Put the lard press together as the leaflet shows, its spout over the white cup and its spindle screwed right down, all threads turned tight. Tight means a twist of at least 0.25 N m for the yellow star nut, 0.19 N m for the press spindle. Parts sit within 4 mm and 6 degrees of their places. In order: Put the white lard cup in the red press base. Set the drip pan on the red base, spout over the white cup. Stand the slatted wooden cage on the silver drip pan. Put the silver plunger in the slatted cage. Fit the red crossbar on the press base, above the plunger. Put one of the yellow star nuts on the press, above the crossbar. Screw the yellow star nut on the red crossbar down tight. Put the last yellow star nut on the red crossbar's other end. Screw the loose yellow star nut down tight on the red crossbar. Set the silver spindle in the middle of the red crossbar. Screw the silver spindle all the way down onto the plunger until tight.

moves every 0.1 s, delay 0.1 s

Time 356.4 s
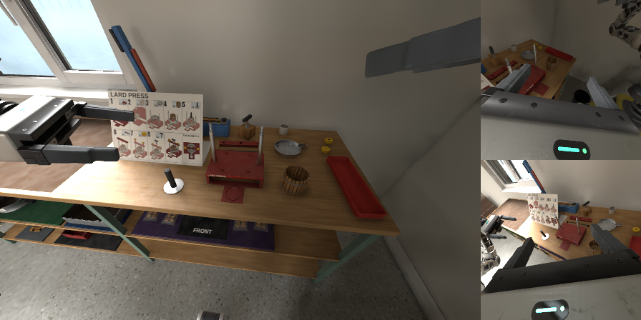C540 R541510304449540576585509552110e622538262 L450538313592527527528502404110e392583258 E506542

hold
B505500506
B516500520
B530501538
L499501502 B541502552
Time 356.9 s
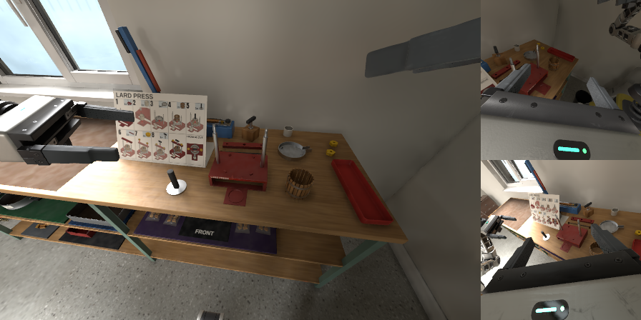C540 R541510304449540576585509552110e622538259 L450538314592527527528502404110e392583258 E506542

B547502558
R499500501 B545502555
B536502545
B522501529
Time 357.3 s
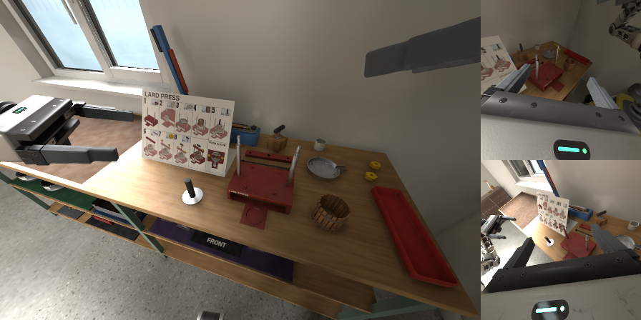C541 R541511304449540576585509552110e622538257 L450538313592527527528502404110e392583257 E506542

B508500513
L501499498 B500500510
B498500521
B499500537
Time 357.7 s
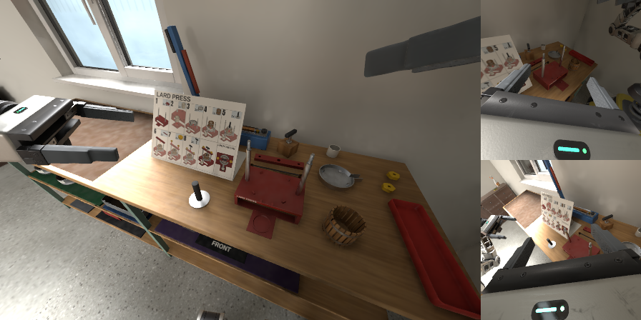C540 R541510304449540576585509552110e622538262 L450538313592527527527502404110e392583259 E506542

B500500551
B500500561
R499500500 L499500500 B500500568
B500500572
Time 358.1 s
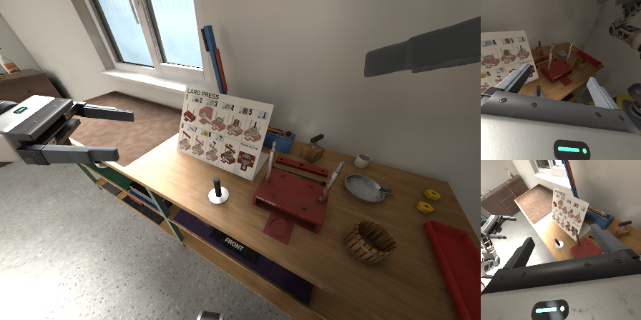C540 R541510304449540576585509552110e623538259 L450538313592527527528502404110e393583260 E506542

B501500573
B501500570
B500500565
B500500556
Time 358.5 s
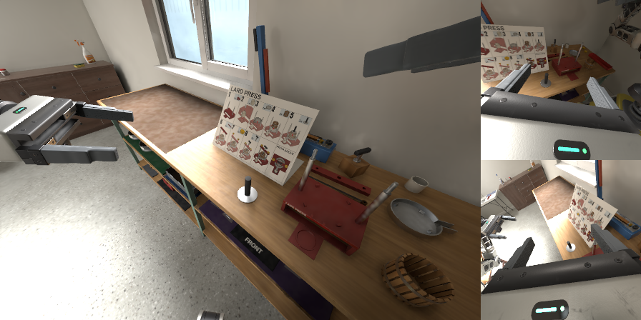C540 R541510304449540576585509552110e623538259 L449538313592527527528502404110e393583260 E506542

B500500545
R501500500 L501500500 B500500532
B500500518
R501500499 L501500500
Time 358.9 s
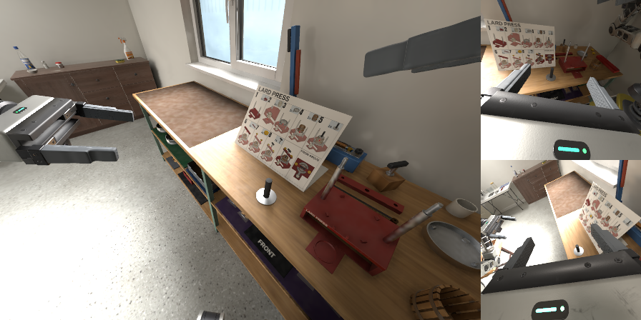C540 R541510304449540576585509552110e622538261 L450538313592527527528502404110e392583258 E506542

hold
hold
R500500500 L500500500
hold
hold
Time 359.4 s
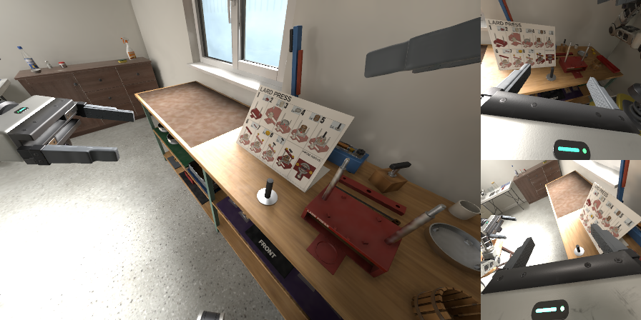C540 R541511304449540576585509552110e622538262 L450538314592527527528502404110e392583258 E506542

E494500
E472501
E440503
E406504
E382505
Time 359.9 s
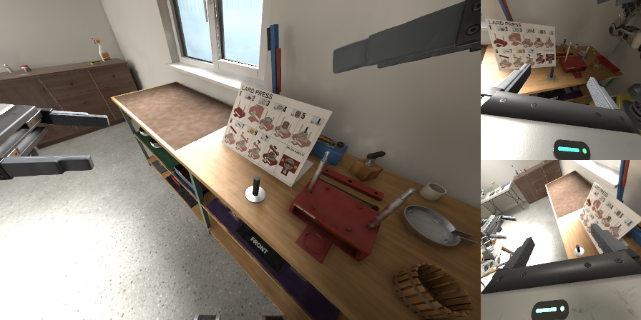C541 R530510309438540568576509564110e616538280 L438538305587527540541502409110e390582241 E498542

E372506
E379505
E401504
E436503
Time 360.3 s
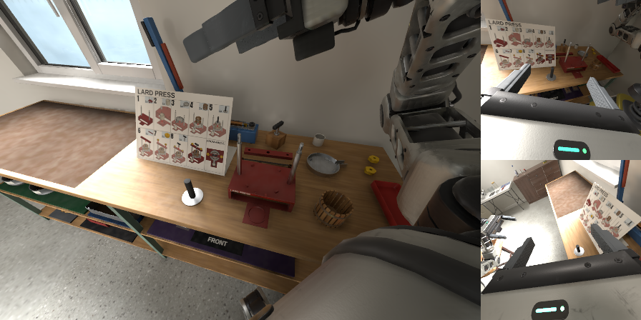C542 R487510315413540527533509594110e577537333 L410538265555527579582502442110e400582185 E467543

hold
hold
hold
hold
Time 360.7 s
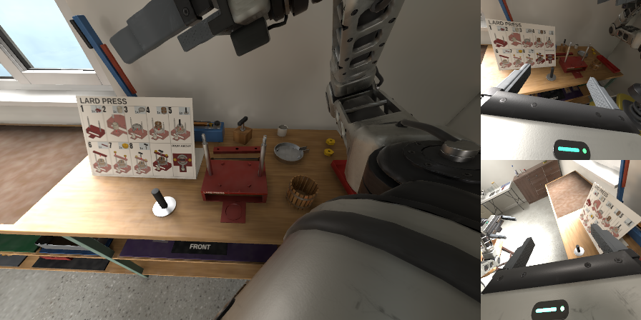C543 R474510312409540513518509598110e560537344 L406538250542527587590502456110e409582170 E458544

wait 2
R507510511497502497500
R515521523494505494500
R520525529493506494500e546511478
R520526530493507493500e542511478
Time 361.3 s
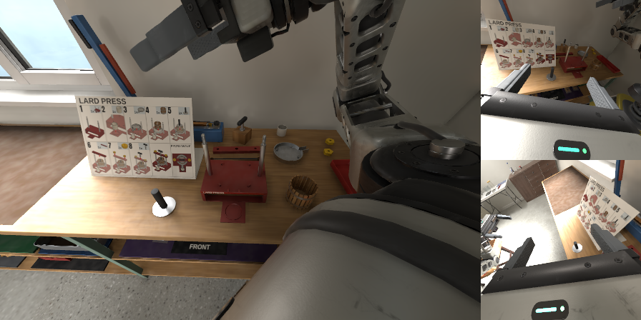C543 R477514317412545514521513597110e566540341 L406538250541527587590502457110e410582169 E458544

R520527531493507492492e518524486
R523532537492509492500e501539490
R527538543491511491500e500542487
R530540544491512490500e503535484
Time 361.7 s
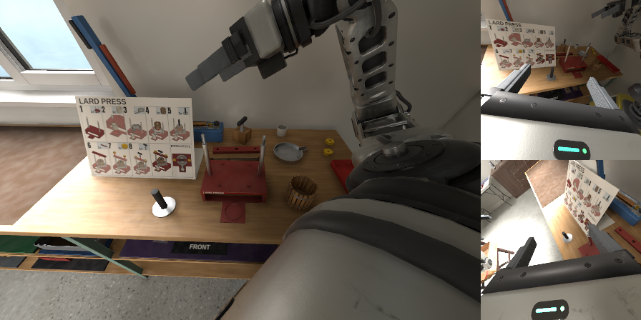C543 R486526331418555517533520592102e576551334 L406538250541527587590502457110e410582169 E458544

R530539544492513490500e504528484
R529539544492513490500e504523485
R530539545492513490491e509514485
R530539545493514491500e512508486
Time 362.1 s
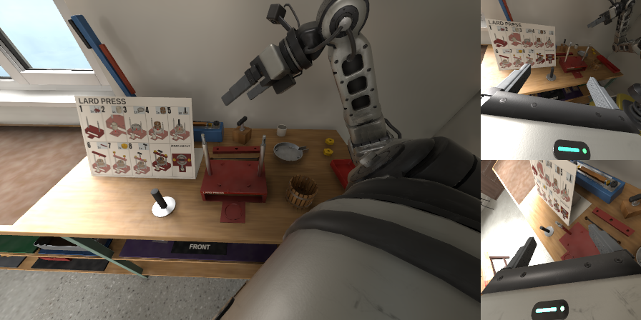C543 R499543350431568523552526581102e578564327 L406538250541527587590502457110e410582170 E458544

R530539545494515491500e509506489
R530538545495515491500
R530538544495515491500
R530538544496516492500
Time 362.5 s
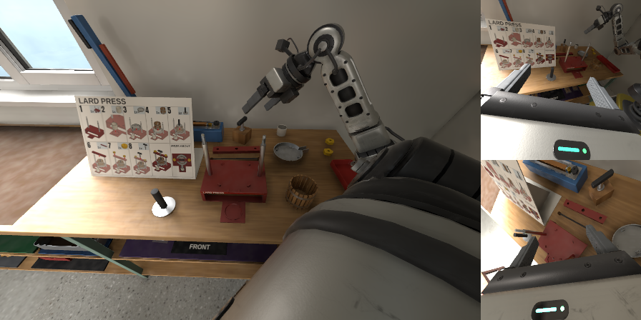C543 R512559369446579529571525566093e582567322 L406538250541527587590502457110e409582169 E458544

R530538545497516492491
R530538545497516492500
R530537544498516493500
R530537544499517493500
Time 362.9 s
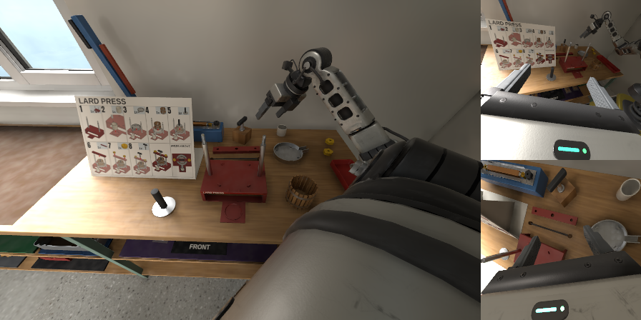C543 R525576389463586534586519547084e584566321 L406538250541527587590502457110e409582169 E458544

R530537545499517493490e491498509
R530537545500517493500
R529537545501517494500
R529536545502517494500
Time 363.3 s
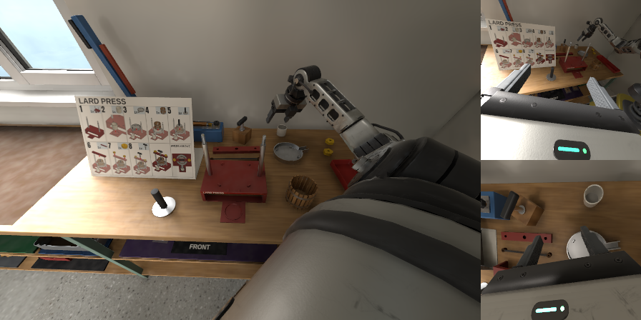C543 R538592408481590539597510524074e581564325 L406538250541527587590502457110e409582169 E458544

R528534542503515494500
R522528534503513495500
R516520525502510496500
R507511514
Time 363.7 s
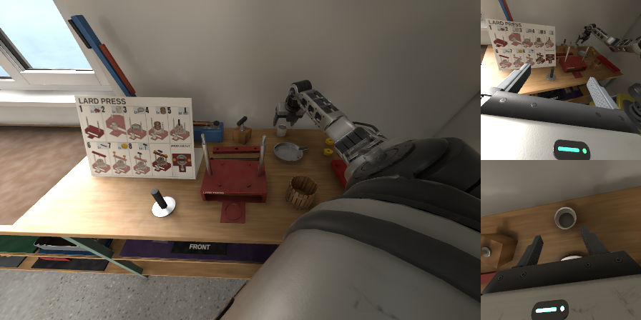C543 R551607426499590544600501500074e569564333 L406538250541527587590502457110e409582169 E458544

R501503505501501499500
hold
hold
hold
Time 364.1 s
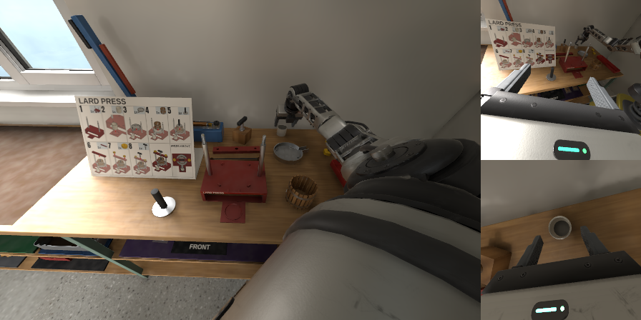C543 R553609428501589545600500498074e567564333 L406538250541527587590502457110e409582170 E458544

R499502501
R499510505
R500519509
R500524511
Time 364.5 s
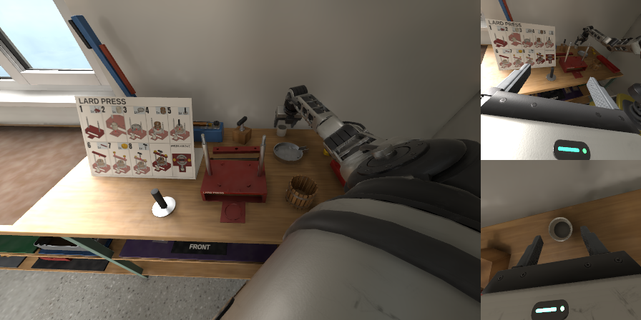C543 R552612430501589545600500498074e566564334 L406538250541527587590502457110e409582170 E458544

R500522511500500500495
R500515507
R500507503501500500495
R500502501
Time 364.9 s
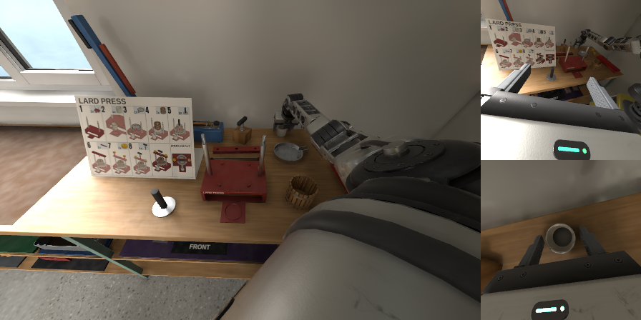C543 R552620434501589545600500498064e558564337 L406538250541527587590502457110e410582169 E458544

R500500501500501500495
R500500500
R500500500500500500495
hold
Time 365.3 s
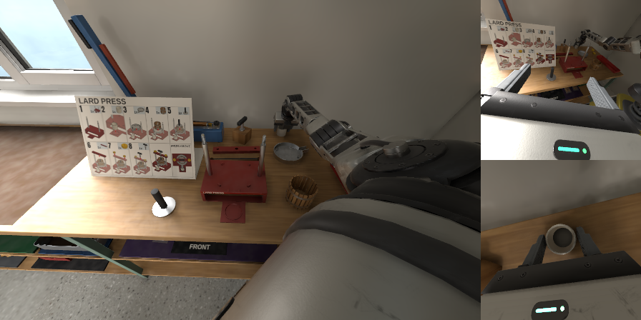C543 R552620434501589545600500497054e558563337 L406538250541527587590502457110e410582169 E458544

R501500500500500500495
hold
R500500500500500500495
hold
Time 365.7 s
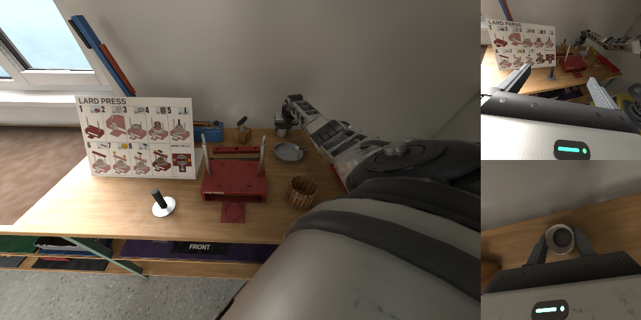C543 R553620434501589545600500497049e558563337 L406538250541527587590502457110e409582169 E458544

R500500500500500500495
R500500500500500500504
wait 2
R500485500
R499470498499500500500
R496466490497500500500e512499495
R491471479495500500500e516503493
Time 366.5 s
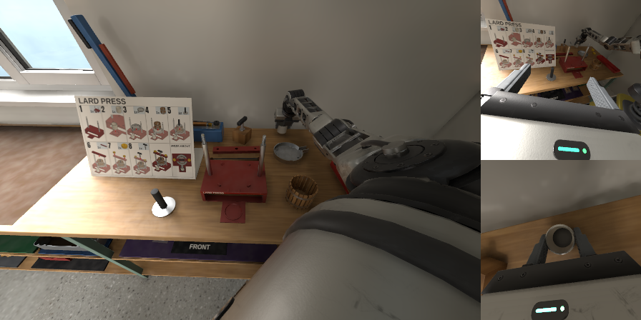C543 R552614434501589545600500497049e560562337 L406538250541527587590502457110e409582169 E458544

R486473466492500500500
R481473454490500500500
R478472448490500500500
R477472448491501500500e517500490
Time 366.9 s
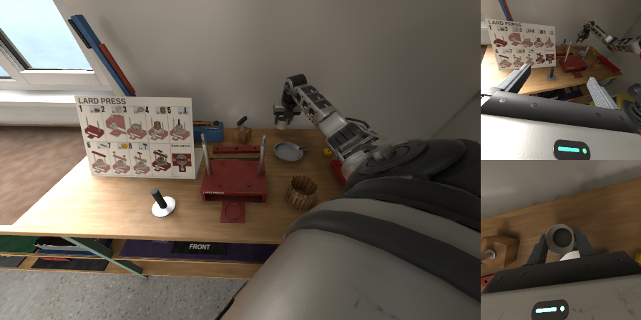C543 R547601420502593536600499497049e569563333 L406538250541527587590502457110e409582169 E458544

R475471449494501500500e517494493
R473472449496501500500e522480496
R469475450497501499500e520471500
R464479453498501498500e510470505
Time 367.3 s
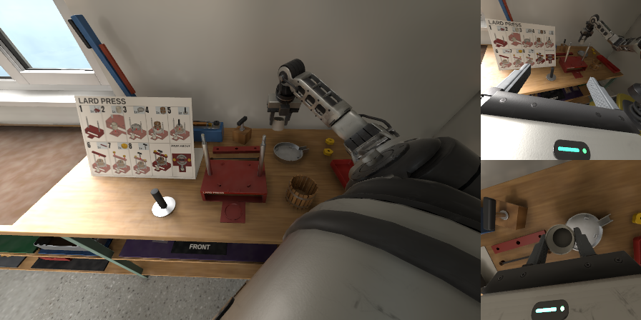C543 R535587395503596528600498495049e580556330 L406538250541527587590502457110e409582170 E458544

R459485456498502498500e496481510
R456490458499502498500e484491514
R454495459500501498500e476497516
R454499458500501497500e471499517
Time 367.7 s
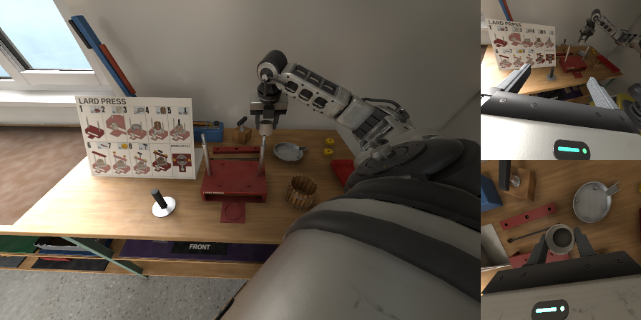C543 R520581378507596527600494493049e577551333 L406538250541527587590502457110e409582170 E458544

R459503453501502497500e470497516
R465505449501502497500e471494514
R472508446501502498500e473494512
R478511444502503498500e472493511
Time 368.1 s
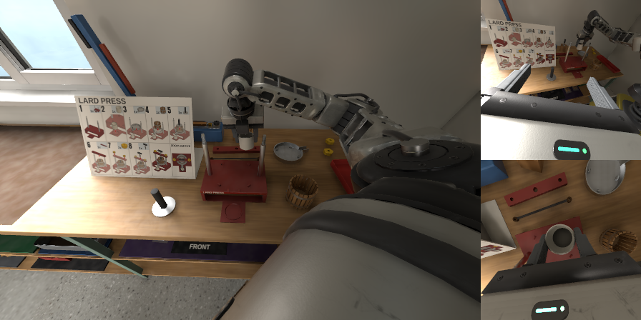C543 R501582355513595529599489491049e562549341 L406538250541527587590502457110e409582170 E458544

R484518444503503499500e471499508
R488525446504502501500e472502506
R491534451506502504500e472502504
R493539457507502505500e471502504
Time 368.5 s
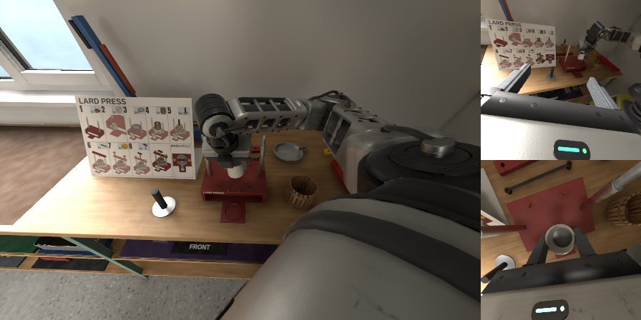C543 R494591331514593535599490487049e550549344 L406538250541527587590502457110e409582170 E458544

R496541467507502506500e473502502
R499540479506501505500e481507500
R501536494504501503500e493510498
R501530504
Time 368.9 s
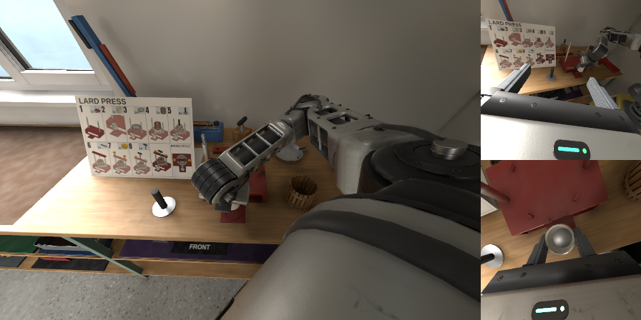C543 R493607320508590544599498484049e541551345 L406538250541527587590502457110e410582170 E458544

R501517506500500501500
hold
R500500500
hold
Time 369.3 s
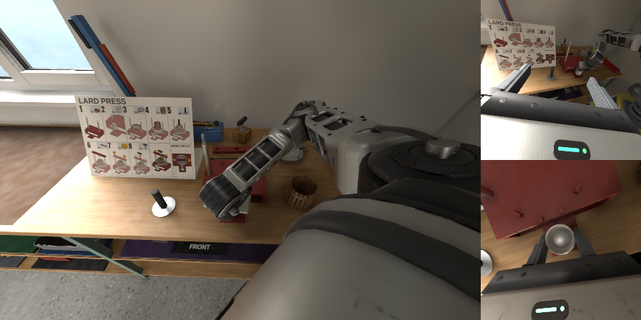C543 R493615321507589545599500484049e543553344 L406538250541527587590502457110e409582169 E458544

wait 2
R500500500
R500501501
R500504501
R500507500
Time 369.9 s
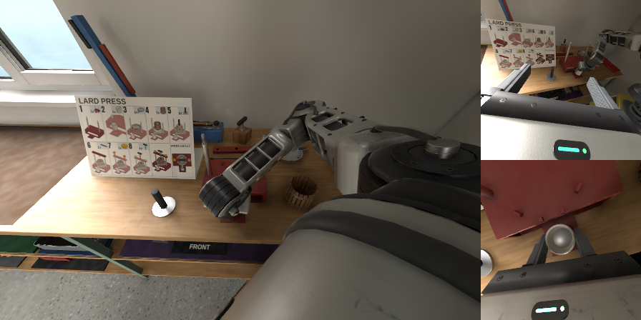C543 R493616321507589545599500484049e543553344 L406538250541527587590502457110e409582170 E458544

R500508500
R500508500
R501505500
hold
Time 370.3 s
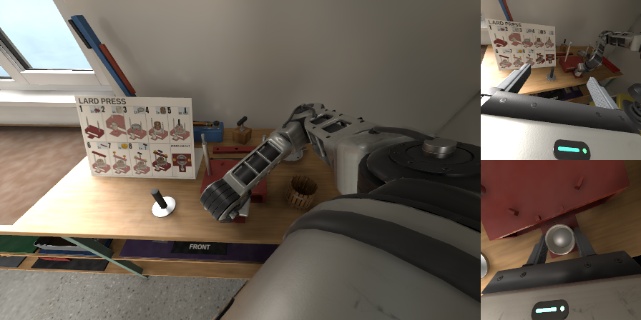C543 R493619321507589545599500484049e543555343 L406538250541527587590502457110e409582170 E458544

hold
R500502500500500500515
hold
hold
hold
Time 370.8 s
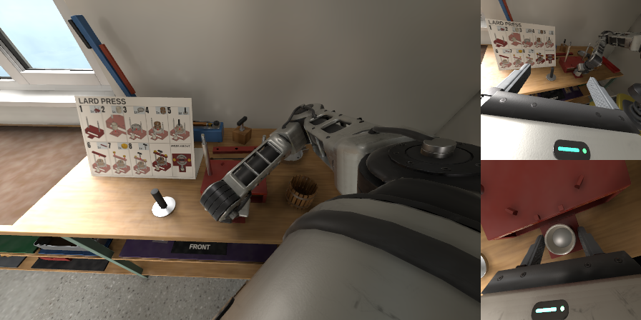C543 R493619321507589545599500484064e543555343 L406538250541527587590502457110e409582169 E458544

R500492497
R499480490
R498473489499499498500
R499472495497496496500
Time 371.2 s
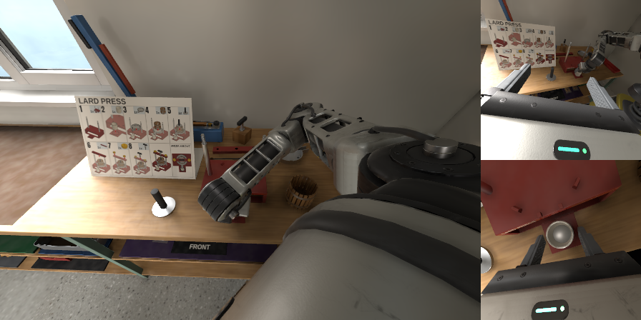C543 R493614319507589545599500484064e541554343 L406538250541527587590502457110e409582170 E458544

R501472509492492493500
R505471524487486488500
R507469536484481486500
R507469544484478487500
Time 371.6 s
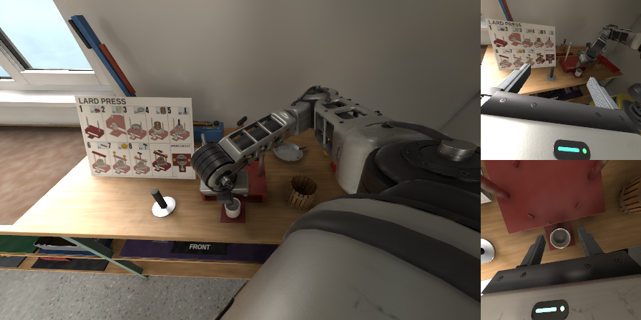C543 R494601325514593533599485501064e545546345 L406538250541527587590502457110e409582170 E458544

R509472548484477490500
R511476551485477492500
R515481552487477495500
R520486551489477497500
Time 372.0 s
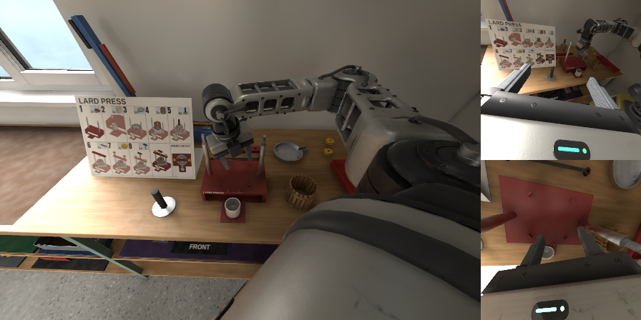C543 R498589346519597517590476537064e559536344 L406538250541527587590502457110e409582170 E458544

R528491549490476498495
R535497545491476500500
R542503540493476500495
R547507534494475500500
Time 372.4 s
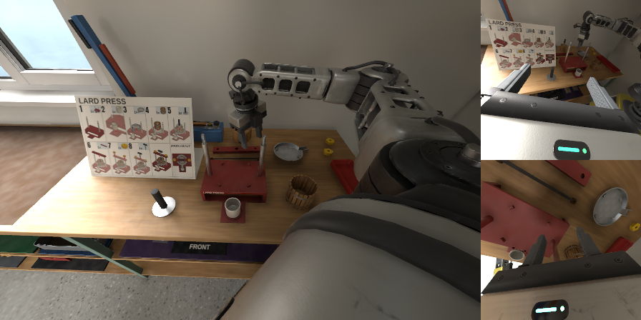C543 R511586367516598507571483569055e569534340 L406538250541527587590502457110e410582169 E458544

R550512529495474500495
R552516526498472500500
R552519524500469498500
R551522523501467497500
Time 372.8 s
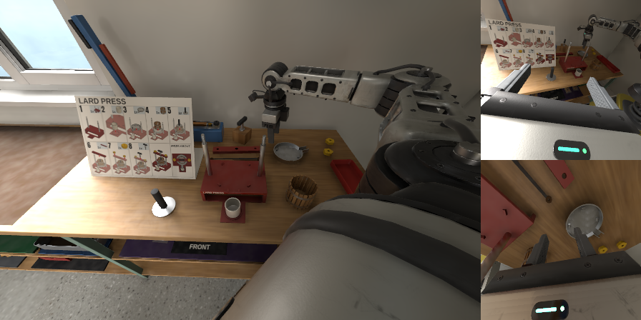C543 R533592380514599508538488592050e582533333 L406538250541527587590502457110e409582169 E458544

R550525523500468496500
R549526522498471496500
R548527522496475497497
R548527522494480498497
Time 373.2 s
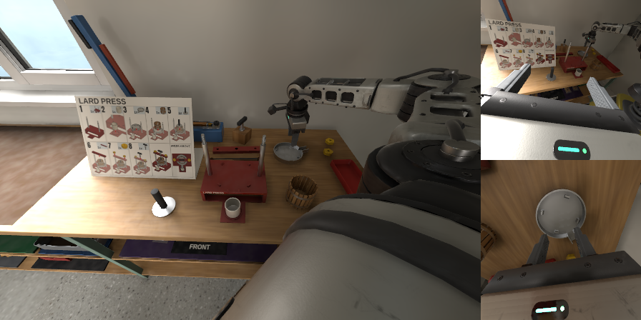C543 R555603389514598512494489599049e590533327 L406538250541527587590502457110e409582170 E458544

R542524519493485499500
R533519515493489500500
R520512510495493500500
R509505504
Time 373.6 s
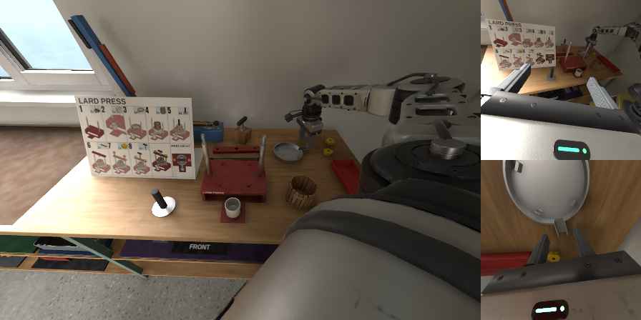C543 R572613397513599504474499596047e587535329 L406538250541527587590502457110e409582169 E458544

hold
hold
hold
R501509500
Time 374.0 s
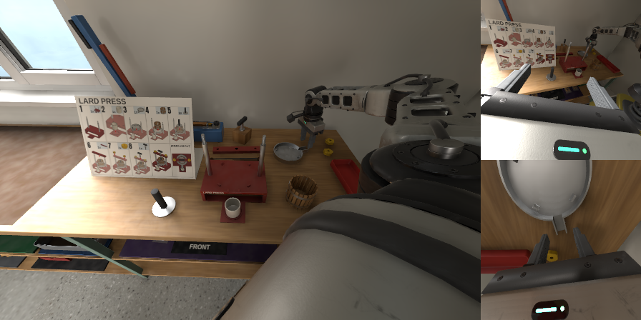C543 R573613398513599504472500596047e586536330 L406538250541527587590502457110e409582170 E458544

R502518500
R503522500
R503520501500500500488
R502514501
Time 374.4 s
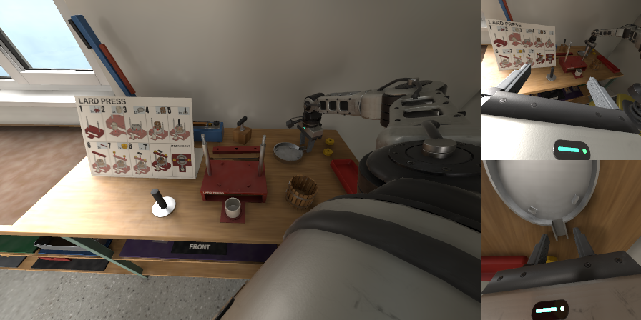C543 R574621398513599504472500596046e585537331 L406538250541527587590502457110e409582169 E458544

R500508500
hold
hold
R500500500500500500465
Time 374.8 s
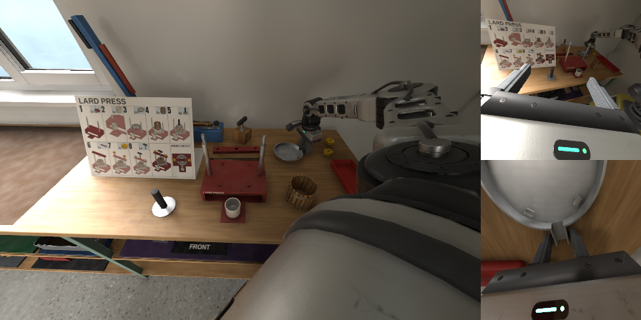C543 R574624398513599504472500596035e583539332 L406538250541527587590502457110e409582170 E458544

hold
hold
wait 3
R500485500
R498470500
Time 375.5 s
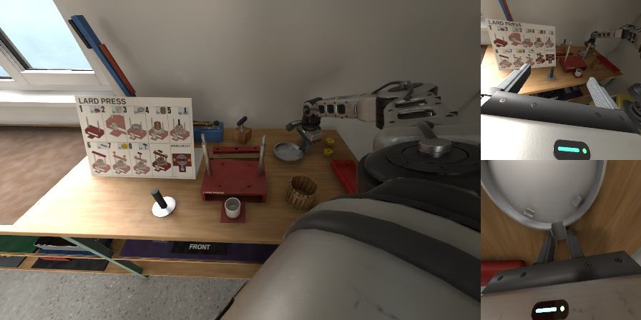C543 R574624398513599504472500596025e583539332 L406538250541527587590502457110e409582170 E458544

R490466499501503501500
R480470498501507501500
R465472496503513502500
R454472493505519504500
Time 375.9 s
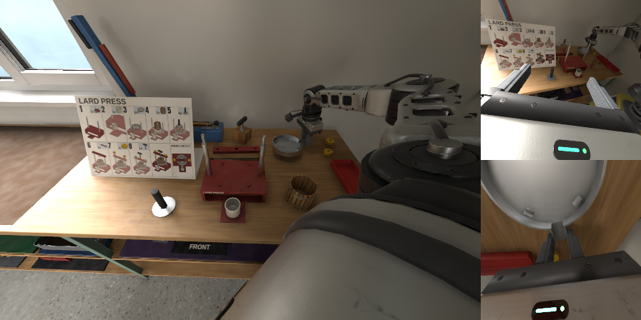C543 R568610397514599505479498598025e586535330 L406538250541527587590502457110e409582169 E458544

R449470489506524505500
R449468486508529507500
R450468483510532509500
R452468479510534511500
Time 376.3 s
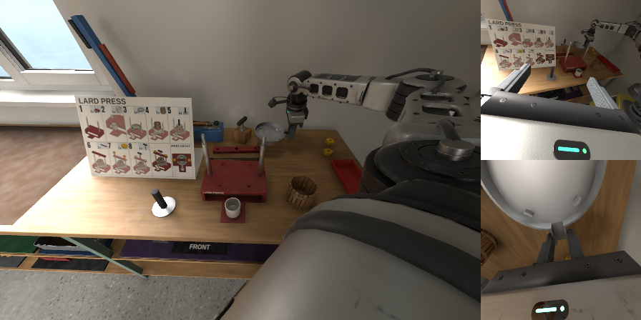C543 R549598393510599511512488599025e587534330 L406538250541527587590502457110e409582169 E458544

R452468475509535513500
R453469472508534514500
R455470469507532515500
R456472466505529516500
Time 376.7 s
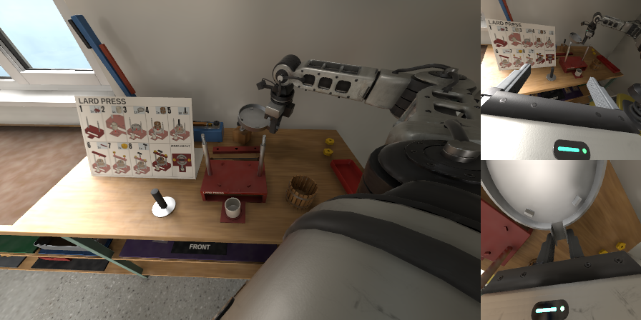C543 R528584382501597522561482577025e588533329 L406538250541527587590502457110e409582169 E458544

R459475461501526515500
R461478457498524513500
R465483452495522509500e484497512 Le500500500
R469487447491519507500
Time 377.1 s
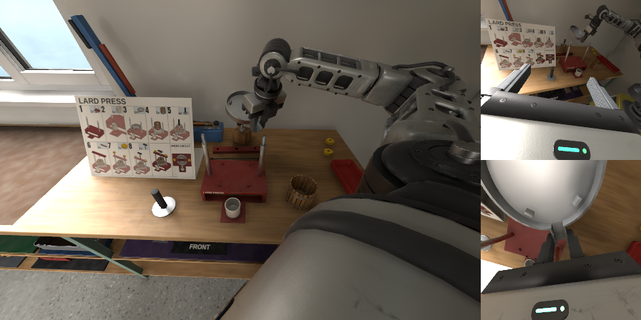C543 R509572363490596527591497542025e582532333 L406538250541527587590502457110e409582169 E458544

R474492443488517503500
R479498440485516500500
R482505439483515497500
R486512439483513495500
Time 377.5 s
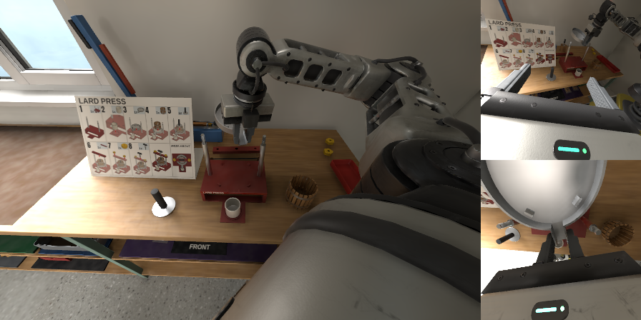C543 R498570338492599511598506517025e571532340 L406538250541527587590502457110e409582169 E458544

R489524442484511495500e475505511
R491534449486510495500
R494544460490507497500
R495550470493505499500
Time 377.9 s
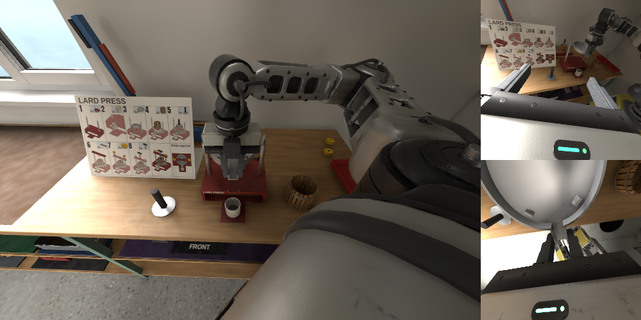C543 R494579317500600492600500502025e562534343 L406537250541527587590502457110e409582170 E458544

R498545482
R499535491500501501500
R500519497
hold
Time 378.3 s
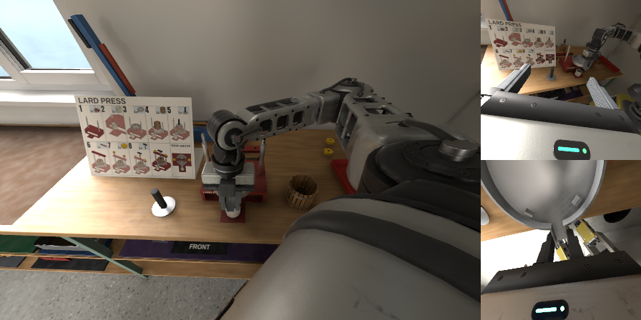C543 R493598307500599485600500498025e560542343 L406537250541527587590502457110e409582169 E458544

hold
hold
hold
R500501513501500500500
R500503526
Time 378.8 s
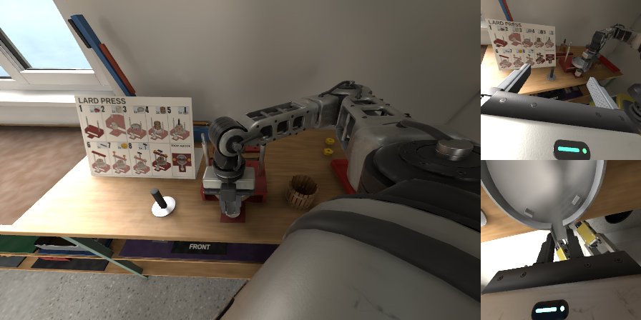C543 R493599307499599486600500498025e560543343 L406537250541527587590502457110e409582169 E458544

R501504533
R501505534
R501508528
R501510519
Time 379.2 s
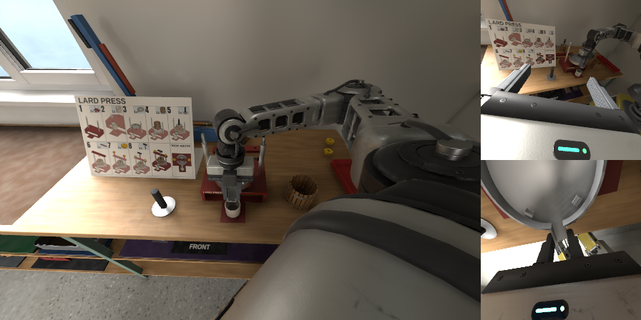C543 R493601320499599486600500498025e564542342 L406537250541527587590502457110e409582169 E458544

R501511509
R500510503
R500510501
R500509500
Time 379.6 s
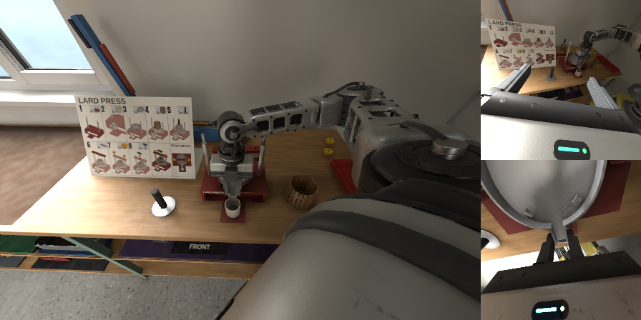C543 R493606325499599486600500498025e565543341 L406537250541527587590502457110e409582169 E458544

R500505500501500500500
hold
hold
R500502499500500500517
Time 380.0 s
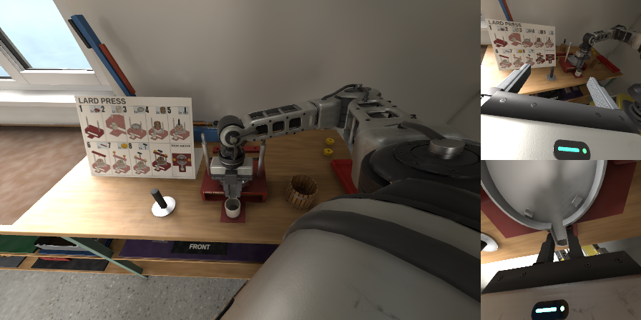C543 R493608325500599487600500498025e565544341 L406537250541527587590502457110e409582170 E458544

hold
hold
hold
R500492501
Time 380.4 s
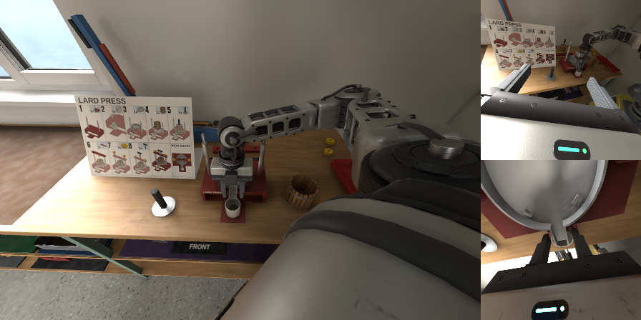C543 R493609325500599487600500498042e564544341 L406537250541527587590502457110e409582170 E458544

R500478503
R500467511503500502500
R499463522509500505500e511481498
R499462532515500508500e516483495
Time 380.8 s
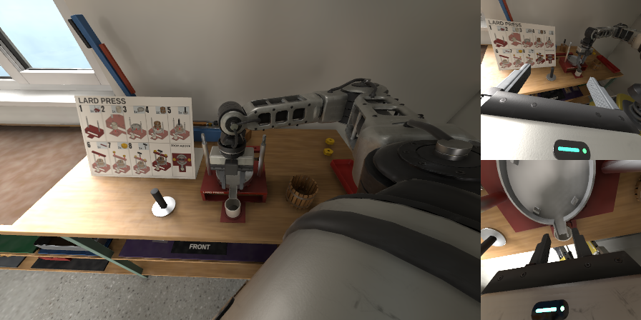C543 R493599329497600490600502498042e566541341 L406537250541527587590502457110e409582170 E458544

R500460541519499509500e519484493
R505461547521499509514e521486490
R511464550522499508500
R520472548520499505518
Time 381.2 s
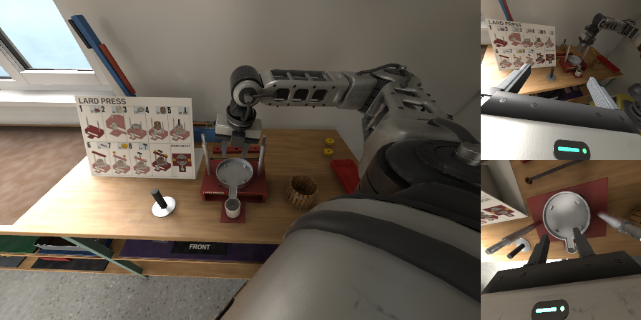C543 R494582347484597519599516502056e574534338 L406538250541527587590502457110e410582170 E458544

R530483543517499500500
R541494536513500496510
R551501528509500493500
R557505518505501492510
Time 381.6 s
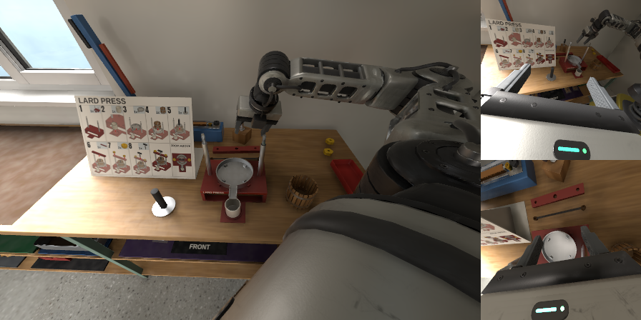C543 R509576365484590540599514506075e587532330 L406538250541527587590502457110e409582169 E458544

R559509507500501491500
R555511493495501491510
R548512479489500493500
R540515466485499495508
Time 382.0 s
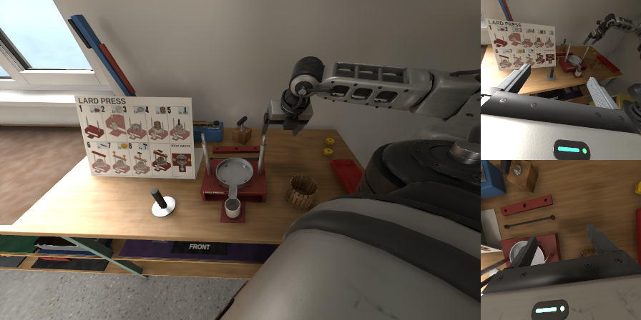C543 R533579365496593538600502506095e600529316 L406537250541527587590502457110e409582169 E458544

R531521455483499496500e516495471
R523527449482499497507e512495475
R518531449483498499500e509495477
R514530456486498500500
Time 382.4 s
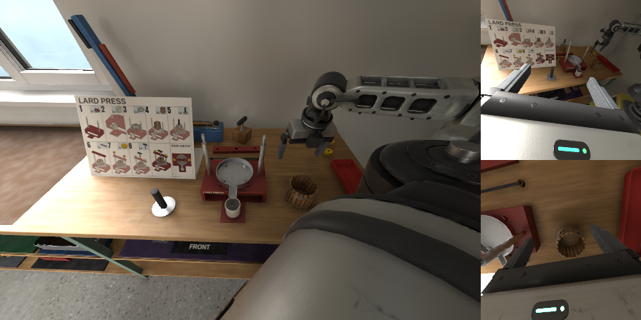C543 R547591343501599510600498508110e608526300 L406537250541527587590502457110e409582170 E458544

R510524466490498501500
R506516479494499500500
R502507491497500500500
hold
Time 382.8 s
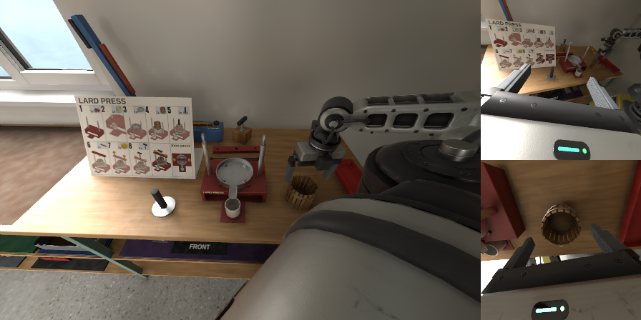C543 R550599333500600500599500510110e609524296 L406537250541527587590502457110e409582170 E458544

hold
hold
hold
R500512501
R500525501
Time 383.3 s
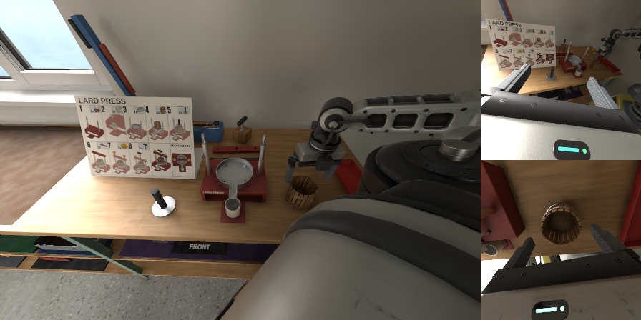C543 R550601333500600500599500510110e609524297 L406537250541527587590502457110e409582170 E458544

R500530500
R500527500500500500493
R500518500
R500508500500500500496
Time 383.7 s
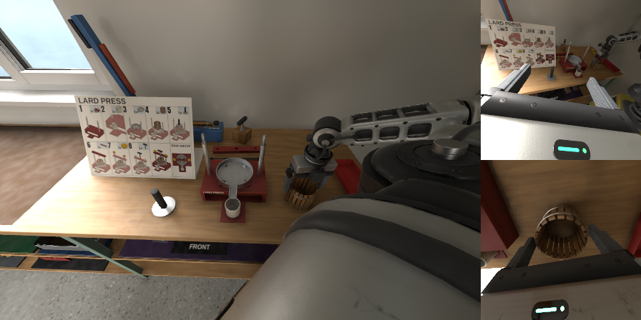C543 R550611333500600500599500510103e607524301 L406537250541527587590502457110e409582170 E458544

R500502500
hold
R500500500500500500493
hold
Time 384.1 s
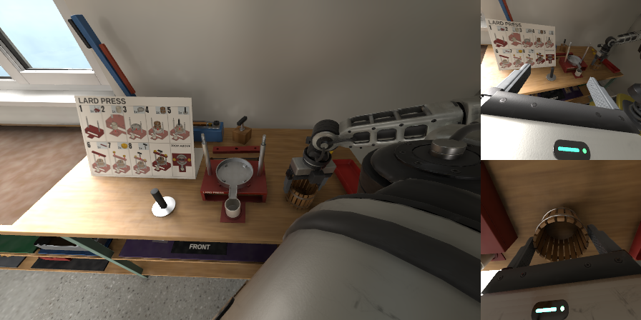C543 R550612333500600500599500510092e607524303 L406537250541527587590502457110e409582170 E458544

R500500500500500500493
hold
hold
hold
R500486500500500500493e505500491
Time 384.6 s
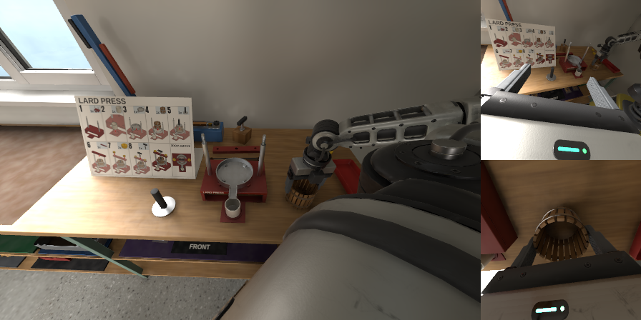C543 R550612333500600500599500510090e607524303 L406537250541527587590502457110e409582170 E458544

R500472501501500500500e506501485
R497468507504500500500
R493469516507500500500
R487469530512500500500
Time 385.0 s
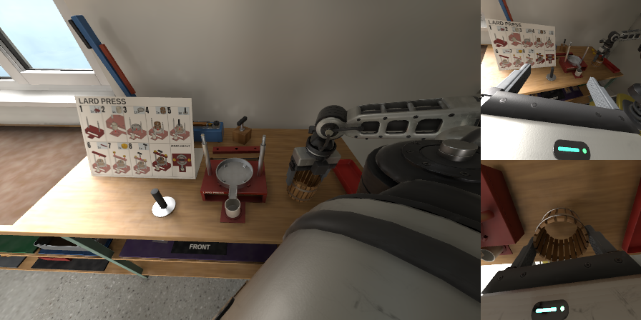C543 R549601336500600504599500510089e609525298 L406538250541527587590502457110e409582170 E458544

R483469541517500500500
R480468546520500501500
R478466547520499501500
R474467545519499501500
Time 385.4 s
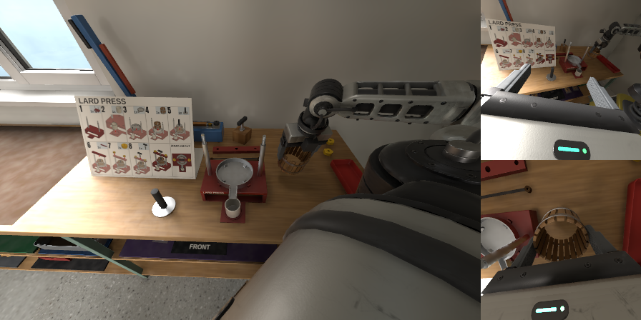C543 R542588353499596529599498510089e607526303 L406538250541527587590502457110e409582169 E458544

R470470542517499502500
R462476533513498504500
R455483522508497505500
R448489510503496506500
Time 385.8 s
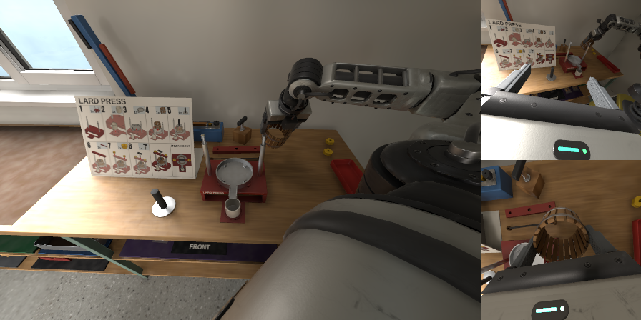C543 R527576369494587549599500512089e599529316 L406538250541527587590502457110e409582169 E458544

R444494499498496506500
R445499487494496505500
R450504476490496503500e465504529
R462509463485497500500e467501523
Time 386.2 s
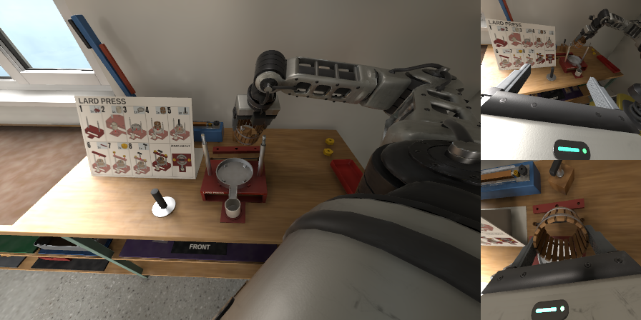C543 R501575365484590542598509518089e581533334 L406538250541527587590502457110e410582169 E458544

R473514453481498496500e468501519
R485518446479499493500
R493519445478499491500
R499517453481499491500
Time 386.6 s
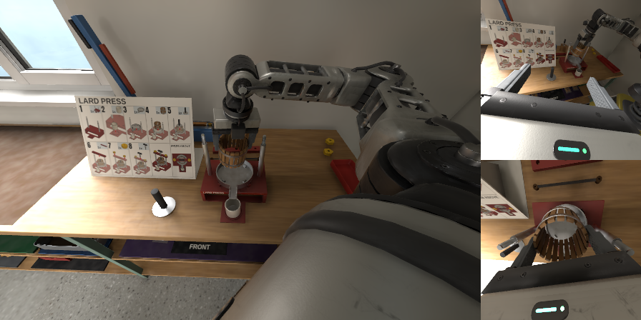C543 R493582343493599513598505518089e569534341 L406538250541527587590502457110e409582170 E458544

R502512465486499493500
R502507481493500496500
hold
R500500500499500500500
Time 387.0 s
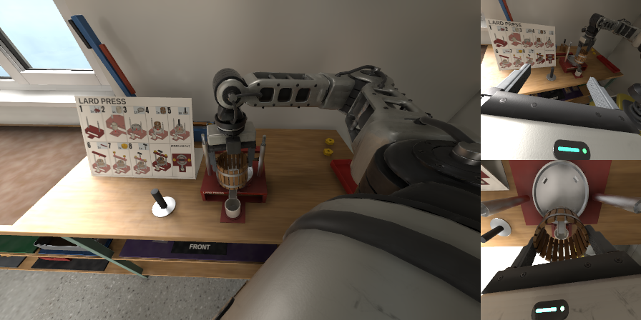C543 R493585333500600500598500518089e565536342 L406538250541527587590502457110e409582170 E458544

hold
hold
R500502511
R501504522
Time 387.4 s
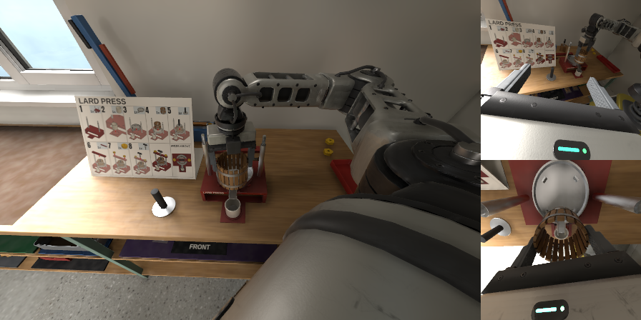C543 R493585334500600500598500518089e565536342 L406538250541527587590502457110e409582170 E458544

R501507528
R501510528
R501512522
R501512514
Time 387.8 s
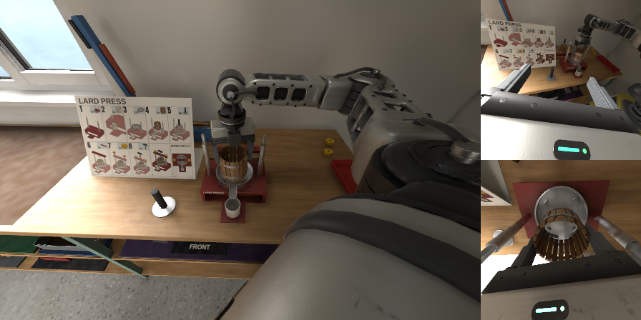C543 R494589345500600499598500518089e566537342 L406538250541527587590502457110e410582169 E458544

R500511507
R500509502
R500507500
R500507500
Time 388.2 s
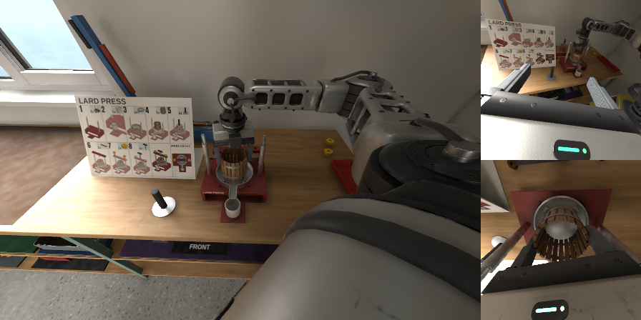C543 R494594348500600500598500518089e566538342 L406538250541527587590502457110e410582169 E458544

R500507500
R500507499
hold
R500501500
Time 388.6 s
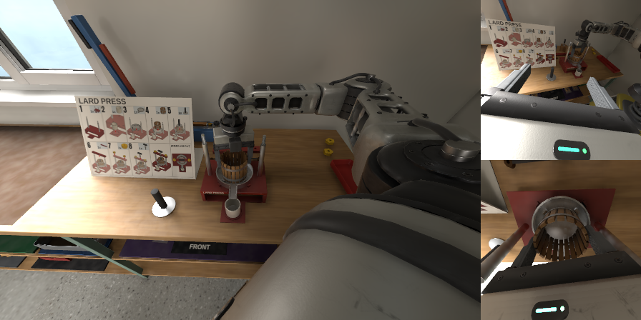C543 R494597348500600500598500518090e566539342 L406538250541527587590502457110e409582170 E458544

hold
hold
R500501500500500500512
hold
hold
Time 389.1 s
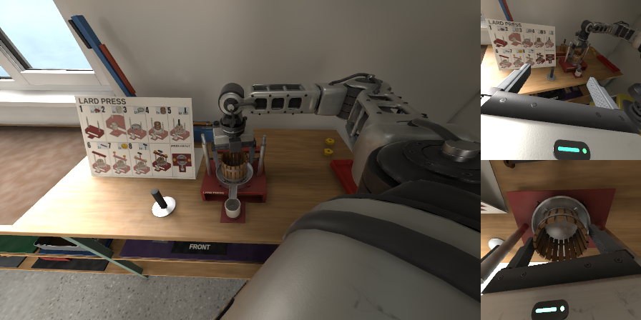C543 R494597348500600500598500518101e566539342 L406538250541527587590502457110e409582170 E458544

hold
R500492500
R500479500
R498471499
R496471497501500500500
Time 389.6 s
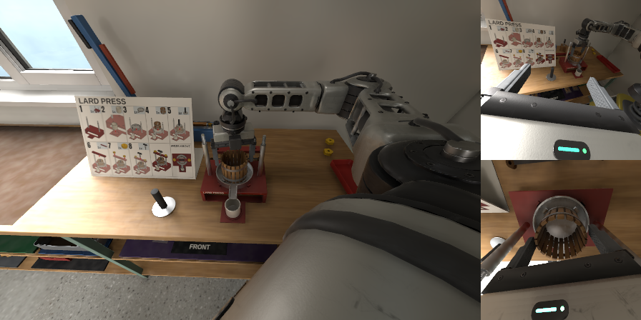C543 R494593348500600500598500518101e566538342 L406538250541527587590502457110e409582169 E458544

R489479490502500501500e490492504
R478490481502500501500e481495507
R467498474504501502493
R458502471506501502500
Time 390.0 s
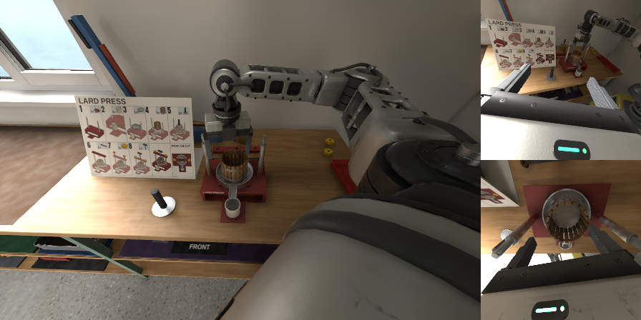C543 R489583344499600502598501518101e561535344 L406538250541527587590502457110e409582170 E458544

R452504472507502502493
R449508476508503500500
R448512479507503497493
R448514480504503494500
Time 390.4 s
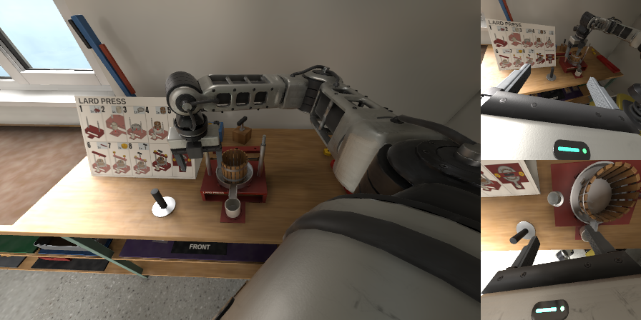C543 R469585332497599513599501515088e539537347 L406538250541527587590502457110e409582170 E458544

R449515482503502495493
R448516484504502499500
R452515487505501503493
R461512491506500506500
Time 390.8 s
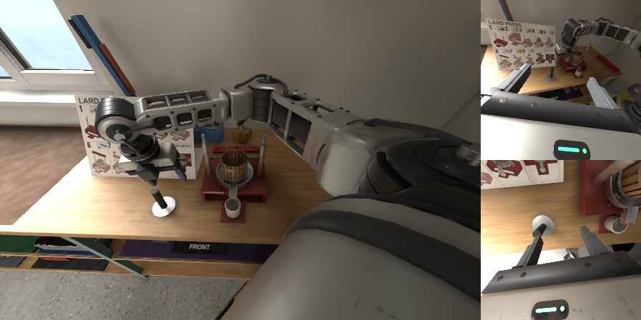C543 R446592324504598519599494510074e511540341 L406538250541527587590502457110e409582169 E458544

R475508495505500506493
R490503498503499504500
R498500500501499502493
hold
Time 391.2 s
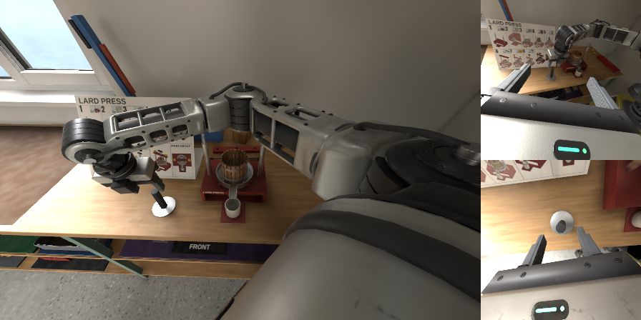C543 R435595321498597526599499510060e502541336 L406538250541527587590502457110e409582170 E458544

R500500500500500500497
R500506502
R500517505
R501525507
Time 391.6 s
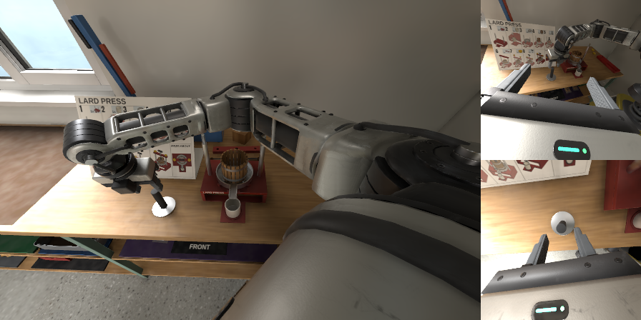C543 R435597322497596526599500511050e502543336 L406538250541527587590502457110e409582170 E458544

R500527507
R500521505500500500482e501507499
R500512503e501502500
R499504501
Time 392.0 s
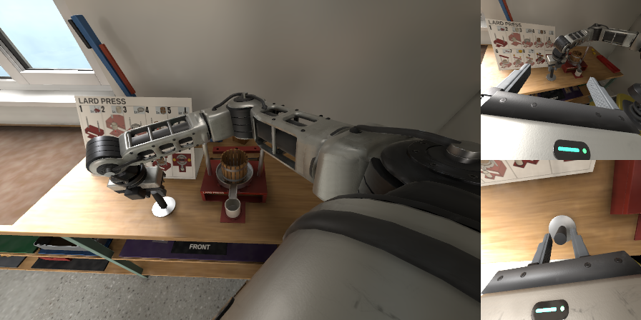C543 R435607324498597526599499510032e503546336 L406538250541527587590502457110e409582169 E458544

hold
R500500500
R500500500500500500468
hold
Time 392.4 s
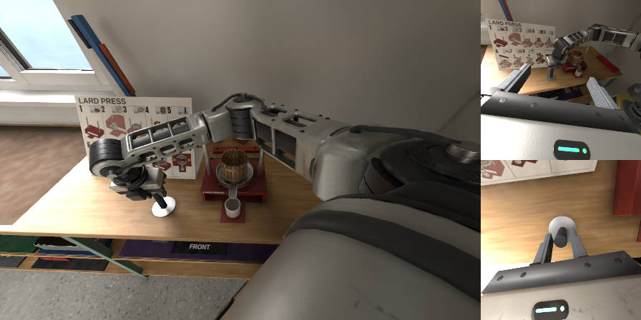C543 R435608324498596526599500510021e503546336 L406538250541527587590502457110e409582170 E458544

hold
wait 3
R500486500
R502471500499500500500
R509465502498500497500
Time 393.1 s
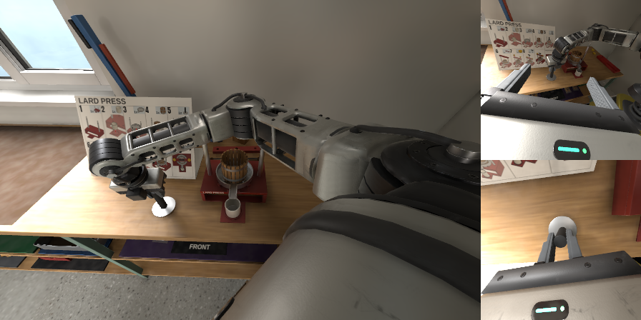C543 R435606324498597526599499510022e503545336 L406538250541527587590502457110e409582169 E458544

R519467503497500494500
R531467505497499494500
R542466507497498496500
R546465508499498500500
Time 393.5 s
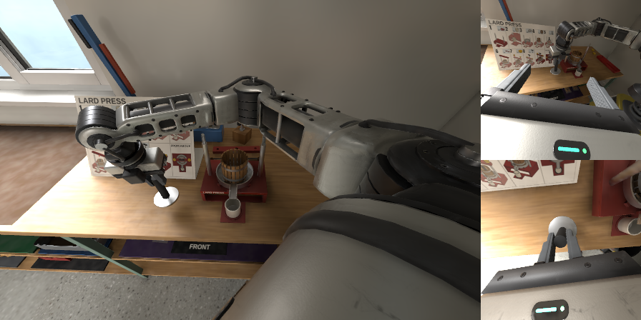C543 R443591326504597522599493511022e508538340 L406538250541527587590502457110e410582169 E458544

R546464509502497503500e549476515 Le500499500
R547464510503496504500e553473511
R548466510502495505500e557480506
R549471513501495504500e560486501
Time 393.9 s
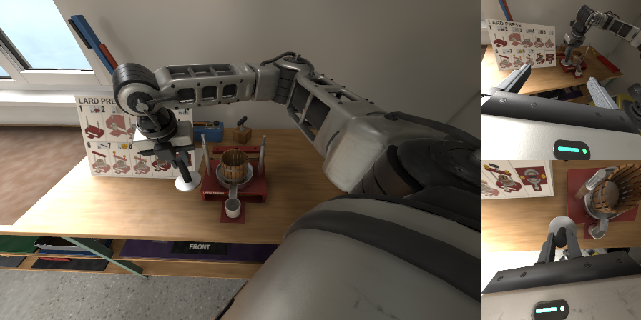C543 R465575330499597524599497517022e535528347 L406538250541527587590502456110e410582169 E458544

R551477515501495502500
R550483515501495501500
R545490515501497500500
R532499518
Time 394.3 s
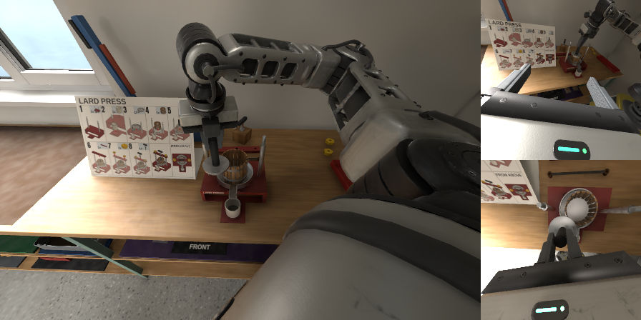C543 R487566337493597525597500524022e560526344 L406538250541527587590502456110e409582169 E458544

R518506522
R508510525
R503511524500499500500
R501507515
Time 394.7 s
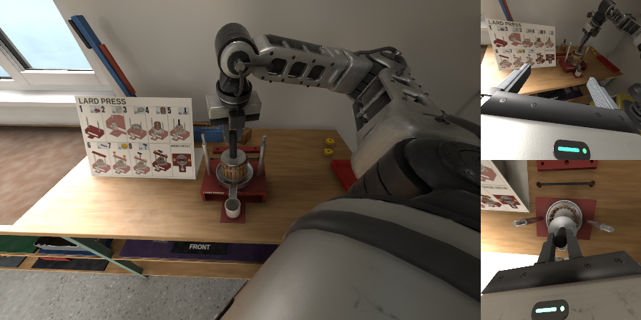C543 R494569346494597525597500525022e568529341 L406538250541527587590502457110e410582169 E458544

hold
hold
hold
hold
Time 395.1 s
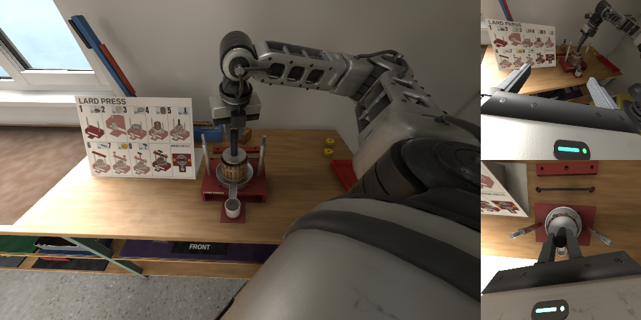C543 R494570349493597525597500525022e569529341 L406538250541527587590502457110e410582169 E458544

hold
R499500500
R499502500
R500507499
R500512499
R500522500
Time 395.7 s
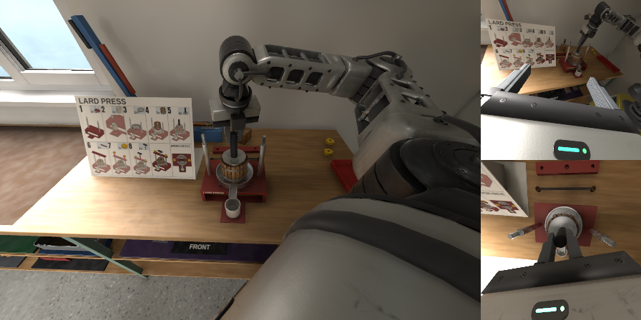C543 R494574349493597525597500525022e569530341 L406538250541527587590502457110e410582169 E458544

R500530500
R500533500
R500532499
R500525499
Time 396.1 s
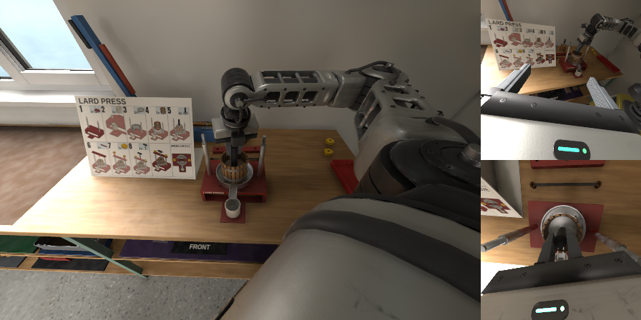C543 R494586349493597525597500525022e569533340 L406538250541527587590502457110e410582169 E458544

R500516499
R500507500
hold
hold
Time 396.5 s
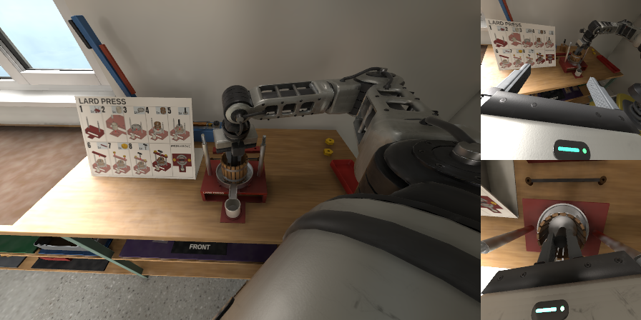C543 R494592349493597525597500525022e569536341 L406538250541527587590502457110e410582170 E458544

hold
R500502500500500500516
hold
R500501500
hold
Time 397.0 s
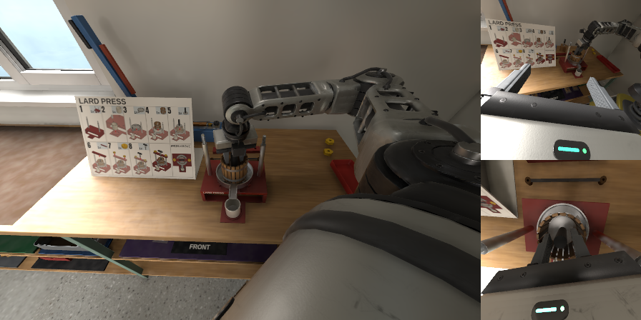C543 R494593349494597525597500525038e569536340 L406538250541527587590502457110e410582169 E458544

R501492498
R502478494e501490500
R502471496500499500500
R501475502499496500500
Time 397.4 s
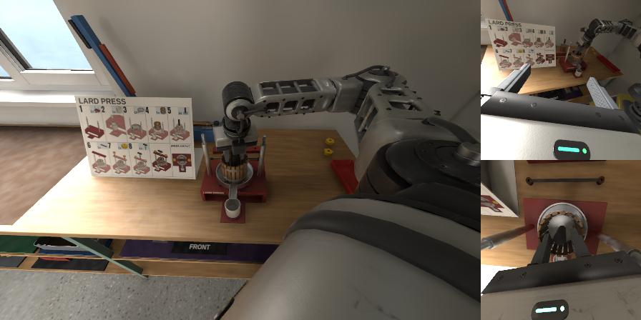C543 R494588347493597525597500525038e570534340 L406538250541527587590502457110e409582169 E458544

R500486516498489501500
R500497532498481502500
R501507543498474502500
R503514547499470503500
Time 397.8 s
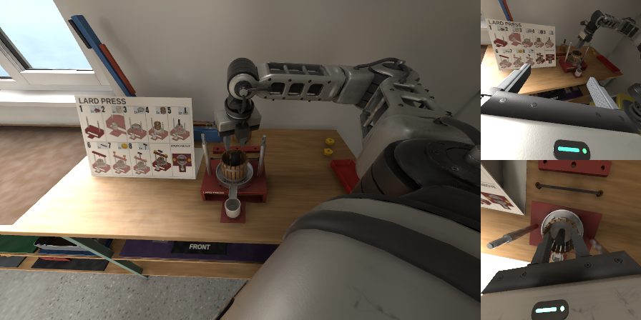C543 R494581354488597521591502541038e573532339 L406538250541527587590502457110e409582170 E458544

R505521547501468505511
R506528544502468506500
R507533541503468506510
R506536538504468507500
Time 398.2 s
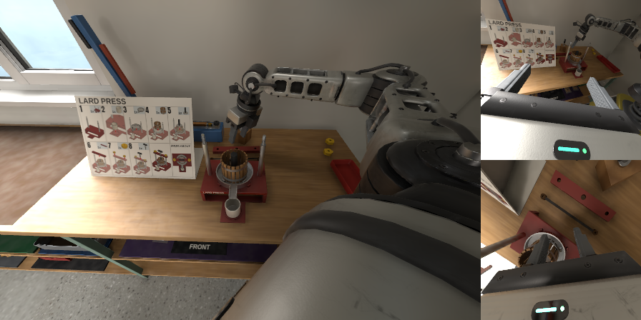C543 R496592376473596511559508581058e575535337 L406538250541527587590502457110e409582169 E458544

R504536535505469507500
R503536533507470508500
R502534530507472508500
R502530526507476508500
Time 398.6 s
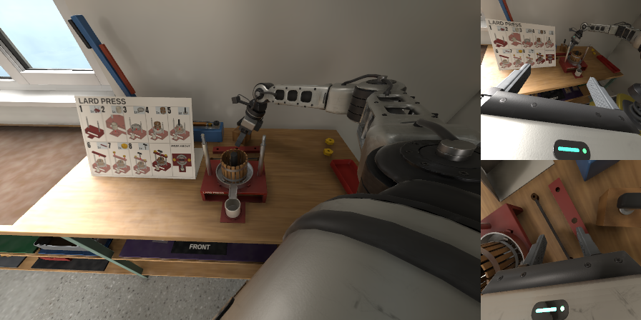C543 R498605390461592503521506597058e571540339 L406538250541527587590502457110e409582169 E458544

R501521517505484506500
R501510507503493502500
hold
hold
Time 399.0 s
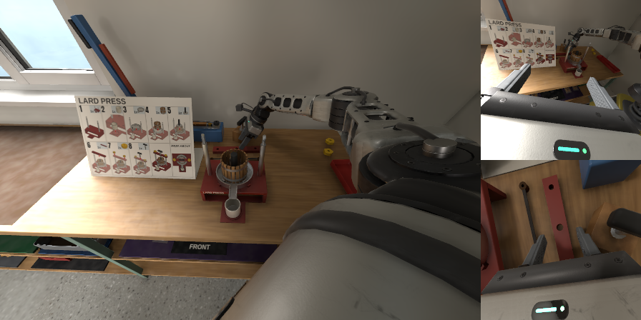C543 R499614397453588498497500600058e564546341 L406538250541527587590502457110e409582169 E458544

R500500500500500500500
hold
hold
R496507500500500501491
R492515499500500503500
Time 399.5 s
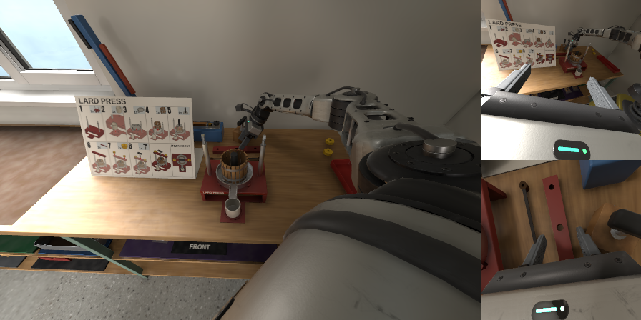C543 R498614397453588498497500600058e564546341 L406538250541527587590502457110e409582169 E458544

R490518499
R491517499500500501500
R493512500500500501500
R496507500
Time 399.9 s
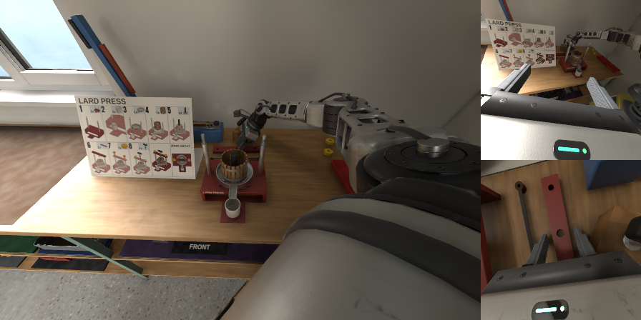C543 R495621397450587498496500600049e560550342 L406538250541527587590502457110e409582169 E458544

hold
hold
R500500500500500500460
R500500500500500500460
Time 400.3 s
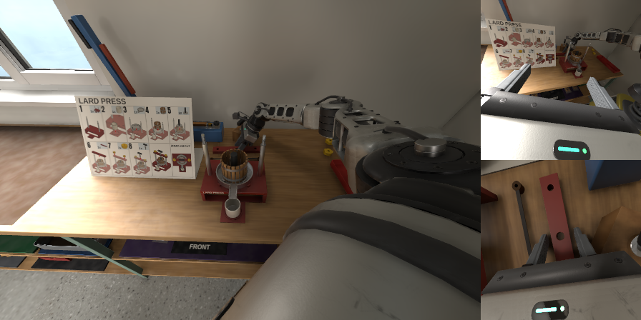C543 R494623397450587498496500600049e559551342 L406538250541527587590502457110e409582169 E458544

R500500500500500500465
hold
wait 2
R500484500e505490501
R500468498e512480501
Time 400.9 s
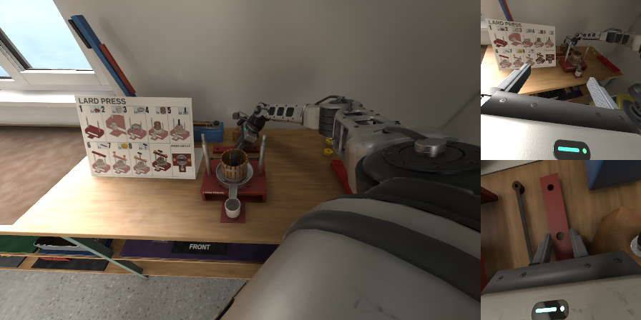C543 R494623397450586498496500600034e559551342 L406538250541527587590502457110e409582169 E458544

R498453492500500501500e519476499
R499448481499500500500e525478495
R499446473499501501500
R499446466501502502500
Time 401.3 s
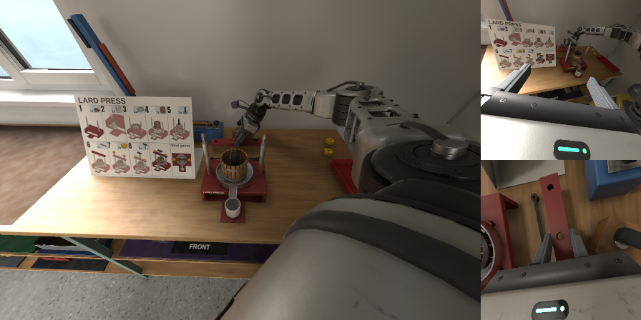C543 R494607393451587497496501600034e567542341 L406537250541527587590502457110e409582169 E458544

R499447462501502501500
R499447461501502501500
R499448460501502502500
R499449459
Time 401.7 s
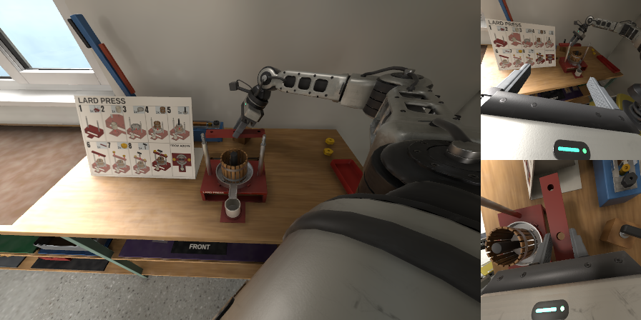C543 R494585377451587500500500600034e579534335 L406537250541527587590502457110e409582169 E458544

R498450458500501501500
R498454457500501501500
R499464459499501501500
R500477464
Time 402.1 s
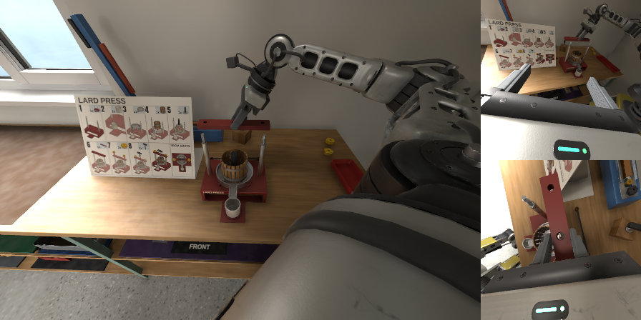C543 R493565359450587502502499600034e586531330 L406537250541527587590502457110e409582169 E458544

R500494476
R500508487
R500509495499500500500
hold
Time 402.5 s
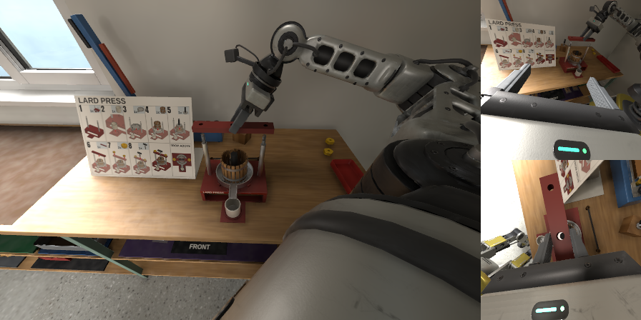C543 R494562348450587502503500600034e589531328 L406537250541527587590502457110e409582169 E458544

hold
hold
hold
R500498499
R501501499
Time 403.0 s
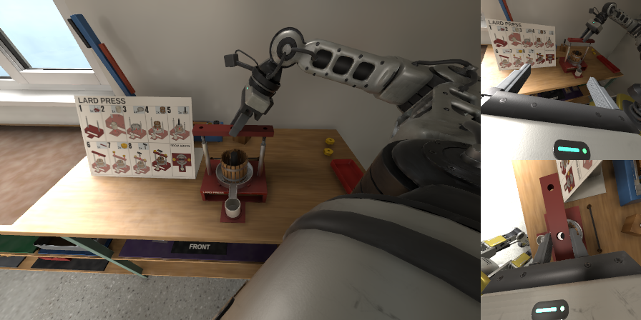C543 R494563348450587501503500600034e589531328 L406537250541527587590502457110e409582169 E458544

R501503499
R501504500500500501500
R500504500
R500502499
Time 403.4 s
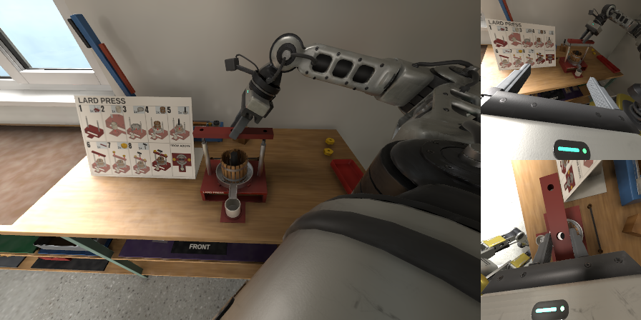C543 R494566348450586501503500600034e590531327 L406537250541527587590502457110e409582169 E458544

hold
hold
hold
R501506500
R501513500
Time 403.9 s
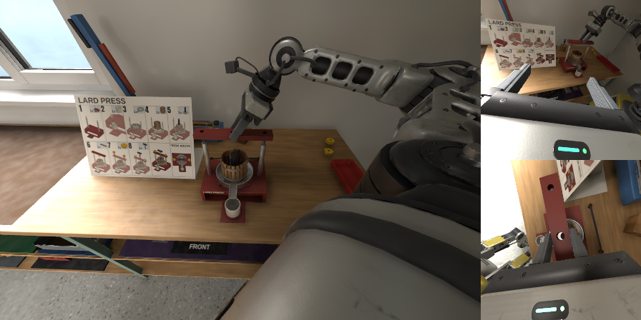C543 R493567348450586501503500600034e590531327 L406537250541527587590502457110e409582169 E458544

R501514500
R500508499
R500503499
hold
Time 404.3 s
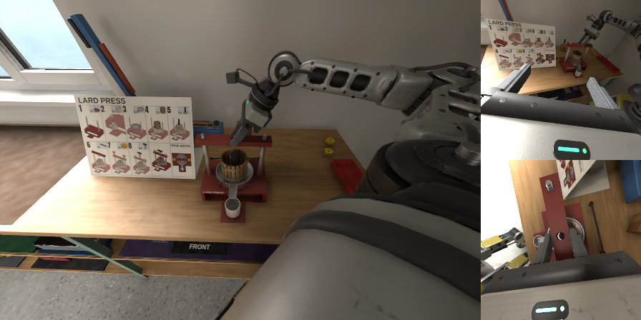C543 R494572348450586501503501600034e590531326 L406537250541527587590502457110e409582169 E458544

hold
R500500500500500500518
hold
hold
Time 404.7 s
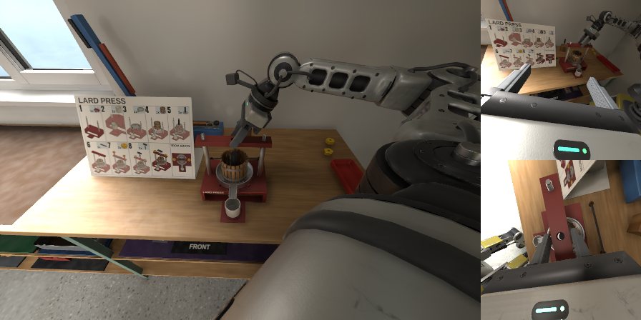C543 R493573348450586501503500600051e590531327 L406537250541527587590502457110e409582169 E458544

hold
R504495500
R511484500
R519480506500503499500
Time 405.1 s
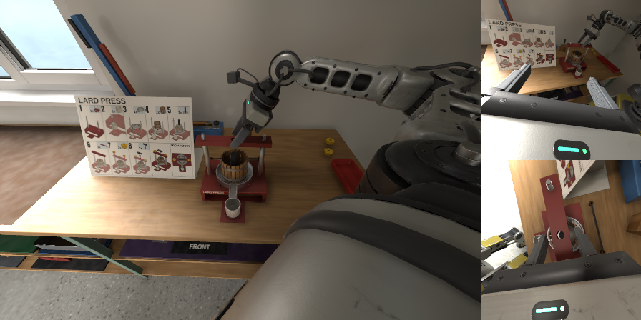C543 R496569348450586501503500600052e592531325 L406537250541527587590502457110e409582169 E458544

R525485516500508497500
R532493527500513496508
R540501536499517495500
R547509537498520493500
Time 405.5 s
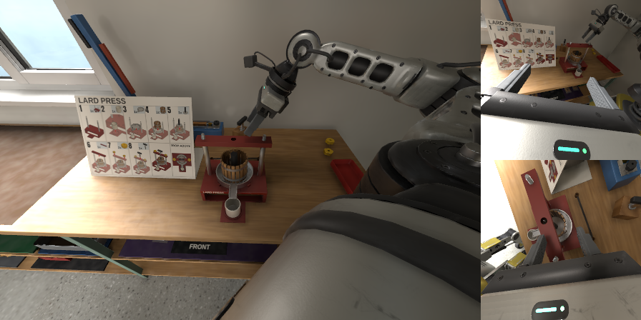C543 R507565356454588508517500599060e595530321 L406537250541527587590502457110e409582169 E458544

R550517534496520492500
R551523528496518492500e510500488
R552528522496517492500e510502487
R552530518497517492500
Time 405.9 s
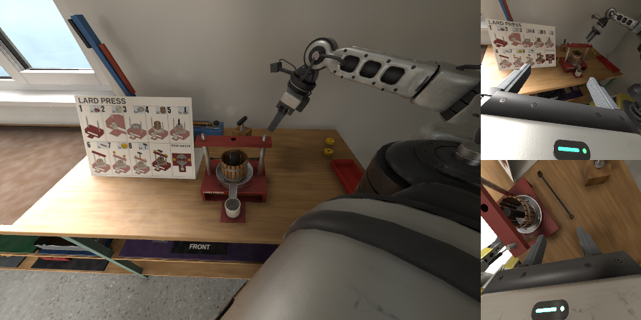C543 R531575371469594514547502588060e601530314 L406538250541527587590502457110e409582169 E458544

R553531516497517492500
R553530516497518492500
R553529517497518492500
R553529518497518492500
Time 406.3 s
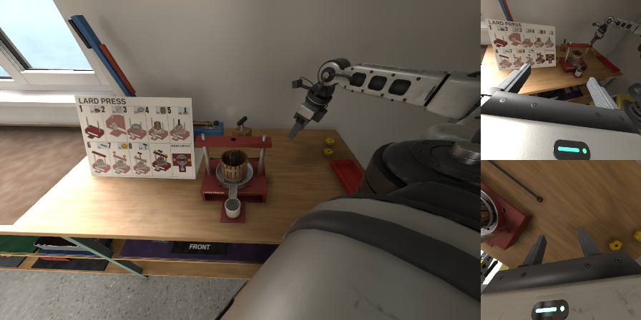C543 R555589379485598516569499573060e603528310 L406538250541527587590502457110e409582169 E458544

R552528518497518493500
R552528518497517494500
R552528518496516494500
R551528517494513496500
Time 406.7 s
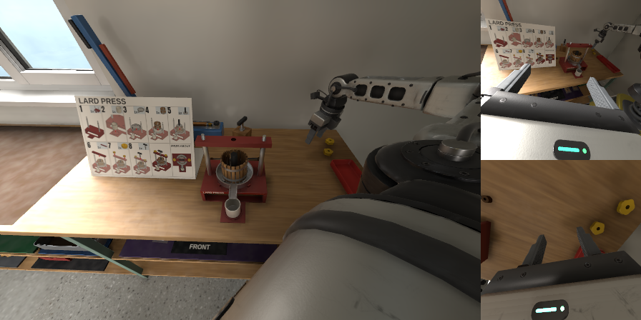C543 R578601387498599512585495553060e601528314 L406538250541527587590502457110e409582170 E458544

R549529515492510498500
R544526512493506499500
R535521508494503500500
R522513505496501501500
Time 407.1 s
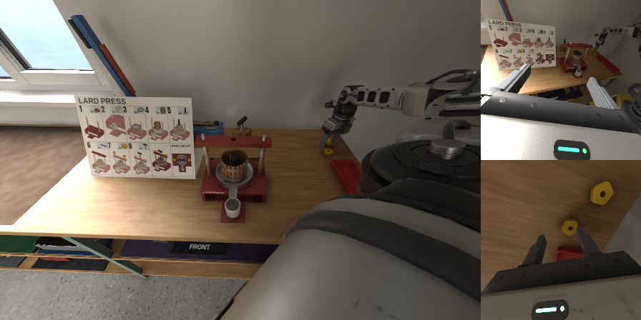C543 R595611392500600502590499544060e595531321 L406538250541527587590502457110e409582169 E458544

R509505503
hold
hold
hold
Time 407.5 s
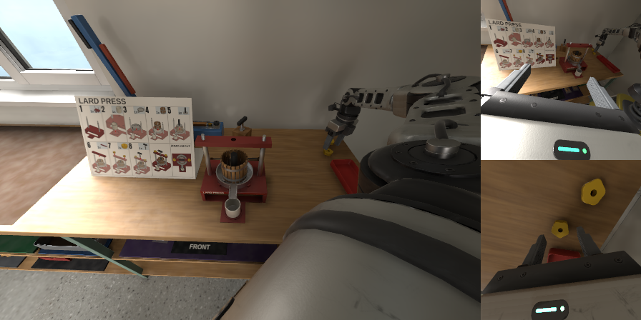C543 R599614393500600500590501544060e592534325 L406538250541527587590502457110e409582170 E458544

R500509500
R499517500
R499521500
R500519500500501500488
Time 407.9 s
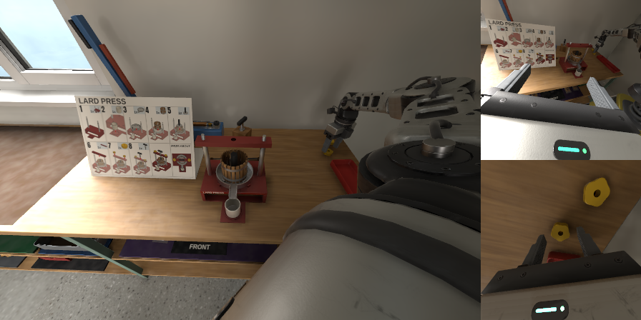C543 R599619393500600500590500544060e590535326 L406538250541527587590502457110e409582169 E458544

R500514499
R500507500
hold
R500501500
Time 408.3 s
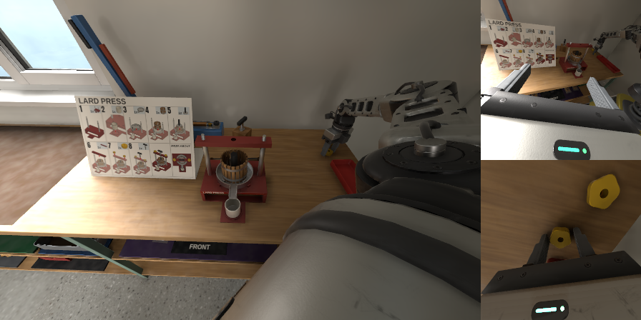C543 R599624392500600500590500543048e588537328 L406538250541527587590502457110e409582169 E458544

R500500500500500500460
R500500500500500500460
R500500500500500500490
R500500500500500500490
R500500500500500500490
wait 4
R500485500
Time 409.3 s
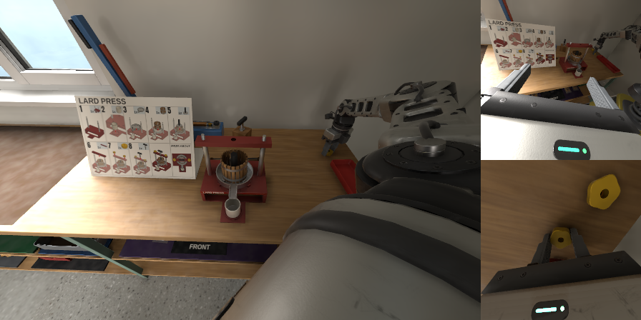C543 R599624392500600500590500543037e588537328 L406538250541527587590502457110e409582169 E458544

R498470500500498500500
R492469500501493499500
R482476500501486499500
R468479500502475499500
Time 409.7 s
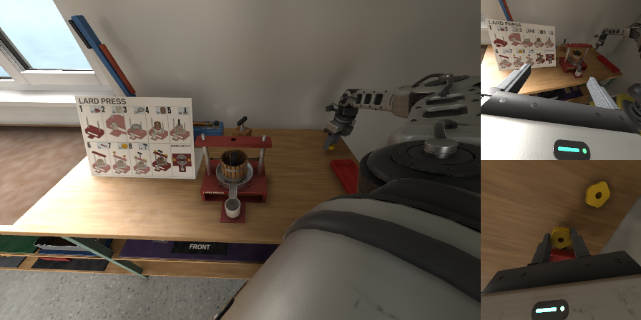C543 R596613393501600501587499549037e592534325 L406538250541527587590502457110e409582170 E458544

R455479500503464499500
R447478501504457498500
R445476502505455497500
R444474502505454496500
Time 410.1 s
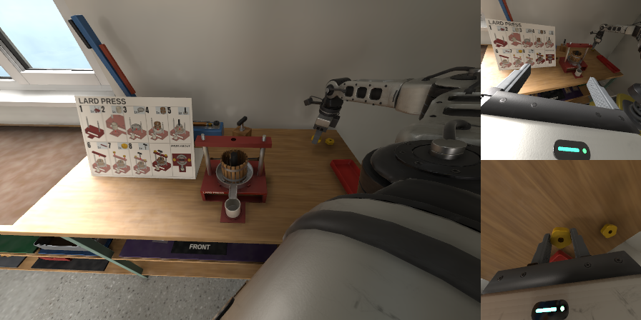C543 R576604393501600507547493588037e595531322 L406538250541527587590502457110e409582169 E458544

R444473501504453495500
R445472499503453495500
R446471496503454495500
R448470490503454495500
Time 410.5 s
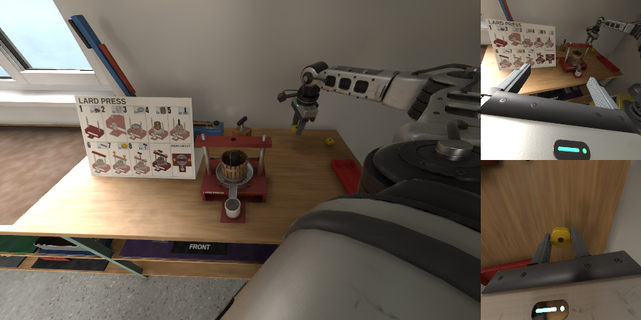C543 R549590392501599515470486594037e591532325 L406538250541527587590502457110e409582169 E458544

R451469483502454494500
R456469473500453494500
R462470464498453494500
R468471456497454494500
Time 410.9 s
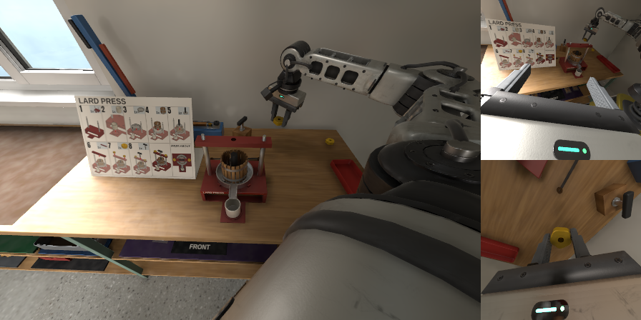C543 R530576381499599516415490551037e588532329 L406538250541527587590502457110e409582169 E458544

R473473451495455494500e496494503 Le500500501
R477474448494455495500
R479474445492454495500
R483479451492461496500
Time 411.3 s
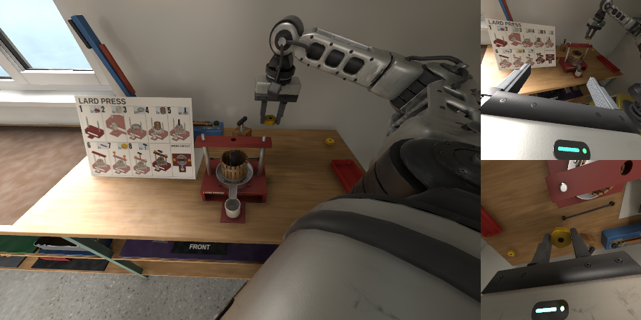C543 R520564359499600508401500486037e586530331 L406538250541527587590502457110e409582170 E458544

R488486462493469498500
R493499476495480499500
R496511487497490499500
R498511495498496500500
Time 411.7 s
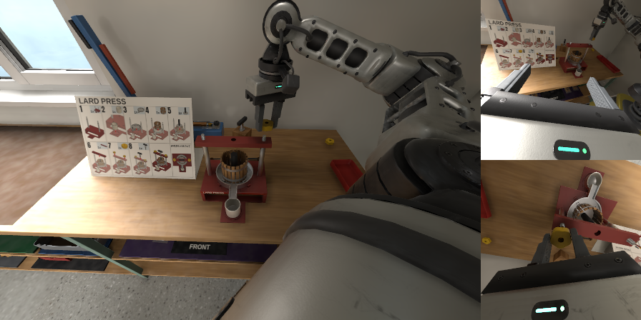C543 R516562348500600501410500456037e584529332 L406538250541527587590502457110e409582170 E458544

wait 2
R500500500
hold
R500501500
R500502500
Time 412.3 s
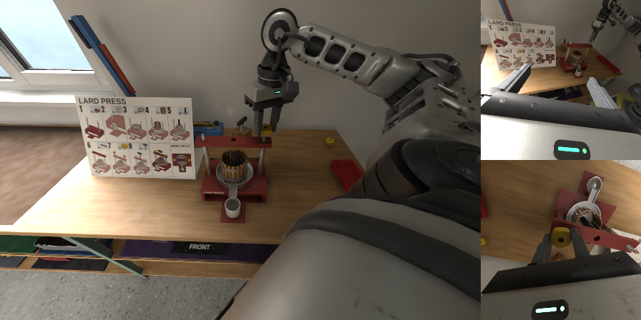C543 R516564347500600500411500454037e584530332 L406538250541527587590502457110e409582170 E458544

R500505500
R500508500
R500509500
R500508500
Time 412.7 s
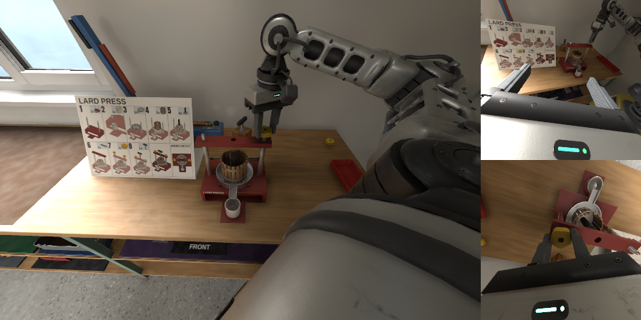C543 R516566347500600500411500454037e584530332 L406538250541527587590502457110e409582170 E458544

R500505500
R500502500
hold
hold
R500502500500524500500
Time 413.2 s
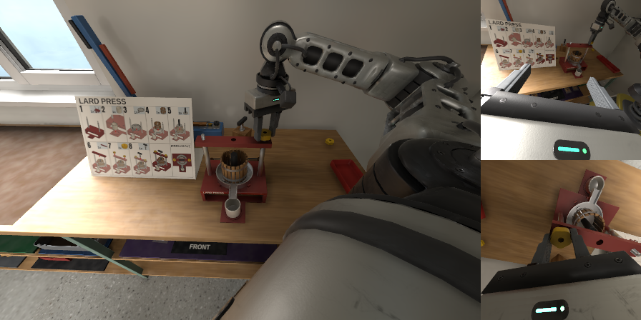C543 R516568347500600500411500454037e585530331 L406538250541527587590502457110e410582170 E458544

R500502501500547500500
R499502501500556500500
R500502501500558500500
R500502501500558500500
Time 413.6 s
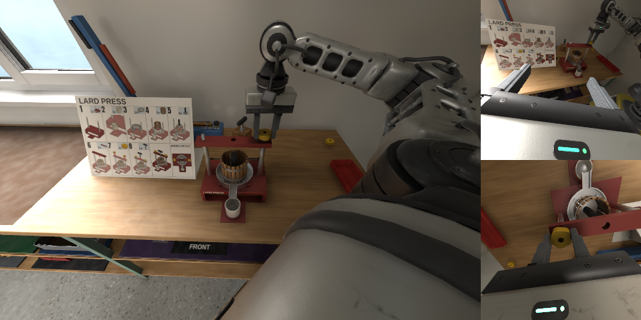C543 R516568347500600500400500507037e584530332 L406538250541527587590502457110e409582170 E458544

R500502501500558500500
R500502501500558500500
R500502502500558500500
R500502502500557500500
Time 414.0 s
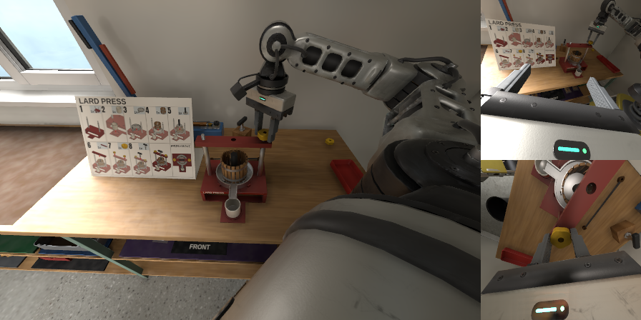C543 R516568347500600500440500580037e584531332 L406538250541527587590502457110e409582170 E458544

R501502502500557500500
R501502501500558501500e502497498
R501502501500558501500
R501502501499558501500
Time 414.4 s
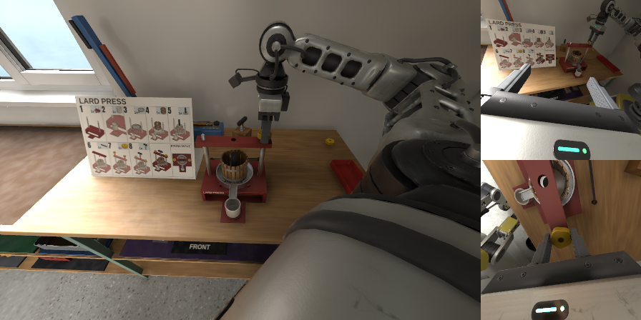C543 R516569347500600500520500598037e585531332 L406538250541527587590502457110e410582170 E458544

R501502501499558501500
R501502501500558500500
R501502501500558500500
R501502501500558501500
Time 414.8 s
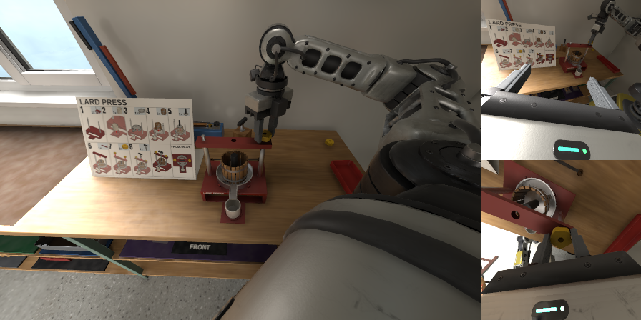C543 R516569347500600500587500549037e585531332 L406539250541527587590502457110e410583170 E458544

R501502500500558501500
R501502500500558501500
R501502500500558501500
R501502500500558501500
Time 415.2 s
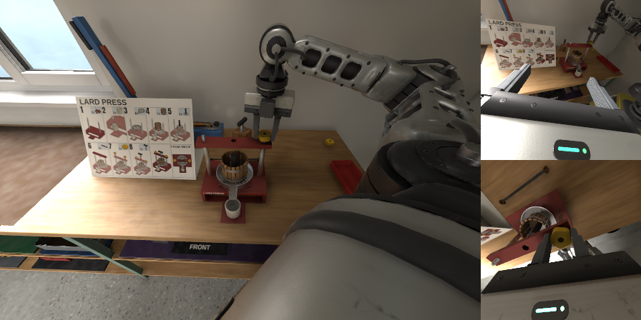C543 R516569347500600500594500466037e585531332 L406539250541527587590502457110e410583170 E458544

R501502500500557501500
R501502500500557501500
R500502500500554501500
R500502500500535501500e502496498 Le499500500
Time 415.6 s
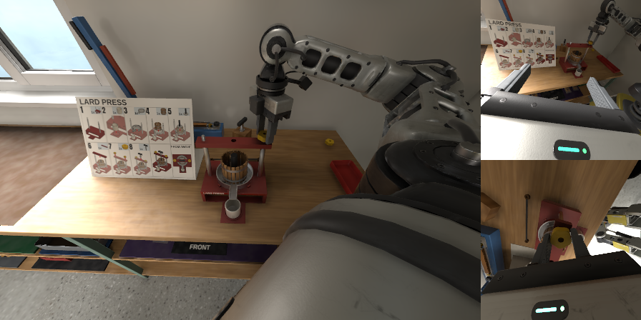C543 R516569347500600500537500407037e585532332 L406539250541527587590502457110e410583170 E458544

hold
hold
hold
R500502500500501500513
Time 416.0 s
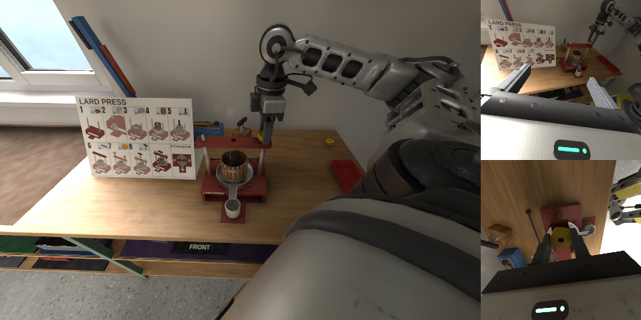C543 R516569347500600500508500400037e585530331 L406538250541527587590502457110e410582170 E458544

hold
hold
hold
R500500500500496501500
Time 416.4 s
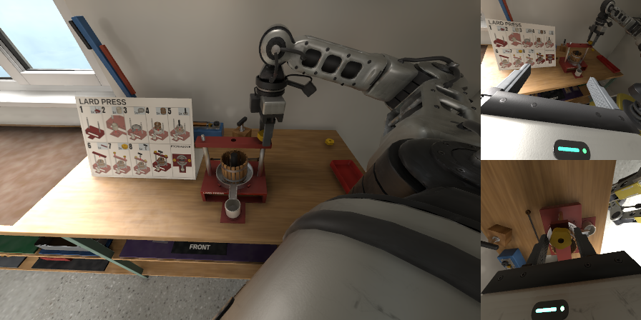C543 R516570347500600500507500400050e585530331 L406538250541527587590502457110e410582170 E458544

R500499500500476500500
R500499500500454500500
R500499500500444500500
R501500500500442500500
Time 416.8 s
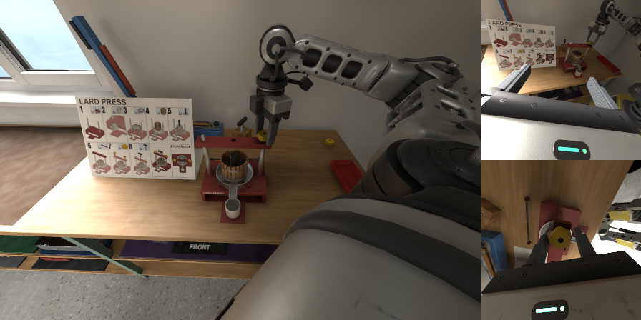C543 R516569347500600500551500414050e585530331 L406538250541527587590502457110e410582170 E458544

R500500500500442500500
R500500500501442500500
R500500500501442500500
R500500500500442500500
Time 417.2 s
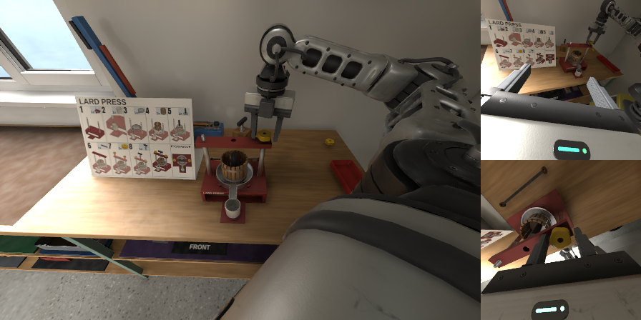C543 R516569347500600500599500483050e585531331 L406538250541527587590502457110e410582170 E458544

R500500500500442500500
R500500500500442500500
R500500500500442500500
R500500500500442500500
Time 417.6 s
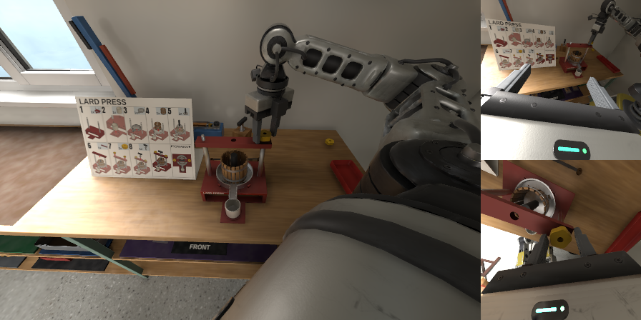C543 R516569347500600500577500564050e585531331 L406538250541527587590502457110e410582170 E458544

R500500500500442500500
R500500500500442500500
R500500500500442500500
R500500500500442500500e501497499 Le499500500
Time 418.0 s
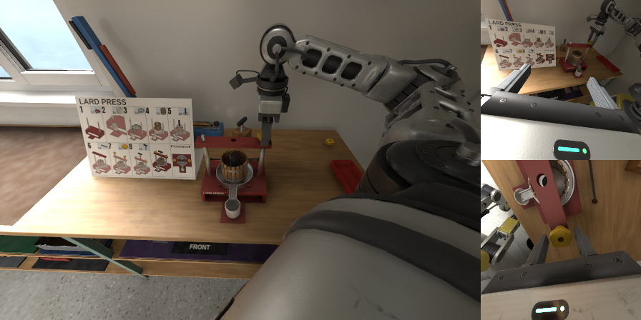C543 R516569347500600500500500600050e585531331 L406538250541527587590502457110e410582170 E458544

R500500500500442500500
R500500501500442500500
R500501501500442500500
R500500500500442500500
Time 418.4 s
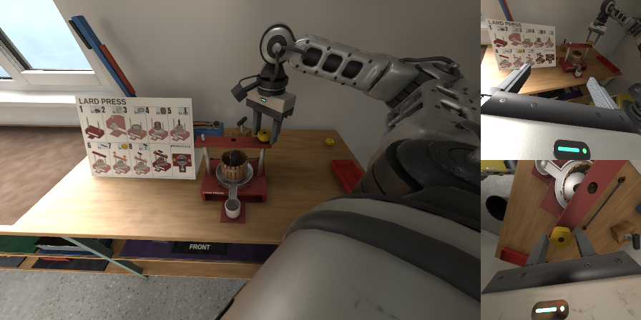C543 R516569347500600500424500564050e585530331 L406538250541527587590502457110e410582170 E458544

R500500500500442500500
R500500500500442500500
R500500500500442500500
R500500500500442500500
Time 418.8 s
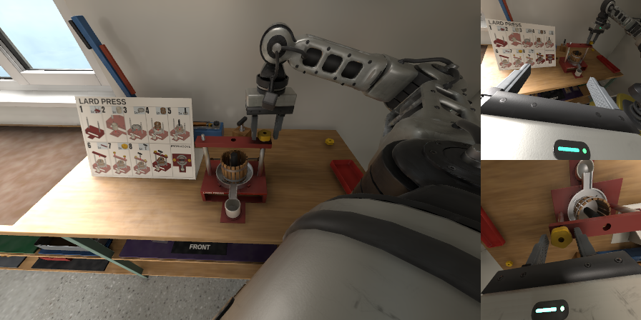C543 R516569347500600500401500483050e585531331 L406538250541527587590502457110e410582170 E458544

R500500500500442500500
R500500500500446500500
R500500500500466500500
hold
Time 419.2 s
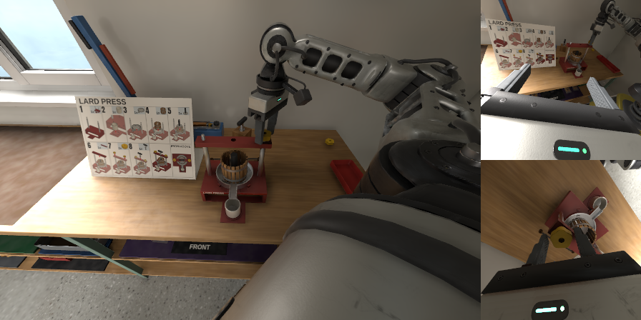C543 R516569347500600500444500417050e585531331 L406538250541527587590502457110e410582170 E458544

hold
hold
R500500500500500500460
R499500500500500500460
R499500500500500500460
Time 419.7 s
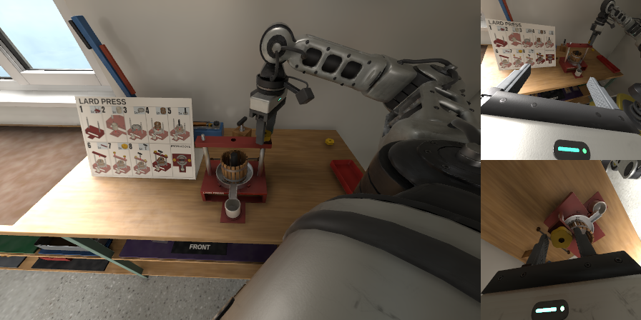C543 R516569347500600500447500415042e585531331 L406538250541527587590502457110e410582170 E458544

R500500501501500500490
R500500501501513500490
R500500501500536500490
R500500501500553500500
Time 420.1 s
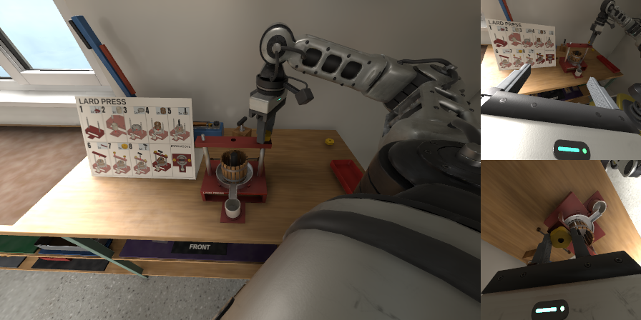C543 R516569347500600500441500419037e585531331 L406538250541527587590502457110e410582170 E458544

R500500501500558500500
R500500501500559500500
R500500501500559500500
R500500501500559500500
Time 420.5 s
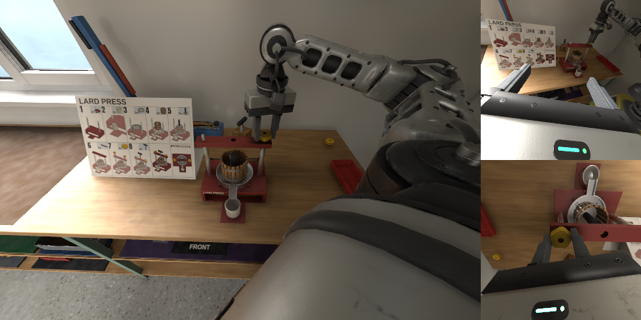C543 R516569347500600500401500488037e585531331 L406538250541527587590502457110e410582170 E458544

R500500501500558500500
R501500501500558500500
R501500501500559500500
R501500501500559500500
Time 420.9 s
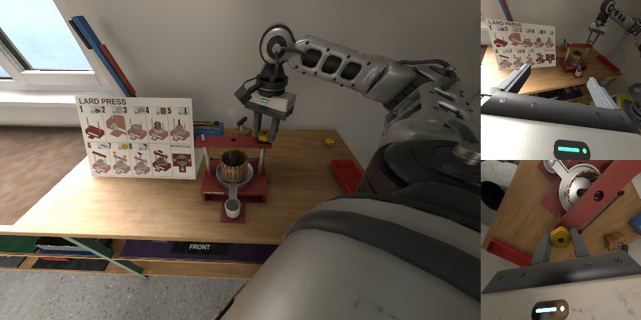C543 R516569347500600500426500567037e585532332 L406538250541527587590502457110e410582170 E458544

R501500501500559500500
R501500501499559500500
R501500501499559500500
R501500500500559500500e501497500
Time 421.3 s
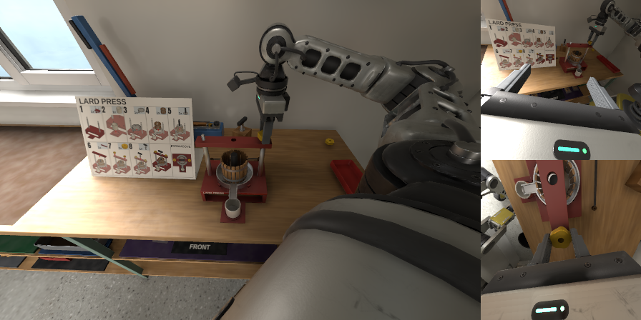C543 R516569347500600500515500599037e584532332 L406538250541527587590502457110e410582170 E458544

R501500500500559500500
R501500500499558500500
R501500500500558501500
R501500500500558501500
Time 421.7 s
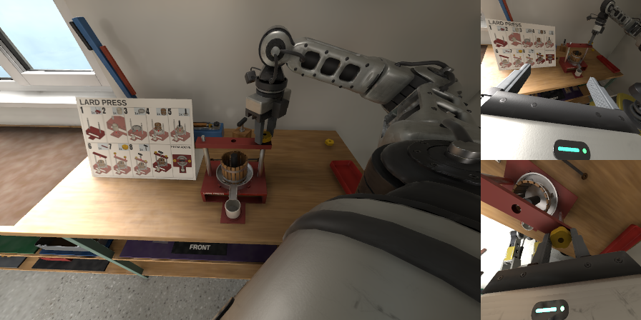C543 R516570347501600500580500561037e584532332 L406539250541527587590502457110e410583170 E458544

R501500500500558501500
R500500500500558501500
R500500500500558501500
R500500500500558501500
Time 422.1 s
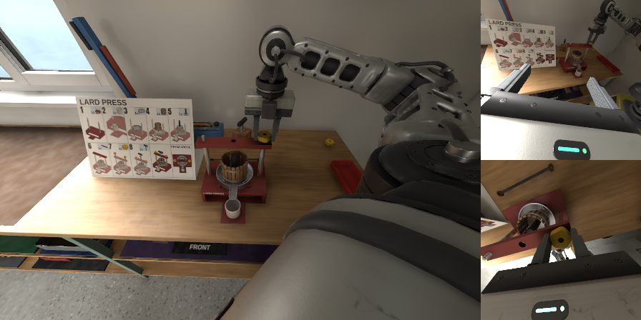C543 R516570347500600500598500478037e584532332 L406539250541527587590502457110e410583170 E458544

R500500500500558501500
R500500500500558501500
R500500500500559500500
R500500500500546500500
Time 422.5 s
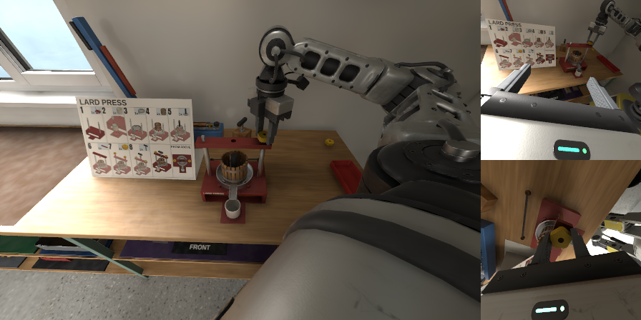C543 R516570347500600500537500407037e584533332 L406539250541527587590502457110e410583170 E458544

R500500500500522501500
hold
hold
R500500500500500500513
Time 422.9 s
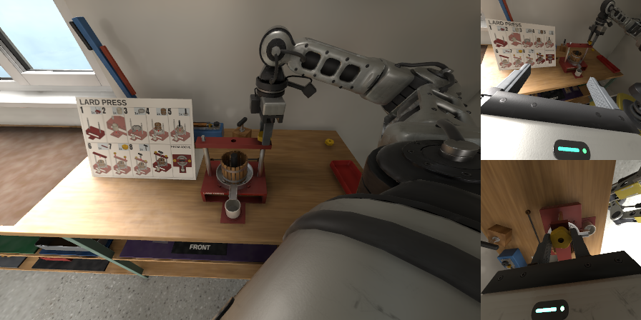C543 R516570347500600500507500400037e584533332 L406539250541527587590502457110e410583170 E458544

hold
hold
hold
R500500500500496500500
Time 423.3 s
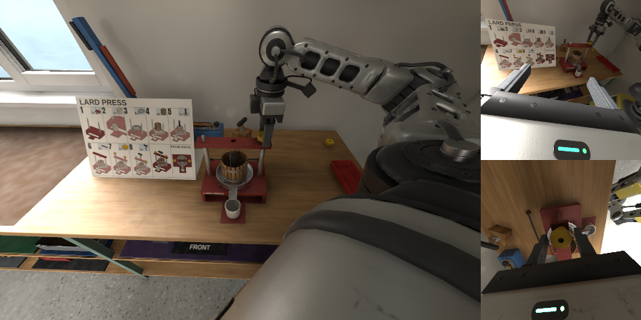C543 R516570347500600500507500400050e584533332 L406539250541527587590502457110e410583170 E458544

R500500500500476500500
R500500500500454500500
R500500500500444500500
R500500500500442500500
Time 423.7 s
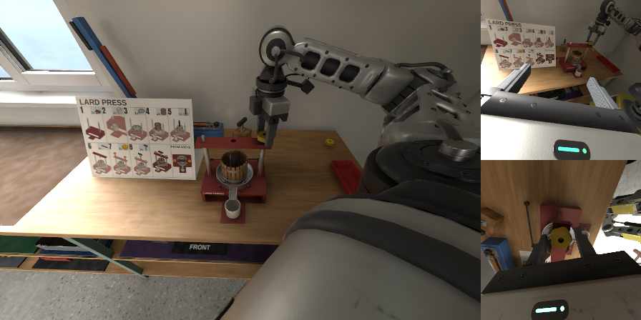C543 R516570347500600500541500409050e584533332 L406539250541527587590502457110e410583170 E458544

R500500500500442500500
R500500500500442500500
R500500500500442501500
R500500500500442501500
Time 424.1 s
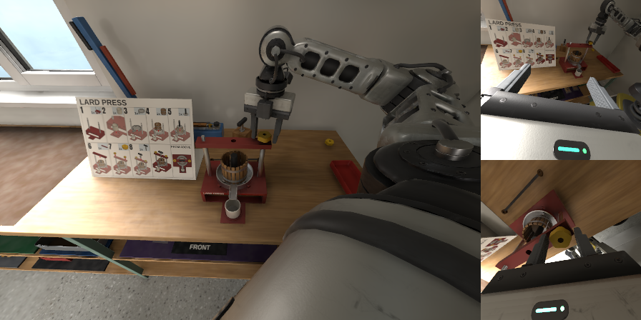C543 R516570347500600500596499472050e584533332 L406539250541527587590502457110e410583170 E458544

R500500500500442500500
R500500500501442500500
R500500501501442500500
R500500500500442500500
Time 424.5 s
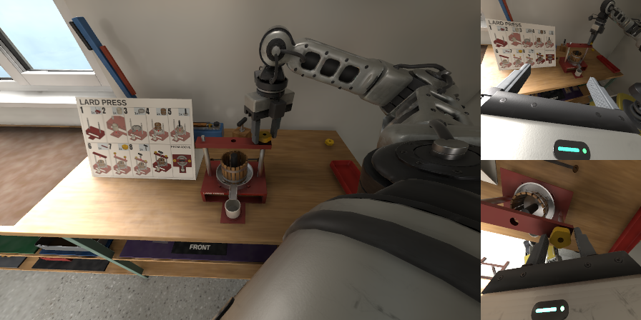C543 R516570347500600500583500555050e584533332 L406539250541527587590502457110e410583170 E458544

R500500500500442500500
R500500500500442500500
R500500500500442500500
R500500500500442500500e500498501
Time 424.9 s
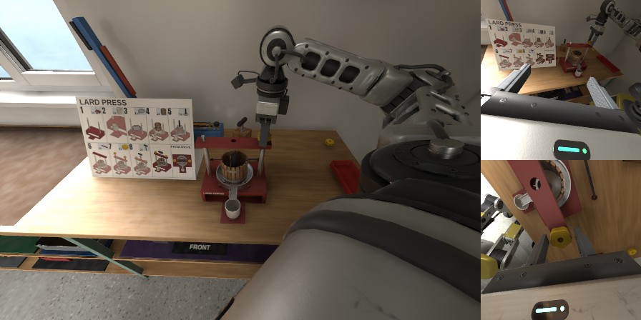C543 R516570347500600500500500600050e584534332 L406539250541527587590502457110e410583170 E458544

R500500500500442500500
R500500500500442500500
R500500500500442500500
R500500500500442500500
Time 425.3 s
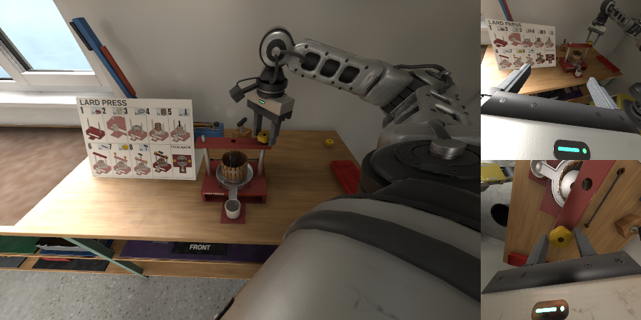C543 R516570347500600500431500573050e584533332 L406539250541527587590502457110e410583170 E458544

R500500500500442500500
R500500500500442500500
R500500500500442500500
R500500500500442500500
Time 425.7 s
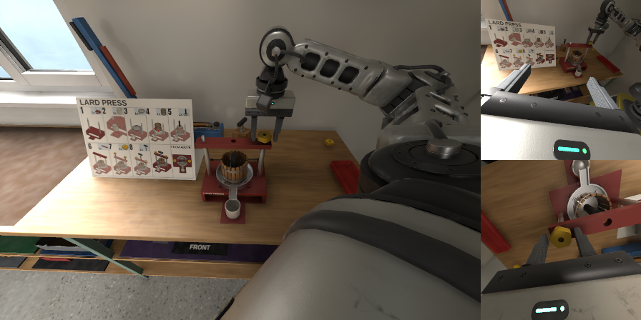C543 R516570347500600500400500494050e584534332 L406539250541527587590502457110e410583170 E458544

R500500500500442500500
R500500500500446500500e502497500
R500500500500466500500
hold
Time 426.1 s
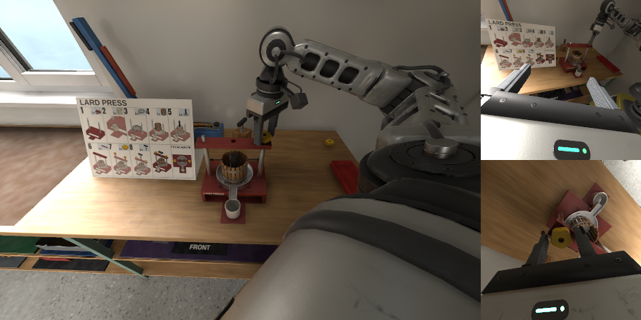C543 R516571347500600500438500421050e584534332 L406539250541527587590502457110e411583170 E458544

hold
hold
R500500500500500500460
R500500500500500500460
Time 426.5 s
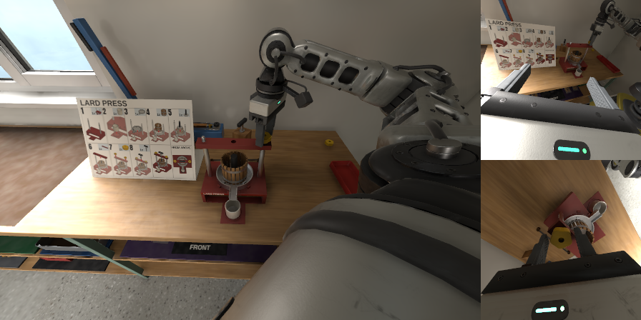C543 R516571347500600500447500415050e584534332 L406540250541527587590502457110e411583170 E458544

R500500500500500500460
R500500501500500500490
R500500501500513500490
R500500501500536500490
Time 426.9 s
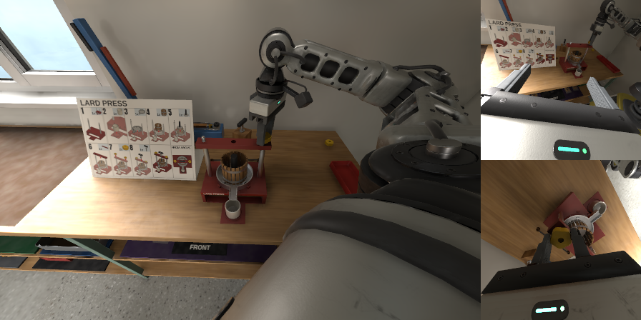C543 R516571347500600500445500416037e584534332 L406540250541527587590502457110e411583170 E458544

R500500501500553500500
R500500501500558500500
R500500501500559500500
R500500501500559500500
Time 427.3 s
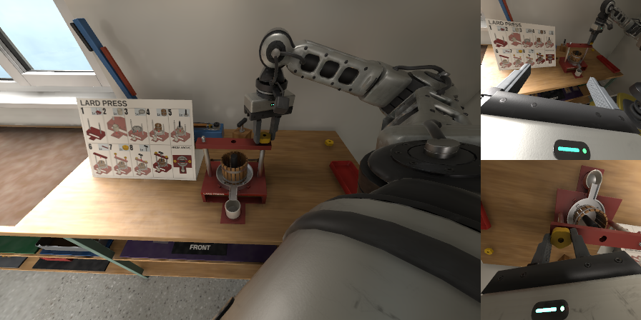C543 R516571347500600500403500477037e584534332 L406540250541527587590502457110e411583170 E458544

R500500501500559500500
R500500501500559500500
R501500501500559500500
R501500501500559500500
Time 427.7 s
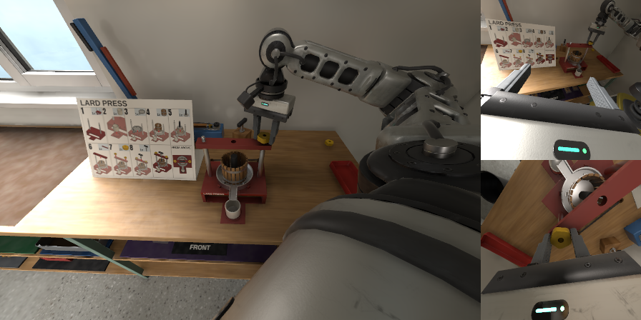C543 R516571347500600500420500559037e584534332 L406540250541527587590502457110e411583170 E458544

R501500501500559500500
R501500501500559500500
R501500501500559500500
R501500501500559500500
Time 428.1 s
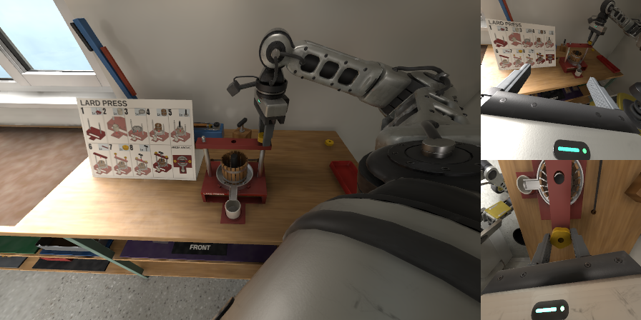C543 R516571347500600500494500600037e584534332 L406540250541527587590502457110e411583170 E458544

R501500500500559500500
R501500500500559500500
R501500500500558500500e501496499 Le499500500
R501500500500559500500
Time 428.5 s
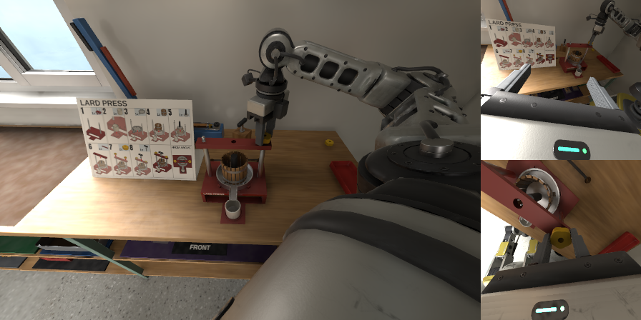C543 R516571347500600500579500561037e584534332 L406540250541527587590502457110e411583170 E458544

R501500500500559500500
R501500500500558500500
R500500500500558500500
R500500500500558500500
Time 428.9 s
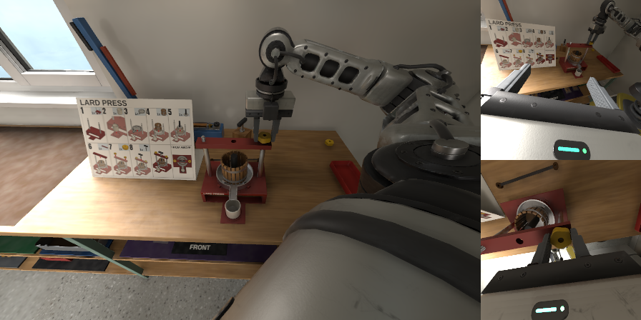C543 R516571347500600500599500489037e584533332 L406539250541527587590502457110e411583170 E458544

R500500500500558501500
R500500500500558500500
R500500500500558500500
R500500500500558501500
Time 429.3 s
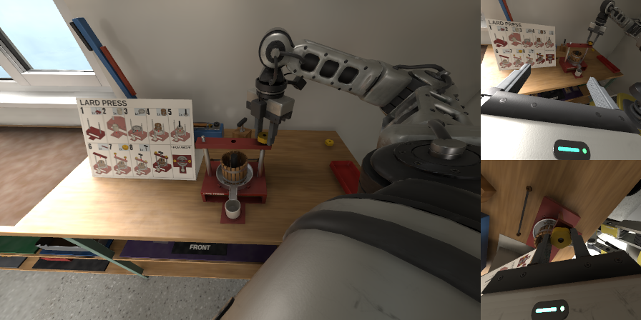C543 R516571347500600500556500417037e584534332 L406539250541527587590502457110e411583170 E458544

R500500500500545500500
R500500500500522500500
hold
hold
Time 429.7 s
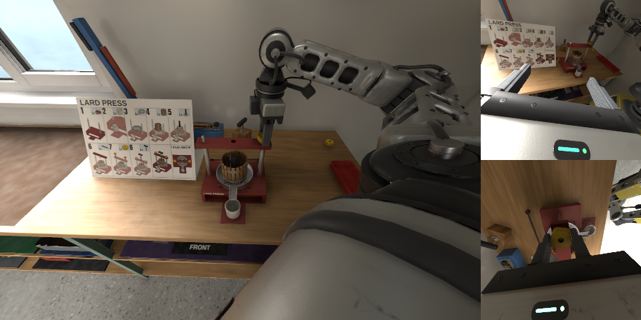C543 R516571347500600500507500400037e584534332 L406539250541527587590502457110e411583170 E458544

R500500500500500500513
hold
hold
hold
R500500500500496500500
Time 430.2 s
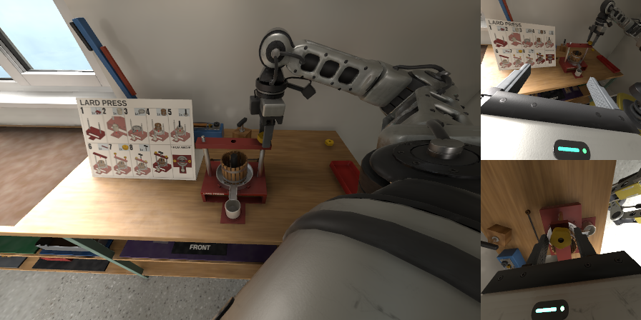C543 R516571347500600500507500400050e584534332 L406539250541527587590502457110e411583170 E458544

R500500500500476500500
R500500500500454500500
R500500500500444500500
R500500500500443500500
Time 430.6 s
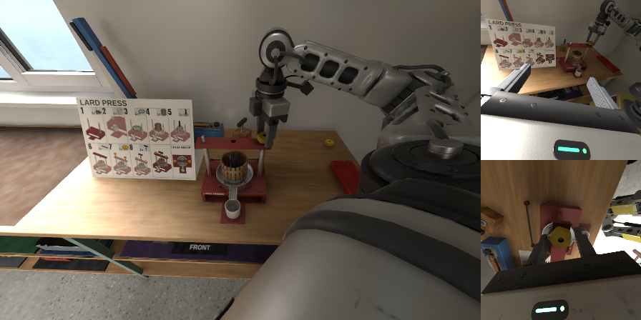C543 R516571347500600500541500409050e584534332 L406539250541527587590502457110e411583170 E458544

R500500500500442500500
R500500500500442500500
R500500500500442500500
R500500500500442500500e502496499 Le499500500
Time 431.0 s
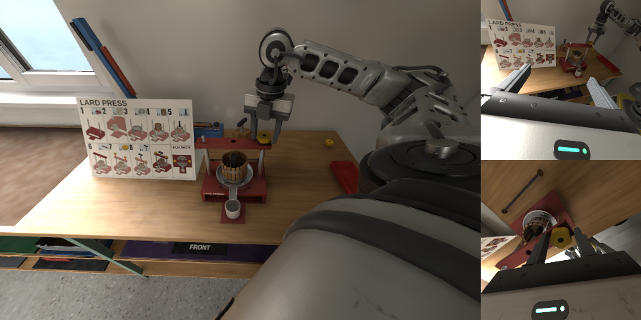C543 R516571347500600500599499483050e584534332 L406539250541527587590502457110e411583170 E458544

R500500500500442501500
R500500501500442501500
R500501500500442500500
R500500500500442500500
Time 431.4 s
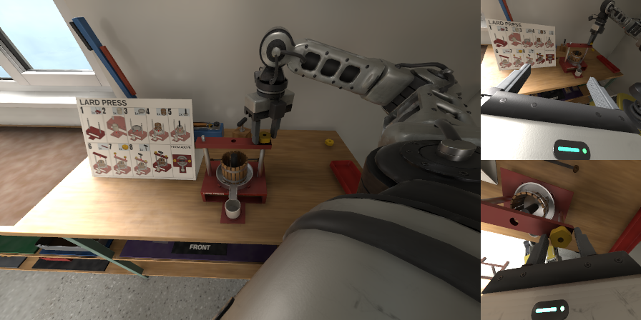C543 R516571347500600500583500556050e585533331 L406539250541527587590502457110e410583170 E458544

R500499500501442500500
R500500500501442500500
R500501500500442500500
R500500500500442500500
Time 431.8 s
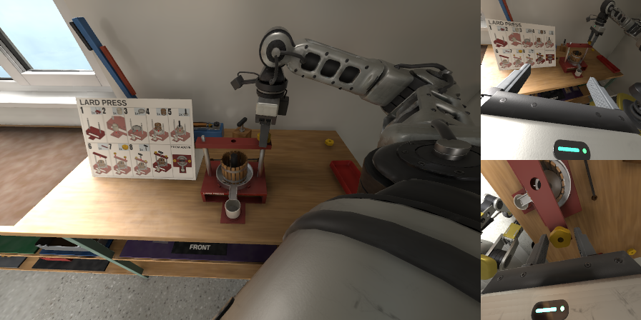C543 R516571347500600500511500599050e584533332 L406539250541527587590502457110e410583170 E458544

R500499500500442500500
R500500500500442500500
R500501500500442500500
R500500500500442500500
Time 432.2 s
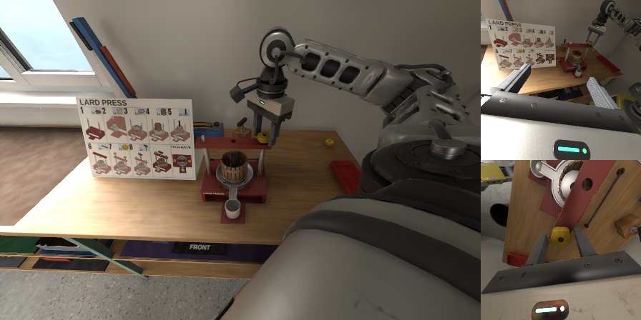C543 R516571347500600500431500572050e584533331 L406539250541527587590502457110e410583170 E458544

R500499500500442500500
R500500500500442500500
R500501500500442500500
R500500500501442500500
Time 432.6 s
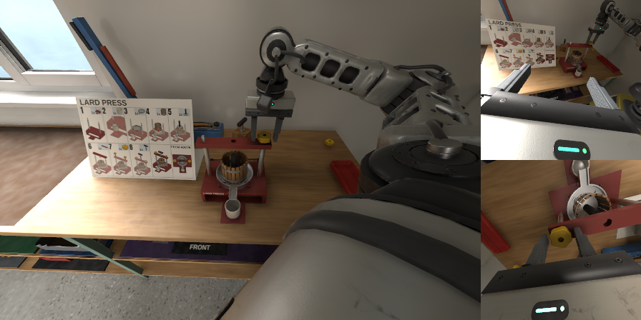C543 R516571347500600500401500483050e584534331 L406539250541527587590502457110e410583169 E458544

R500500500501442500500
R500500500500446499500
R500500500500466499500
R500500500500488500500
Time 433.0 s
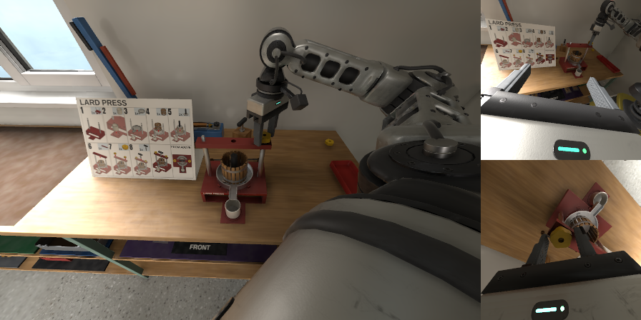C543 R516571347500600500444500417050e584534332 L406539250541527587590502457110e410583170 E458544

hold
hold
R500500500500501500460
R500500500500500500460
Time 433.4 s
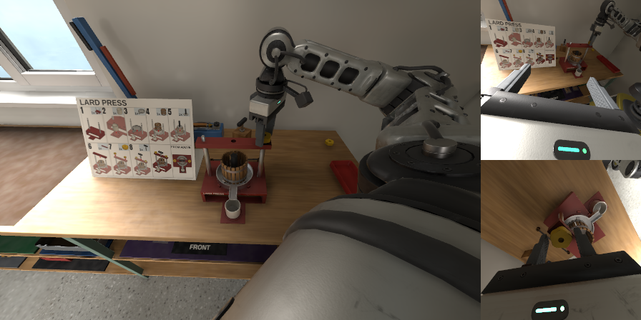C543 R516571347500600500447500415050e584534332 L406539250541527587590502457110e410583169 E458544

R500500501500500500463
hold
R500500501500504500500
R500500500500524500500e502497500
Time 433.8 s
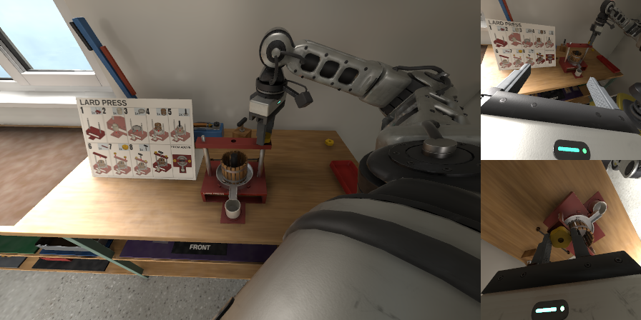C543 R516571347500600500447500415037e584534332 L406539250541527587590502457110e410583170 E458544

R500500500500546500500
R500500501500556500500
R500500501500558500500
R500500501500558500500
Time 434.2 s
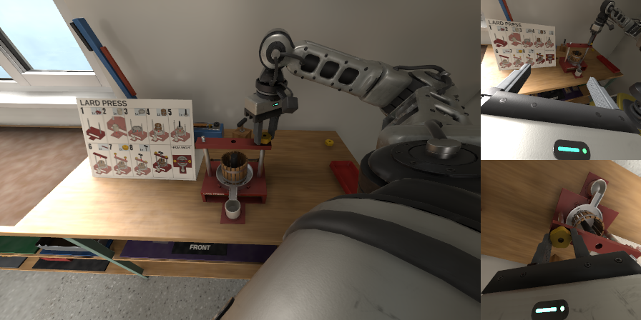C543 R516571347500600500410500457037e584534332 L406539250541527587590502457110e411583170 E458544

R500500501500558500500
R500500501500558500500
R500500501500558500500
R500500501500558500500
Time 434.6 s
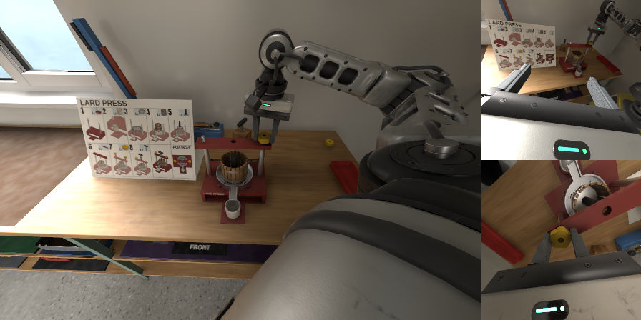C543 R516571347500600500409500541037e584534332 L406539250541527587590502457110e411583170 E458544

R500500501500559500500
R500500501500559500500
R500500500500558501500
R500500500500558501500
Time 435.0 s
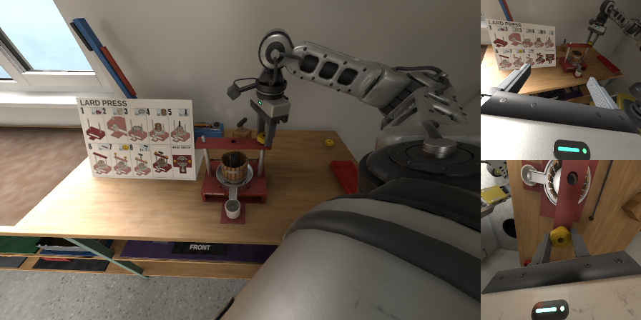C543 R516571347500600500473500596037e584534332 L406539250541527587590502457110e411583170 E458544

R500500500500558500500
R500500501500558500500e502496499 Le499500500
R500500501500558501500
R500500500500558500500
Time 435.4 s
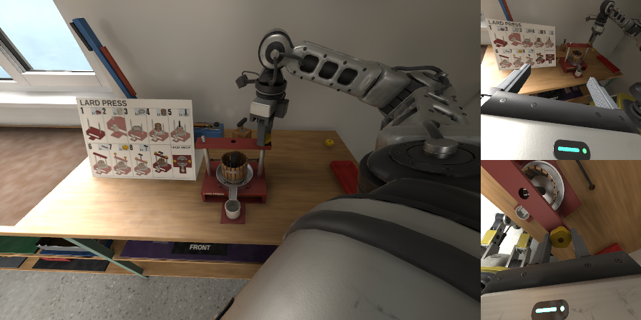C543 R516571347501600500556500583037e584534332 L406539250541527587590502457110e411583170 E458544

R500500500500558500500
R500500500500558500500
R500500500500558500500
R500500500500558500500
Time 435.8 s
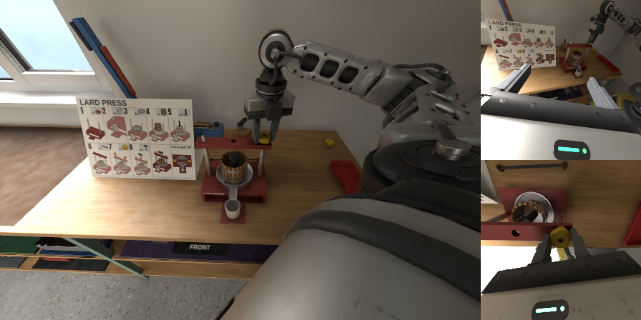C543 R516571347500600500599500511037e584533332 L406539250541527587590502457110e410583169 E458544

R500500500500559500500
R500500500500559500500
R500500500500558500500
R500500500500558500500
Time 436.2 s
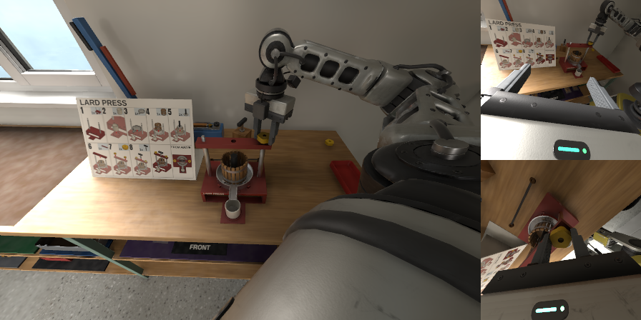C543 R516571347500600500572500431037e584533332 L406539250541527587590502457110e410583169 E458544

R500500500500554500500
R500500500500534500500
hold
R500500500500502500500
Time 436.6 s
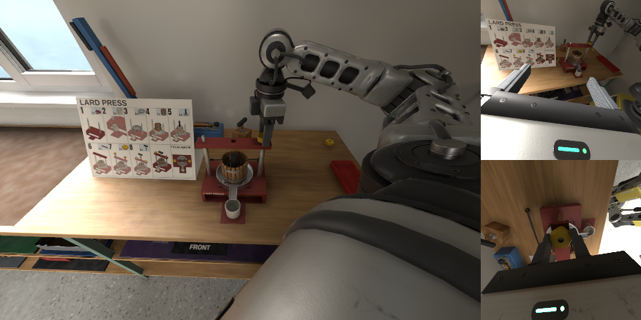C543 R516571347500600500509500400037e584533331 L406539250541527587590502457110e410583169 E458544

hold
hold
R500500500500500500513
hold
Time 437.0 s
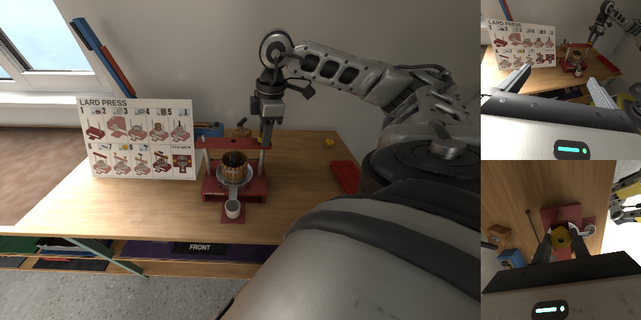C543 R516571347500600500507500400038e584533331 L406539250541527587590502457110e410583169 E458544

hold
hold
R500500500500496500500
R500500500500477500500
R500500500500456500500
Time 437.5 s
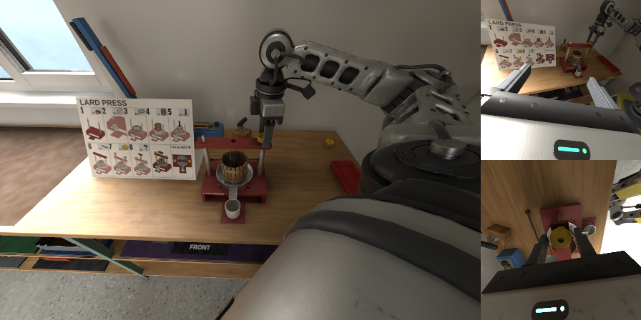C543 R516571347500600500514500401050e584533331 L406539250541527587590502457110e410583169 E458544

R500500500500446500500
R500500501500444500500
R500500501500444500500
R500500500500444500500
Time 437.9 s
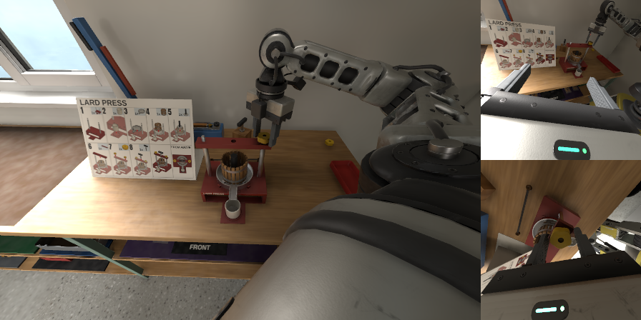C543 R516571347500600500574500432050e584534332 L406539250541527587590502457110e410583169 E458544

R500500499501444500500
R500500500501444500500
R500500500500444500500e501496499 Le499500500
R500500500500444500500
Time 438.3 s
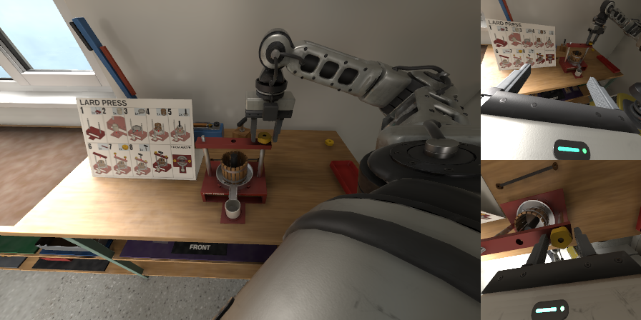C543 R516571347500600500600500510050e584534332 L406539250541527587590502457110e410583169 E458544

R500499500500445500500
R501500500500445500500
R500500500500444500500
R500500500500444500500
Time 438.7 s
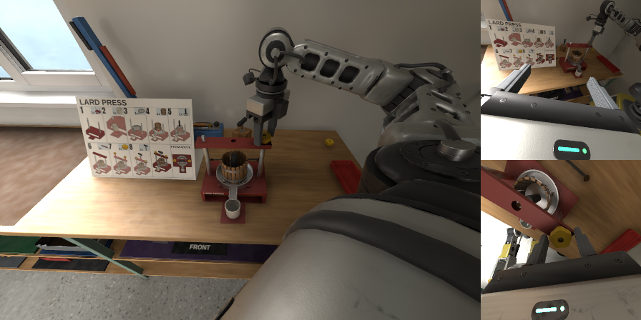C543 R516571347500600500560500580050e585533331 L406539250541527587590502457110e410583169 E458544

R500500500500444500500
R500500500500444500500
R500500500500444500500
R500500500500448500500
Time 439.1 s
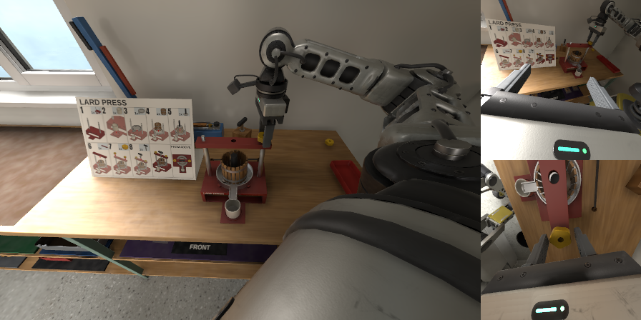C543 R516571347500600500480500598050e585533331 L406539250541527587590502457110e410583169 E458544

R500500500500468500500
R500500500500489500500
R500500500500498500500
hold
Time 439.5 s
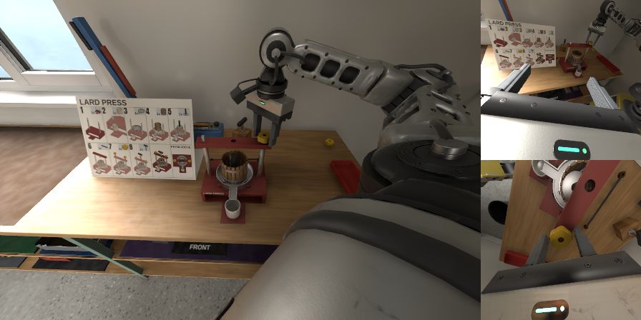C543 R516571347500600500436500577050e585533331 L406539250541527587590502457110e410583169 E458544

hold
R500500500500501500460
R500500500500500500460
R500500500500500500460
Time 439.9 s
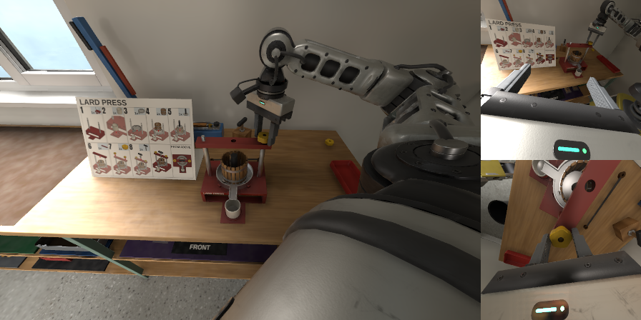C543 R516571347500600500436500577037e585533331 L406539250541527587590502457110e410583169 E458544

R500500500500500500490
R500500500500504500490
R500500500500524500490
R500500500500547500500
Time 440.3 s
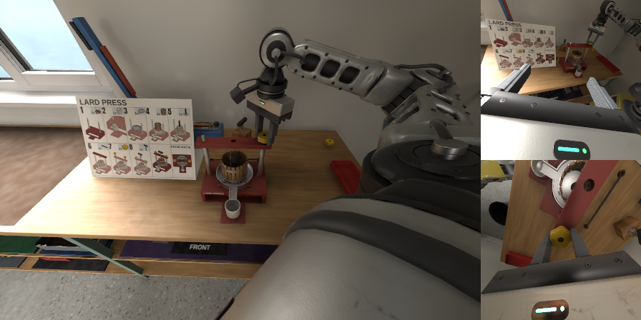C543 R516571347500600500441500581037e585533331 L406539250541527587590502457110e410583169 E458544

R500500500500557500500
R500500500500558500500
R500500500500559500500
R500500500500559500500
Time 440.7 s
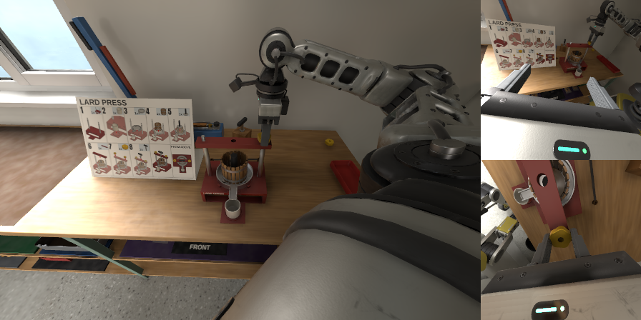C543 R516571347500600500520500598037e584533332 L406539250541527587590502457110e410583169 E458544

R500500501500559500500
R500500501500559500500
R500500501500559500500
R500500501500559501500e502497500
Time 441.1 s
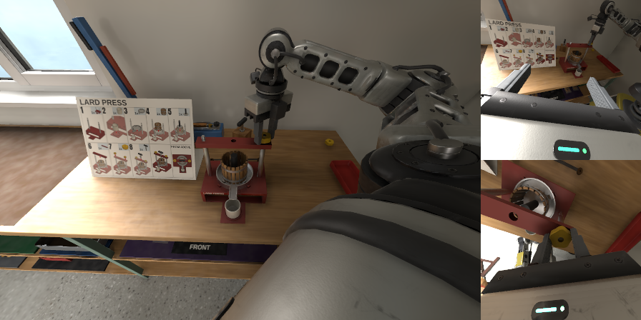C543 R516571347500600500588500547037e584534332 L406539250541527587590502457110e410583170 E458544

R500500501500559501500
R500500501500559501500
R500500501500559501500
R500500501500558501500
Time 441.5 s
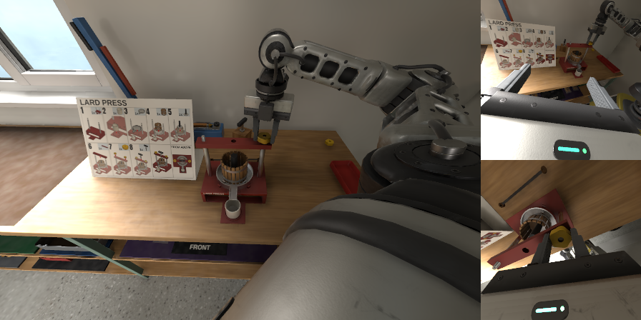C543 R516571347500600500592500462037e584533332 L406539250541527587590502457110e411583169 E458544

R501500501500549501500
R501500501500536500500
R501500501500520500500
R501500501500508500500
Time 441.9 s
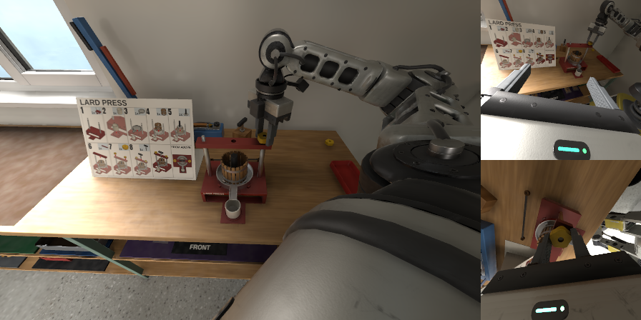C543 R516571347500600500551500414037e584534332 L406539250541527587590502457110e411583169 E458544

hold
hold
R501500501500502500513
hold
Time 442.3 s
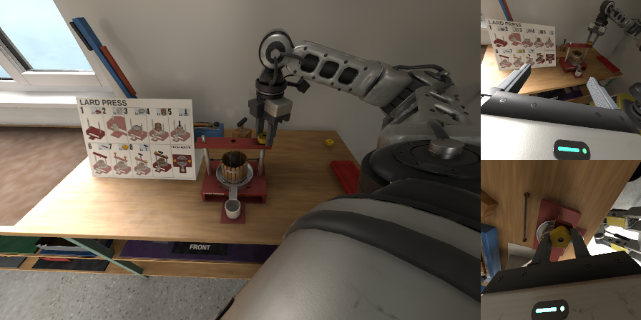C543 R516571347500600500550500413038e584534332 L406539250541527587590502457110e411583169 E458544

hold
hold
R500493500
R500481500
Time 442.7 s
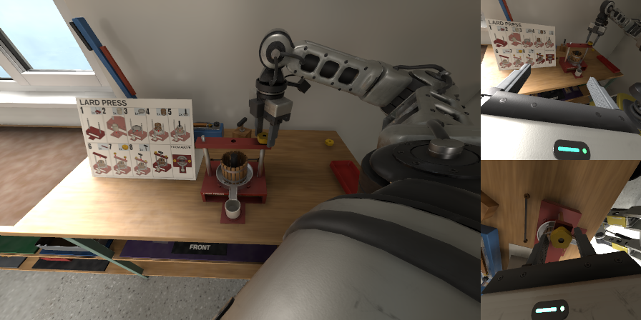C543 R516571347500600499549499413050e584534332 L406539250541527587590502457110e410583169 E458544

R503478504
R508485511
R516495523499500500500
R524504536498499500500
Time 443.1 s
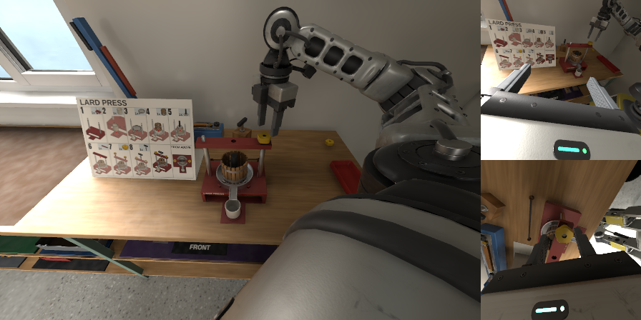C543 R519564351500600499549499413050e584533332 L406539250541527587590502457110e411583169 E458544

R529511543498498499500
R531515546499497499500
R532520546501496499500
R532524545502495499500
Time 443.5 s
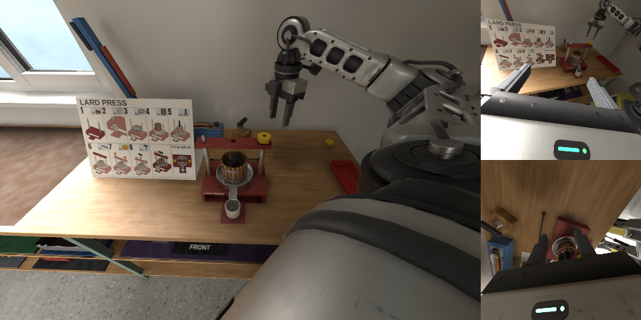C543 R531569370501600496552497414050e586533330 L406539250541527587590502457110e410583169 E458544

R534526542502493499510
R535528539503492499500
R539529536504491499500
R543529532504490499500
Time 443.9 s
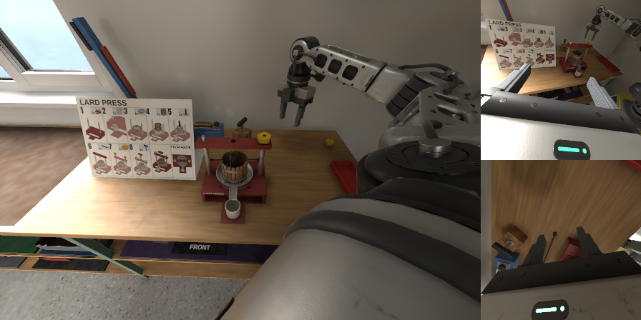C543 R546580387502600499560498420060e587533330 L406539250541527587590502457110e410583169 E458544

R546528527505489498500
R548527524507488497500
R550527521510486495500
R552526518514485493500
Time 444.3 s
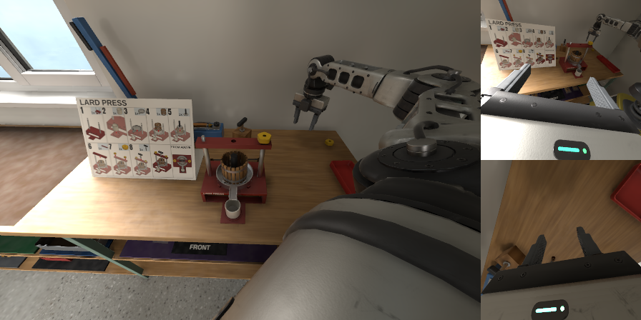C543 R566592399504600508573502431060e589533328 L406539250541527587590502457110e410583169 E458544

R553526515516484492500e518489482
R553526513517484491500e516491483
R552527511516485490500e512494488
R550529509514486490500
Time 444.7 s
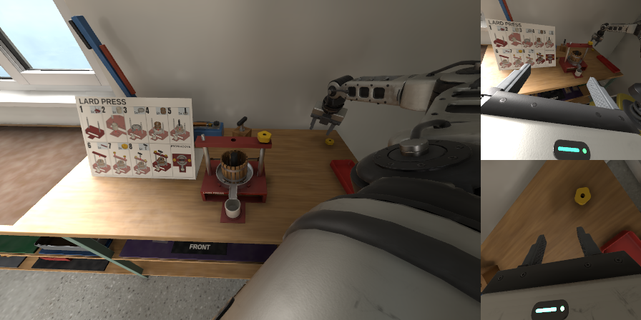C543 R592605406513593535589505454060e596528320 L406538250541527587590502457110e410582169 E458544

R543527507510489491500
R534523505506492493500
R521515503504495496500
R509506502502498498500
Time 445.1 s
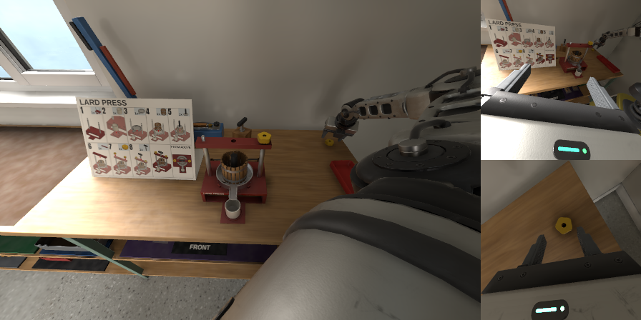C543 R607615408516587547594500466060e596530320 L406539250541527587590502457110e410583169 E458544

hold
R500500500
hold
hold
R501508503
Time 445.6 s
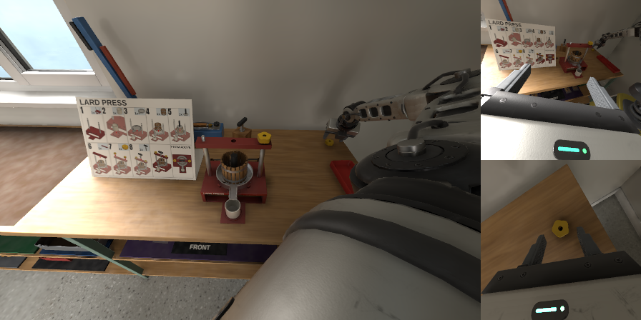C543 R608615408517587547594500466060e596530321 L406539250541527587590502457110e410583169 E458544

R502516507
R502519510
R503517510500500500488
R503512506
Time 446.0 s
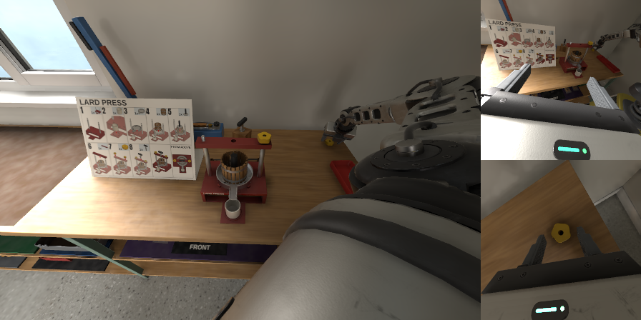C543 R608621412517587547594500466060e592534324 L406539250541527587590502457110e410583169 E458544

R501506503
R500502502
hold
hold
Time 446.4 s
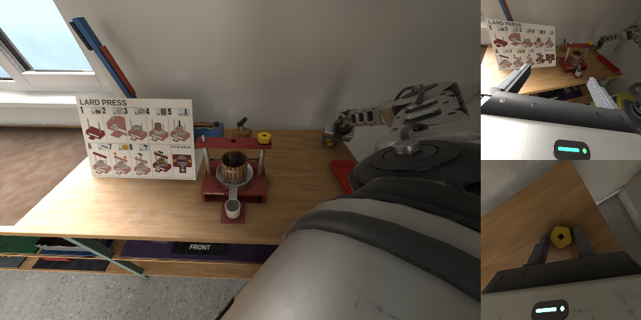C543 R609624413517587547594500466048e590538327 L406539250541527587590502457110e410583169 E458544

R501500500500500500460
R501499500500500500460
R500500500500500500490
R499500500500500500490
R500500500500500500490
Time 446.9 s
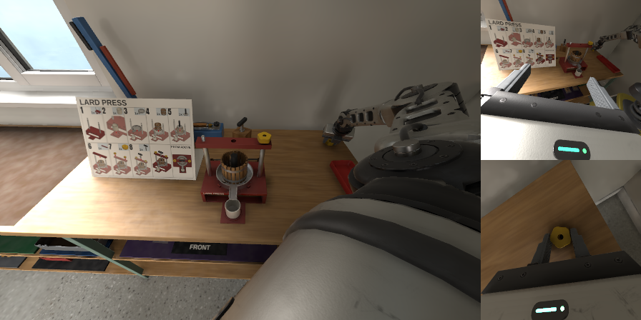C543 R609624413517587547594500466037e589538327 L406539250541527587590502457110e410583169 E458544

hold
hold
hold
R500485499
R498471499
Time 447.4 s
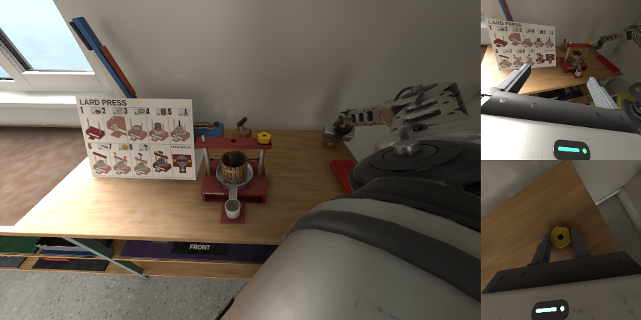C543 R609624413517587547594500466037e589538327 L406539250541527587590502457110e410583169 E458544

R492468496500499500500
R482475493499497501500
R468478487497495501500
R456479482496492501500
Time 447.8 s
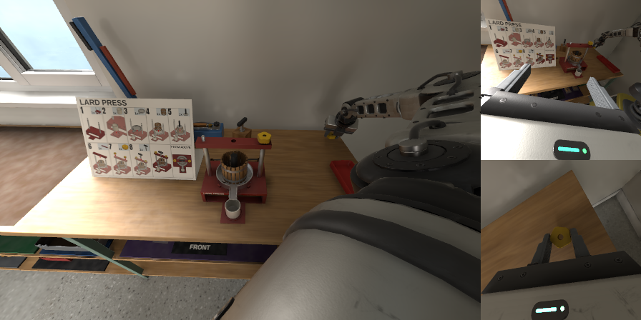C543 R605612411516587547595500468037e595531322 L406539250541527587590502457110e410583169 E458544

R450479479497490501500
R448479478497490501500
R447479477498490501500e508493487
R447479477498489501500
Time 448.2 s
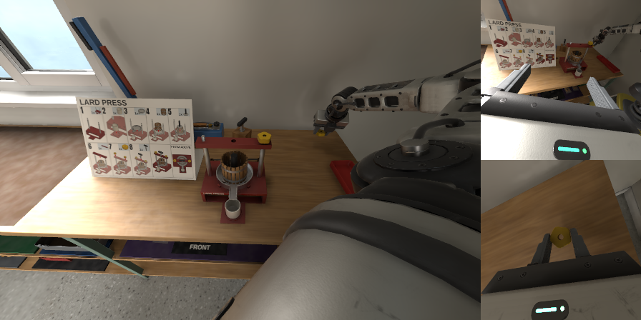C543 R582601401508589544598500483037e600523314 L406539250541527587590502457110e410583169 E458544

R447479478498489501500
R446479478499489500500
R446480478500489500500
R446481478500489501500
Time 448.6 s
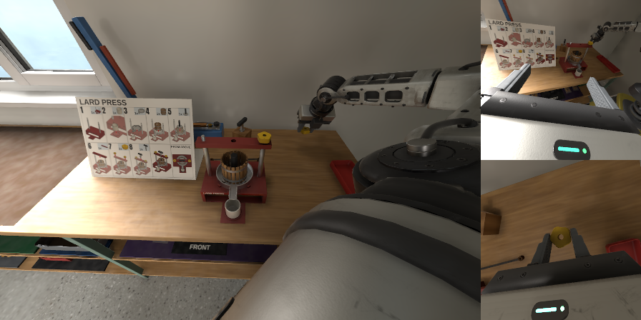C543 R562593393502590544600500497037e601522312 L406539250541527587590502457110e410583169 E458544

R446481478499490501500
R447481478500490501500
R447481477500490500500
R447481477500491500500
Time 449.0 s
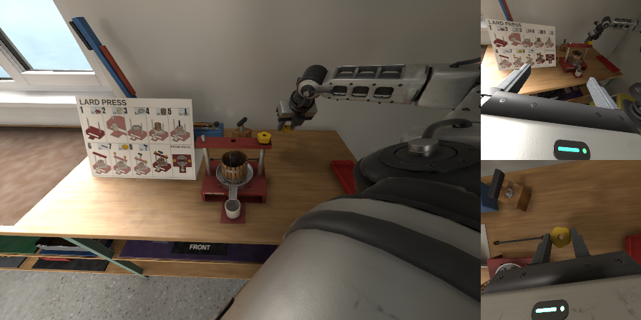C543 R539584383494590544599500513037e599524316 L406539250541527587590502457110e410583169 E458544

R447482476500491501500
R448482475501491501500
R449481474501491500500
R449481474501491500500e464516530
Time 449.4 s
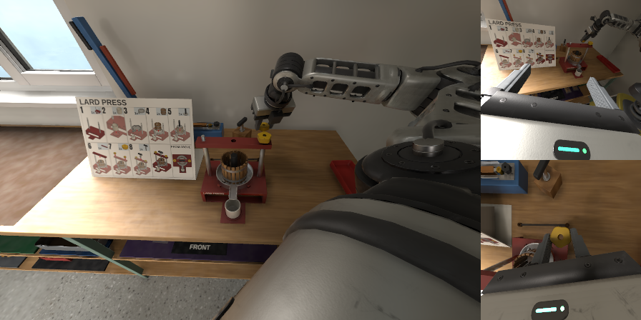C543 R516576372488589543597501526037e591531326 L406539250541527587590502457110e410583169 E458544

R448482474501491500500e458513530
R448481473501492501500
R449481473502492501500
R451481474502493501500
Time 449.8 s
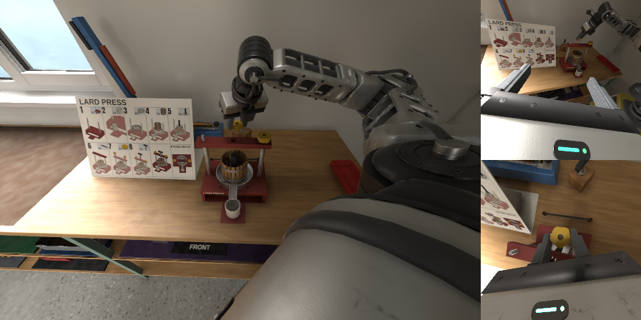C543 R490566359481588543592500540037e567538341 L406539250541527587590502457110e410582169 E458544

R457484477502494501500
R465490482501496501500
R478502489501497501500
R489512495
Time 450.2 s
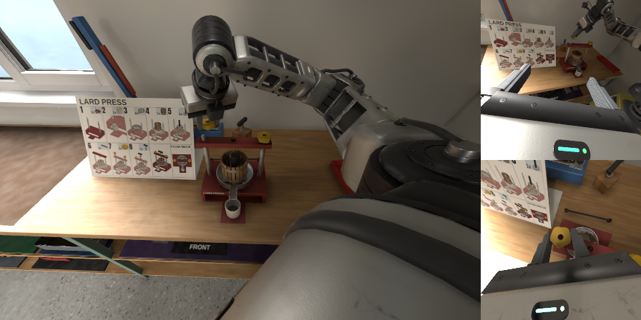C543 R475560350477587544589500546037e552539346 L406539250541527587590502457110e410582169 E458544

R496511498
hold
hold
hold
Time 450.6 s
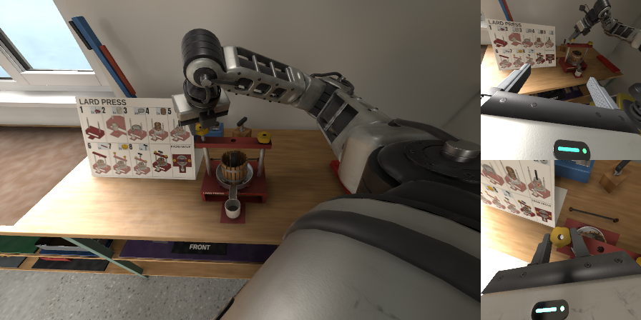C543 R472564349476587544588500548037e550540346 L406539250541527587590502457110e410583169 E458544

R500501500
R500502500
R500505500
R501508500
R501510500
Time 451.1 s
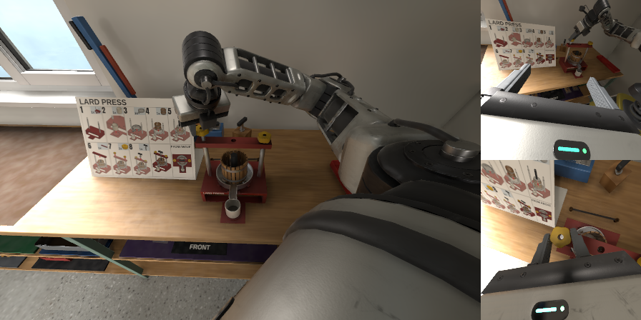C543 R472565349476587544588500548037e550541346 L406539250541527587590502457110e410583169 E458544

R500509500
R500505500
hold
hold
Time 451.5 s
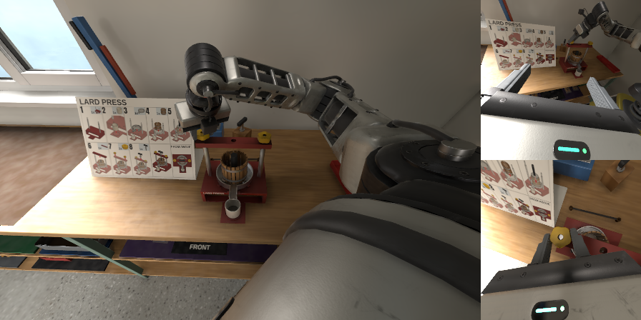C543 R472568349476586544588500548037e551542345 L406539250541527587590502457110e410583170 E458544

R500502500500500500515
hold
hold
R500500500500500500500
R500500500500492495500
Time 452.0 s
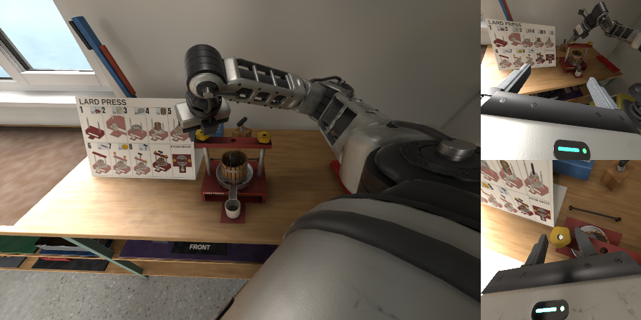C543 R472568349476587544588500548052e551542345 L406539250541527587590502457110e410583169 E458544

R500500500499477486500
R500501500498466480500
R500501500498462480500
R500501499498461481500
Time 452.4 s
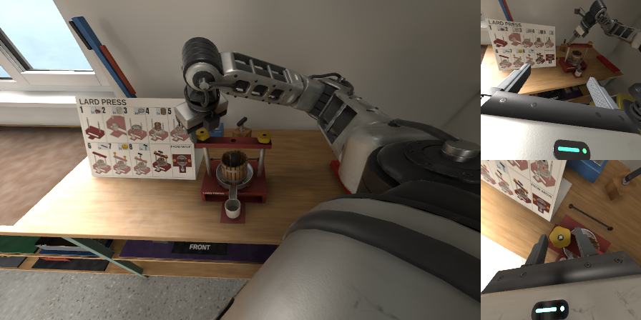C543 R472569349480591536569487571052e549540346 L406539250541527587590502457110e410583169 E458544

R500500499497460482500
R500500500496460484500
R501500499495459486500
R501500499494459487500e493492501
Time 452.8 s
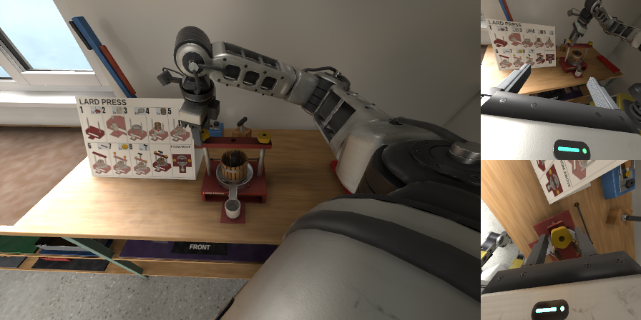C543 R472569349488597522512479597052e546538346 L406539250541527587590502457110e410583169 E458544

R500500500493458489500e494487501
R500501500492458491500
R501502499492459492500e494491501
R500501499494469495500e496490501
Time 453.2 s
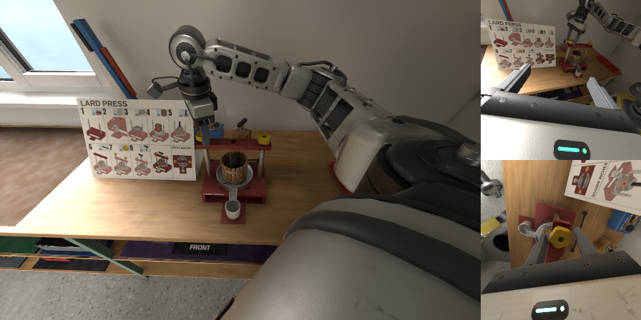C543 R472571348497600505444495582052e543535347 L406540250541527587590502457110e411584169 E458544

R500499500497485498500
R500500500
hold
R500501500500500500500
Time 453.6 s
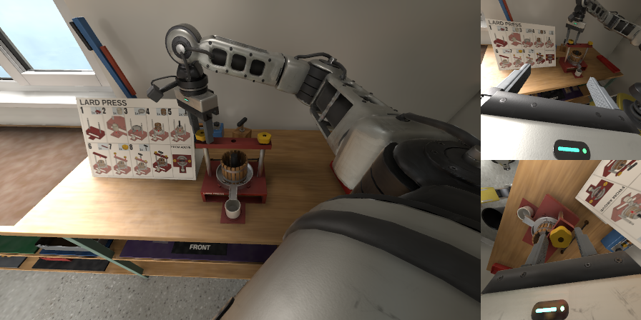C543 R472570348500600500427500569052e542532347 L406539250541527587590502457110e410583169 E458544

R500500500
hold
R500500500500500500460
R500500500500500500460
R500500500500500500460
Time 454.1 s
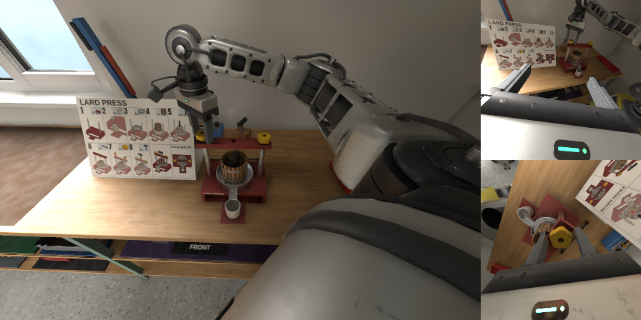C543 R472570348500600500427500569044e542532347 L406539250541527587590502457110e410583169 E458544

R500500500500500500490
R500500500500500500490
R500501500500500500490
R500502500
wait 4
R500502500500523500500
R500502500500546500500
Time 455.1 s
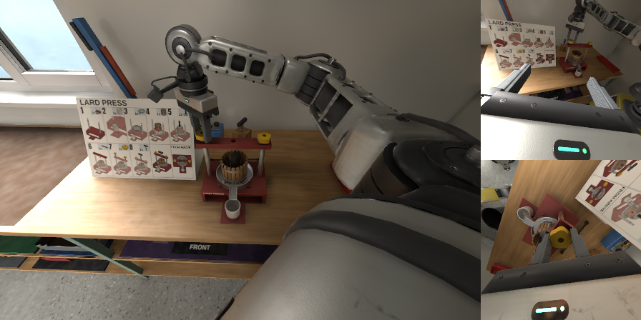C543 R472570348500600500430500572037e542532347 L406539250541527587590502457110e410583170 E458544

R500502500500554500500
R500502500500555500500
R500502500500555500500e501497500
R500502500500555500500
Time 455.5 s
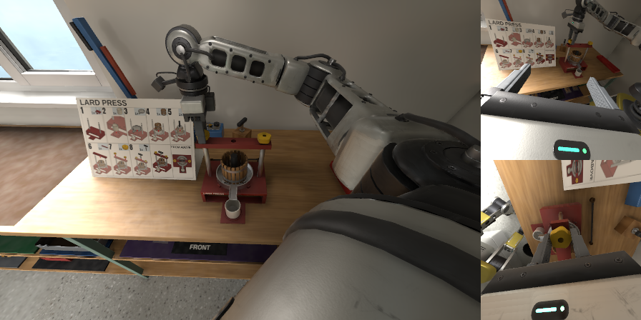C543 R472570348500600500512500599037e542533347 L406539250541527587590502457110e411583169 E458544

R500502500500555500500
R500502500499555500500
R500502500499555500500
R500502500500555500500
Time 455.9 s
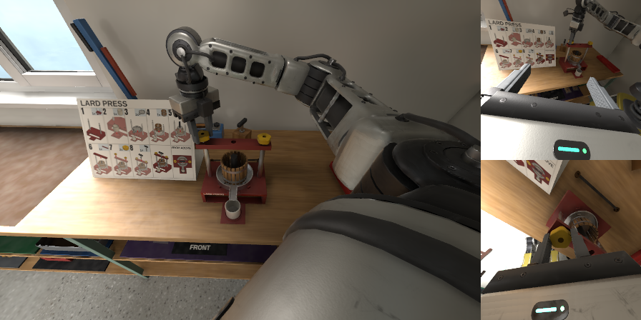C543 R472571348500600500575500566037e542533347 L406540250541527587590502457110e411583170 E458544

R500502500500554500500
R500502500499554500500
R500502500499555500500e501498500 Le499500500
R500502500499555500500
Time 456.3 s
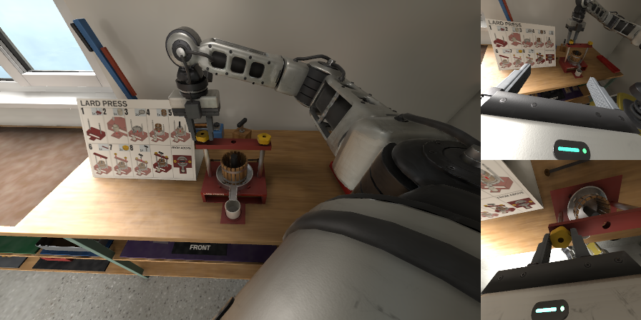C543 R472571348500600500600500491037e542533347 L406540250541527587590502457110e411583170 E458544

R500502500499555500500
R500502500500555500500
R500502500500555500500
R500502500499551501500
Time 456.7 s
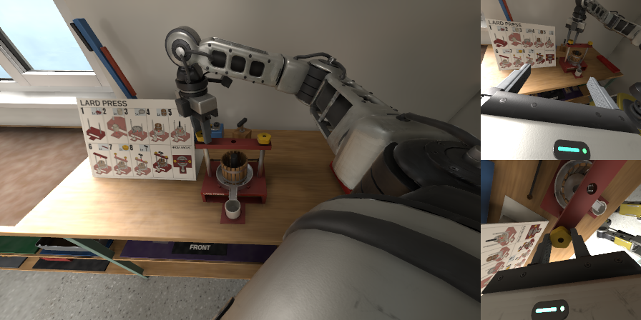C543 R472571348500600500561500421037e542532347 L406540250541527587590502457110e411583169 E458544

R500502500500532501500
hold
hold
hold
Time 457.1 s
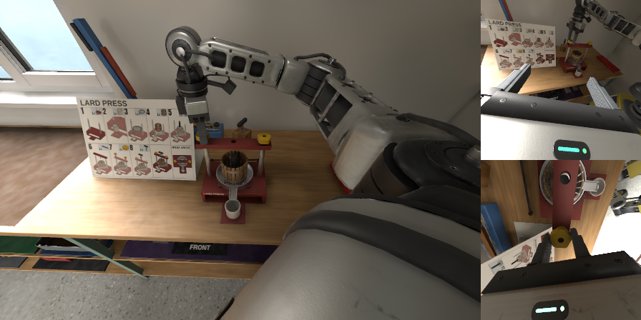C543 R472571348500600500527500404037e542532347 L406540250541527587590502457110e411583169 E458544

R500502500500500500513
hold
hold
R500500500500500501500
R500499500500487501500
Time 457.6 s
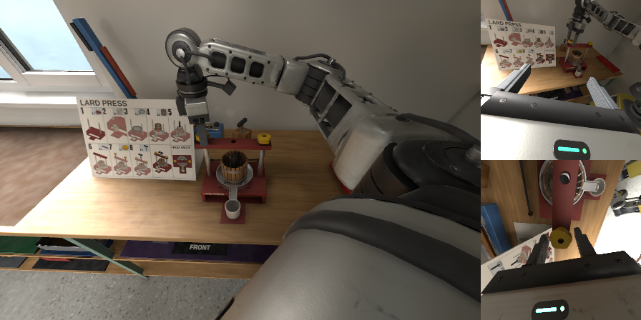C543 R472571348501600500527500404050e542533347 L406540250541527587590502457110e411583169 E458544

R500498500500464500500
R500499500500448500500
R500499500500443500500e500497500 Le499500500
R500500500500442500500
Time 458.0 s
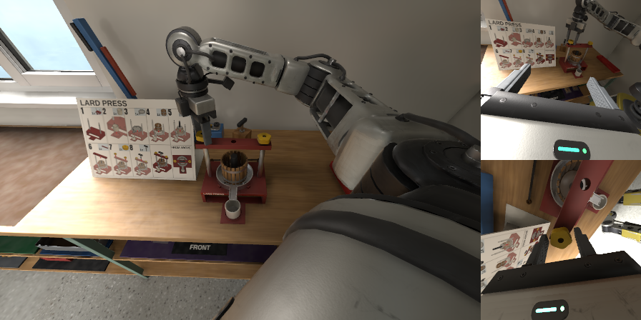C543 R472571348500600500567500426050e542533347 L406540250541527587590502457110e411583169 E458544

R500500500500442500500
R500500500500442500500
R500500500500442500500
R500500500500442500500
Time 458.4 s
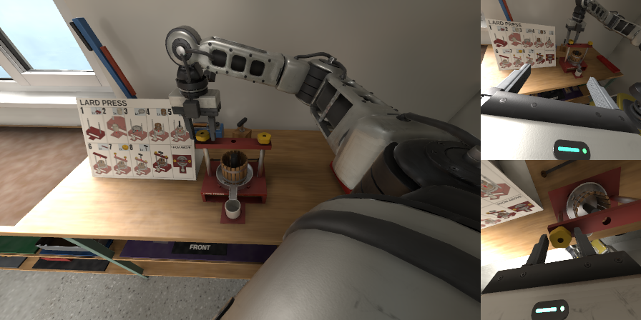C543 R472570348500600500600500503050e542532347 L406539250541527587590502457110e411583169 E458544

R500500500500442501500
R500500500500442501500
R500500500501442500500
R500500500501442500500
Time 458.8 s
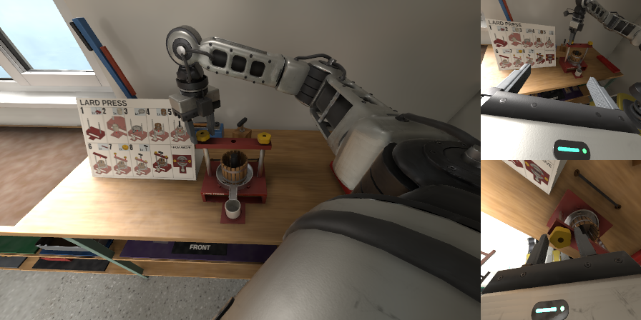C543 R472570348500600500562500578050e542533347 L406539250541527587590502457110e411583169 E458544

R500500500500442500500e500497501
R500500500500442500500
R500500501500442500500
R500500500500442500500
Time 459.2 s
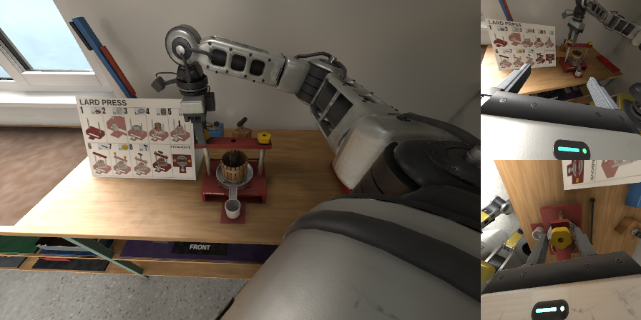C543 R472570348500600500480500598050e542532347 L406539250541527587590502457110e410583169 E458544

R500500500500442500500
R500500500500442500500
R500501500500442500500
R500500500500442500500
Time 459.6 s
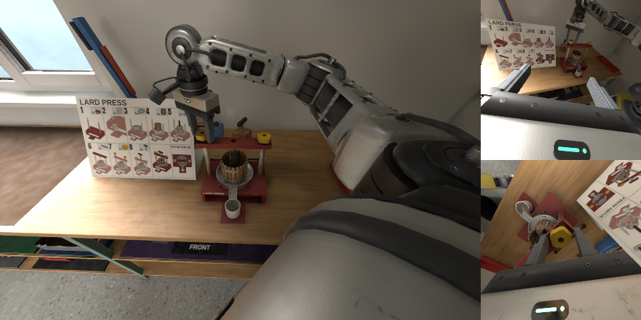C543 R472570348500600500412500548050e542532347 L406539250541527587590502457110e410583169 E458544

R500500500500442500500
R500500500500442500500e501496501
R500500500500442500500
R500500500500442500500
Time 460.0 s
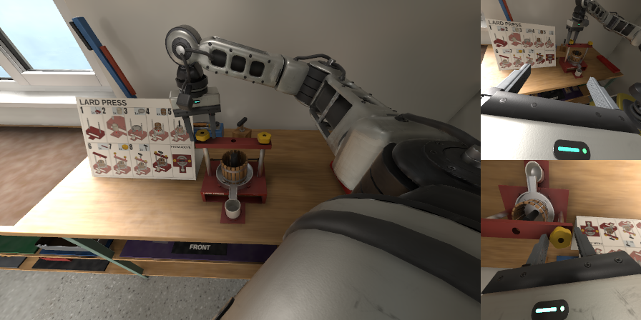C543 R472570348500600500407500464050e542532347 L406539250541527587590502457110e410583169 E458544

R500500500500442500500
R500500500500455500500
R500500500500478500500
hold
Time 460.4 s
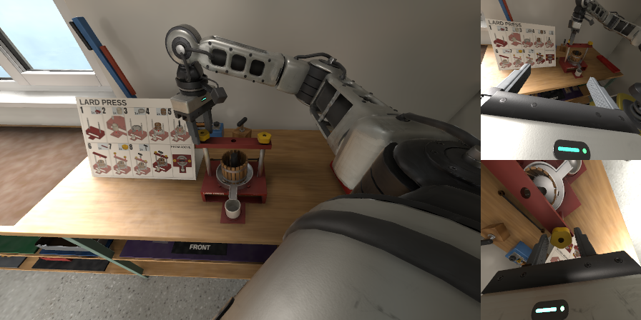C543 R472570348500600500461500408050e542532347 L406539250541527587590502457110e410583169 E458544

hold
R500500500500500500460
R500500500500500500460
R500500500500500500460
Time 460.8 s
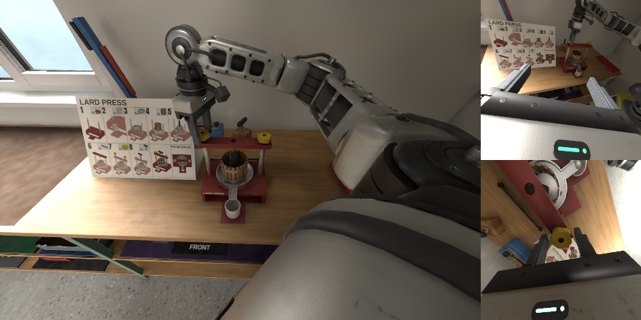C543 R472570348500600500466500406045e542532347 L406539250541527587590502457110e410583169 E458544

R500500500500500500490
R500500500500504500490
R500500500500525500490
R500500500500546500500
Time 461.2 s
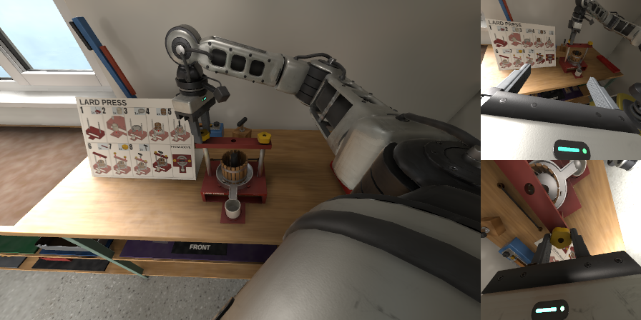C543 R472570348500600500464500407037e542532347 L406539250541527587590502457110e410583169 E458544

R500500500500556500500
R500500500500558500500
R500500500500558500500
R500500500500558500500
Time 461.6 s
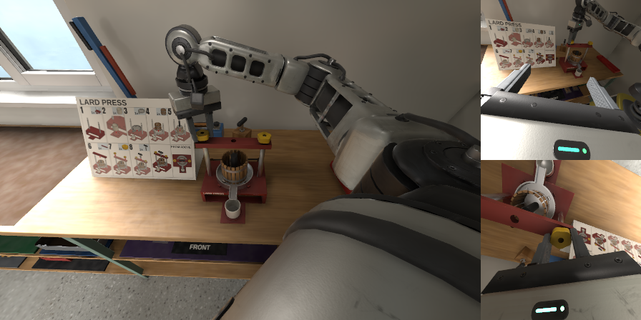C543 R472570348500600500409500458037e542533347 L406539250541527587590502457110e410583169 E458544

R500500500500558500500e501496501
R500500500500558500500
R500500500500558500500
R500500500500558500500
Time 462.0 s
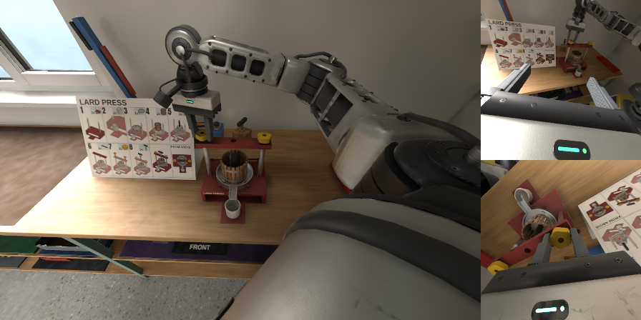C543 R472570348500600500415500552037e542532347 L406539250541527587590502457110e410583169 E458544

R500500500500558500500
R500500500500558500500
R500500500500558500500
R500500500500558500500
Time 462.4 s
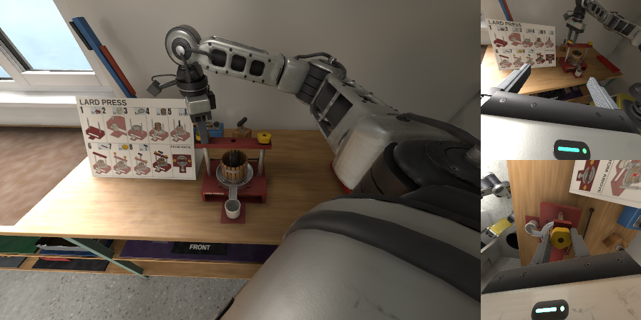C543 R472570348500600500484500599037e542532347 L406539250541527587590502457110e410583169 E458544

R500500500500558500500
R500500500499558500500
R500500500499558500500e501497501
R500500500500558500500
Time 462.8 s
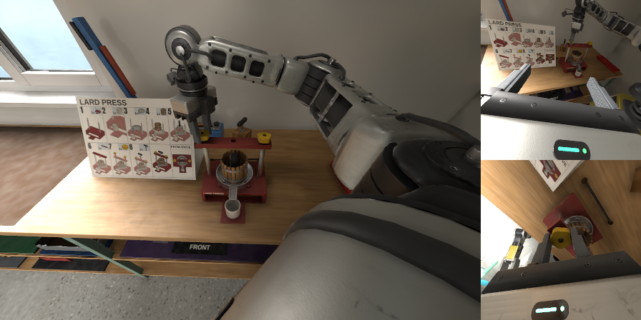C543 R472570348500600500557500582037e542533347 L406539250541527587590502457110e410583169 E458544

R500500500500559500500
R500500500500559500500
R500500500500558500500
R500500500500558501500
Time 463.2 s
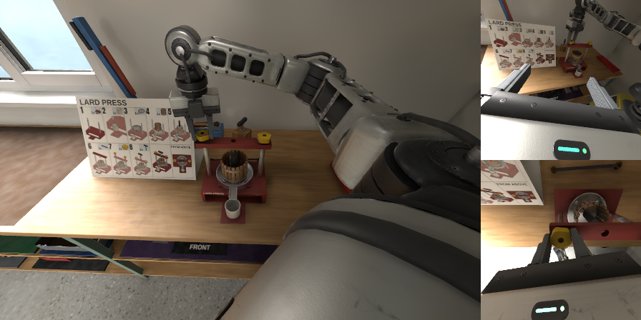C543 R472570348501600500600499509037e542532347 L406539250541527587590502457110e410583169 E458544

R500500500500558501500
R500500500500558500500
R500500500500558500500e501498501
R500500500500554501500
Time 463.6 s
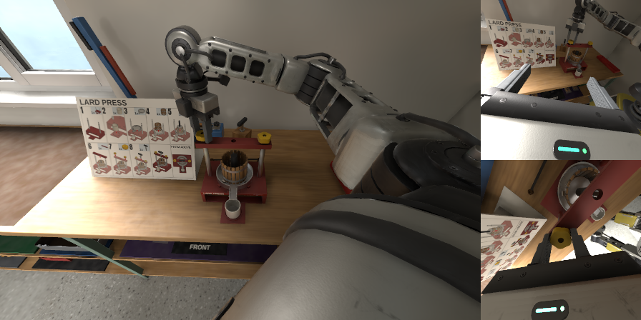C543 R472570348501600500571500430037e542532347 L406539250541527587590502457110e410583169 E458544

R500500500500534500500
hold
R500500500500502501500
hold
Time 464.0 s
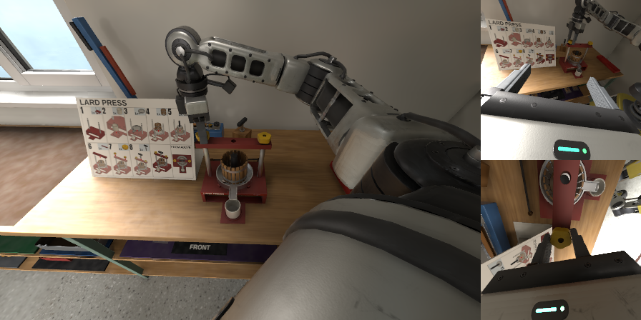C543 R472570348500600500528500404037e542532347 L406539250541527587590502457110e410583169 E458544

hold
R500500500500500500513
hold
hold
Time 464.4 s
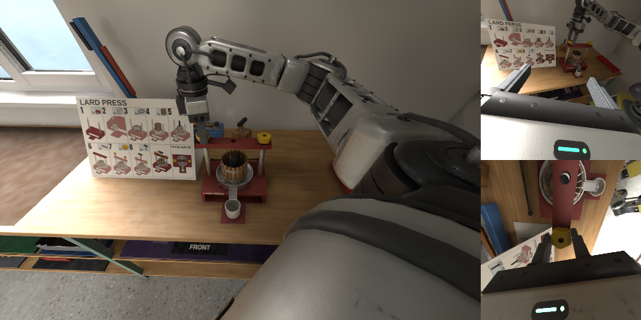C543 R472570348500600500527500404037e542532347 L406539250541527587590502457110e410583169 E458544

hold
R500500500500496501500
R500500500500476500500
R500500500500454500500
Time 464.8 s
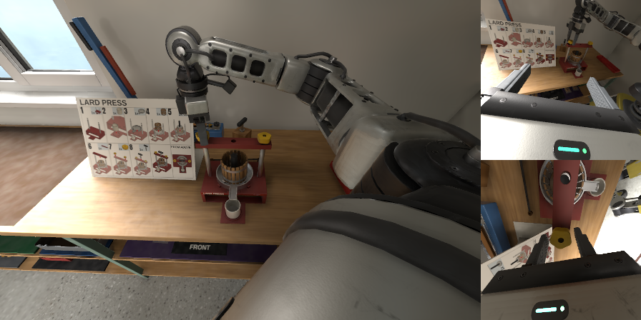C543 R472570348500600500534500406050e543532347 L406539250541527587590502457110e410583169 E458544

R500500500500444500500
R500500500500442500500
R500500500500442500500
R500500500500442500500e501498501
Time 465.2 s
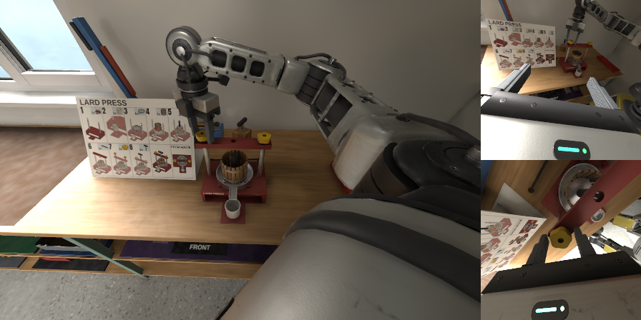C543 R472570348500600500587500451050e542532347 L406539250541527587590502457110e410583169 E458544

R500500500500442501500
R500500500500442501500
R500500500501442500500
R500500500501442500500
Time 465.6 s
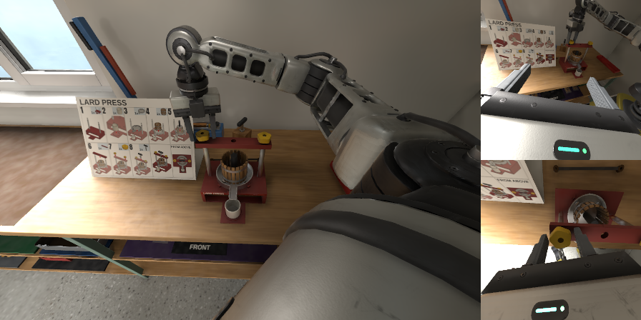C543 R472570348500600499594500535050e542532347 L406539250541527587590502457110e410583169 E458544

R500500500500442500500
R500500500500442500500
R500500500500442500500
R500500500500442500500e501497501
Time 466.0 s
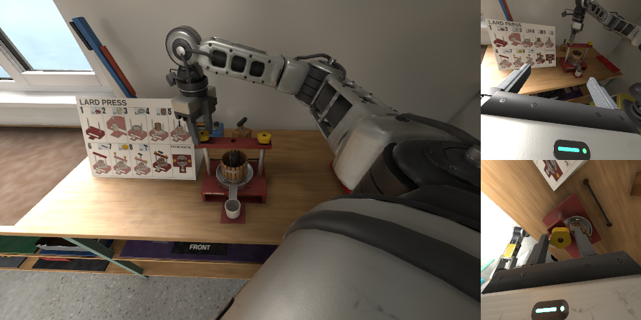C543 R472570348500600500534500594050e542533347 L406539250541527587590502457110e410583169 E458544

R500500500500442500500
R500500500500442500500
R500500500500442500500
R500500500500442500500
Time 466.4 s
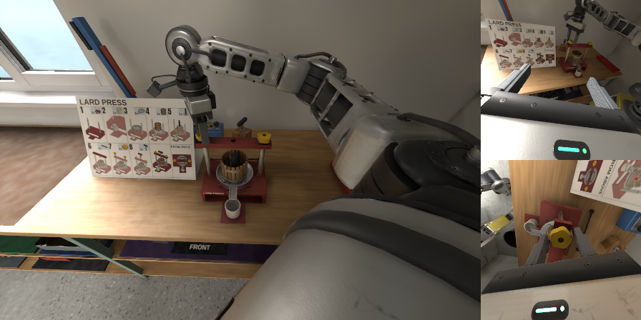C543 R472570348500600500450500586050e542532347 L406539250541527587590502457110e410583169 E458544

R500500500500442500500
R500500500500442500500
R500500500500442500500
R500500500500442500500
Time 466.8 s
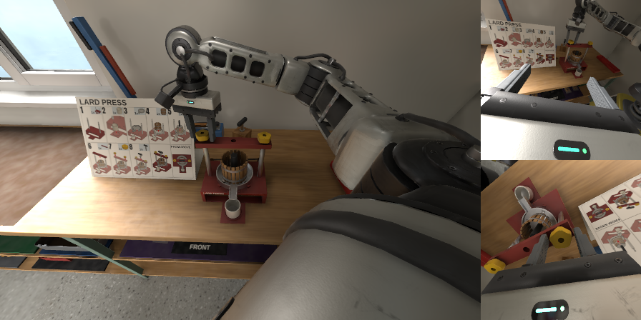C543 R472570348500600500401500517050e542533347 L406539250541527587590502457110e410583169 E458544

R500500500500442500500
R500500500500442500500e501496501
R500500500500442500500
R500500500500446500500
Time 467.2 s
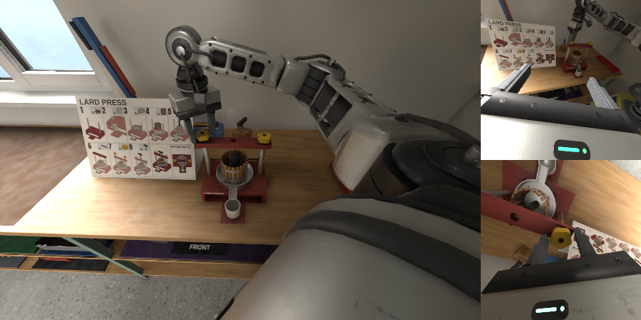C543 R472570348500600500424500436050e542532347 L406539250541527587590502457110e410583169 E458544

R500500500500466500500
hold
hold
hold
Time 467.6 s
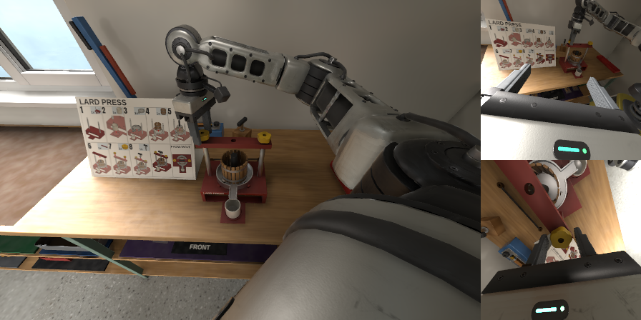C543 R472570348500600500466500406050e542532347 L406539250541527587590502457110e410583169 E458544

R500500500500500500460
R500500500500500500460
R500500500500500500463
hold
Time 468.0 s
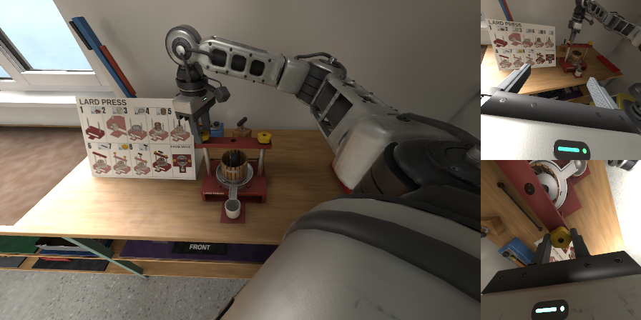C543 R472570348500600500466500406037e542532347 L406539250541527587590502457110e410583169 E458544

R500500500500513500500
R500500500500536500500
R500500500500552500500
R500500500500557500500
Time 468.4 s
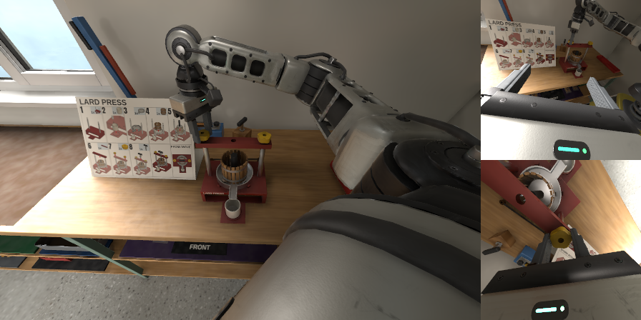C543 R472570348500600500428500431037e542532347 L406539250541527587590502457110e410583169 E458544

R500500500500558500500
R500500500500558500500
R500500501500558500500
R500500501500559500500
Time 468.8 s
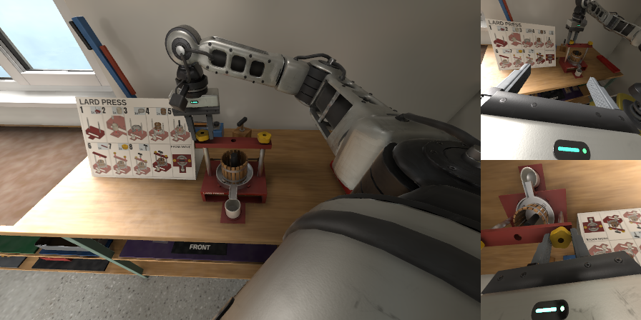C543 R472570348500600500400500500037e542533347 L406539250541527587590502457110e410583169 E458544

R500500501500559500500e501496501
R500500500500558500500
R500500500500558500500
R500500500500558500500
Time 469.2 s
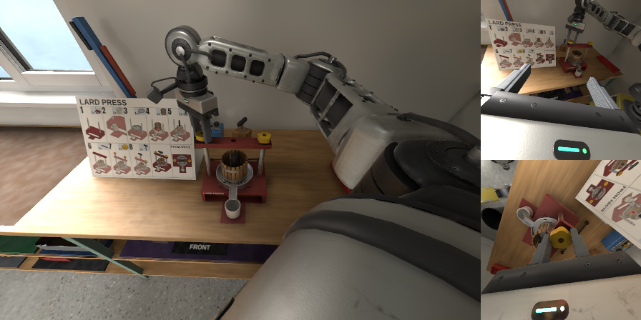C543 R472570348500600500436500576037e542532347 L406539250541527587590502457110e410583169 E458544

R500500500500558500500
R500500500500558500500
R500500500500558500500
R500500500500558500500
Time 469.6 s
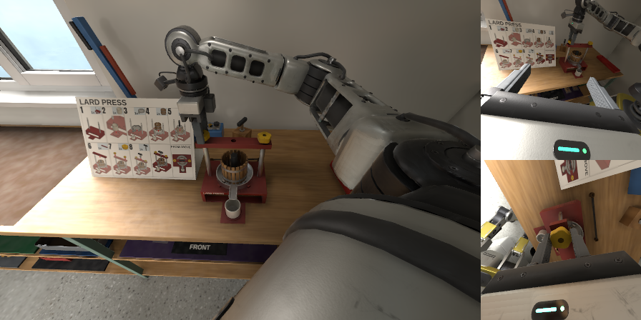C543 R472570348500600500517500599037e542532347 L406539250541527587590502457110e410583169 E458544

R500500500500558500500
R500500500500558500500
R500500500500558500500e502497501
R500500500500558500500
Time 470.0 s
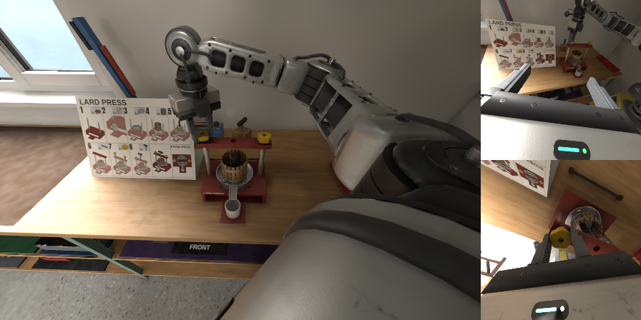C543 R472570348500600500586500551037e542533347 L406539250541527587590502457110e410583169 E458544

R500500500500558500500
R500500500500558500500
R500500500500558500500
R500500500500558500500
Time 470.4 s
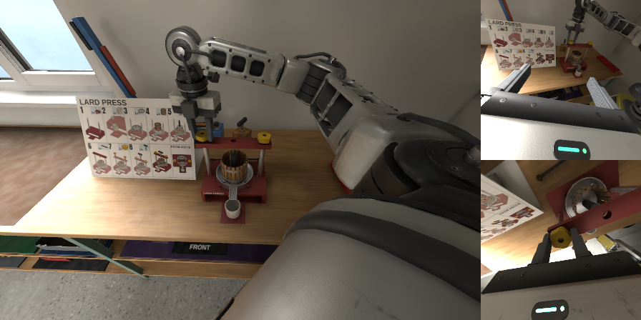C543 R472571348500600500590500457037e542532347 L406539250541527587590502457110e410583169 E458544

R500500500500558500500
R500500500500559500500
R500500500500546500500e501498501
R500500500500522500500
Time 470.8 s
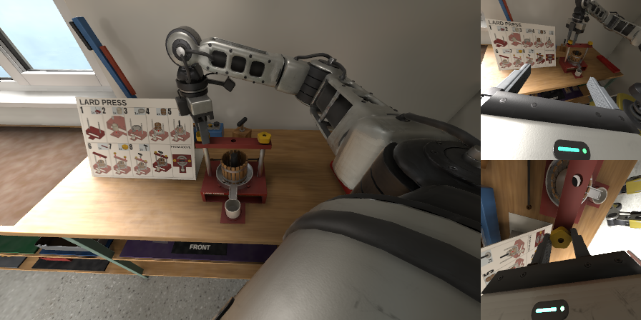C543 R472571348500600500537500407037e542532347 L406539250541527587590502457110e410583169 E458544

hold
hold
R500500500500500500513
hold
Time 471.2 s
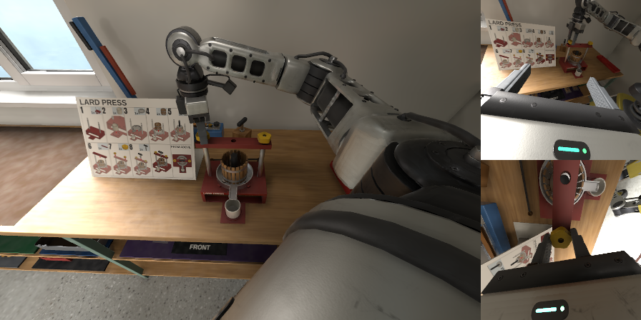C543 R472571348500600500527500404037e542532347 L406539250541527587590502457110e410583169 E458544

hold
hold
R500500500500496500500
R500500500500476500500
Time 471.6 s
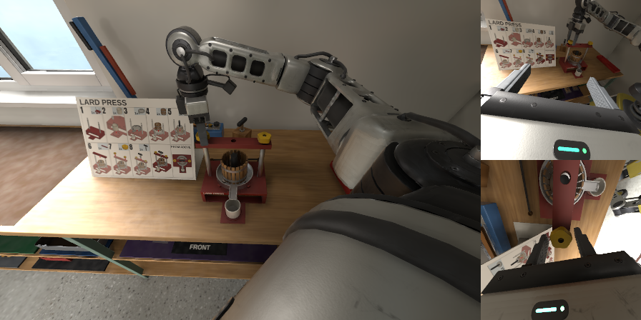C543 R472571348500600500529500404050e543532347 L406539250541527587590502457110e410583169 E458544

R500500500500454500500
R500500500500444500500
R500500500500442500500
R500500500500442500500
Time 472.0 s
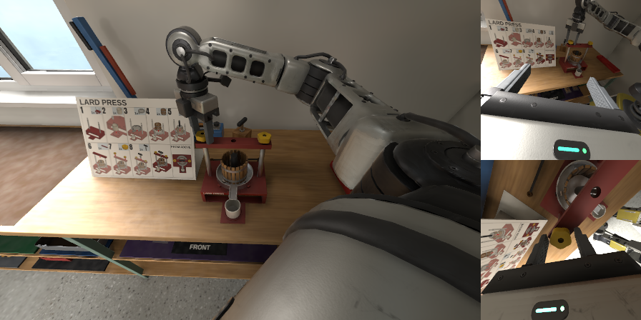C543 R472571348500600500581500442050e542532347 L406539250541527587590502457110e410583169 E458544

R500500500500442501500
R500500500500442501500e501497501
R500500500501442500500
R500500500501442500500
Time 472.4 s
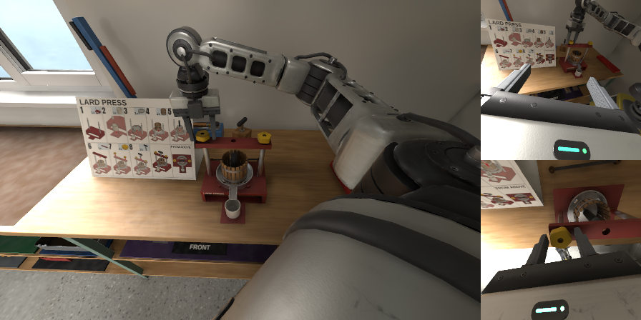C543 R472571348500600500597500525050e543532347 L406539250541527587590502457110e410583169 E458544

R500500500500442500500
R500500500500442500500
R500500500500442500500
R500500500500442500500
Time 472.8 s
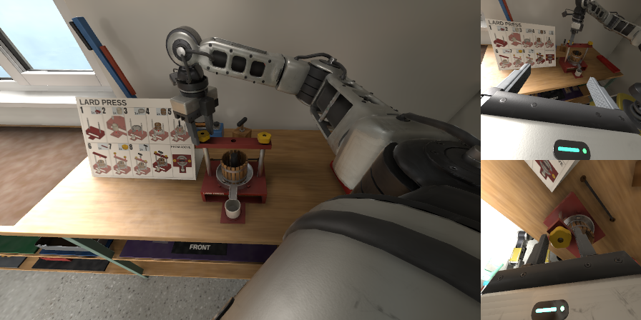C543 R472571348500600500543500590050e542532347 L406539250541527587590502457110e410583169 E458544

R500500500500442500500
R500500500500442500500
R500500500500442500500
R500500500500442500500e501496501
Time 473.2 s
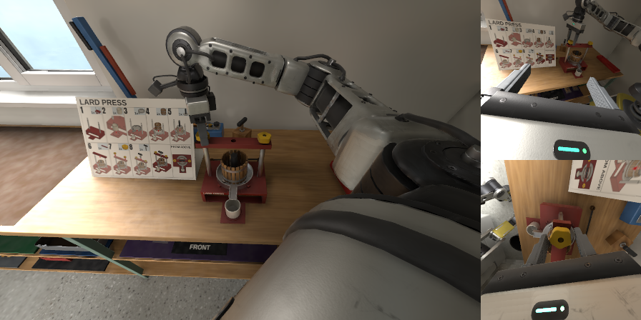C543 R472571348500600500459500591050e542533347 L406539250541527587590502457110e410583169 E458544

R500500500500442500500
R500500500500442500500
R500500500500442500500
R499500500500442500500
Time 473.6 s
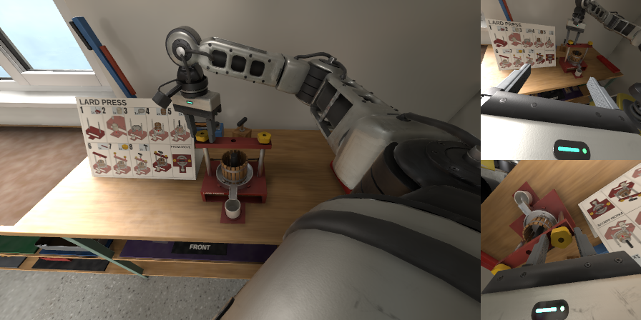C543 R472571348500600500404500527050e542532347 L406539250541527587590502457110e410583169 E458544

R500500500500442500500
R500500500500442500500
R500500500500442500500
R500500500500442500500
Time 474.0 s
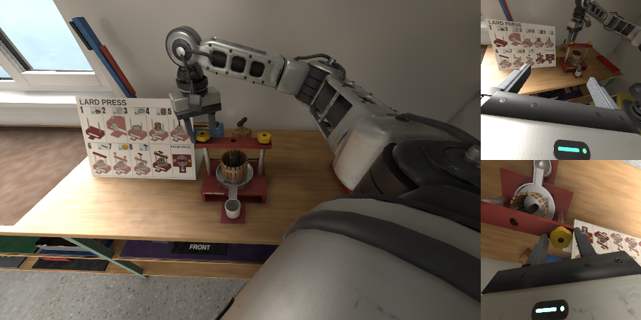C543 R472571348500600500424500435050e542533347 L406539250541527587590502457110e410583169 E458544

R500500500500446500500
R500500500500466500500
hold
hold
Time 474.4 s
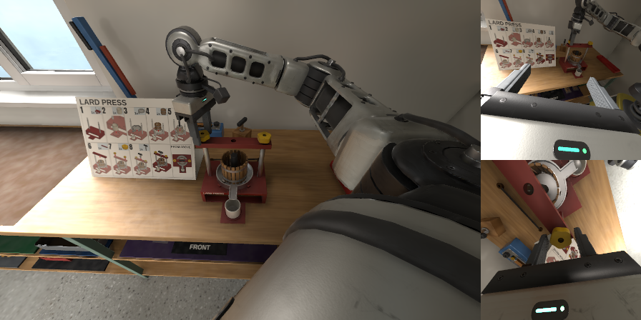C543 R472571348500600500466500406050e542533347 L406539250541527587590502457110e410583169 E458544

hold
R500500500500500500460
R500500500500500500460
R500500500500500500463
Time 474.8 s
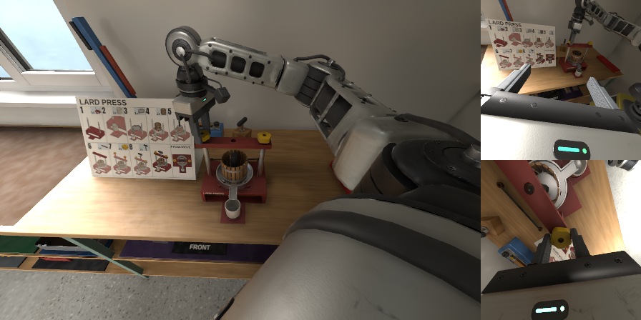C543 R472571348500600500466500406037e542533347 L406539250541527587590502457110e410583169 E458544

hold
R500500500500513500500
R500500500500536500500e503498500
R500500500500552500500
R500500500500557500500
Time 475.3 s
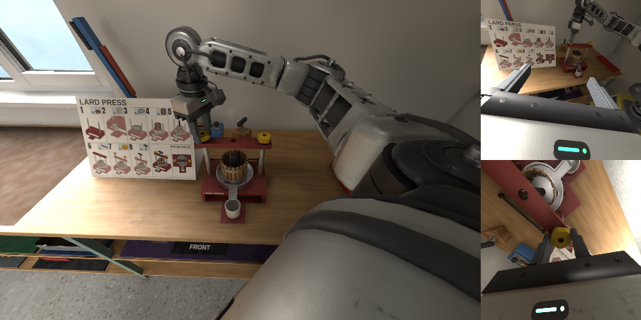C543 R472571348500600500444500417037e542533347 L406539250541527587590502457110e410583169 E458544

R500500500500558500500
R500500500500559500500
R500500500500558500500
R500500500500558500500e501496501
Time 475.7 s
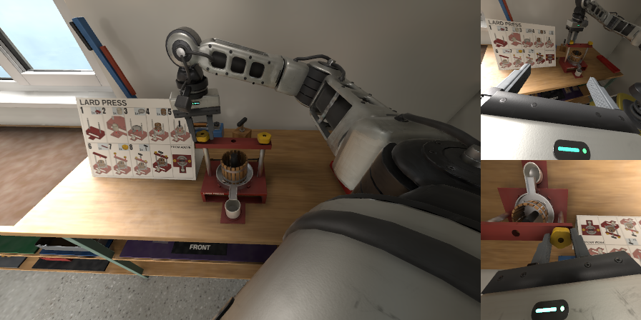C543 R472571348500600500400500500037e542533347 L406539250541527587590502457110e410583169 E458544

R500500500500558500500
R500500500500558500500
R500500500500558500500
R500500500500558500500
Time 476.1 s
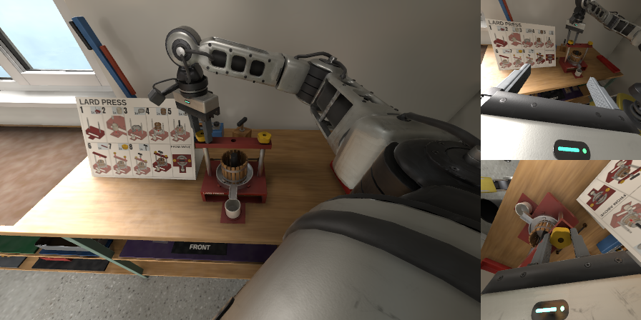C543 R472571348500600500427500569037e542532347 L406539250541527587590502457110e410583169 E458544

R500500500500558500500
R500500500500558500500
R500500500500559500500
R500500500500559500500
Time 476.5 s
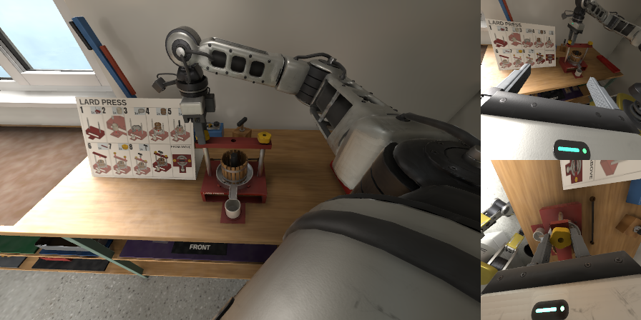C543 R472571348500600500506500600037e542532347 L406539250541527587590502457110e410583169 E458544

R500500500500558500500
R500500500500558500500e501497501
R500500500500558500500
R500500500500558500500
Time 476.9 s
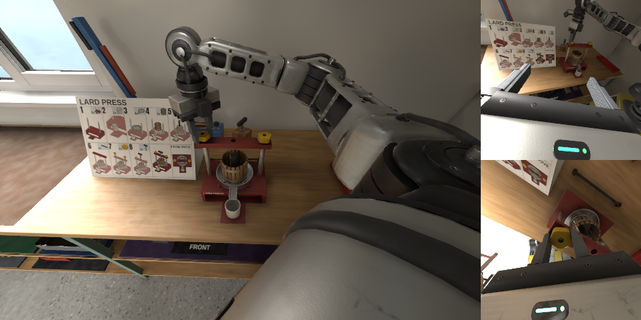C543 R472571348500600500580500560037e542532347 L406539250541527587590502457110e410583169 E458544

R500500500500558500500
R500500500500558500500
R500500500500558500500
R500500500500558500500
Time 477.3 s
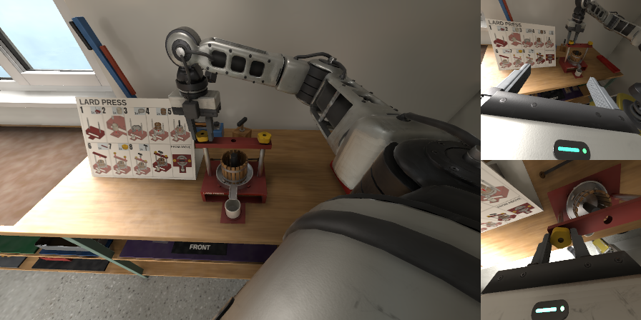C543 R472571348500600500597500477037e542532347 L406539250541527587590502457110e410583169 E458544

R500500500500558500500
R500500500500558500500e502498501
R500500500500545500500
R500500500500522500500
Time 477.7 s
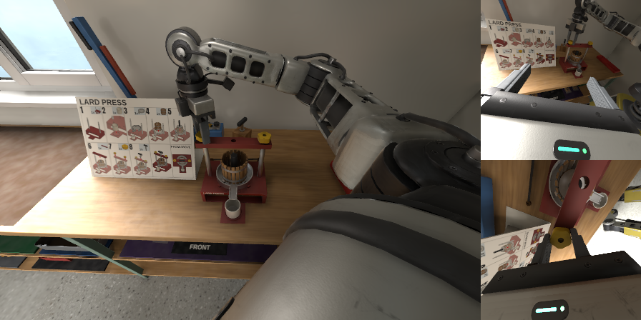C543 R472571348500600500538500407037e542532347 L406539250541527587590502457110e410583169 E458544

R500500500500506500500
hold
hold
R500500500500500500513
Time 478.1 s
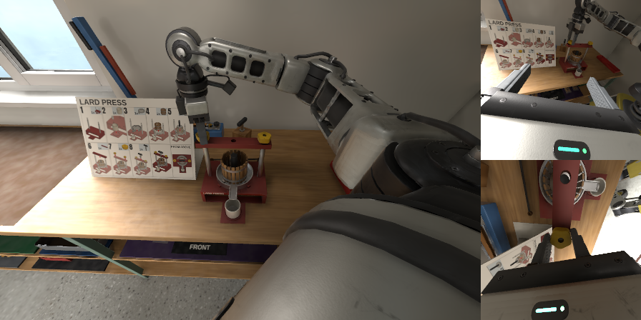C543 R472571348500600500527500404037e542532347 L406539250541527587590502457110e410583169 E458544

hold
hold
hold
R500500500500487500500
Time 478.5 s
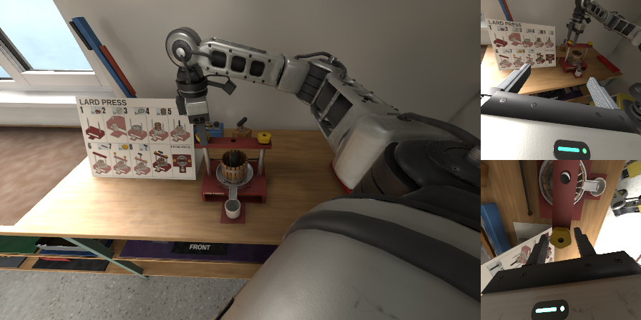C543 R472571348500600500527500404050e542532347 L406539250541527587590502457110e410583169 E458544

R500500500500464500500
R500500500500448500500
R500500500500443500500
R500500500500442500500
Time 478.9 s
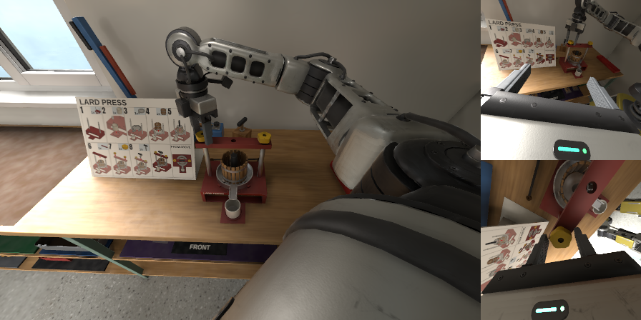C543 R472571348500600500581500442050e542532347 L406539250541527587590502457110e410583169 E458544

R500500500500442501500
R500500500500442501500
R500500500500442500500e501496501
R500500500501442500500
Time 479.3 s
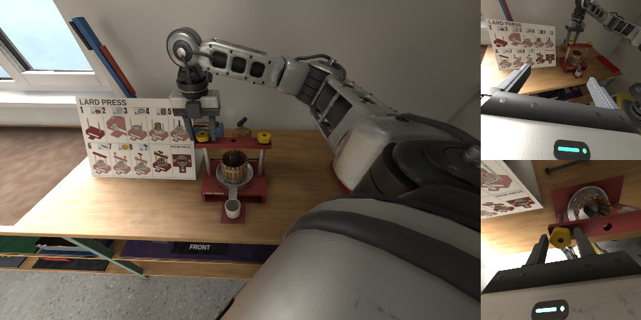C543 R472571348500600500597500525050e542532347 L406539250541527587590502457110e410583169 E458544

R500500500501442500500
R500500500500442500500
R500500500500442500500
R500500500500442500500
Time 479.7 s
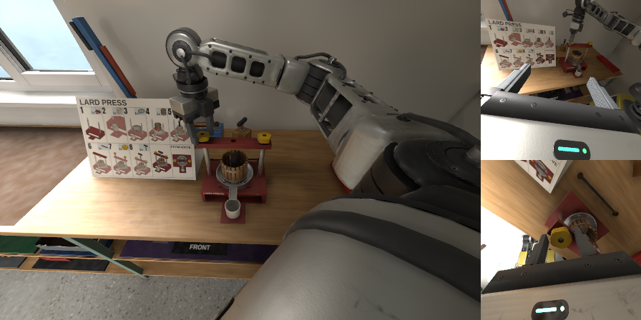C543 R472571348500600500544500590050e542532347 L406539250541527587590502457110e410583169 E458544

R500500500500442500500
R500500500500442500500
R500500500500442500500
R500500500500442500500
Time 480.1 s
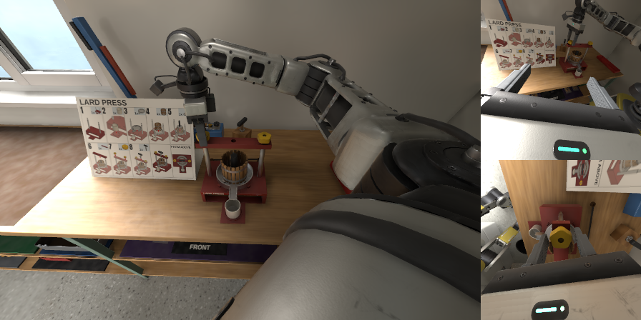C543 R472571348500600500469500595050e542533347 L406539250541527587590502457110e410583169 E458544

R500500500500442500500
R500500500500442500500
R500500500500442500500e501496501
R500500500500442500500
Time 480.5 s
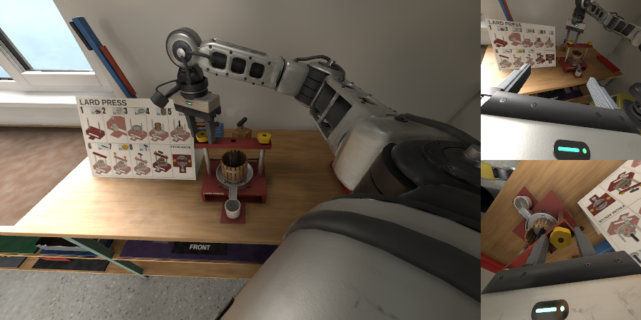C543 R472571348500600500407500538050e542533347 L406539250541527587590502457110e410583169 E458544

R500500500500442500500
R500500500500442500500
R500500500500442500500
R500500500500442500500
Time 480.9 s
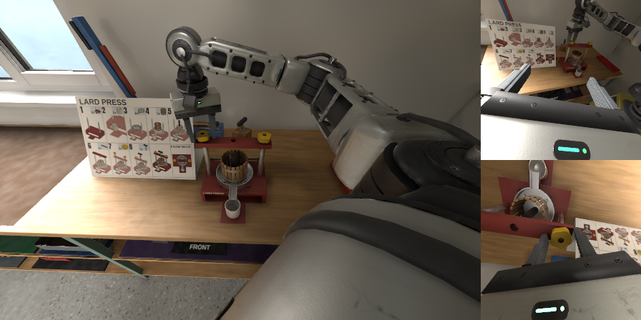C543 R472571348500600500411500454050e542532347 L406539250541527587590502457110e410583169 E458544

R500500500500442500500
R500500500500455500500
R500500500500478500500
hold
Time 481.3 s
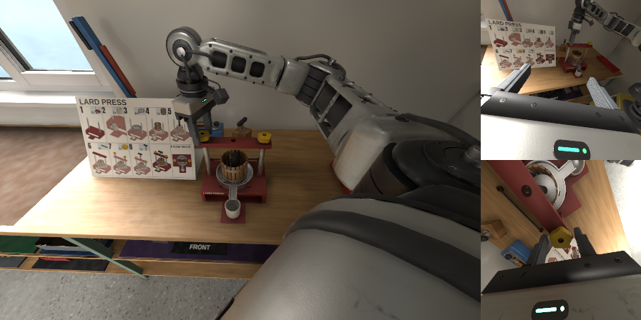C543 R472571348500600500464500407050e542533347 L406539250541527587590502457110e410583169 E458544

hold
R500500500500500500460
R500500500500500500460
R500500500500500500463
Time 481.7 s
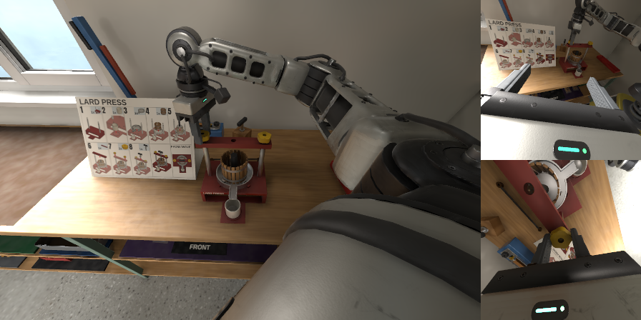C543 R472571348500600500466500406037e542533347 L406539250541527587590502457110e410583169 E458544

hold
R500500500500504500500
R500500500500523500500
R500500500500544500500
R500500500500553500500
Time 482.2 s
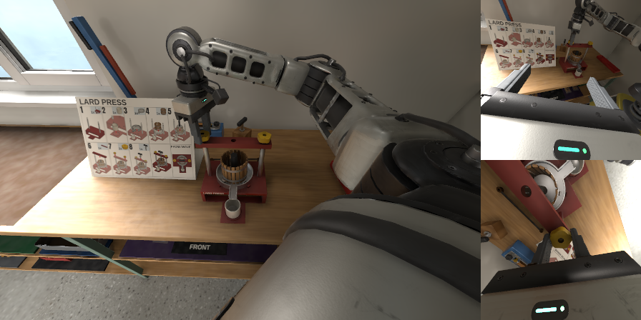C543 R472571348500600500453500412037e542533347 L406539250541527587590502457110e410583169 E458544

R500500500500554500500e502498500
R500500500500555500500
R500500500500555500500
R500500500500555500500
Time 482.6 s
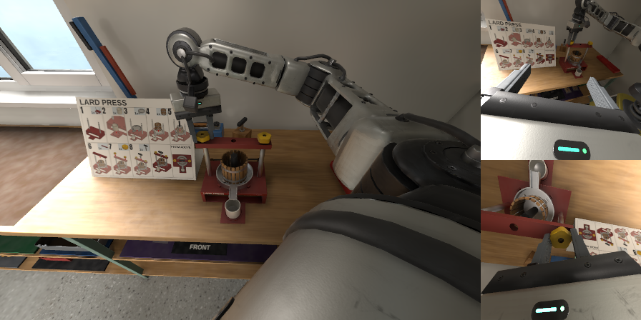C543 R472571348500600500401500483037e542533347 L406539250541527587590502457110e410583169 E458544

R500500500500555500500
R500500500500555500500
R500500500500555500500e501496501
R500500500500555500500
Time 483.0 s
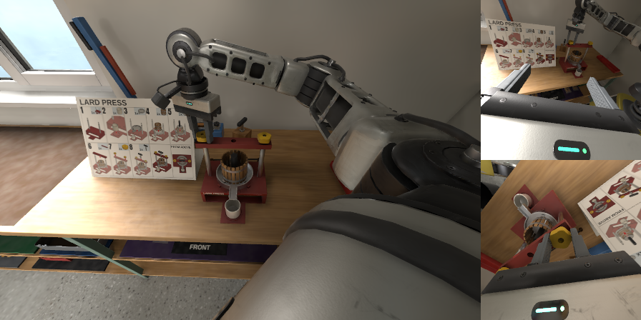C543 R472571348500600500421500561037e542532347 L406539250541527587590502457110e410583169 E458544

R500500500499555500500
R500500500499555500500
R500500500500555500500
R500500500499555500500
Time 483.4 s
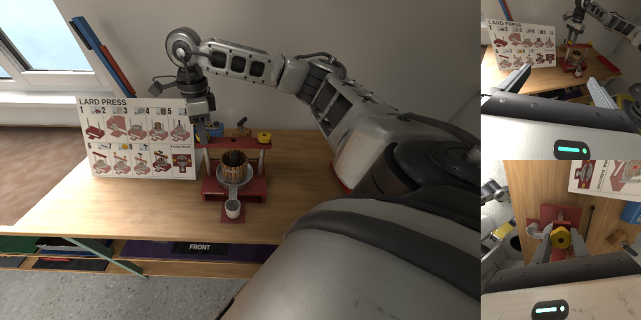C543 R472571348500600500491500600037e542532347 L406539250541527587590502457110e410583169 E458544

R500500500499555500500
R500500500500555500500
R500500500500555500500
R500500500500555501500
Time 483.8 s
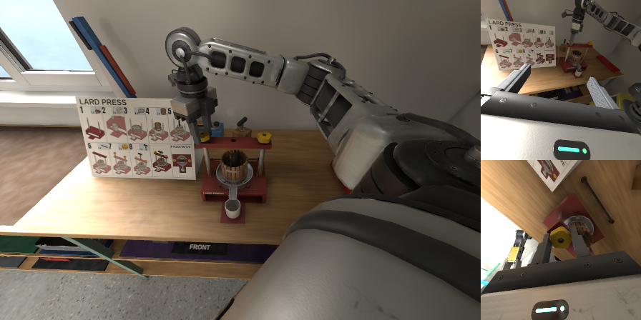C543 R472571348501600500559499581037e542532347 L406539250541527587590502457110e410583169 E458544

R500500500500555501500
R500500500500555501500e502496501
R500500500500553501500
R500500500500546501500
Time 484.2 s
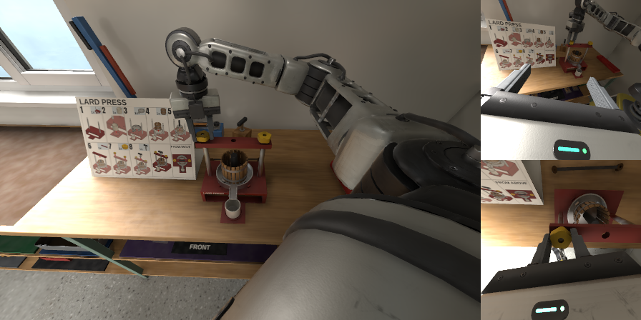C543 R472571348501600500599499512037e542532347 L406539250541527587590502457110e410583169 E458544

R500500500500535501500
R500500500500520501500
hold
R500500500500503500500
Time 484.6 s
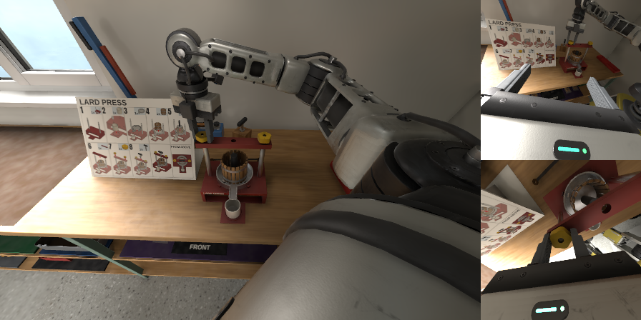C543 R472571348500600500593500463037e542532347 L406539250541527587590502457110e410583169 E458544

hold
hold
R500500500500502500510
R500500500500502500507
R500498500
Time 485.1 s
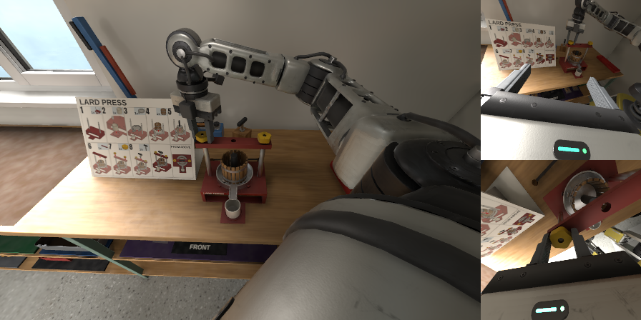C543 R472571348500600500592500461047e543532347 L406539250541527587590502457110e410583169 E458544

R500487500
R500478502e498488500
R503483509e504483499
R508495519502501500500e508490499
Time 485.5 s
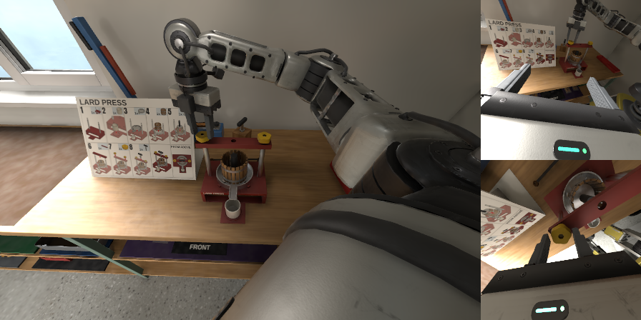C543 R472567349500600500592500460044e542530347 L406539250541527587590502457110e411583169 E458544

R513508534504501500500
R517516546506501499500
R520521553511502499500
R521522556515503499500
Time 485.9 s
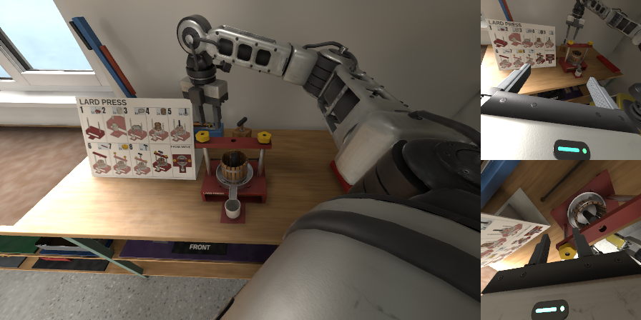C543 R477568362501600505591501459044e546528347 L406539250541527587590502457110e410583169 E458544

R521523557518503498500
R521524557518503496500
R522524555513504494500
R523524554507504493500
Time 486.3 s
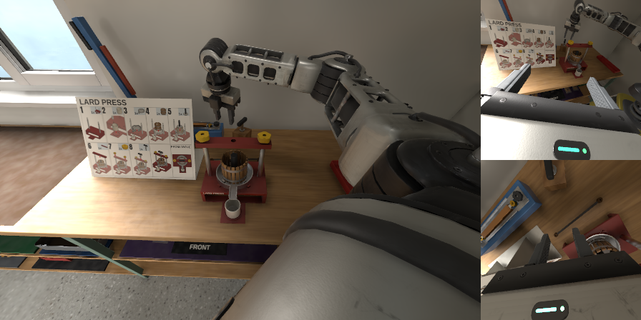C543 R486578387505596528590509456044e551531346 L406539250541527587590502457110e410583169 E458544

R522524553503504492500
R521524550501504493500
R517520541502503495500
R513514530503501497500
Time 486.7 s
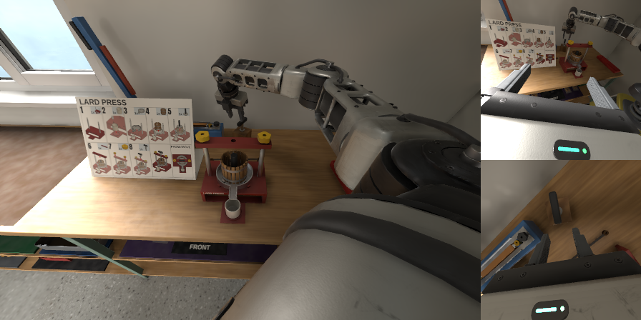C543 R496588410517593533587501451044e543535347 L406539250541527587590502457110e410583169 E458544

R506507517502500498500
hold
hold
hold
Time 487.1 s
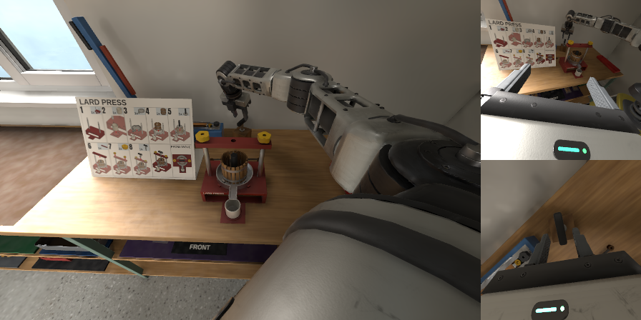C543 R499592418521592535587499450044e538537347 L406539250541527587590502457110e410583169 E458544

R502509503
R504518507
R504521508
R504519507500500500484
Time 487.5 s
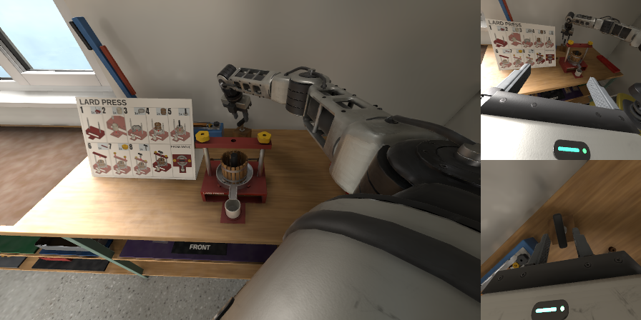C543 R500596419521591535587499450044e537538347 L406539250541527587590502457110e410583169 E458544

R503513505
R501507503
hold
hold
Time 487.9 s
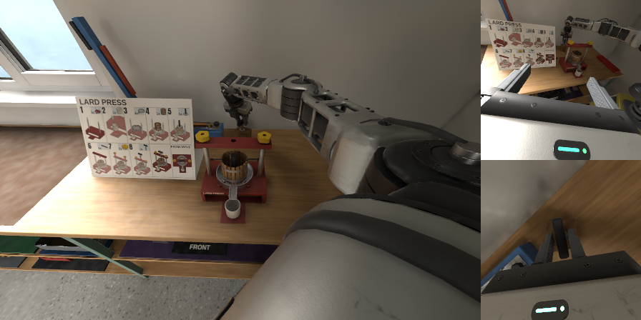C543 R501602422521591535587499450028e534541346 L406539250541527587590502457110e410583169 E458544

R500500500500500500472
hold
hold
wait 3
R500486500
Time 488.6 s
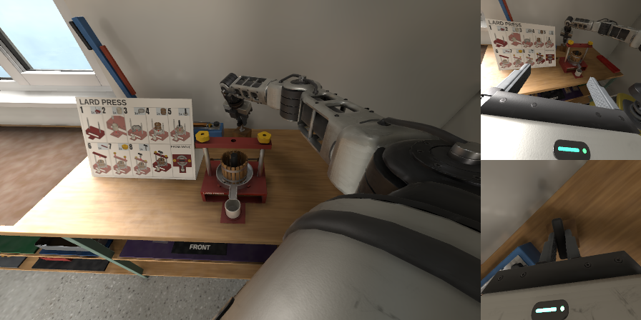C543 R501602422521591535587500450018e534541346 L406539250541527587590502457110e410583169 E458544

R500471500
R500460500
R500458498
R499463492500497501500
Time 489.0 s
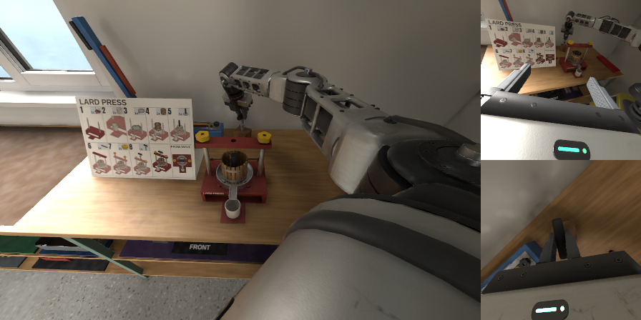C543 R501592422521591535587499450018e536537347 L406539250541527587590502457110e410583169 E458544

R498470483499493501500
R496473469498488500500
R495472457497483500500
R495472451497480501500
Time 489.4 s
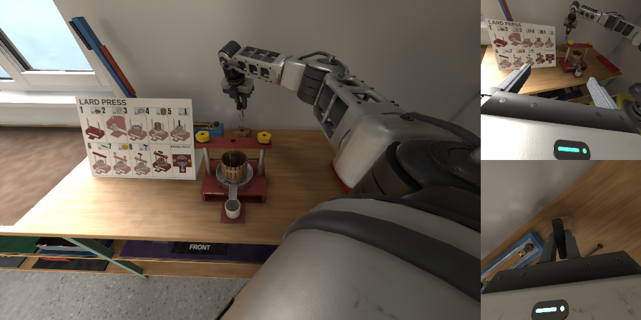C543 R500578414516592536591500459018e545531347 L406539250541527587590502457110e410583169 E458544

R494471449497479501500
R494471448498480501500
R493471449499480501500
R494471449499479500500
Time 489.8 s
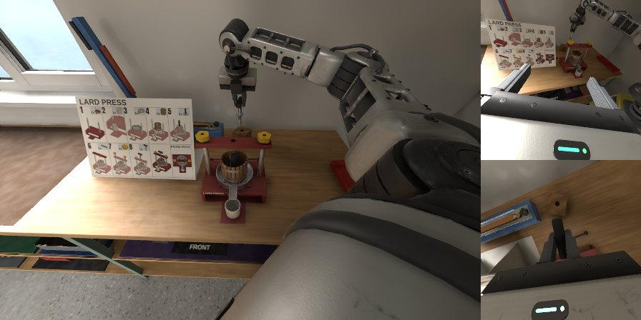C543 R498565392504593536599500488018e561528344 L406539250541527587590502456110e410583169 E458544

R494470449500479500500
R494470449501479501500e512490494
R493471449501479501500e509489495
R493472451501481500500
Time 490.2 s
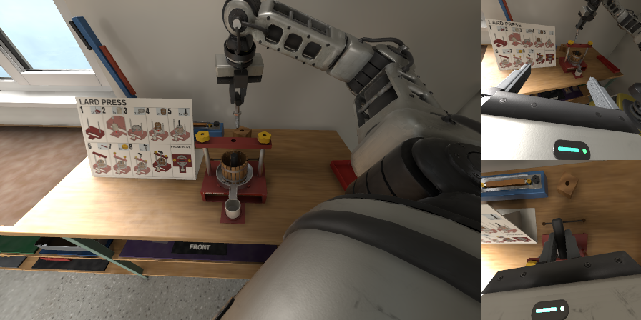C543 R496551368491593537597501523018e569524340 L406539250541527587590502456110e410583169 E458544

R494475455502482500500
R495485466502486501500
R497496477501491501500
R498510488500495500500
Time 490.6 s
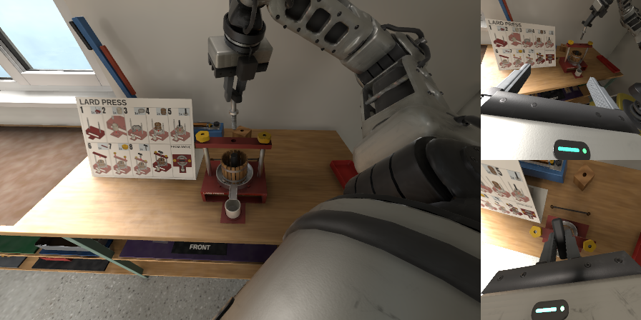C543 R494542352482591537590500544018e569522340 L406539250541527587590502457110e410583170 E458544

R499519496
R499515499
hold
hold
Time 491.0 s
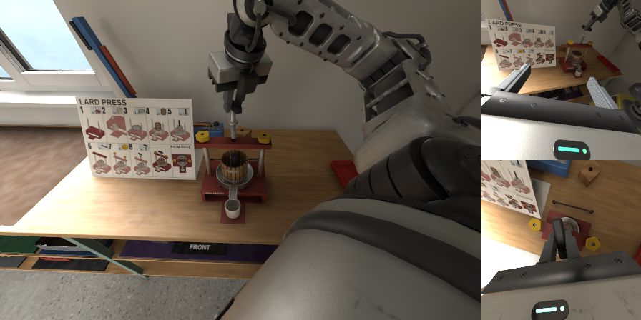C543 R493548349481591536588500548018e571523339 L406539250541527587590502457110e410583169 E458544

R500499500
hold
R500500501
R500501501
R500504500
R500506500
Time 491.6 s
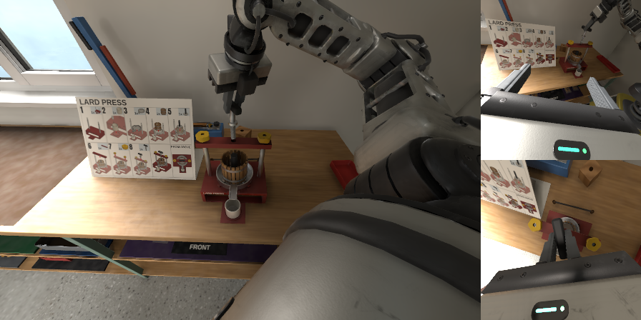C543 R493549349481591536588500548018e571524339 L406539250541527587590502457110e410583169 E458544

R500506500
R500505500
R501503500
hold
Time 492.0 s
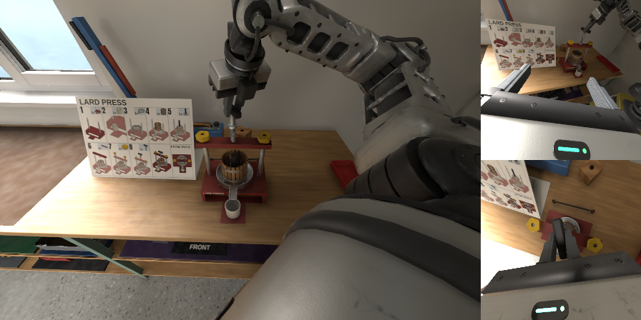C543 R493551349481591536588500547018e571524339 L406539250541527587590502457110e410583169 E458544

R500500500
hold
R499501500
R500506499
R500513499
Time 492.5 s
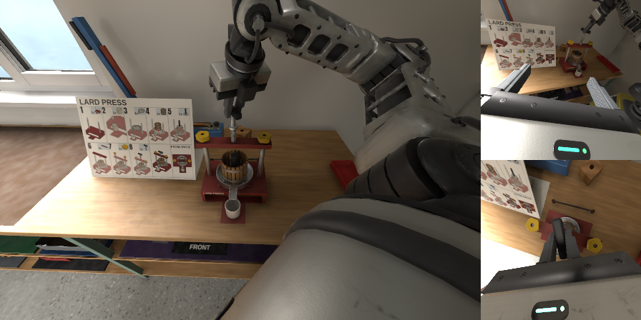C543 R493552349481591536588500548018e572525339 L406539250541527587590502457110e410583169 E458544

R500516500
R500515500
R500511500
R501508500
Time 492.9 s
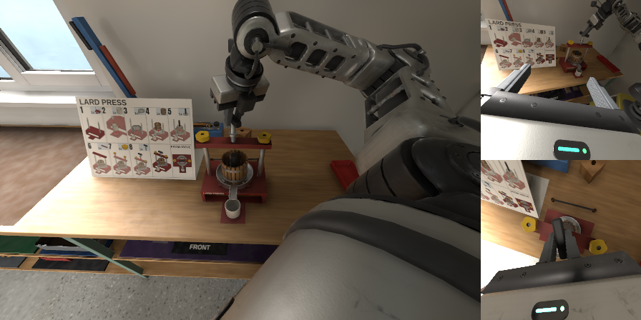C543 R493559349481591536588500548018e573527338 L406539250541527587590502457110e410583169 E458544

R500504500
hold
hold
R500502500500500500514
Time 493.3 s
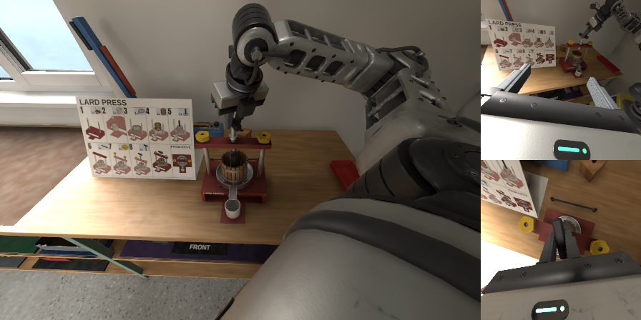C543 R493560349481591536588500548018e573527339 L406539250541527587590502457110e410583169 E458544

hold
hold
hold
R501500499494500497500
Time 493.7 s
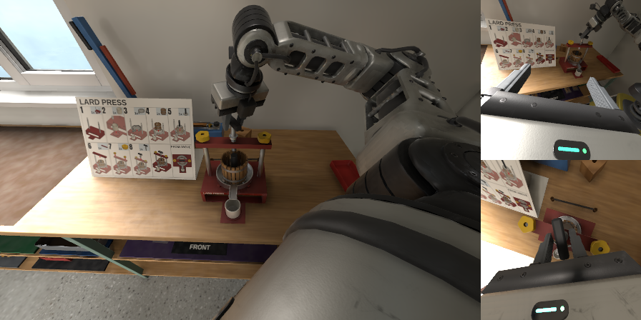C543 R493560349481591536588500548032e573527338 L406539250541527587590502457110e410583169 E458544

R501499498484500492500
R500498498477500488500
R500499498476500487500
R501499498482499490500e481496507
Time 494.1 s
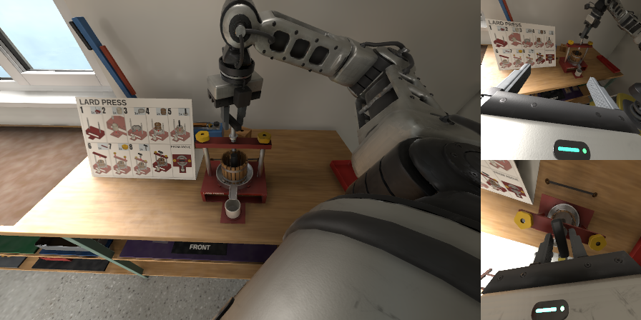C543 R494560348494599512588500547032e568526341 L406539250541527587590502457110e410583169 E458544

R501500498491499496500
R501500499498500499500
R500500500
hold
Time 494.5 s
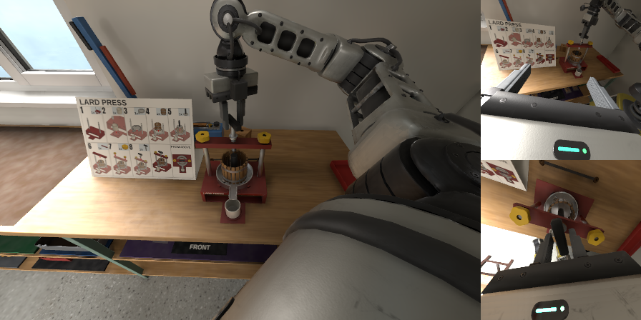C543 R494560348500600500588500548032e563526343 L406539250541527587590502457110e410583169 E458544

R500499500500500500468
hold
R500500500
hold
hold
R500502500
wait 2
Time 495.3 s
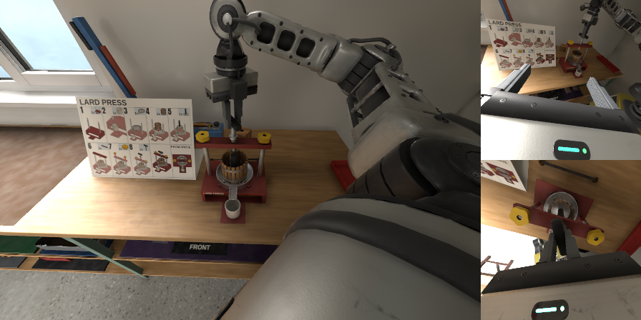C543 R494560348500600500588500548017e563526343 L406539250541527587590502457110e410583169 E458544

R500502500500525500500
R500502500500550500500
R500502500500559500500e502497499
R500502500500559500500
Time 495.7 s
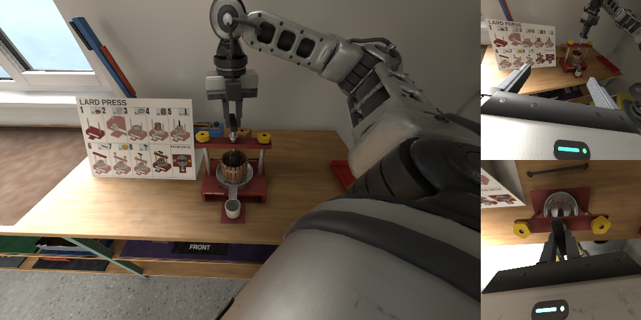C543 R494560348500600500600500492017e563525343 L406539250541527587590502457110e410583169 E458544

R500502500500560500500
R500502500500560500500
R500502500500560500500
R500502500500556500500
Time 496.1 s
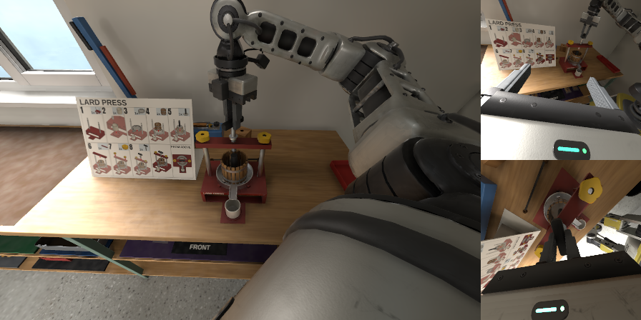C543 R494560348500600500566500425017e563525343 L406539250541527587590502457110e410583169 E458544

R500502500500535500500e502497499
hold
R500502500500502500500
hold
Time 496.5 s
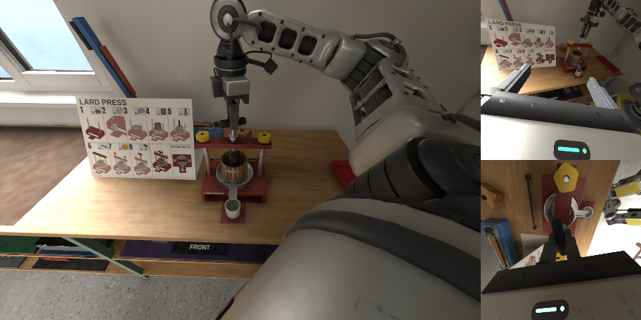C543 R494560348500600500529500404017e564524342 L406539250541527587590502457110e410583169 E458544

R500502500500500500540
R500502500500500500540
R500502500500500500540
R500500500500500500524
hold
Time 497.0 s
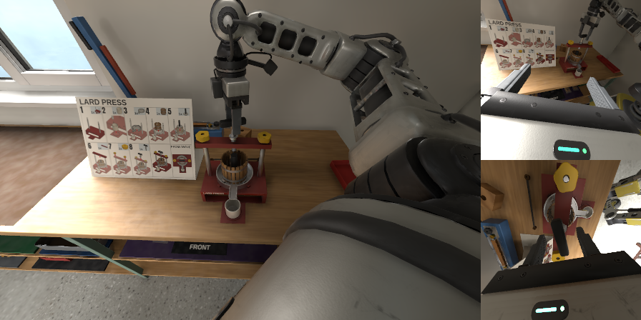C543 R494560348500600500529500404066e564524342 L406539250541527587590502457110e410583169 E458544

hold
R497500502500499500500
R481499507500494500500
R465499514500488500500
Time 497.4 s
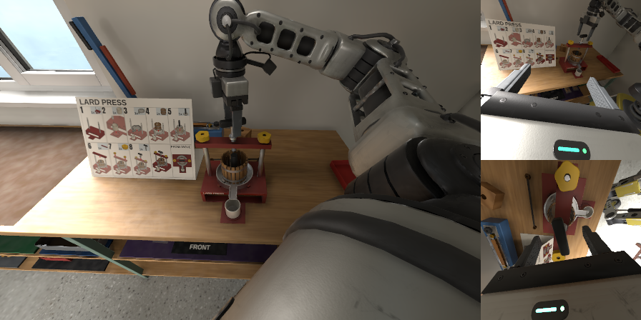C543 R493560349500600500531500405080e563524343 L406539250541527587590502457110e410583169 E458544

R465500522500485500500
R476501528500485500500
R494501531500485501500
R509501528501484501500
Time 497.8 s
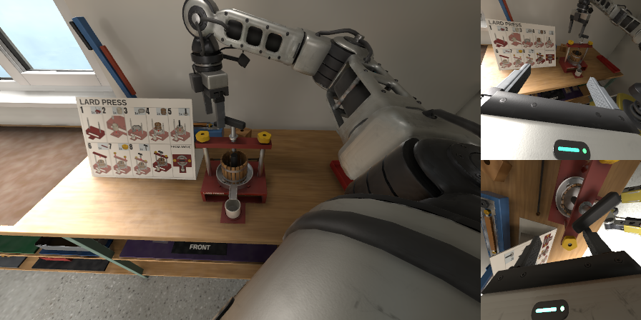C543 R480560358500600499551499414080e550523346 L406539250541527587590502457110e410583169 E458544

R521500517501484500500
R528500503501485500500
R528500487500485500500
R521501473500484500500
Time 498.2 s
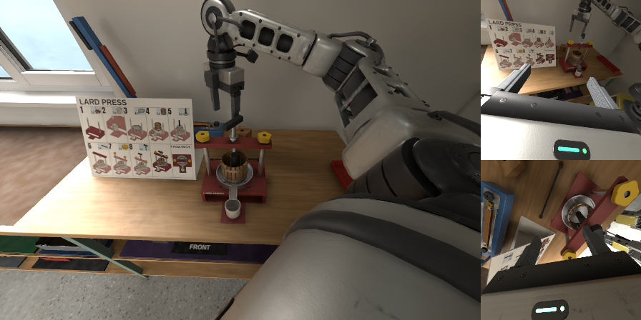C543 R489560363500600500569500428080e555524345 L406539250541527587590502457110e410583169 E458544

R507501464500484500500
R492500461500485500500
R477500468500485499500e482495505
R467501478499485499500e470492507
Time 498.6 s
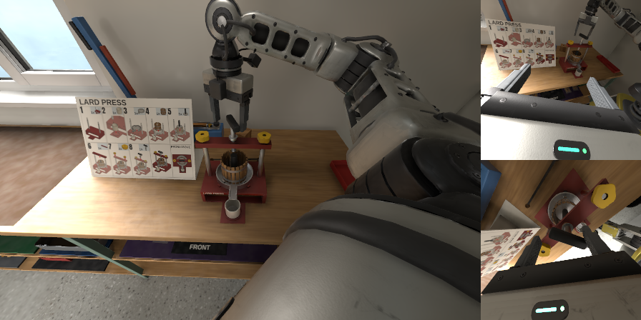C543 R490561349500600501584501446080e561525343 L406539250541527587590502457110e410583169 E458544

R464501495499485500500
R467500510499485501500
R478500522500485501500
R493501528500485500500
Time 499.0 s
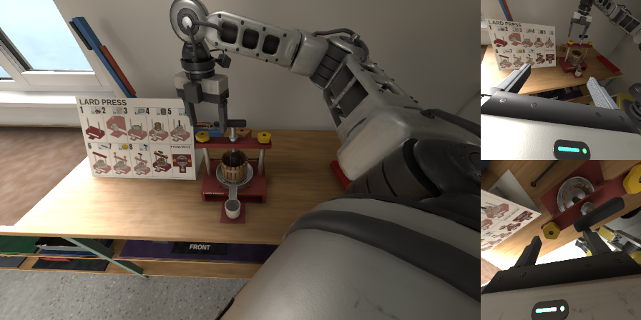C543 R476561348500600500594500467080e548523346 L406539250541527587590502457110e410583169 E458544

R511501525500485500500
R524501518501485500500
R531500503501485500500
R532500487500484500500
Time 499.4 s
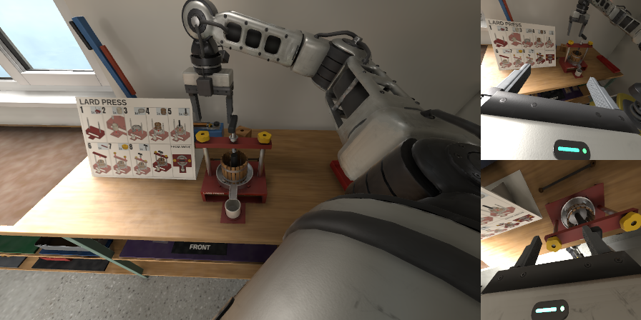C543 R482561357500600500599500489080e549524346 L406539250541527587590502457110e410583169 E458544

R526500473500484500500
R517501466500486500500
R507501476500492500500
R502500491499497500500
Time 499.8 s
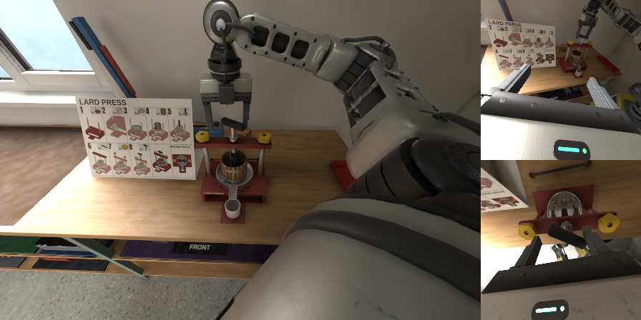C543 R491561346500600501599500511080e561525343 L406539250541527587590502457110e410583169 E458544

hold
hold
R490500485500494500500
R480500472500487500500
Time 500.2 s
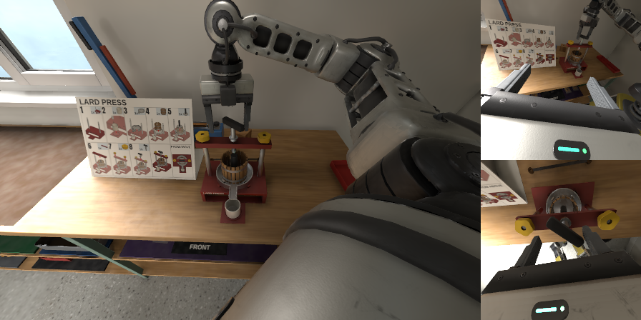C543 R491561345500600500599500513080e561525343 L406539250541527587590502457110e410583169 E458544

R471500476500485500500
R468501491500485500500
R472501507500485500500e474496504
R481501520500484500500e484498502
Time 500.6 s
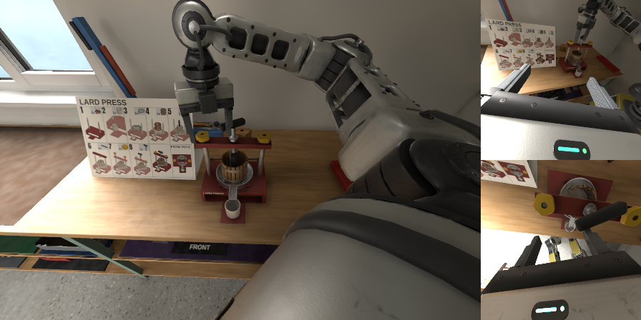C543 R479562337500600500594500535080e550524346 L406539250541527587590502457110e410583169 E458544

R496500527500484501500e498499500
R511501528500485500500
R526500519500485500500
R535500507500485500500
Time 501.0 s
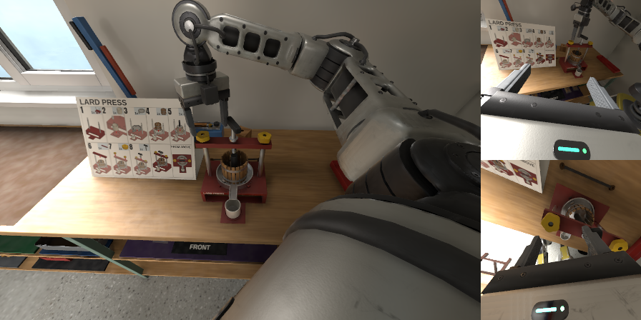C543 R479562348500600500583500556080e548524346 L406539250541527587590502457110e410583169 E458544

R537500491501485500500
R533501477500484500500
R520501466500485500500
R506501462500485500500
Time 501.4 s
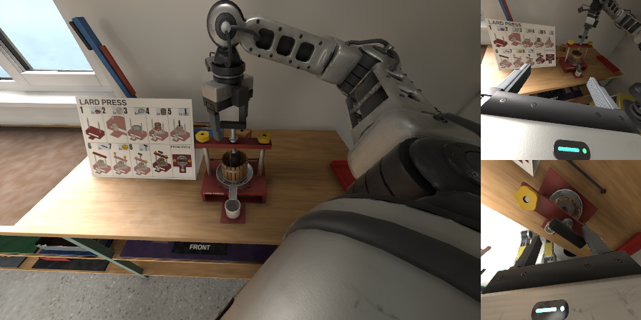C543 R494562342500600500567500574080e562526343 L406539250541527587590502456110e410583169 E458544

R490500467500485499500
R477500476499485499500
R471501492499485500500
R473501508500485500500
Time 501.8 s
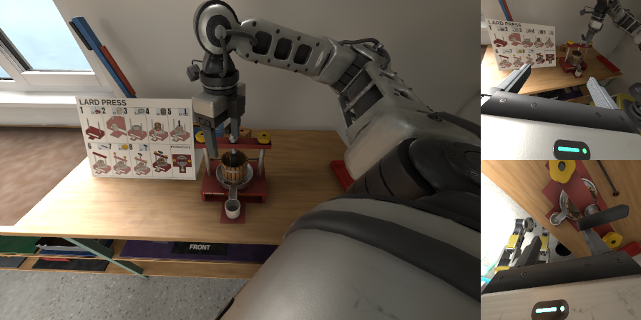C543 R488562330500600500549500587080e558525344 L406539250541527587590502457110e410583169 E458544

R483501522500484500500
R496500530500484500500
R513500530500485501500
R526500526500485501500
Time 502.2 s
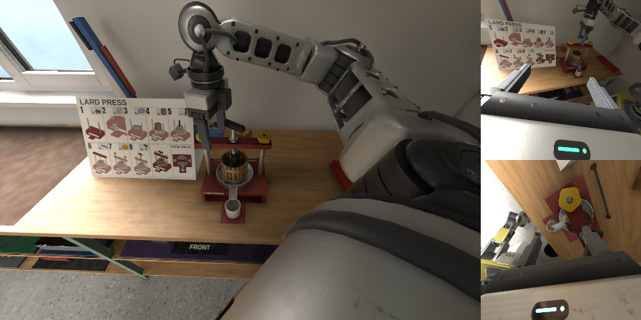C543 R485562341500600500524500597080e554527345 L406539250541527587590502457110e410583169 E458544

R536501513500485500500
R539501500500485500500
R532500490500488500500
R521500487500491500500
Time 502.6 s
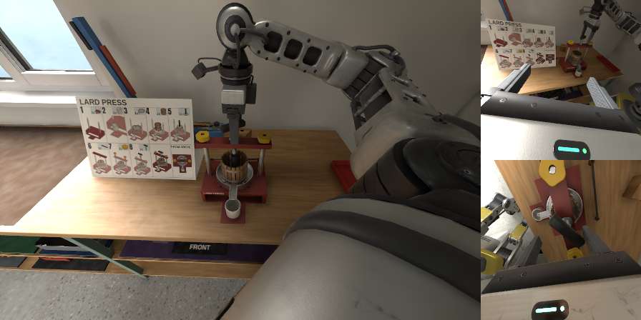C543 R498563343500600500505500600080e566528342 L406539250541527587590502457110e410583169 E458544

R509500491
R502500497500499499500
hold
hold
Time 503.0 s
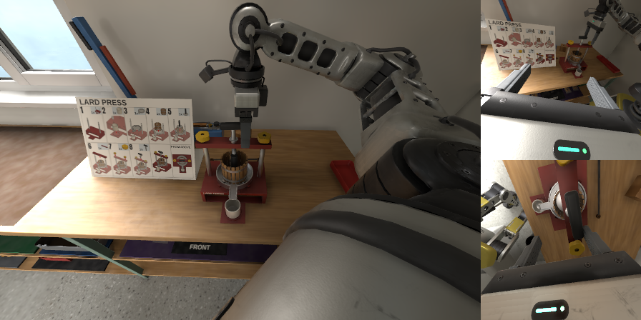C543 R502563340500600500499500600080e571528340 L406539250541527587590502457110e410583169 E458544

R493500507500500500488e493497503
R485500514500500500470e487497506
R481500517e484497507
R482500515500500500478
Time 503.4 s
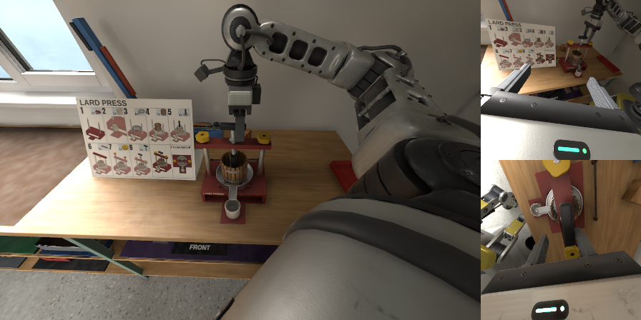C543 R498563344500600500499500600050e568528341 L406539250541527587590502457110e410583169 E458544

R489500510
hold
hold
R500500500500500500472
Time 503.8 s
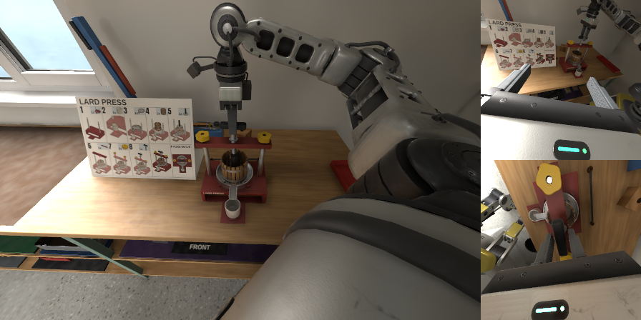C543 R494563348500600500499500600028e563527343 L406539250541527587590502457110e410583169 E458544

hold
hold
hold
R500500500500504500500
R500500500500525500500
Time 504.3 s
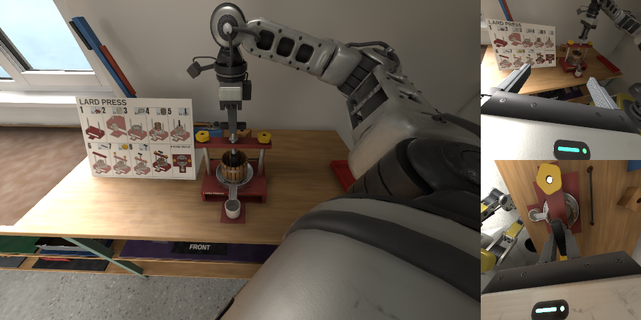C543 R494563348501600500500500600017e563527343 L406539250541527587590502457110e410583169 E458544

R500500500500547500500
R500500500500557500500
R500500500500556500500
R500500500500543500500
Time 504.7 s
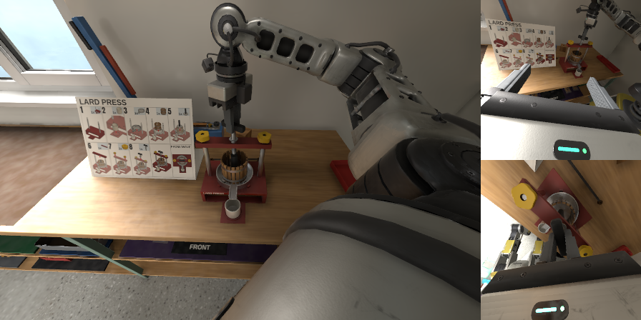C543 R494563348500600500570500571017e563527343 L406539250541527587590502457110e410583169 E458544

R500500500500528500500
R500500500500515500500
hold
hold
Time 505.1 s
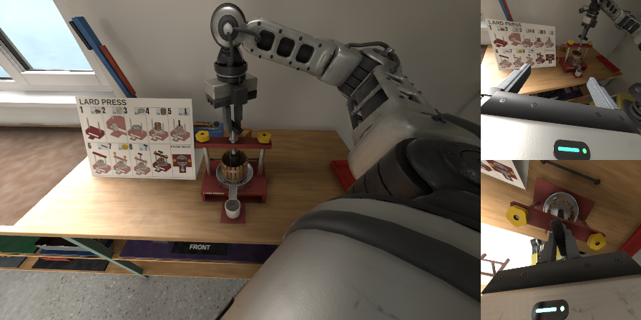C543 R494563348500600500586500552017e563527343 L406539250541527587590502457110e410583169 E458544

R500500500500504500500
R500500500500507500500
hold
R500500500500503500500
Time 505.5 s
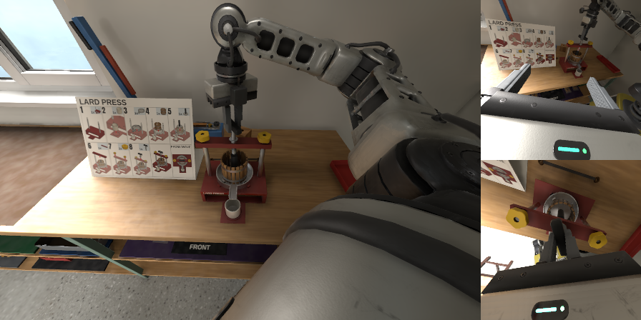C543 R494563348500600500588500547017e563527343 L406539250541527587590502457110e410583169 E458544

Re502495499
hold
hold
R500500500500505500500
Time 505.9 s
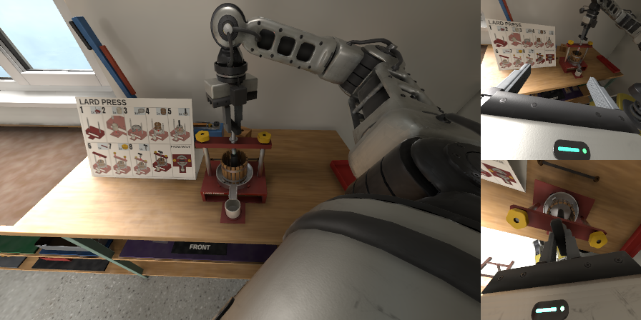C543 R494563348500600500589500546017e564526343 L406539250541527587590502457110e410583169 E458544

R500500500500509500500
R500500500500509500500
hold
hold
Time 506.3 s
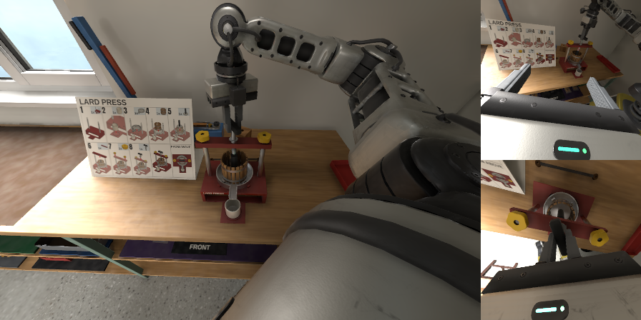C543 R494563348500600500591500541018e564526342 L406539250541527587590502457110e410583169 E458544

R500500500500503500532
hold
hold
hold
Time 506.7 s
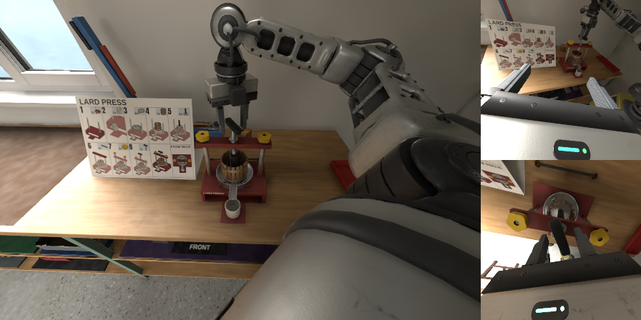C543 R494563348500600500592500540050e564526343 L406539250541527587590502457110e410583169 E458544

R500497500
R500485500
R499471501501500501500
R498467502507497504500
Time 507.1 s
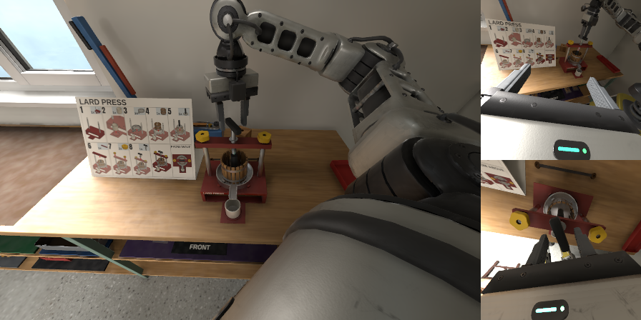C543 R494558348500600500592500539050e563525343 L406539250541527587590502457110e410583169 E458544

R498468503513494507500
R498468504519492510500
R497470505522491510500
R498482504515493506500
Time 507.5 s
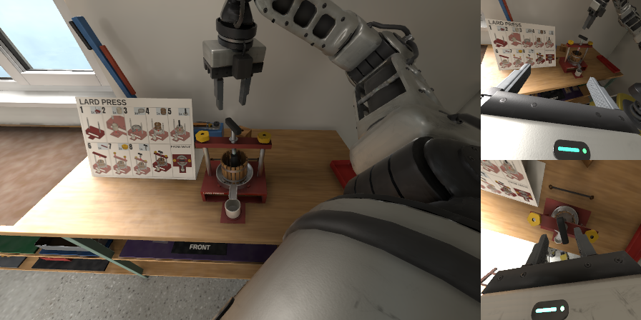C543 R493544349487597521588501548050e565521342 L406539250541527587590502457110e410583169 E458544

R499494502
hold
hold
R500500499
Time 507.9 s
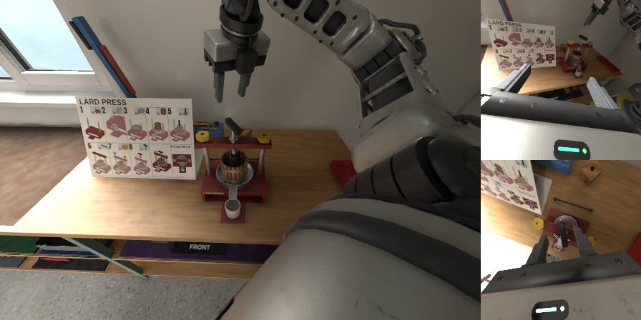C543 R493541350483594529586500551050e567521341 L406539250541527587590502457110e410583169 E458544

hold
hold
hold
hold
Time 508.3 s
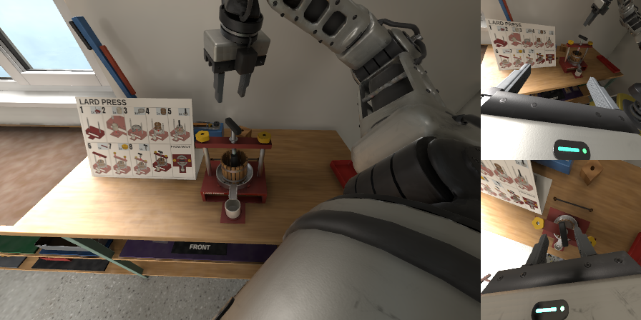C543 R493541350483594529586500551050e567520341 L406539250541527587590502457110e410583169 E458544

hold
hold
hold
hold
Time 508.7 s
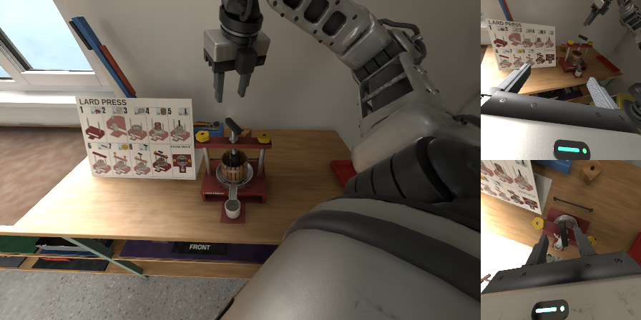C543 R493541350483594529586500551050e567520341 L406539250541527587590502457110e410583169 E458544

done
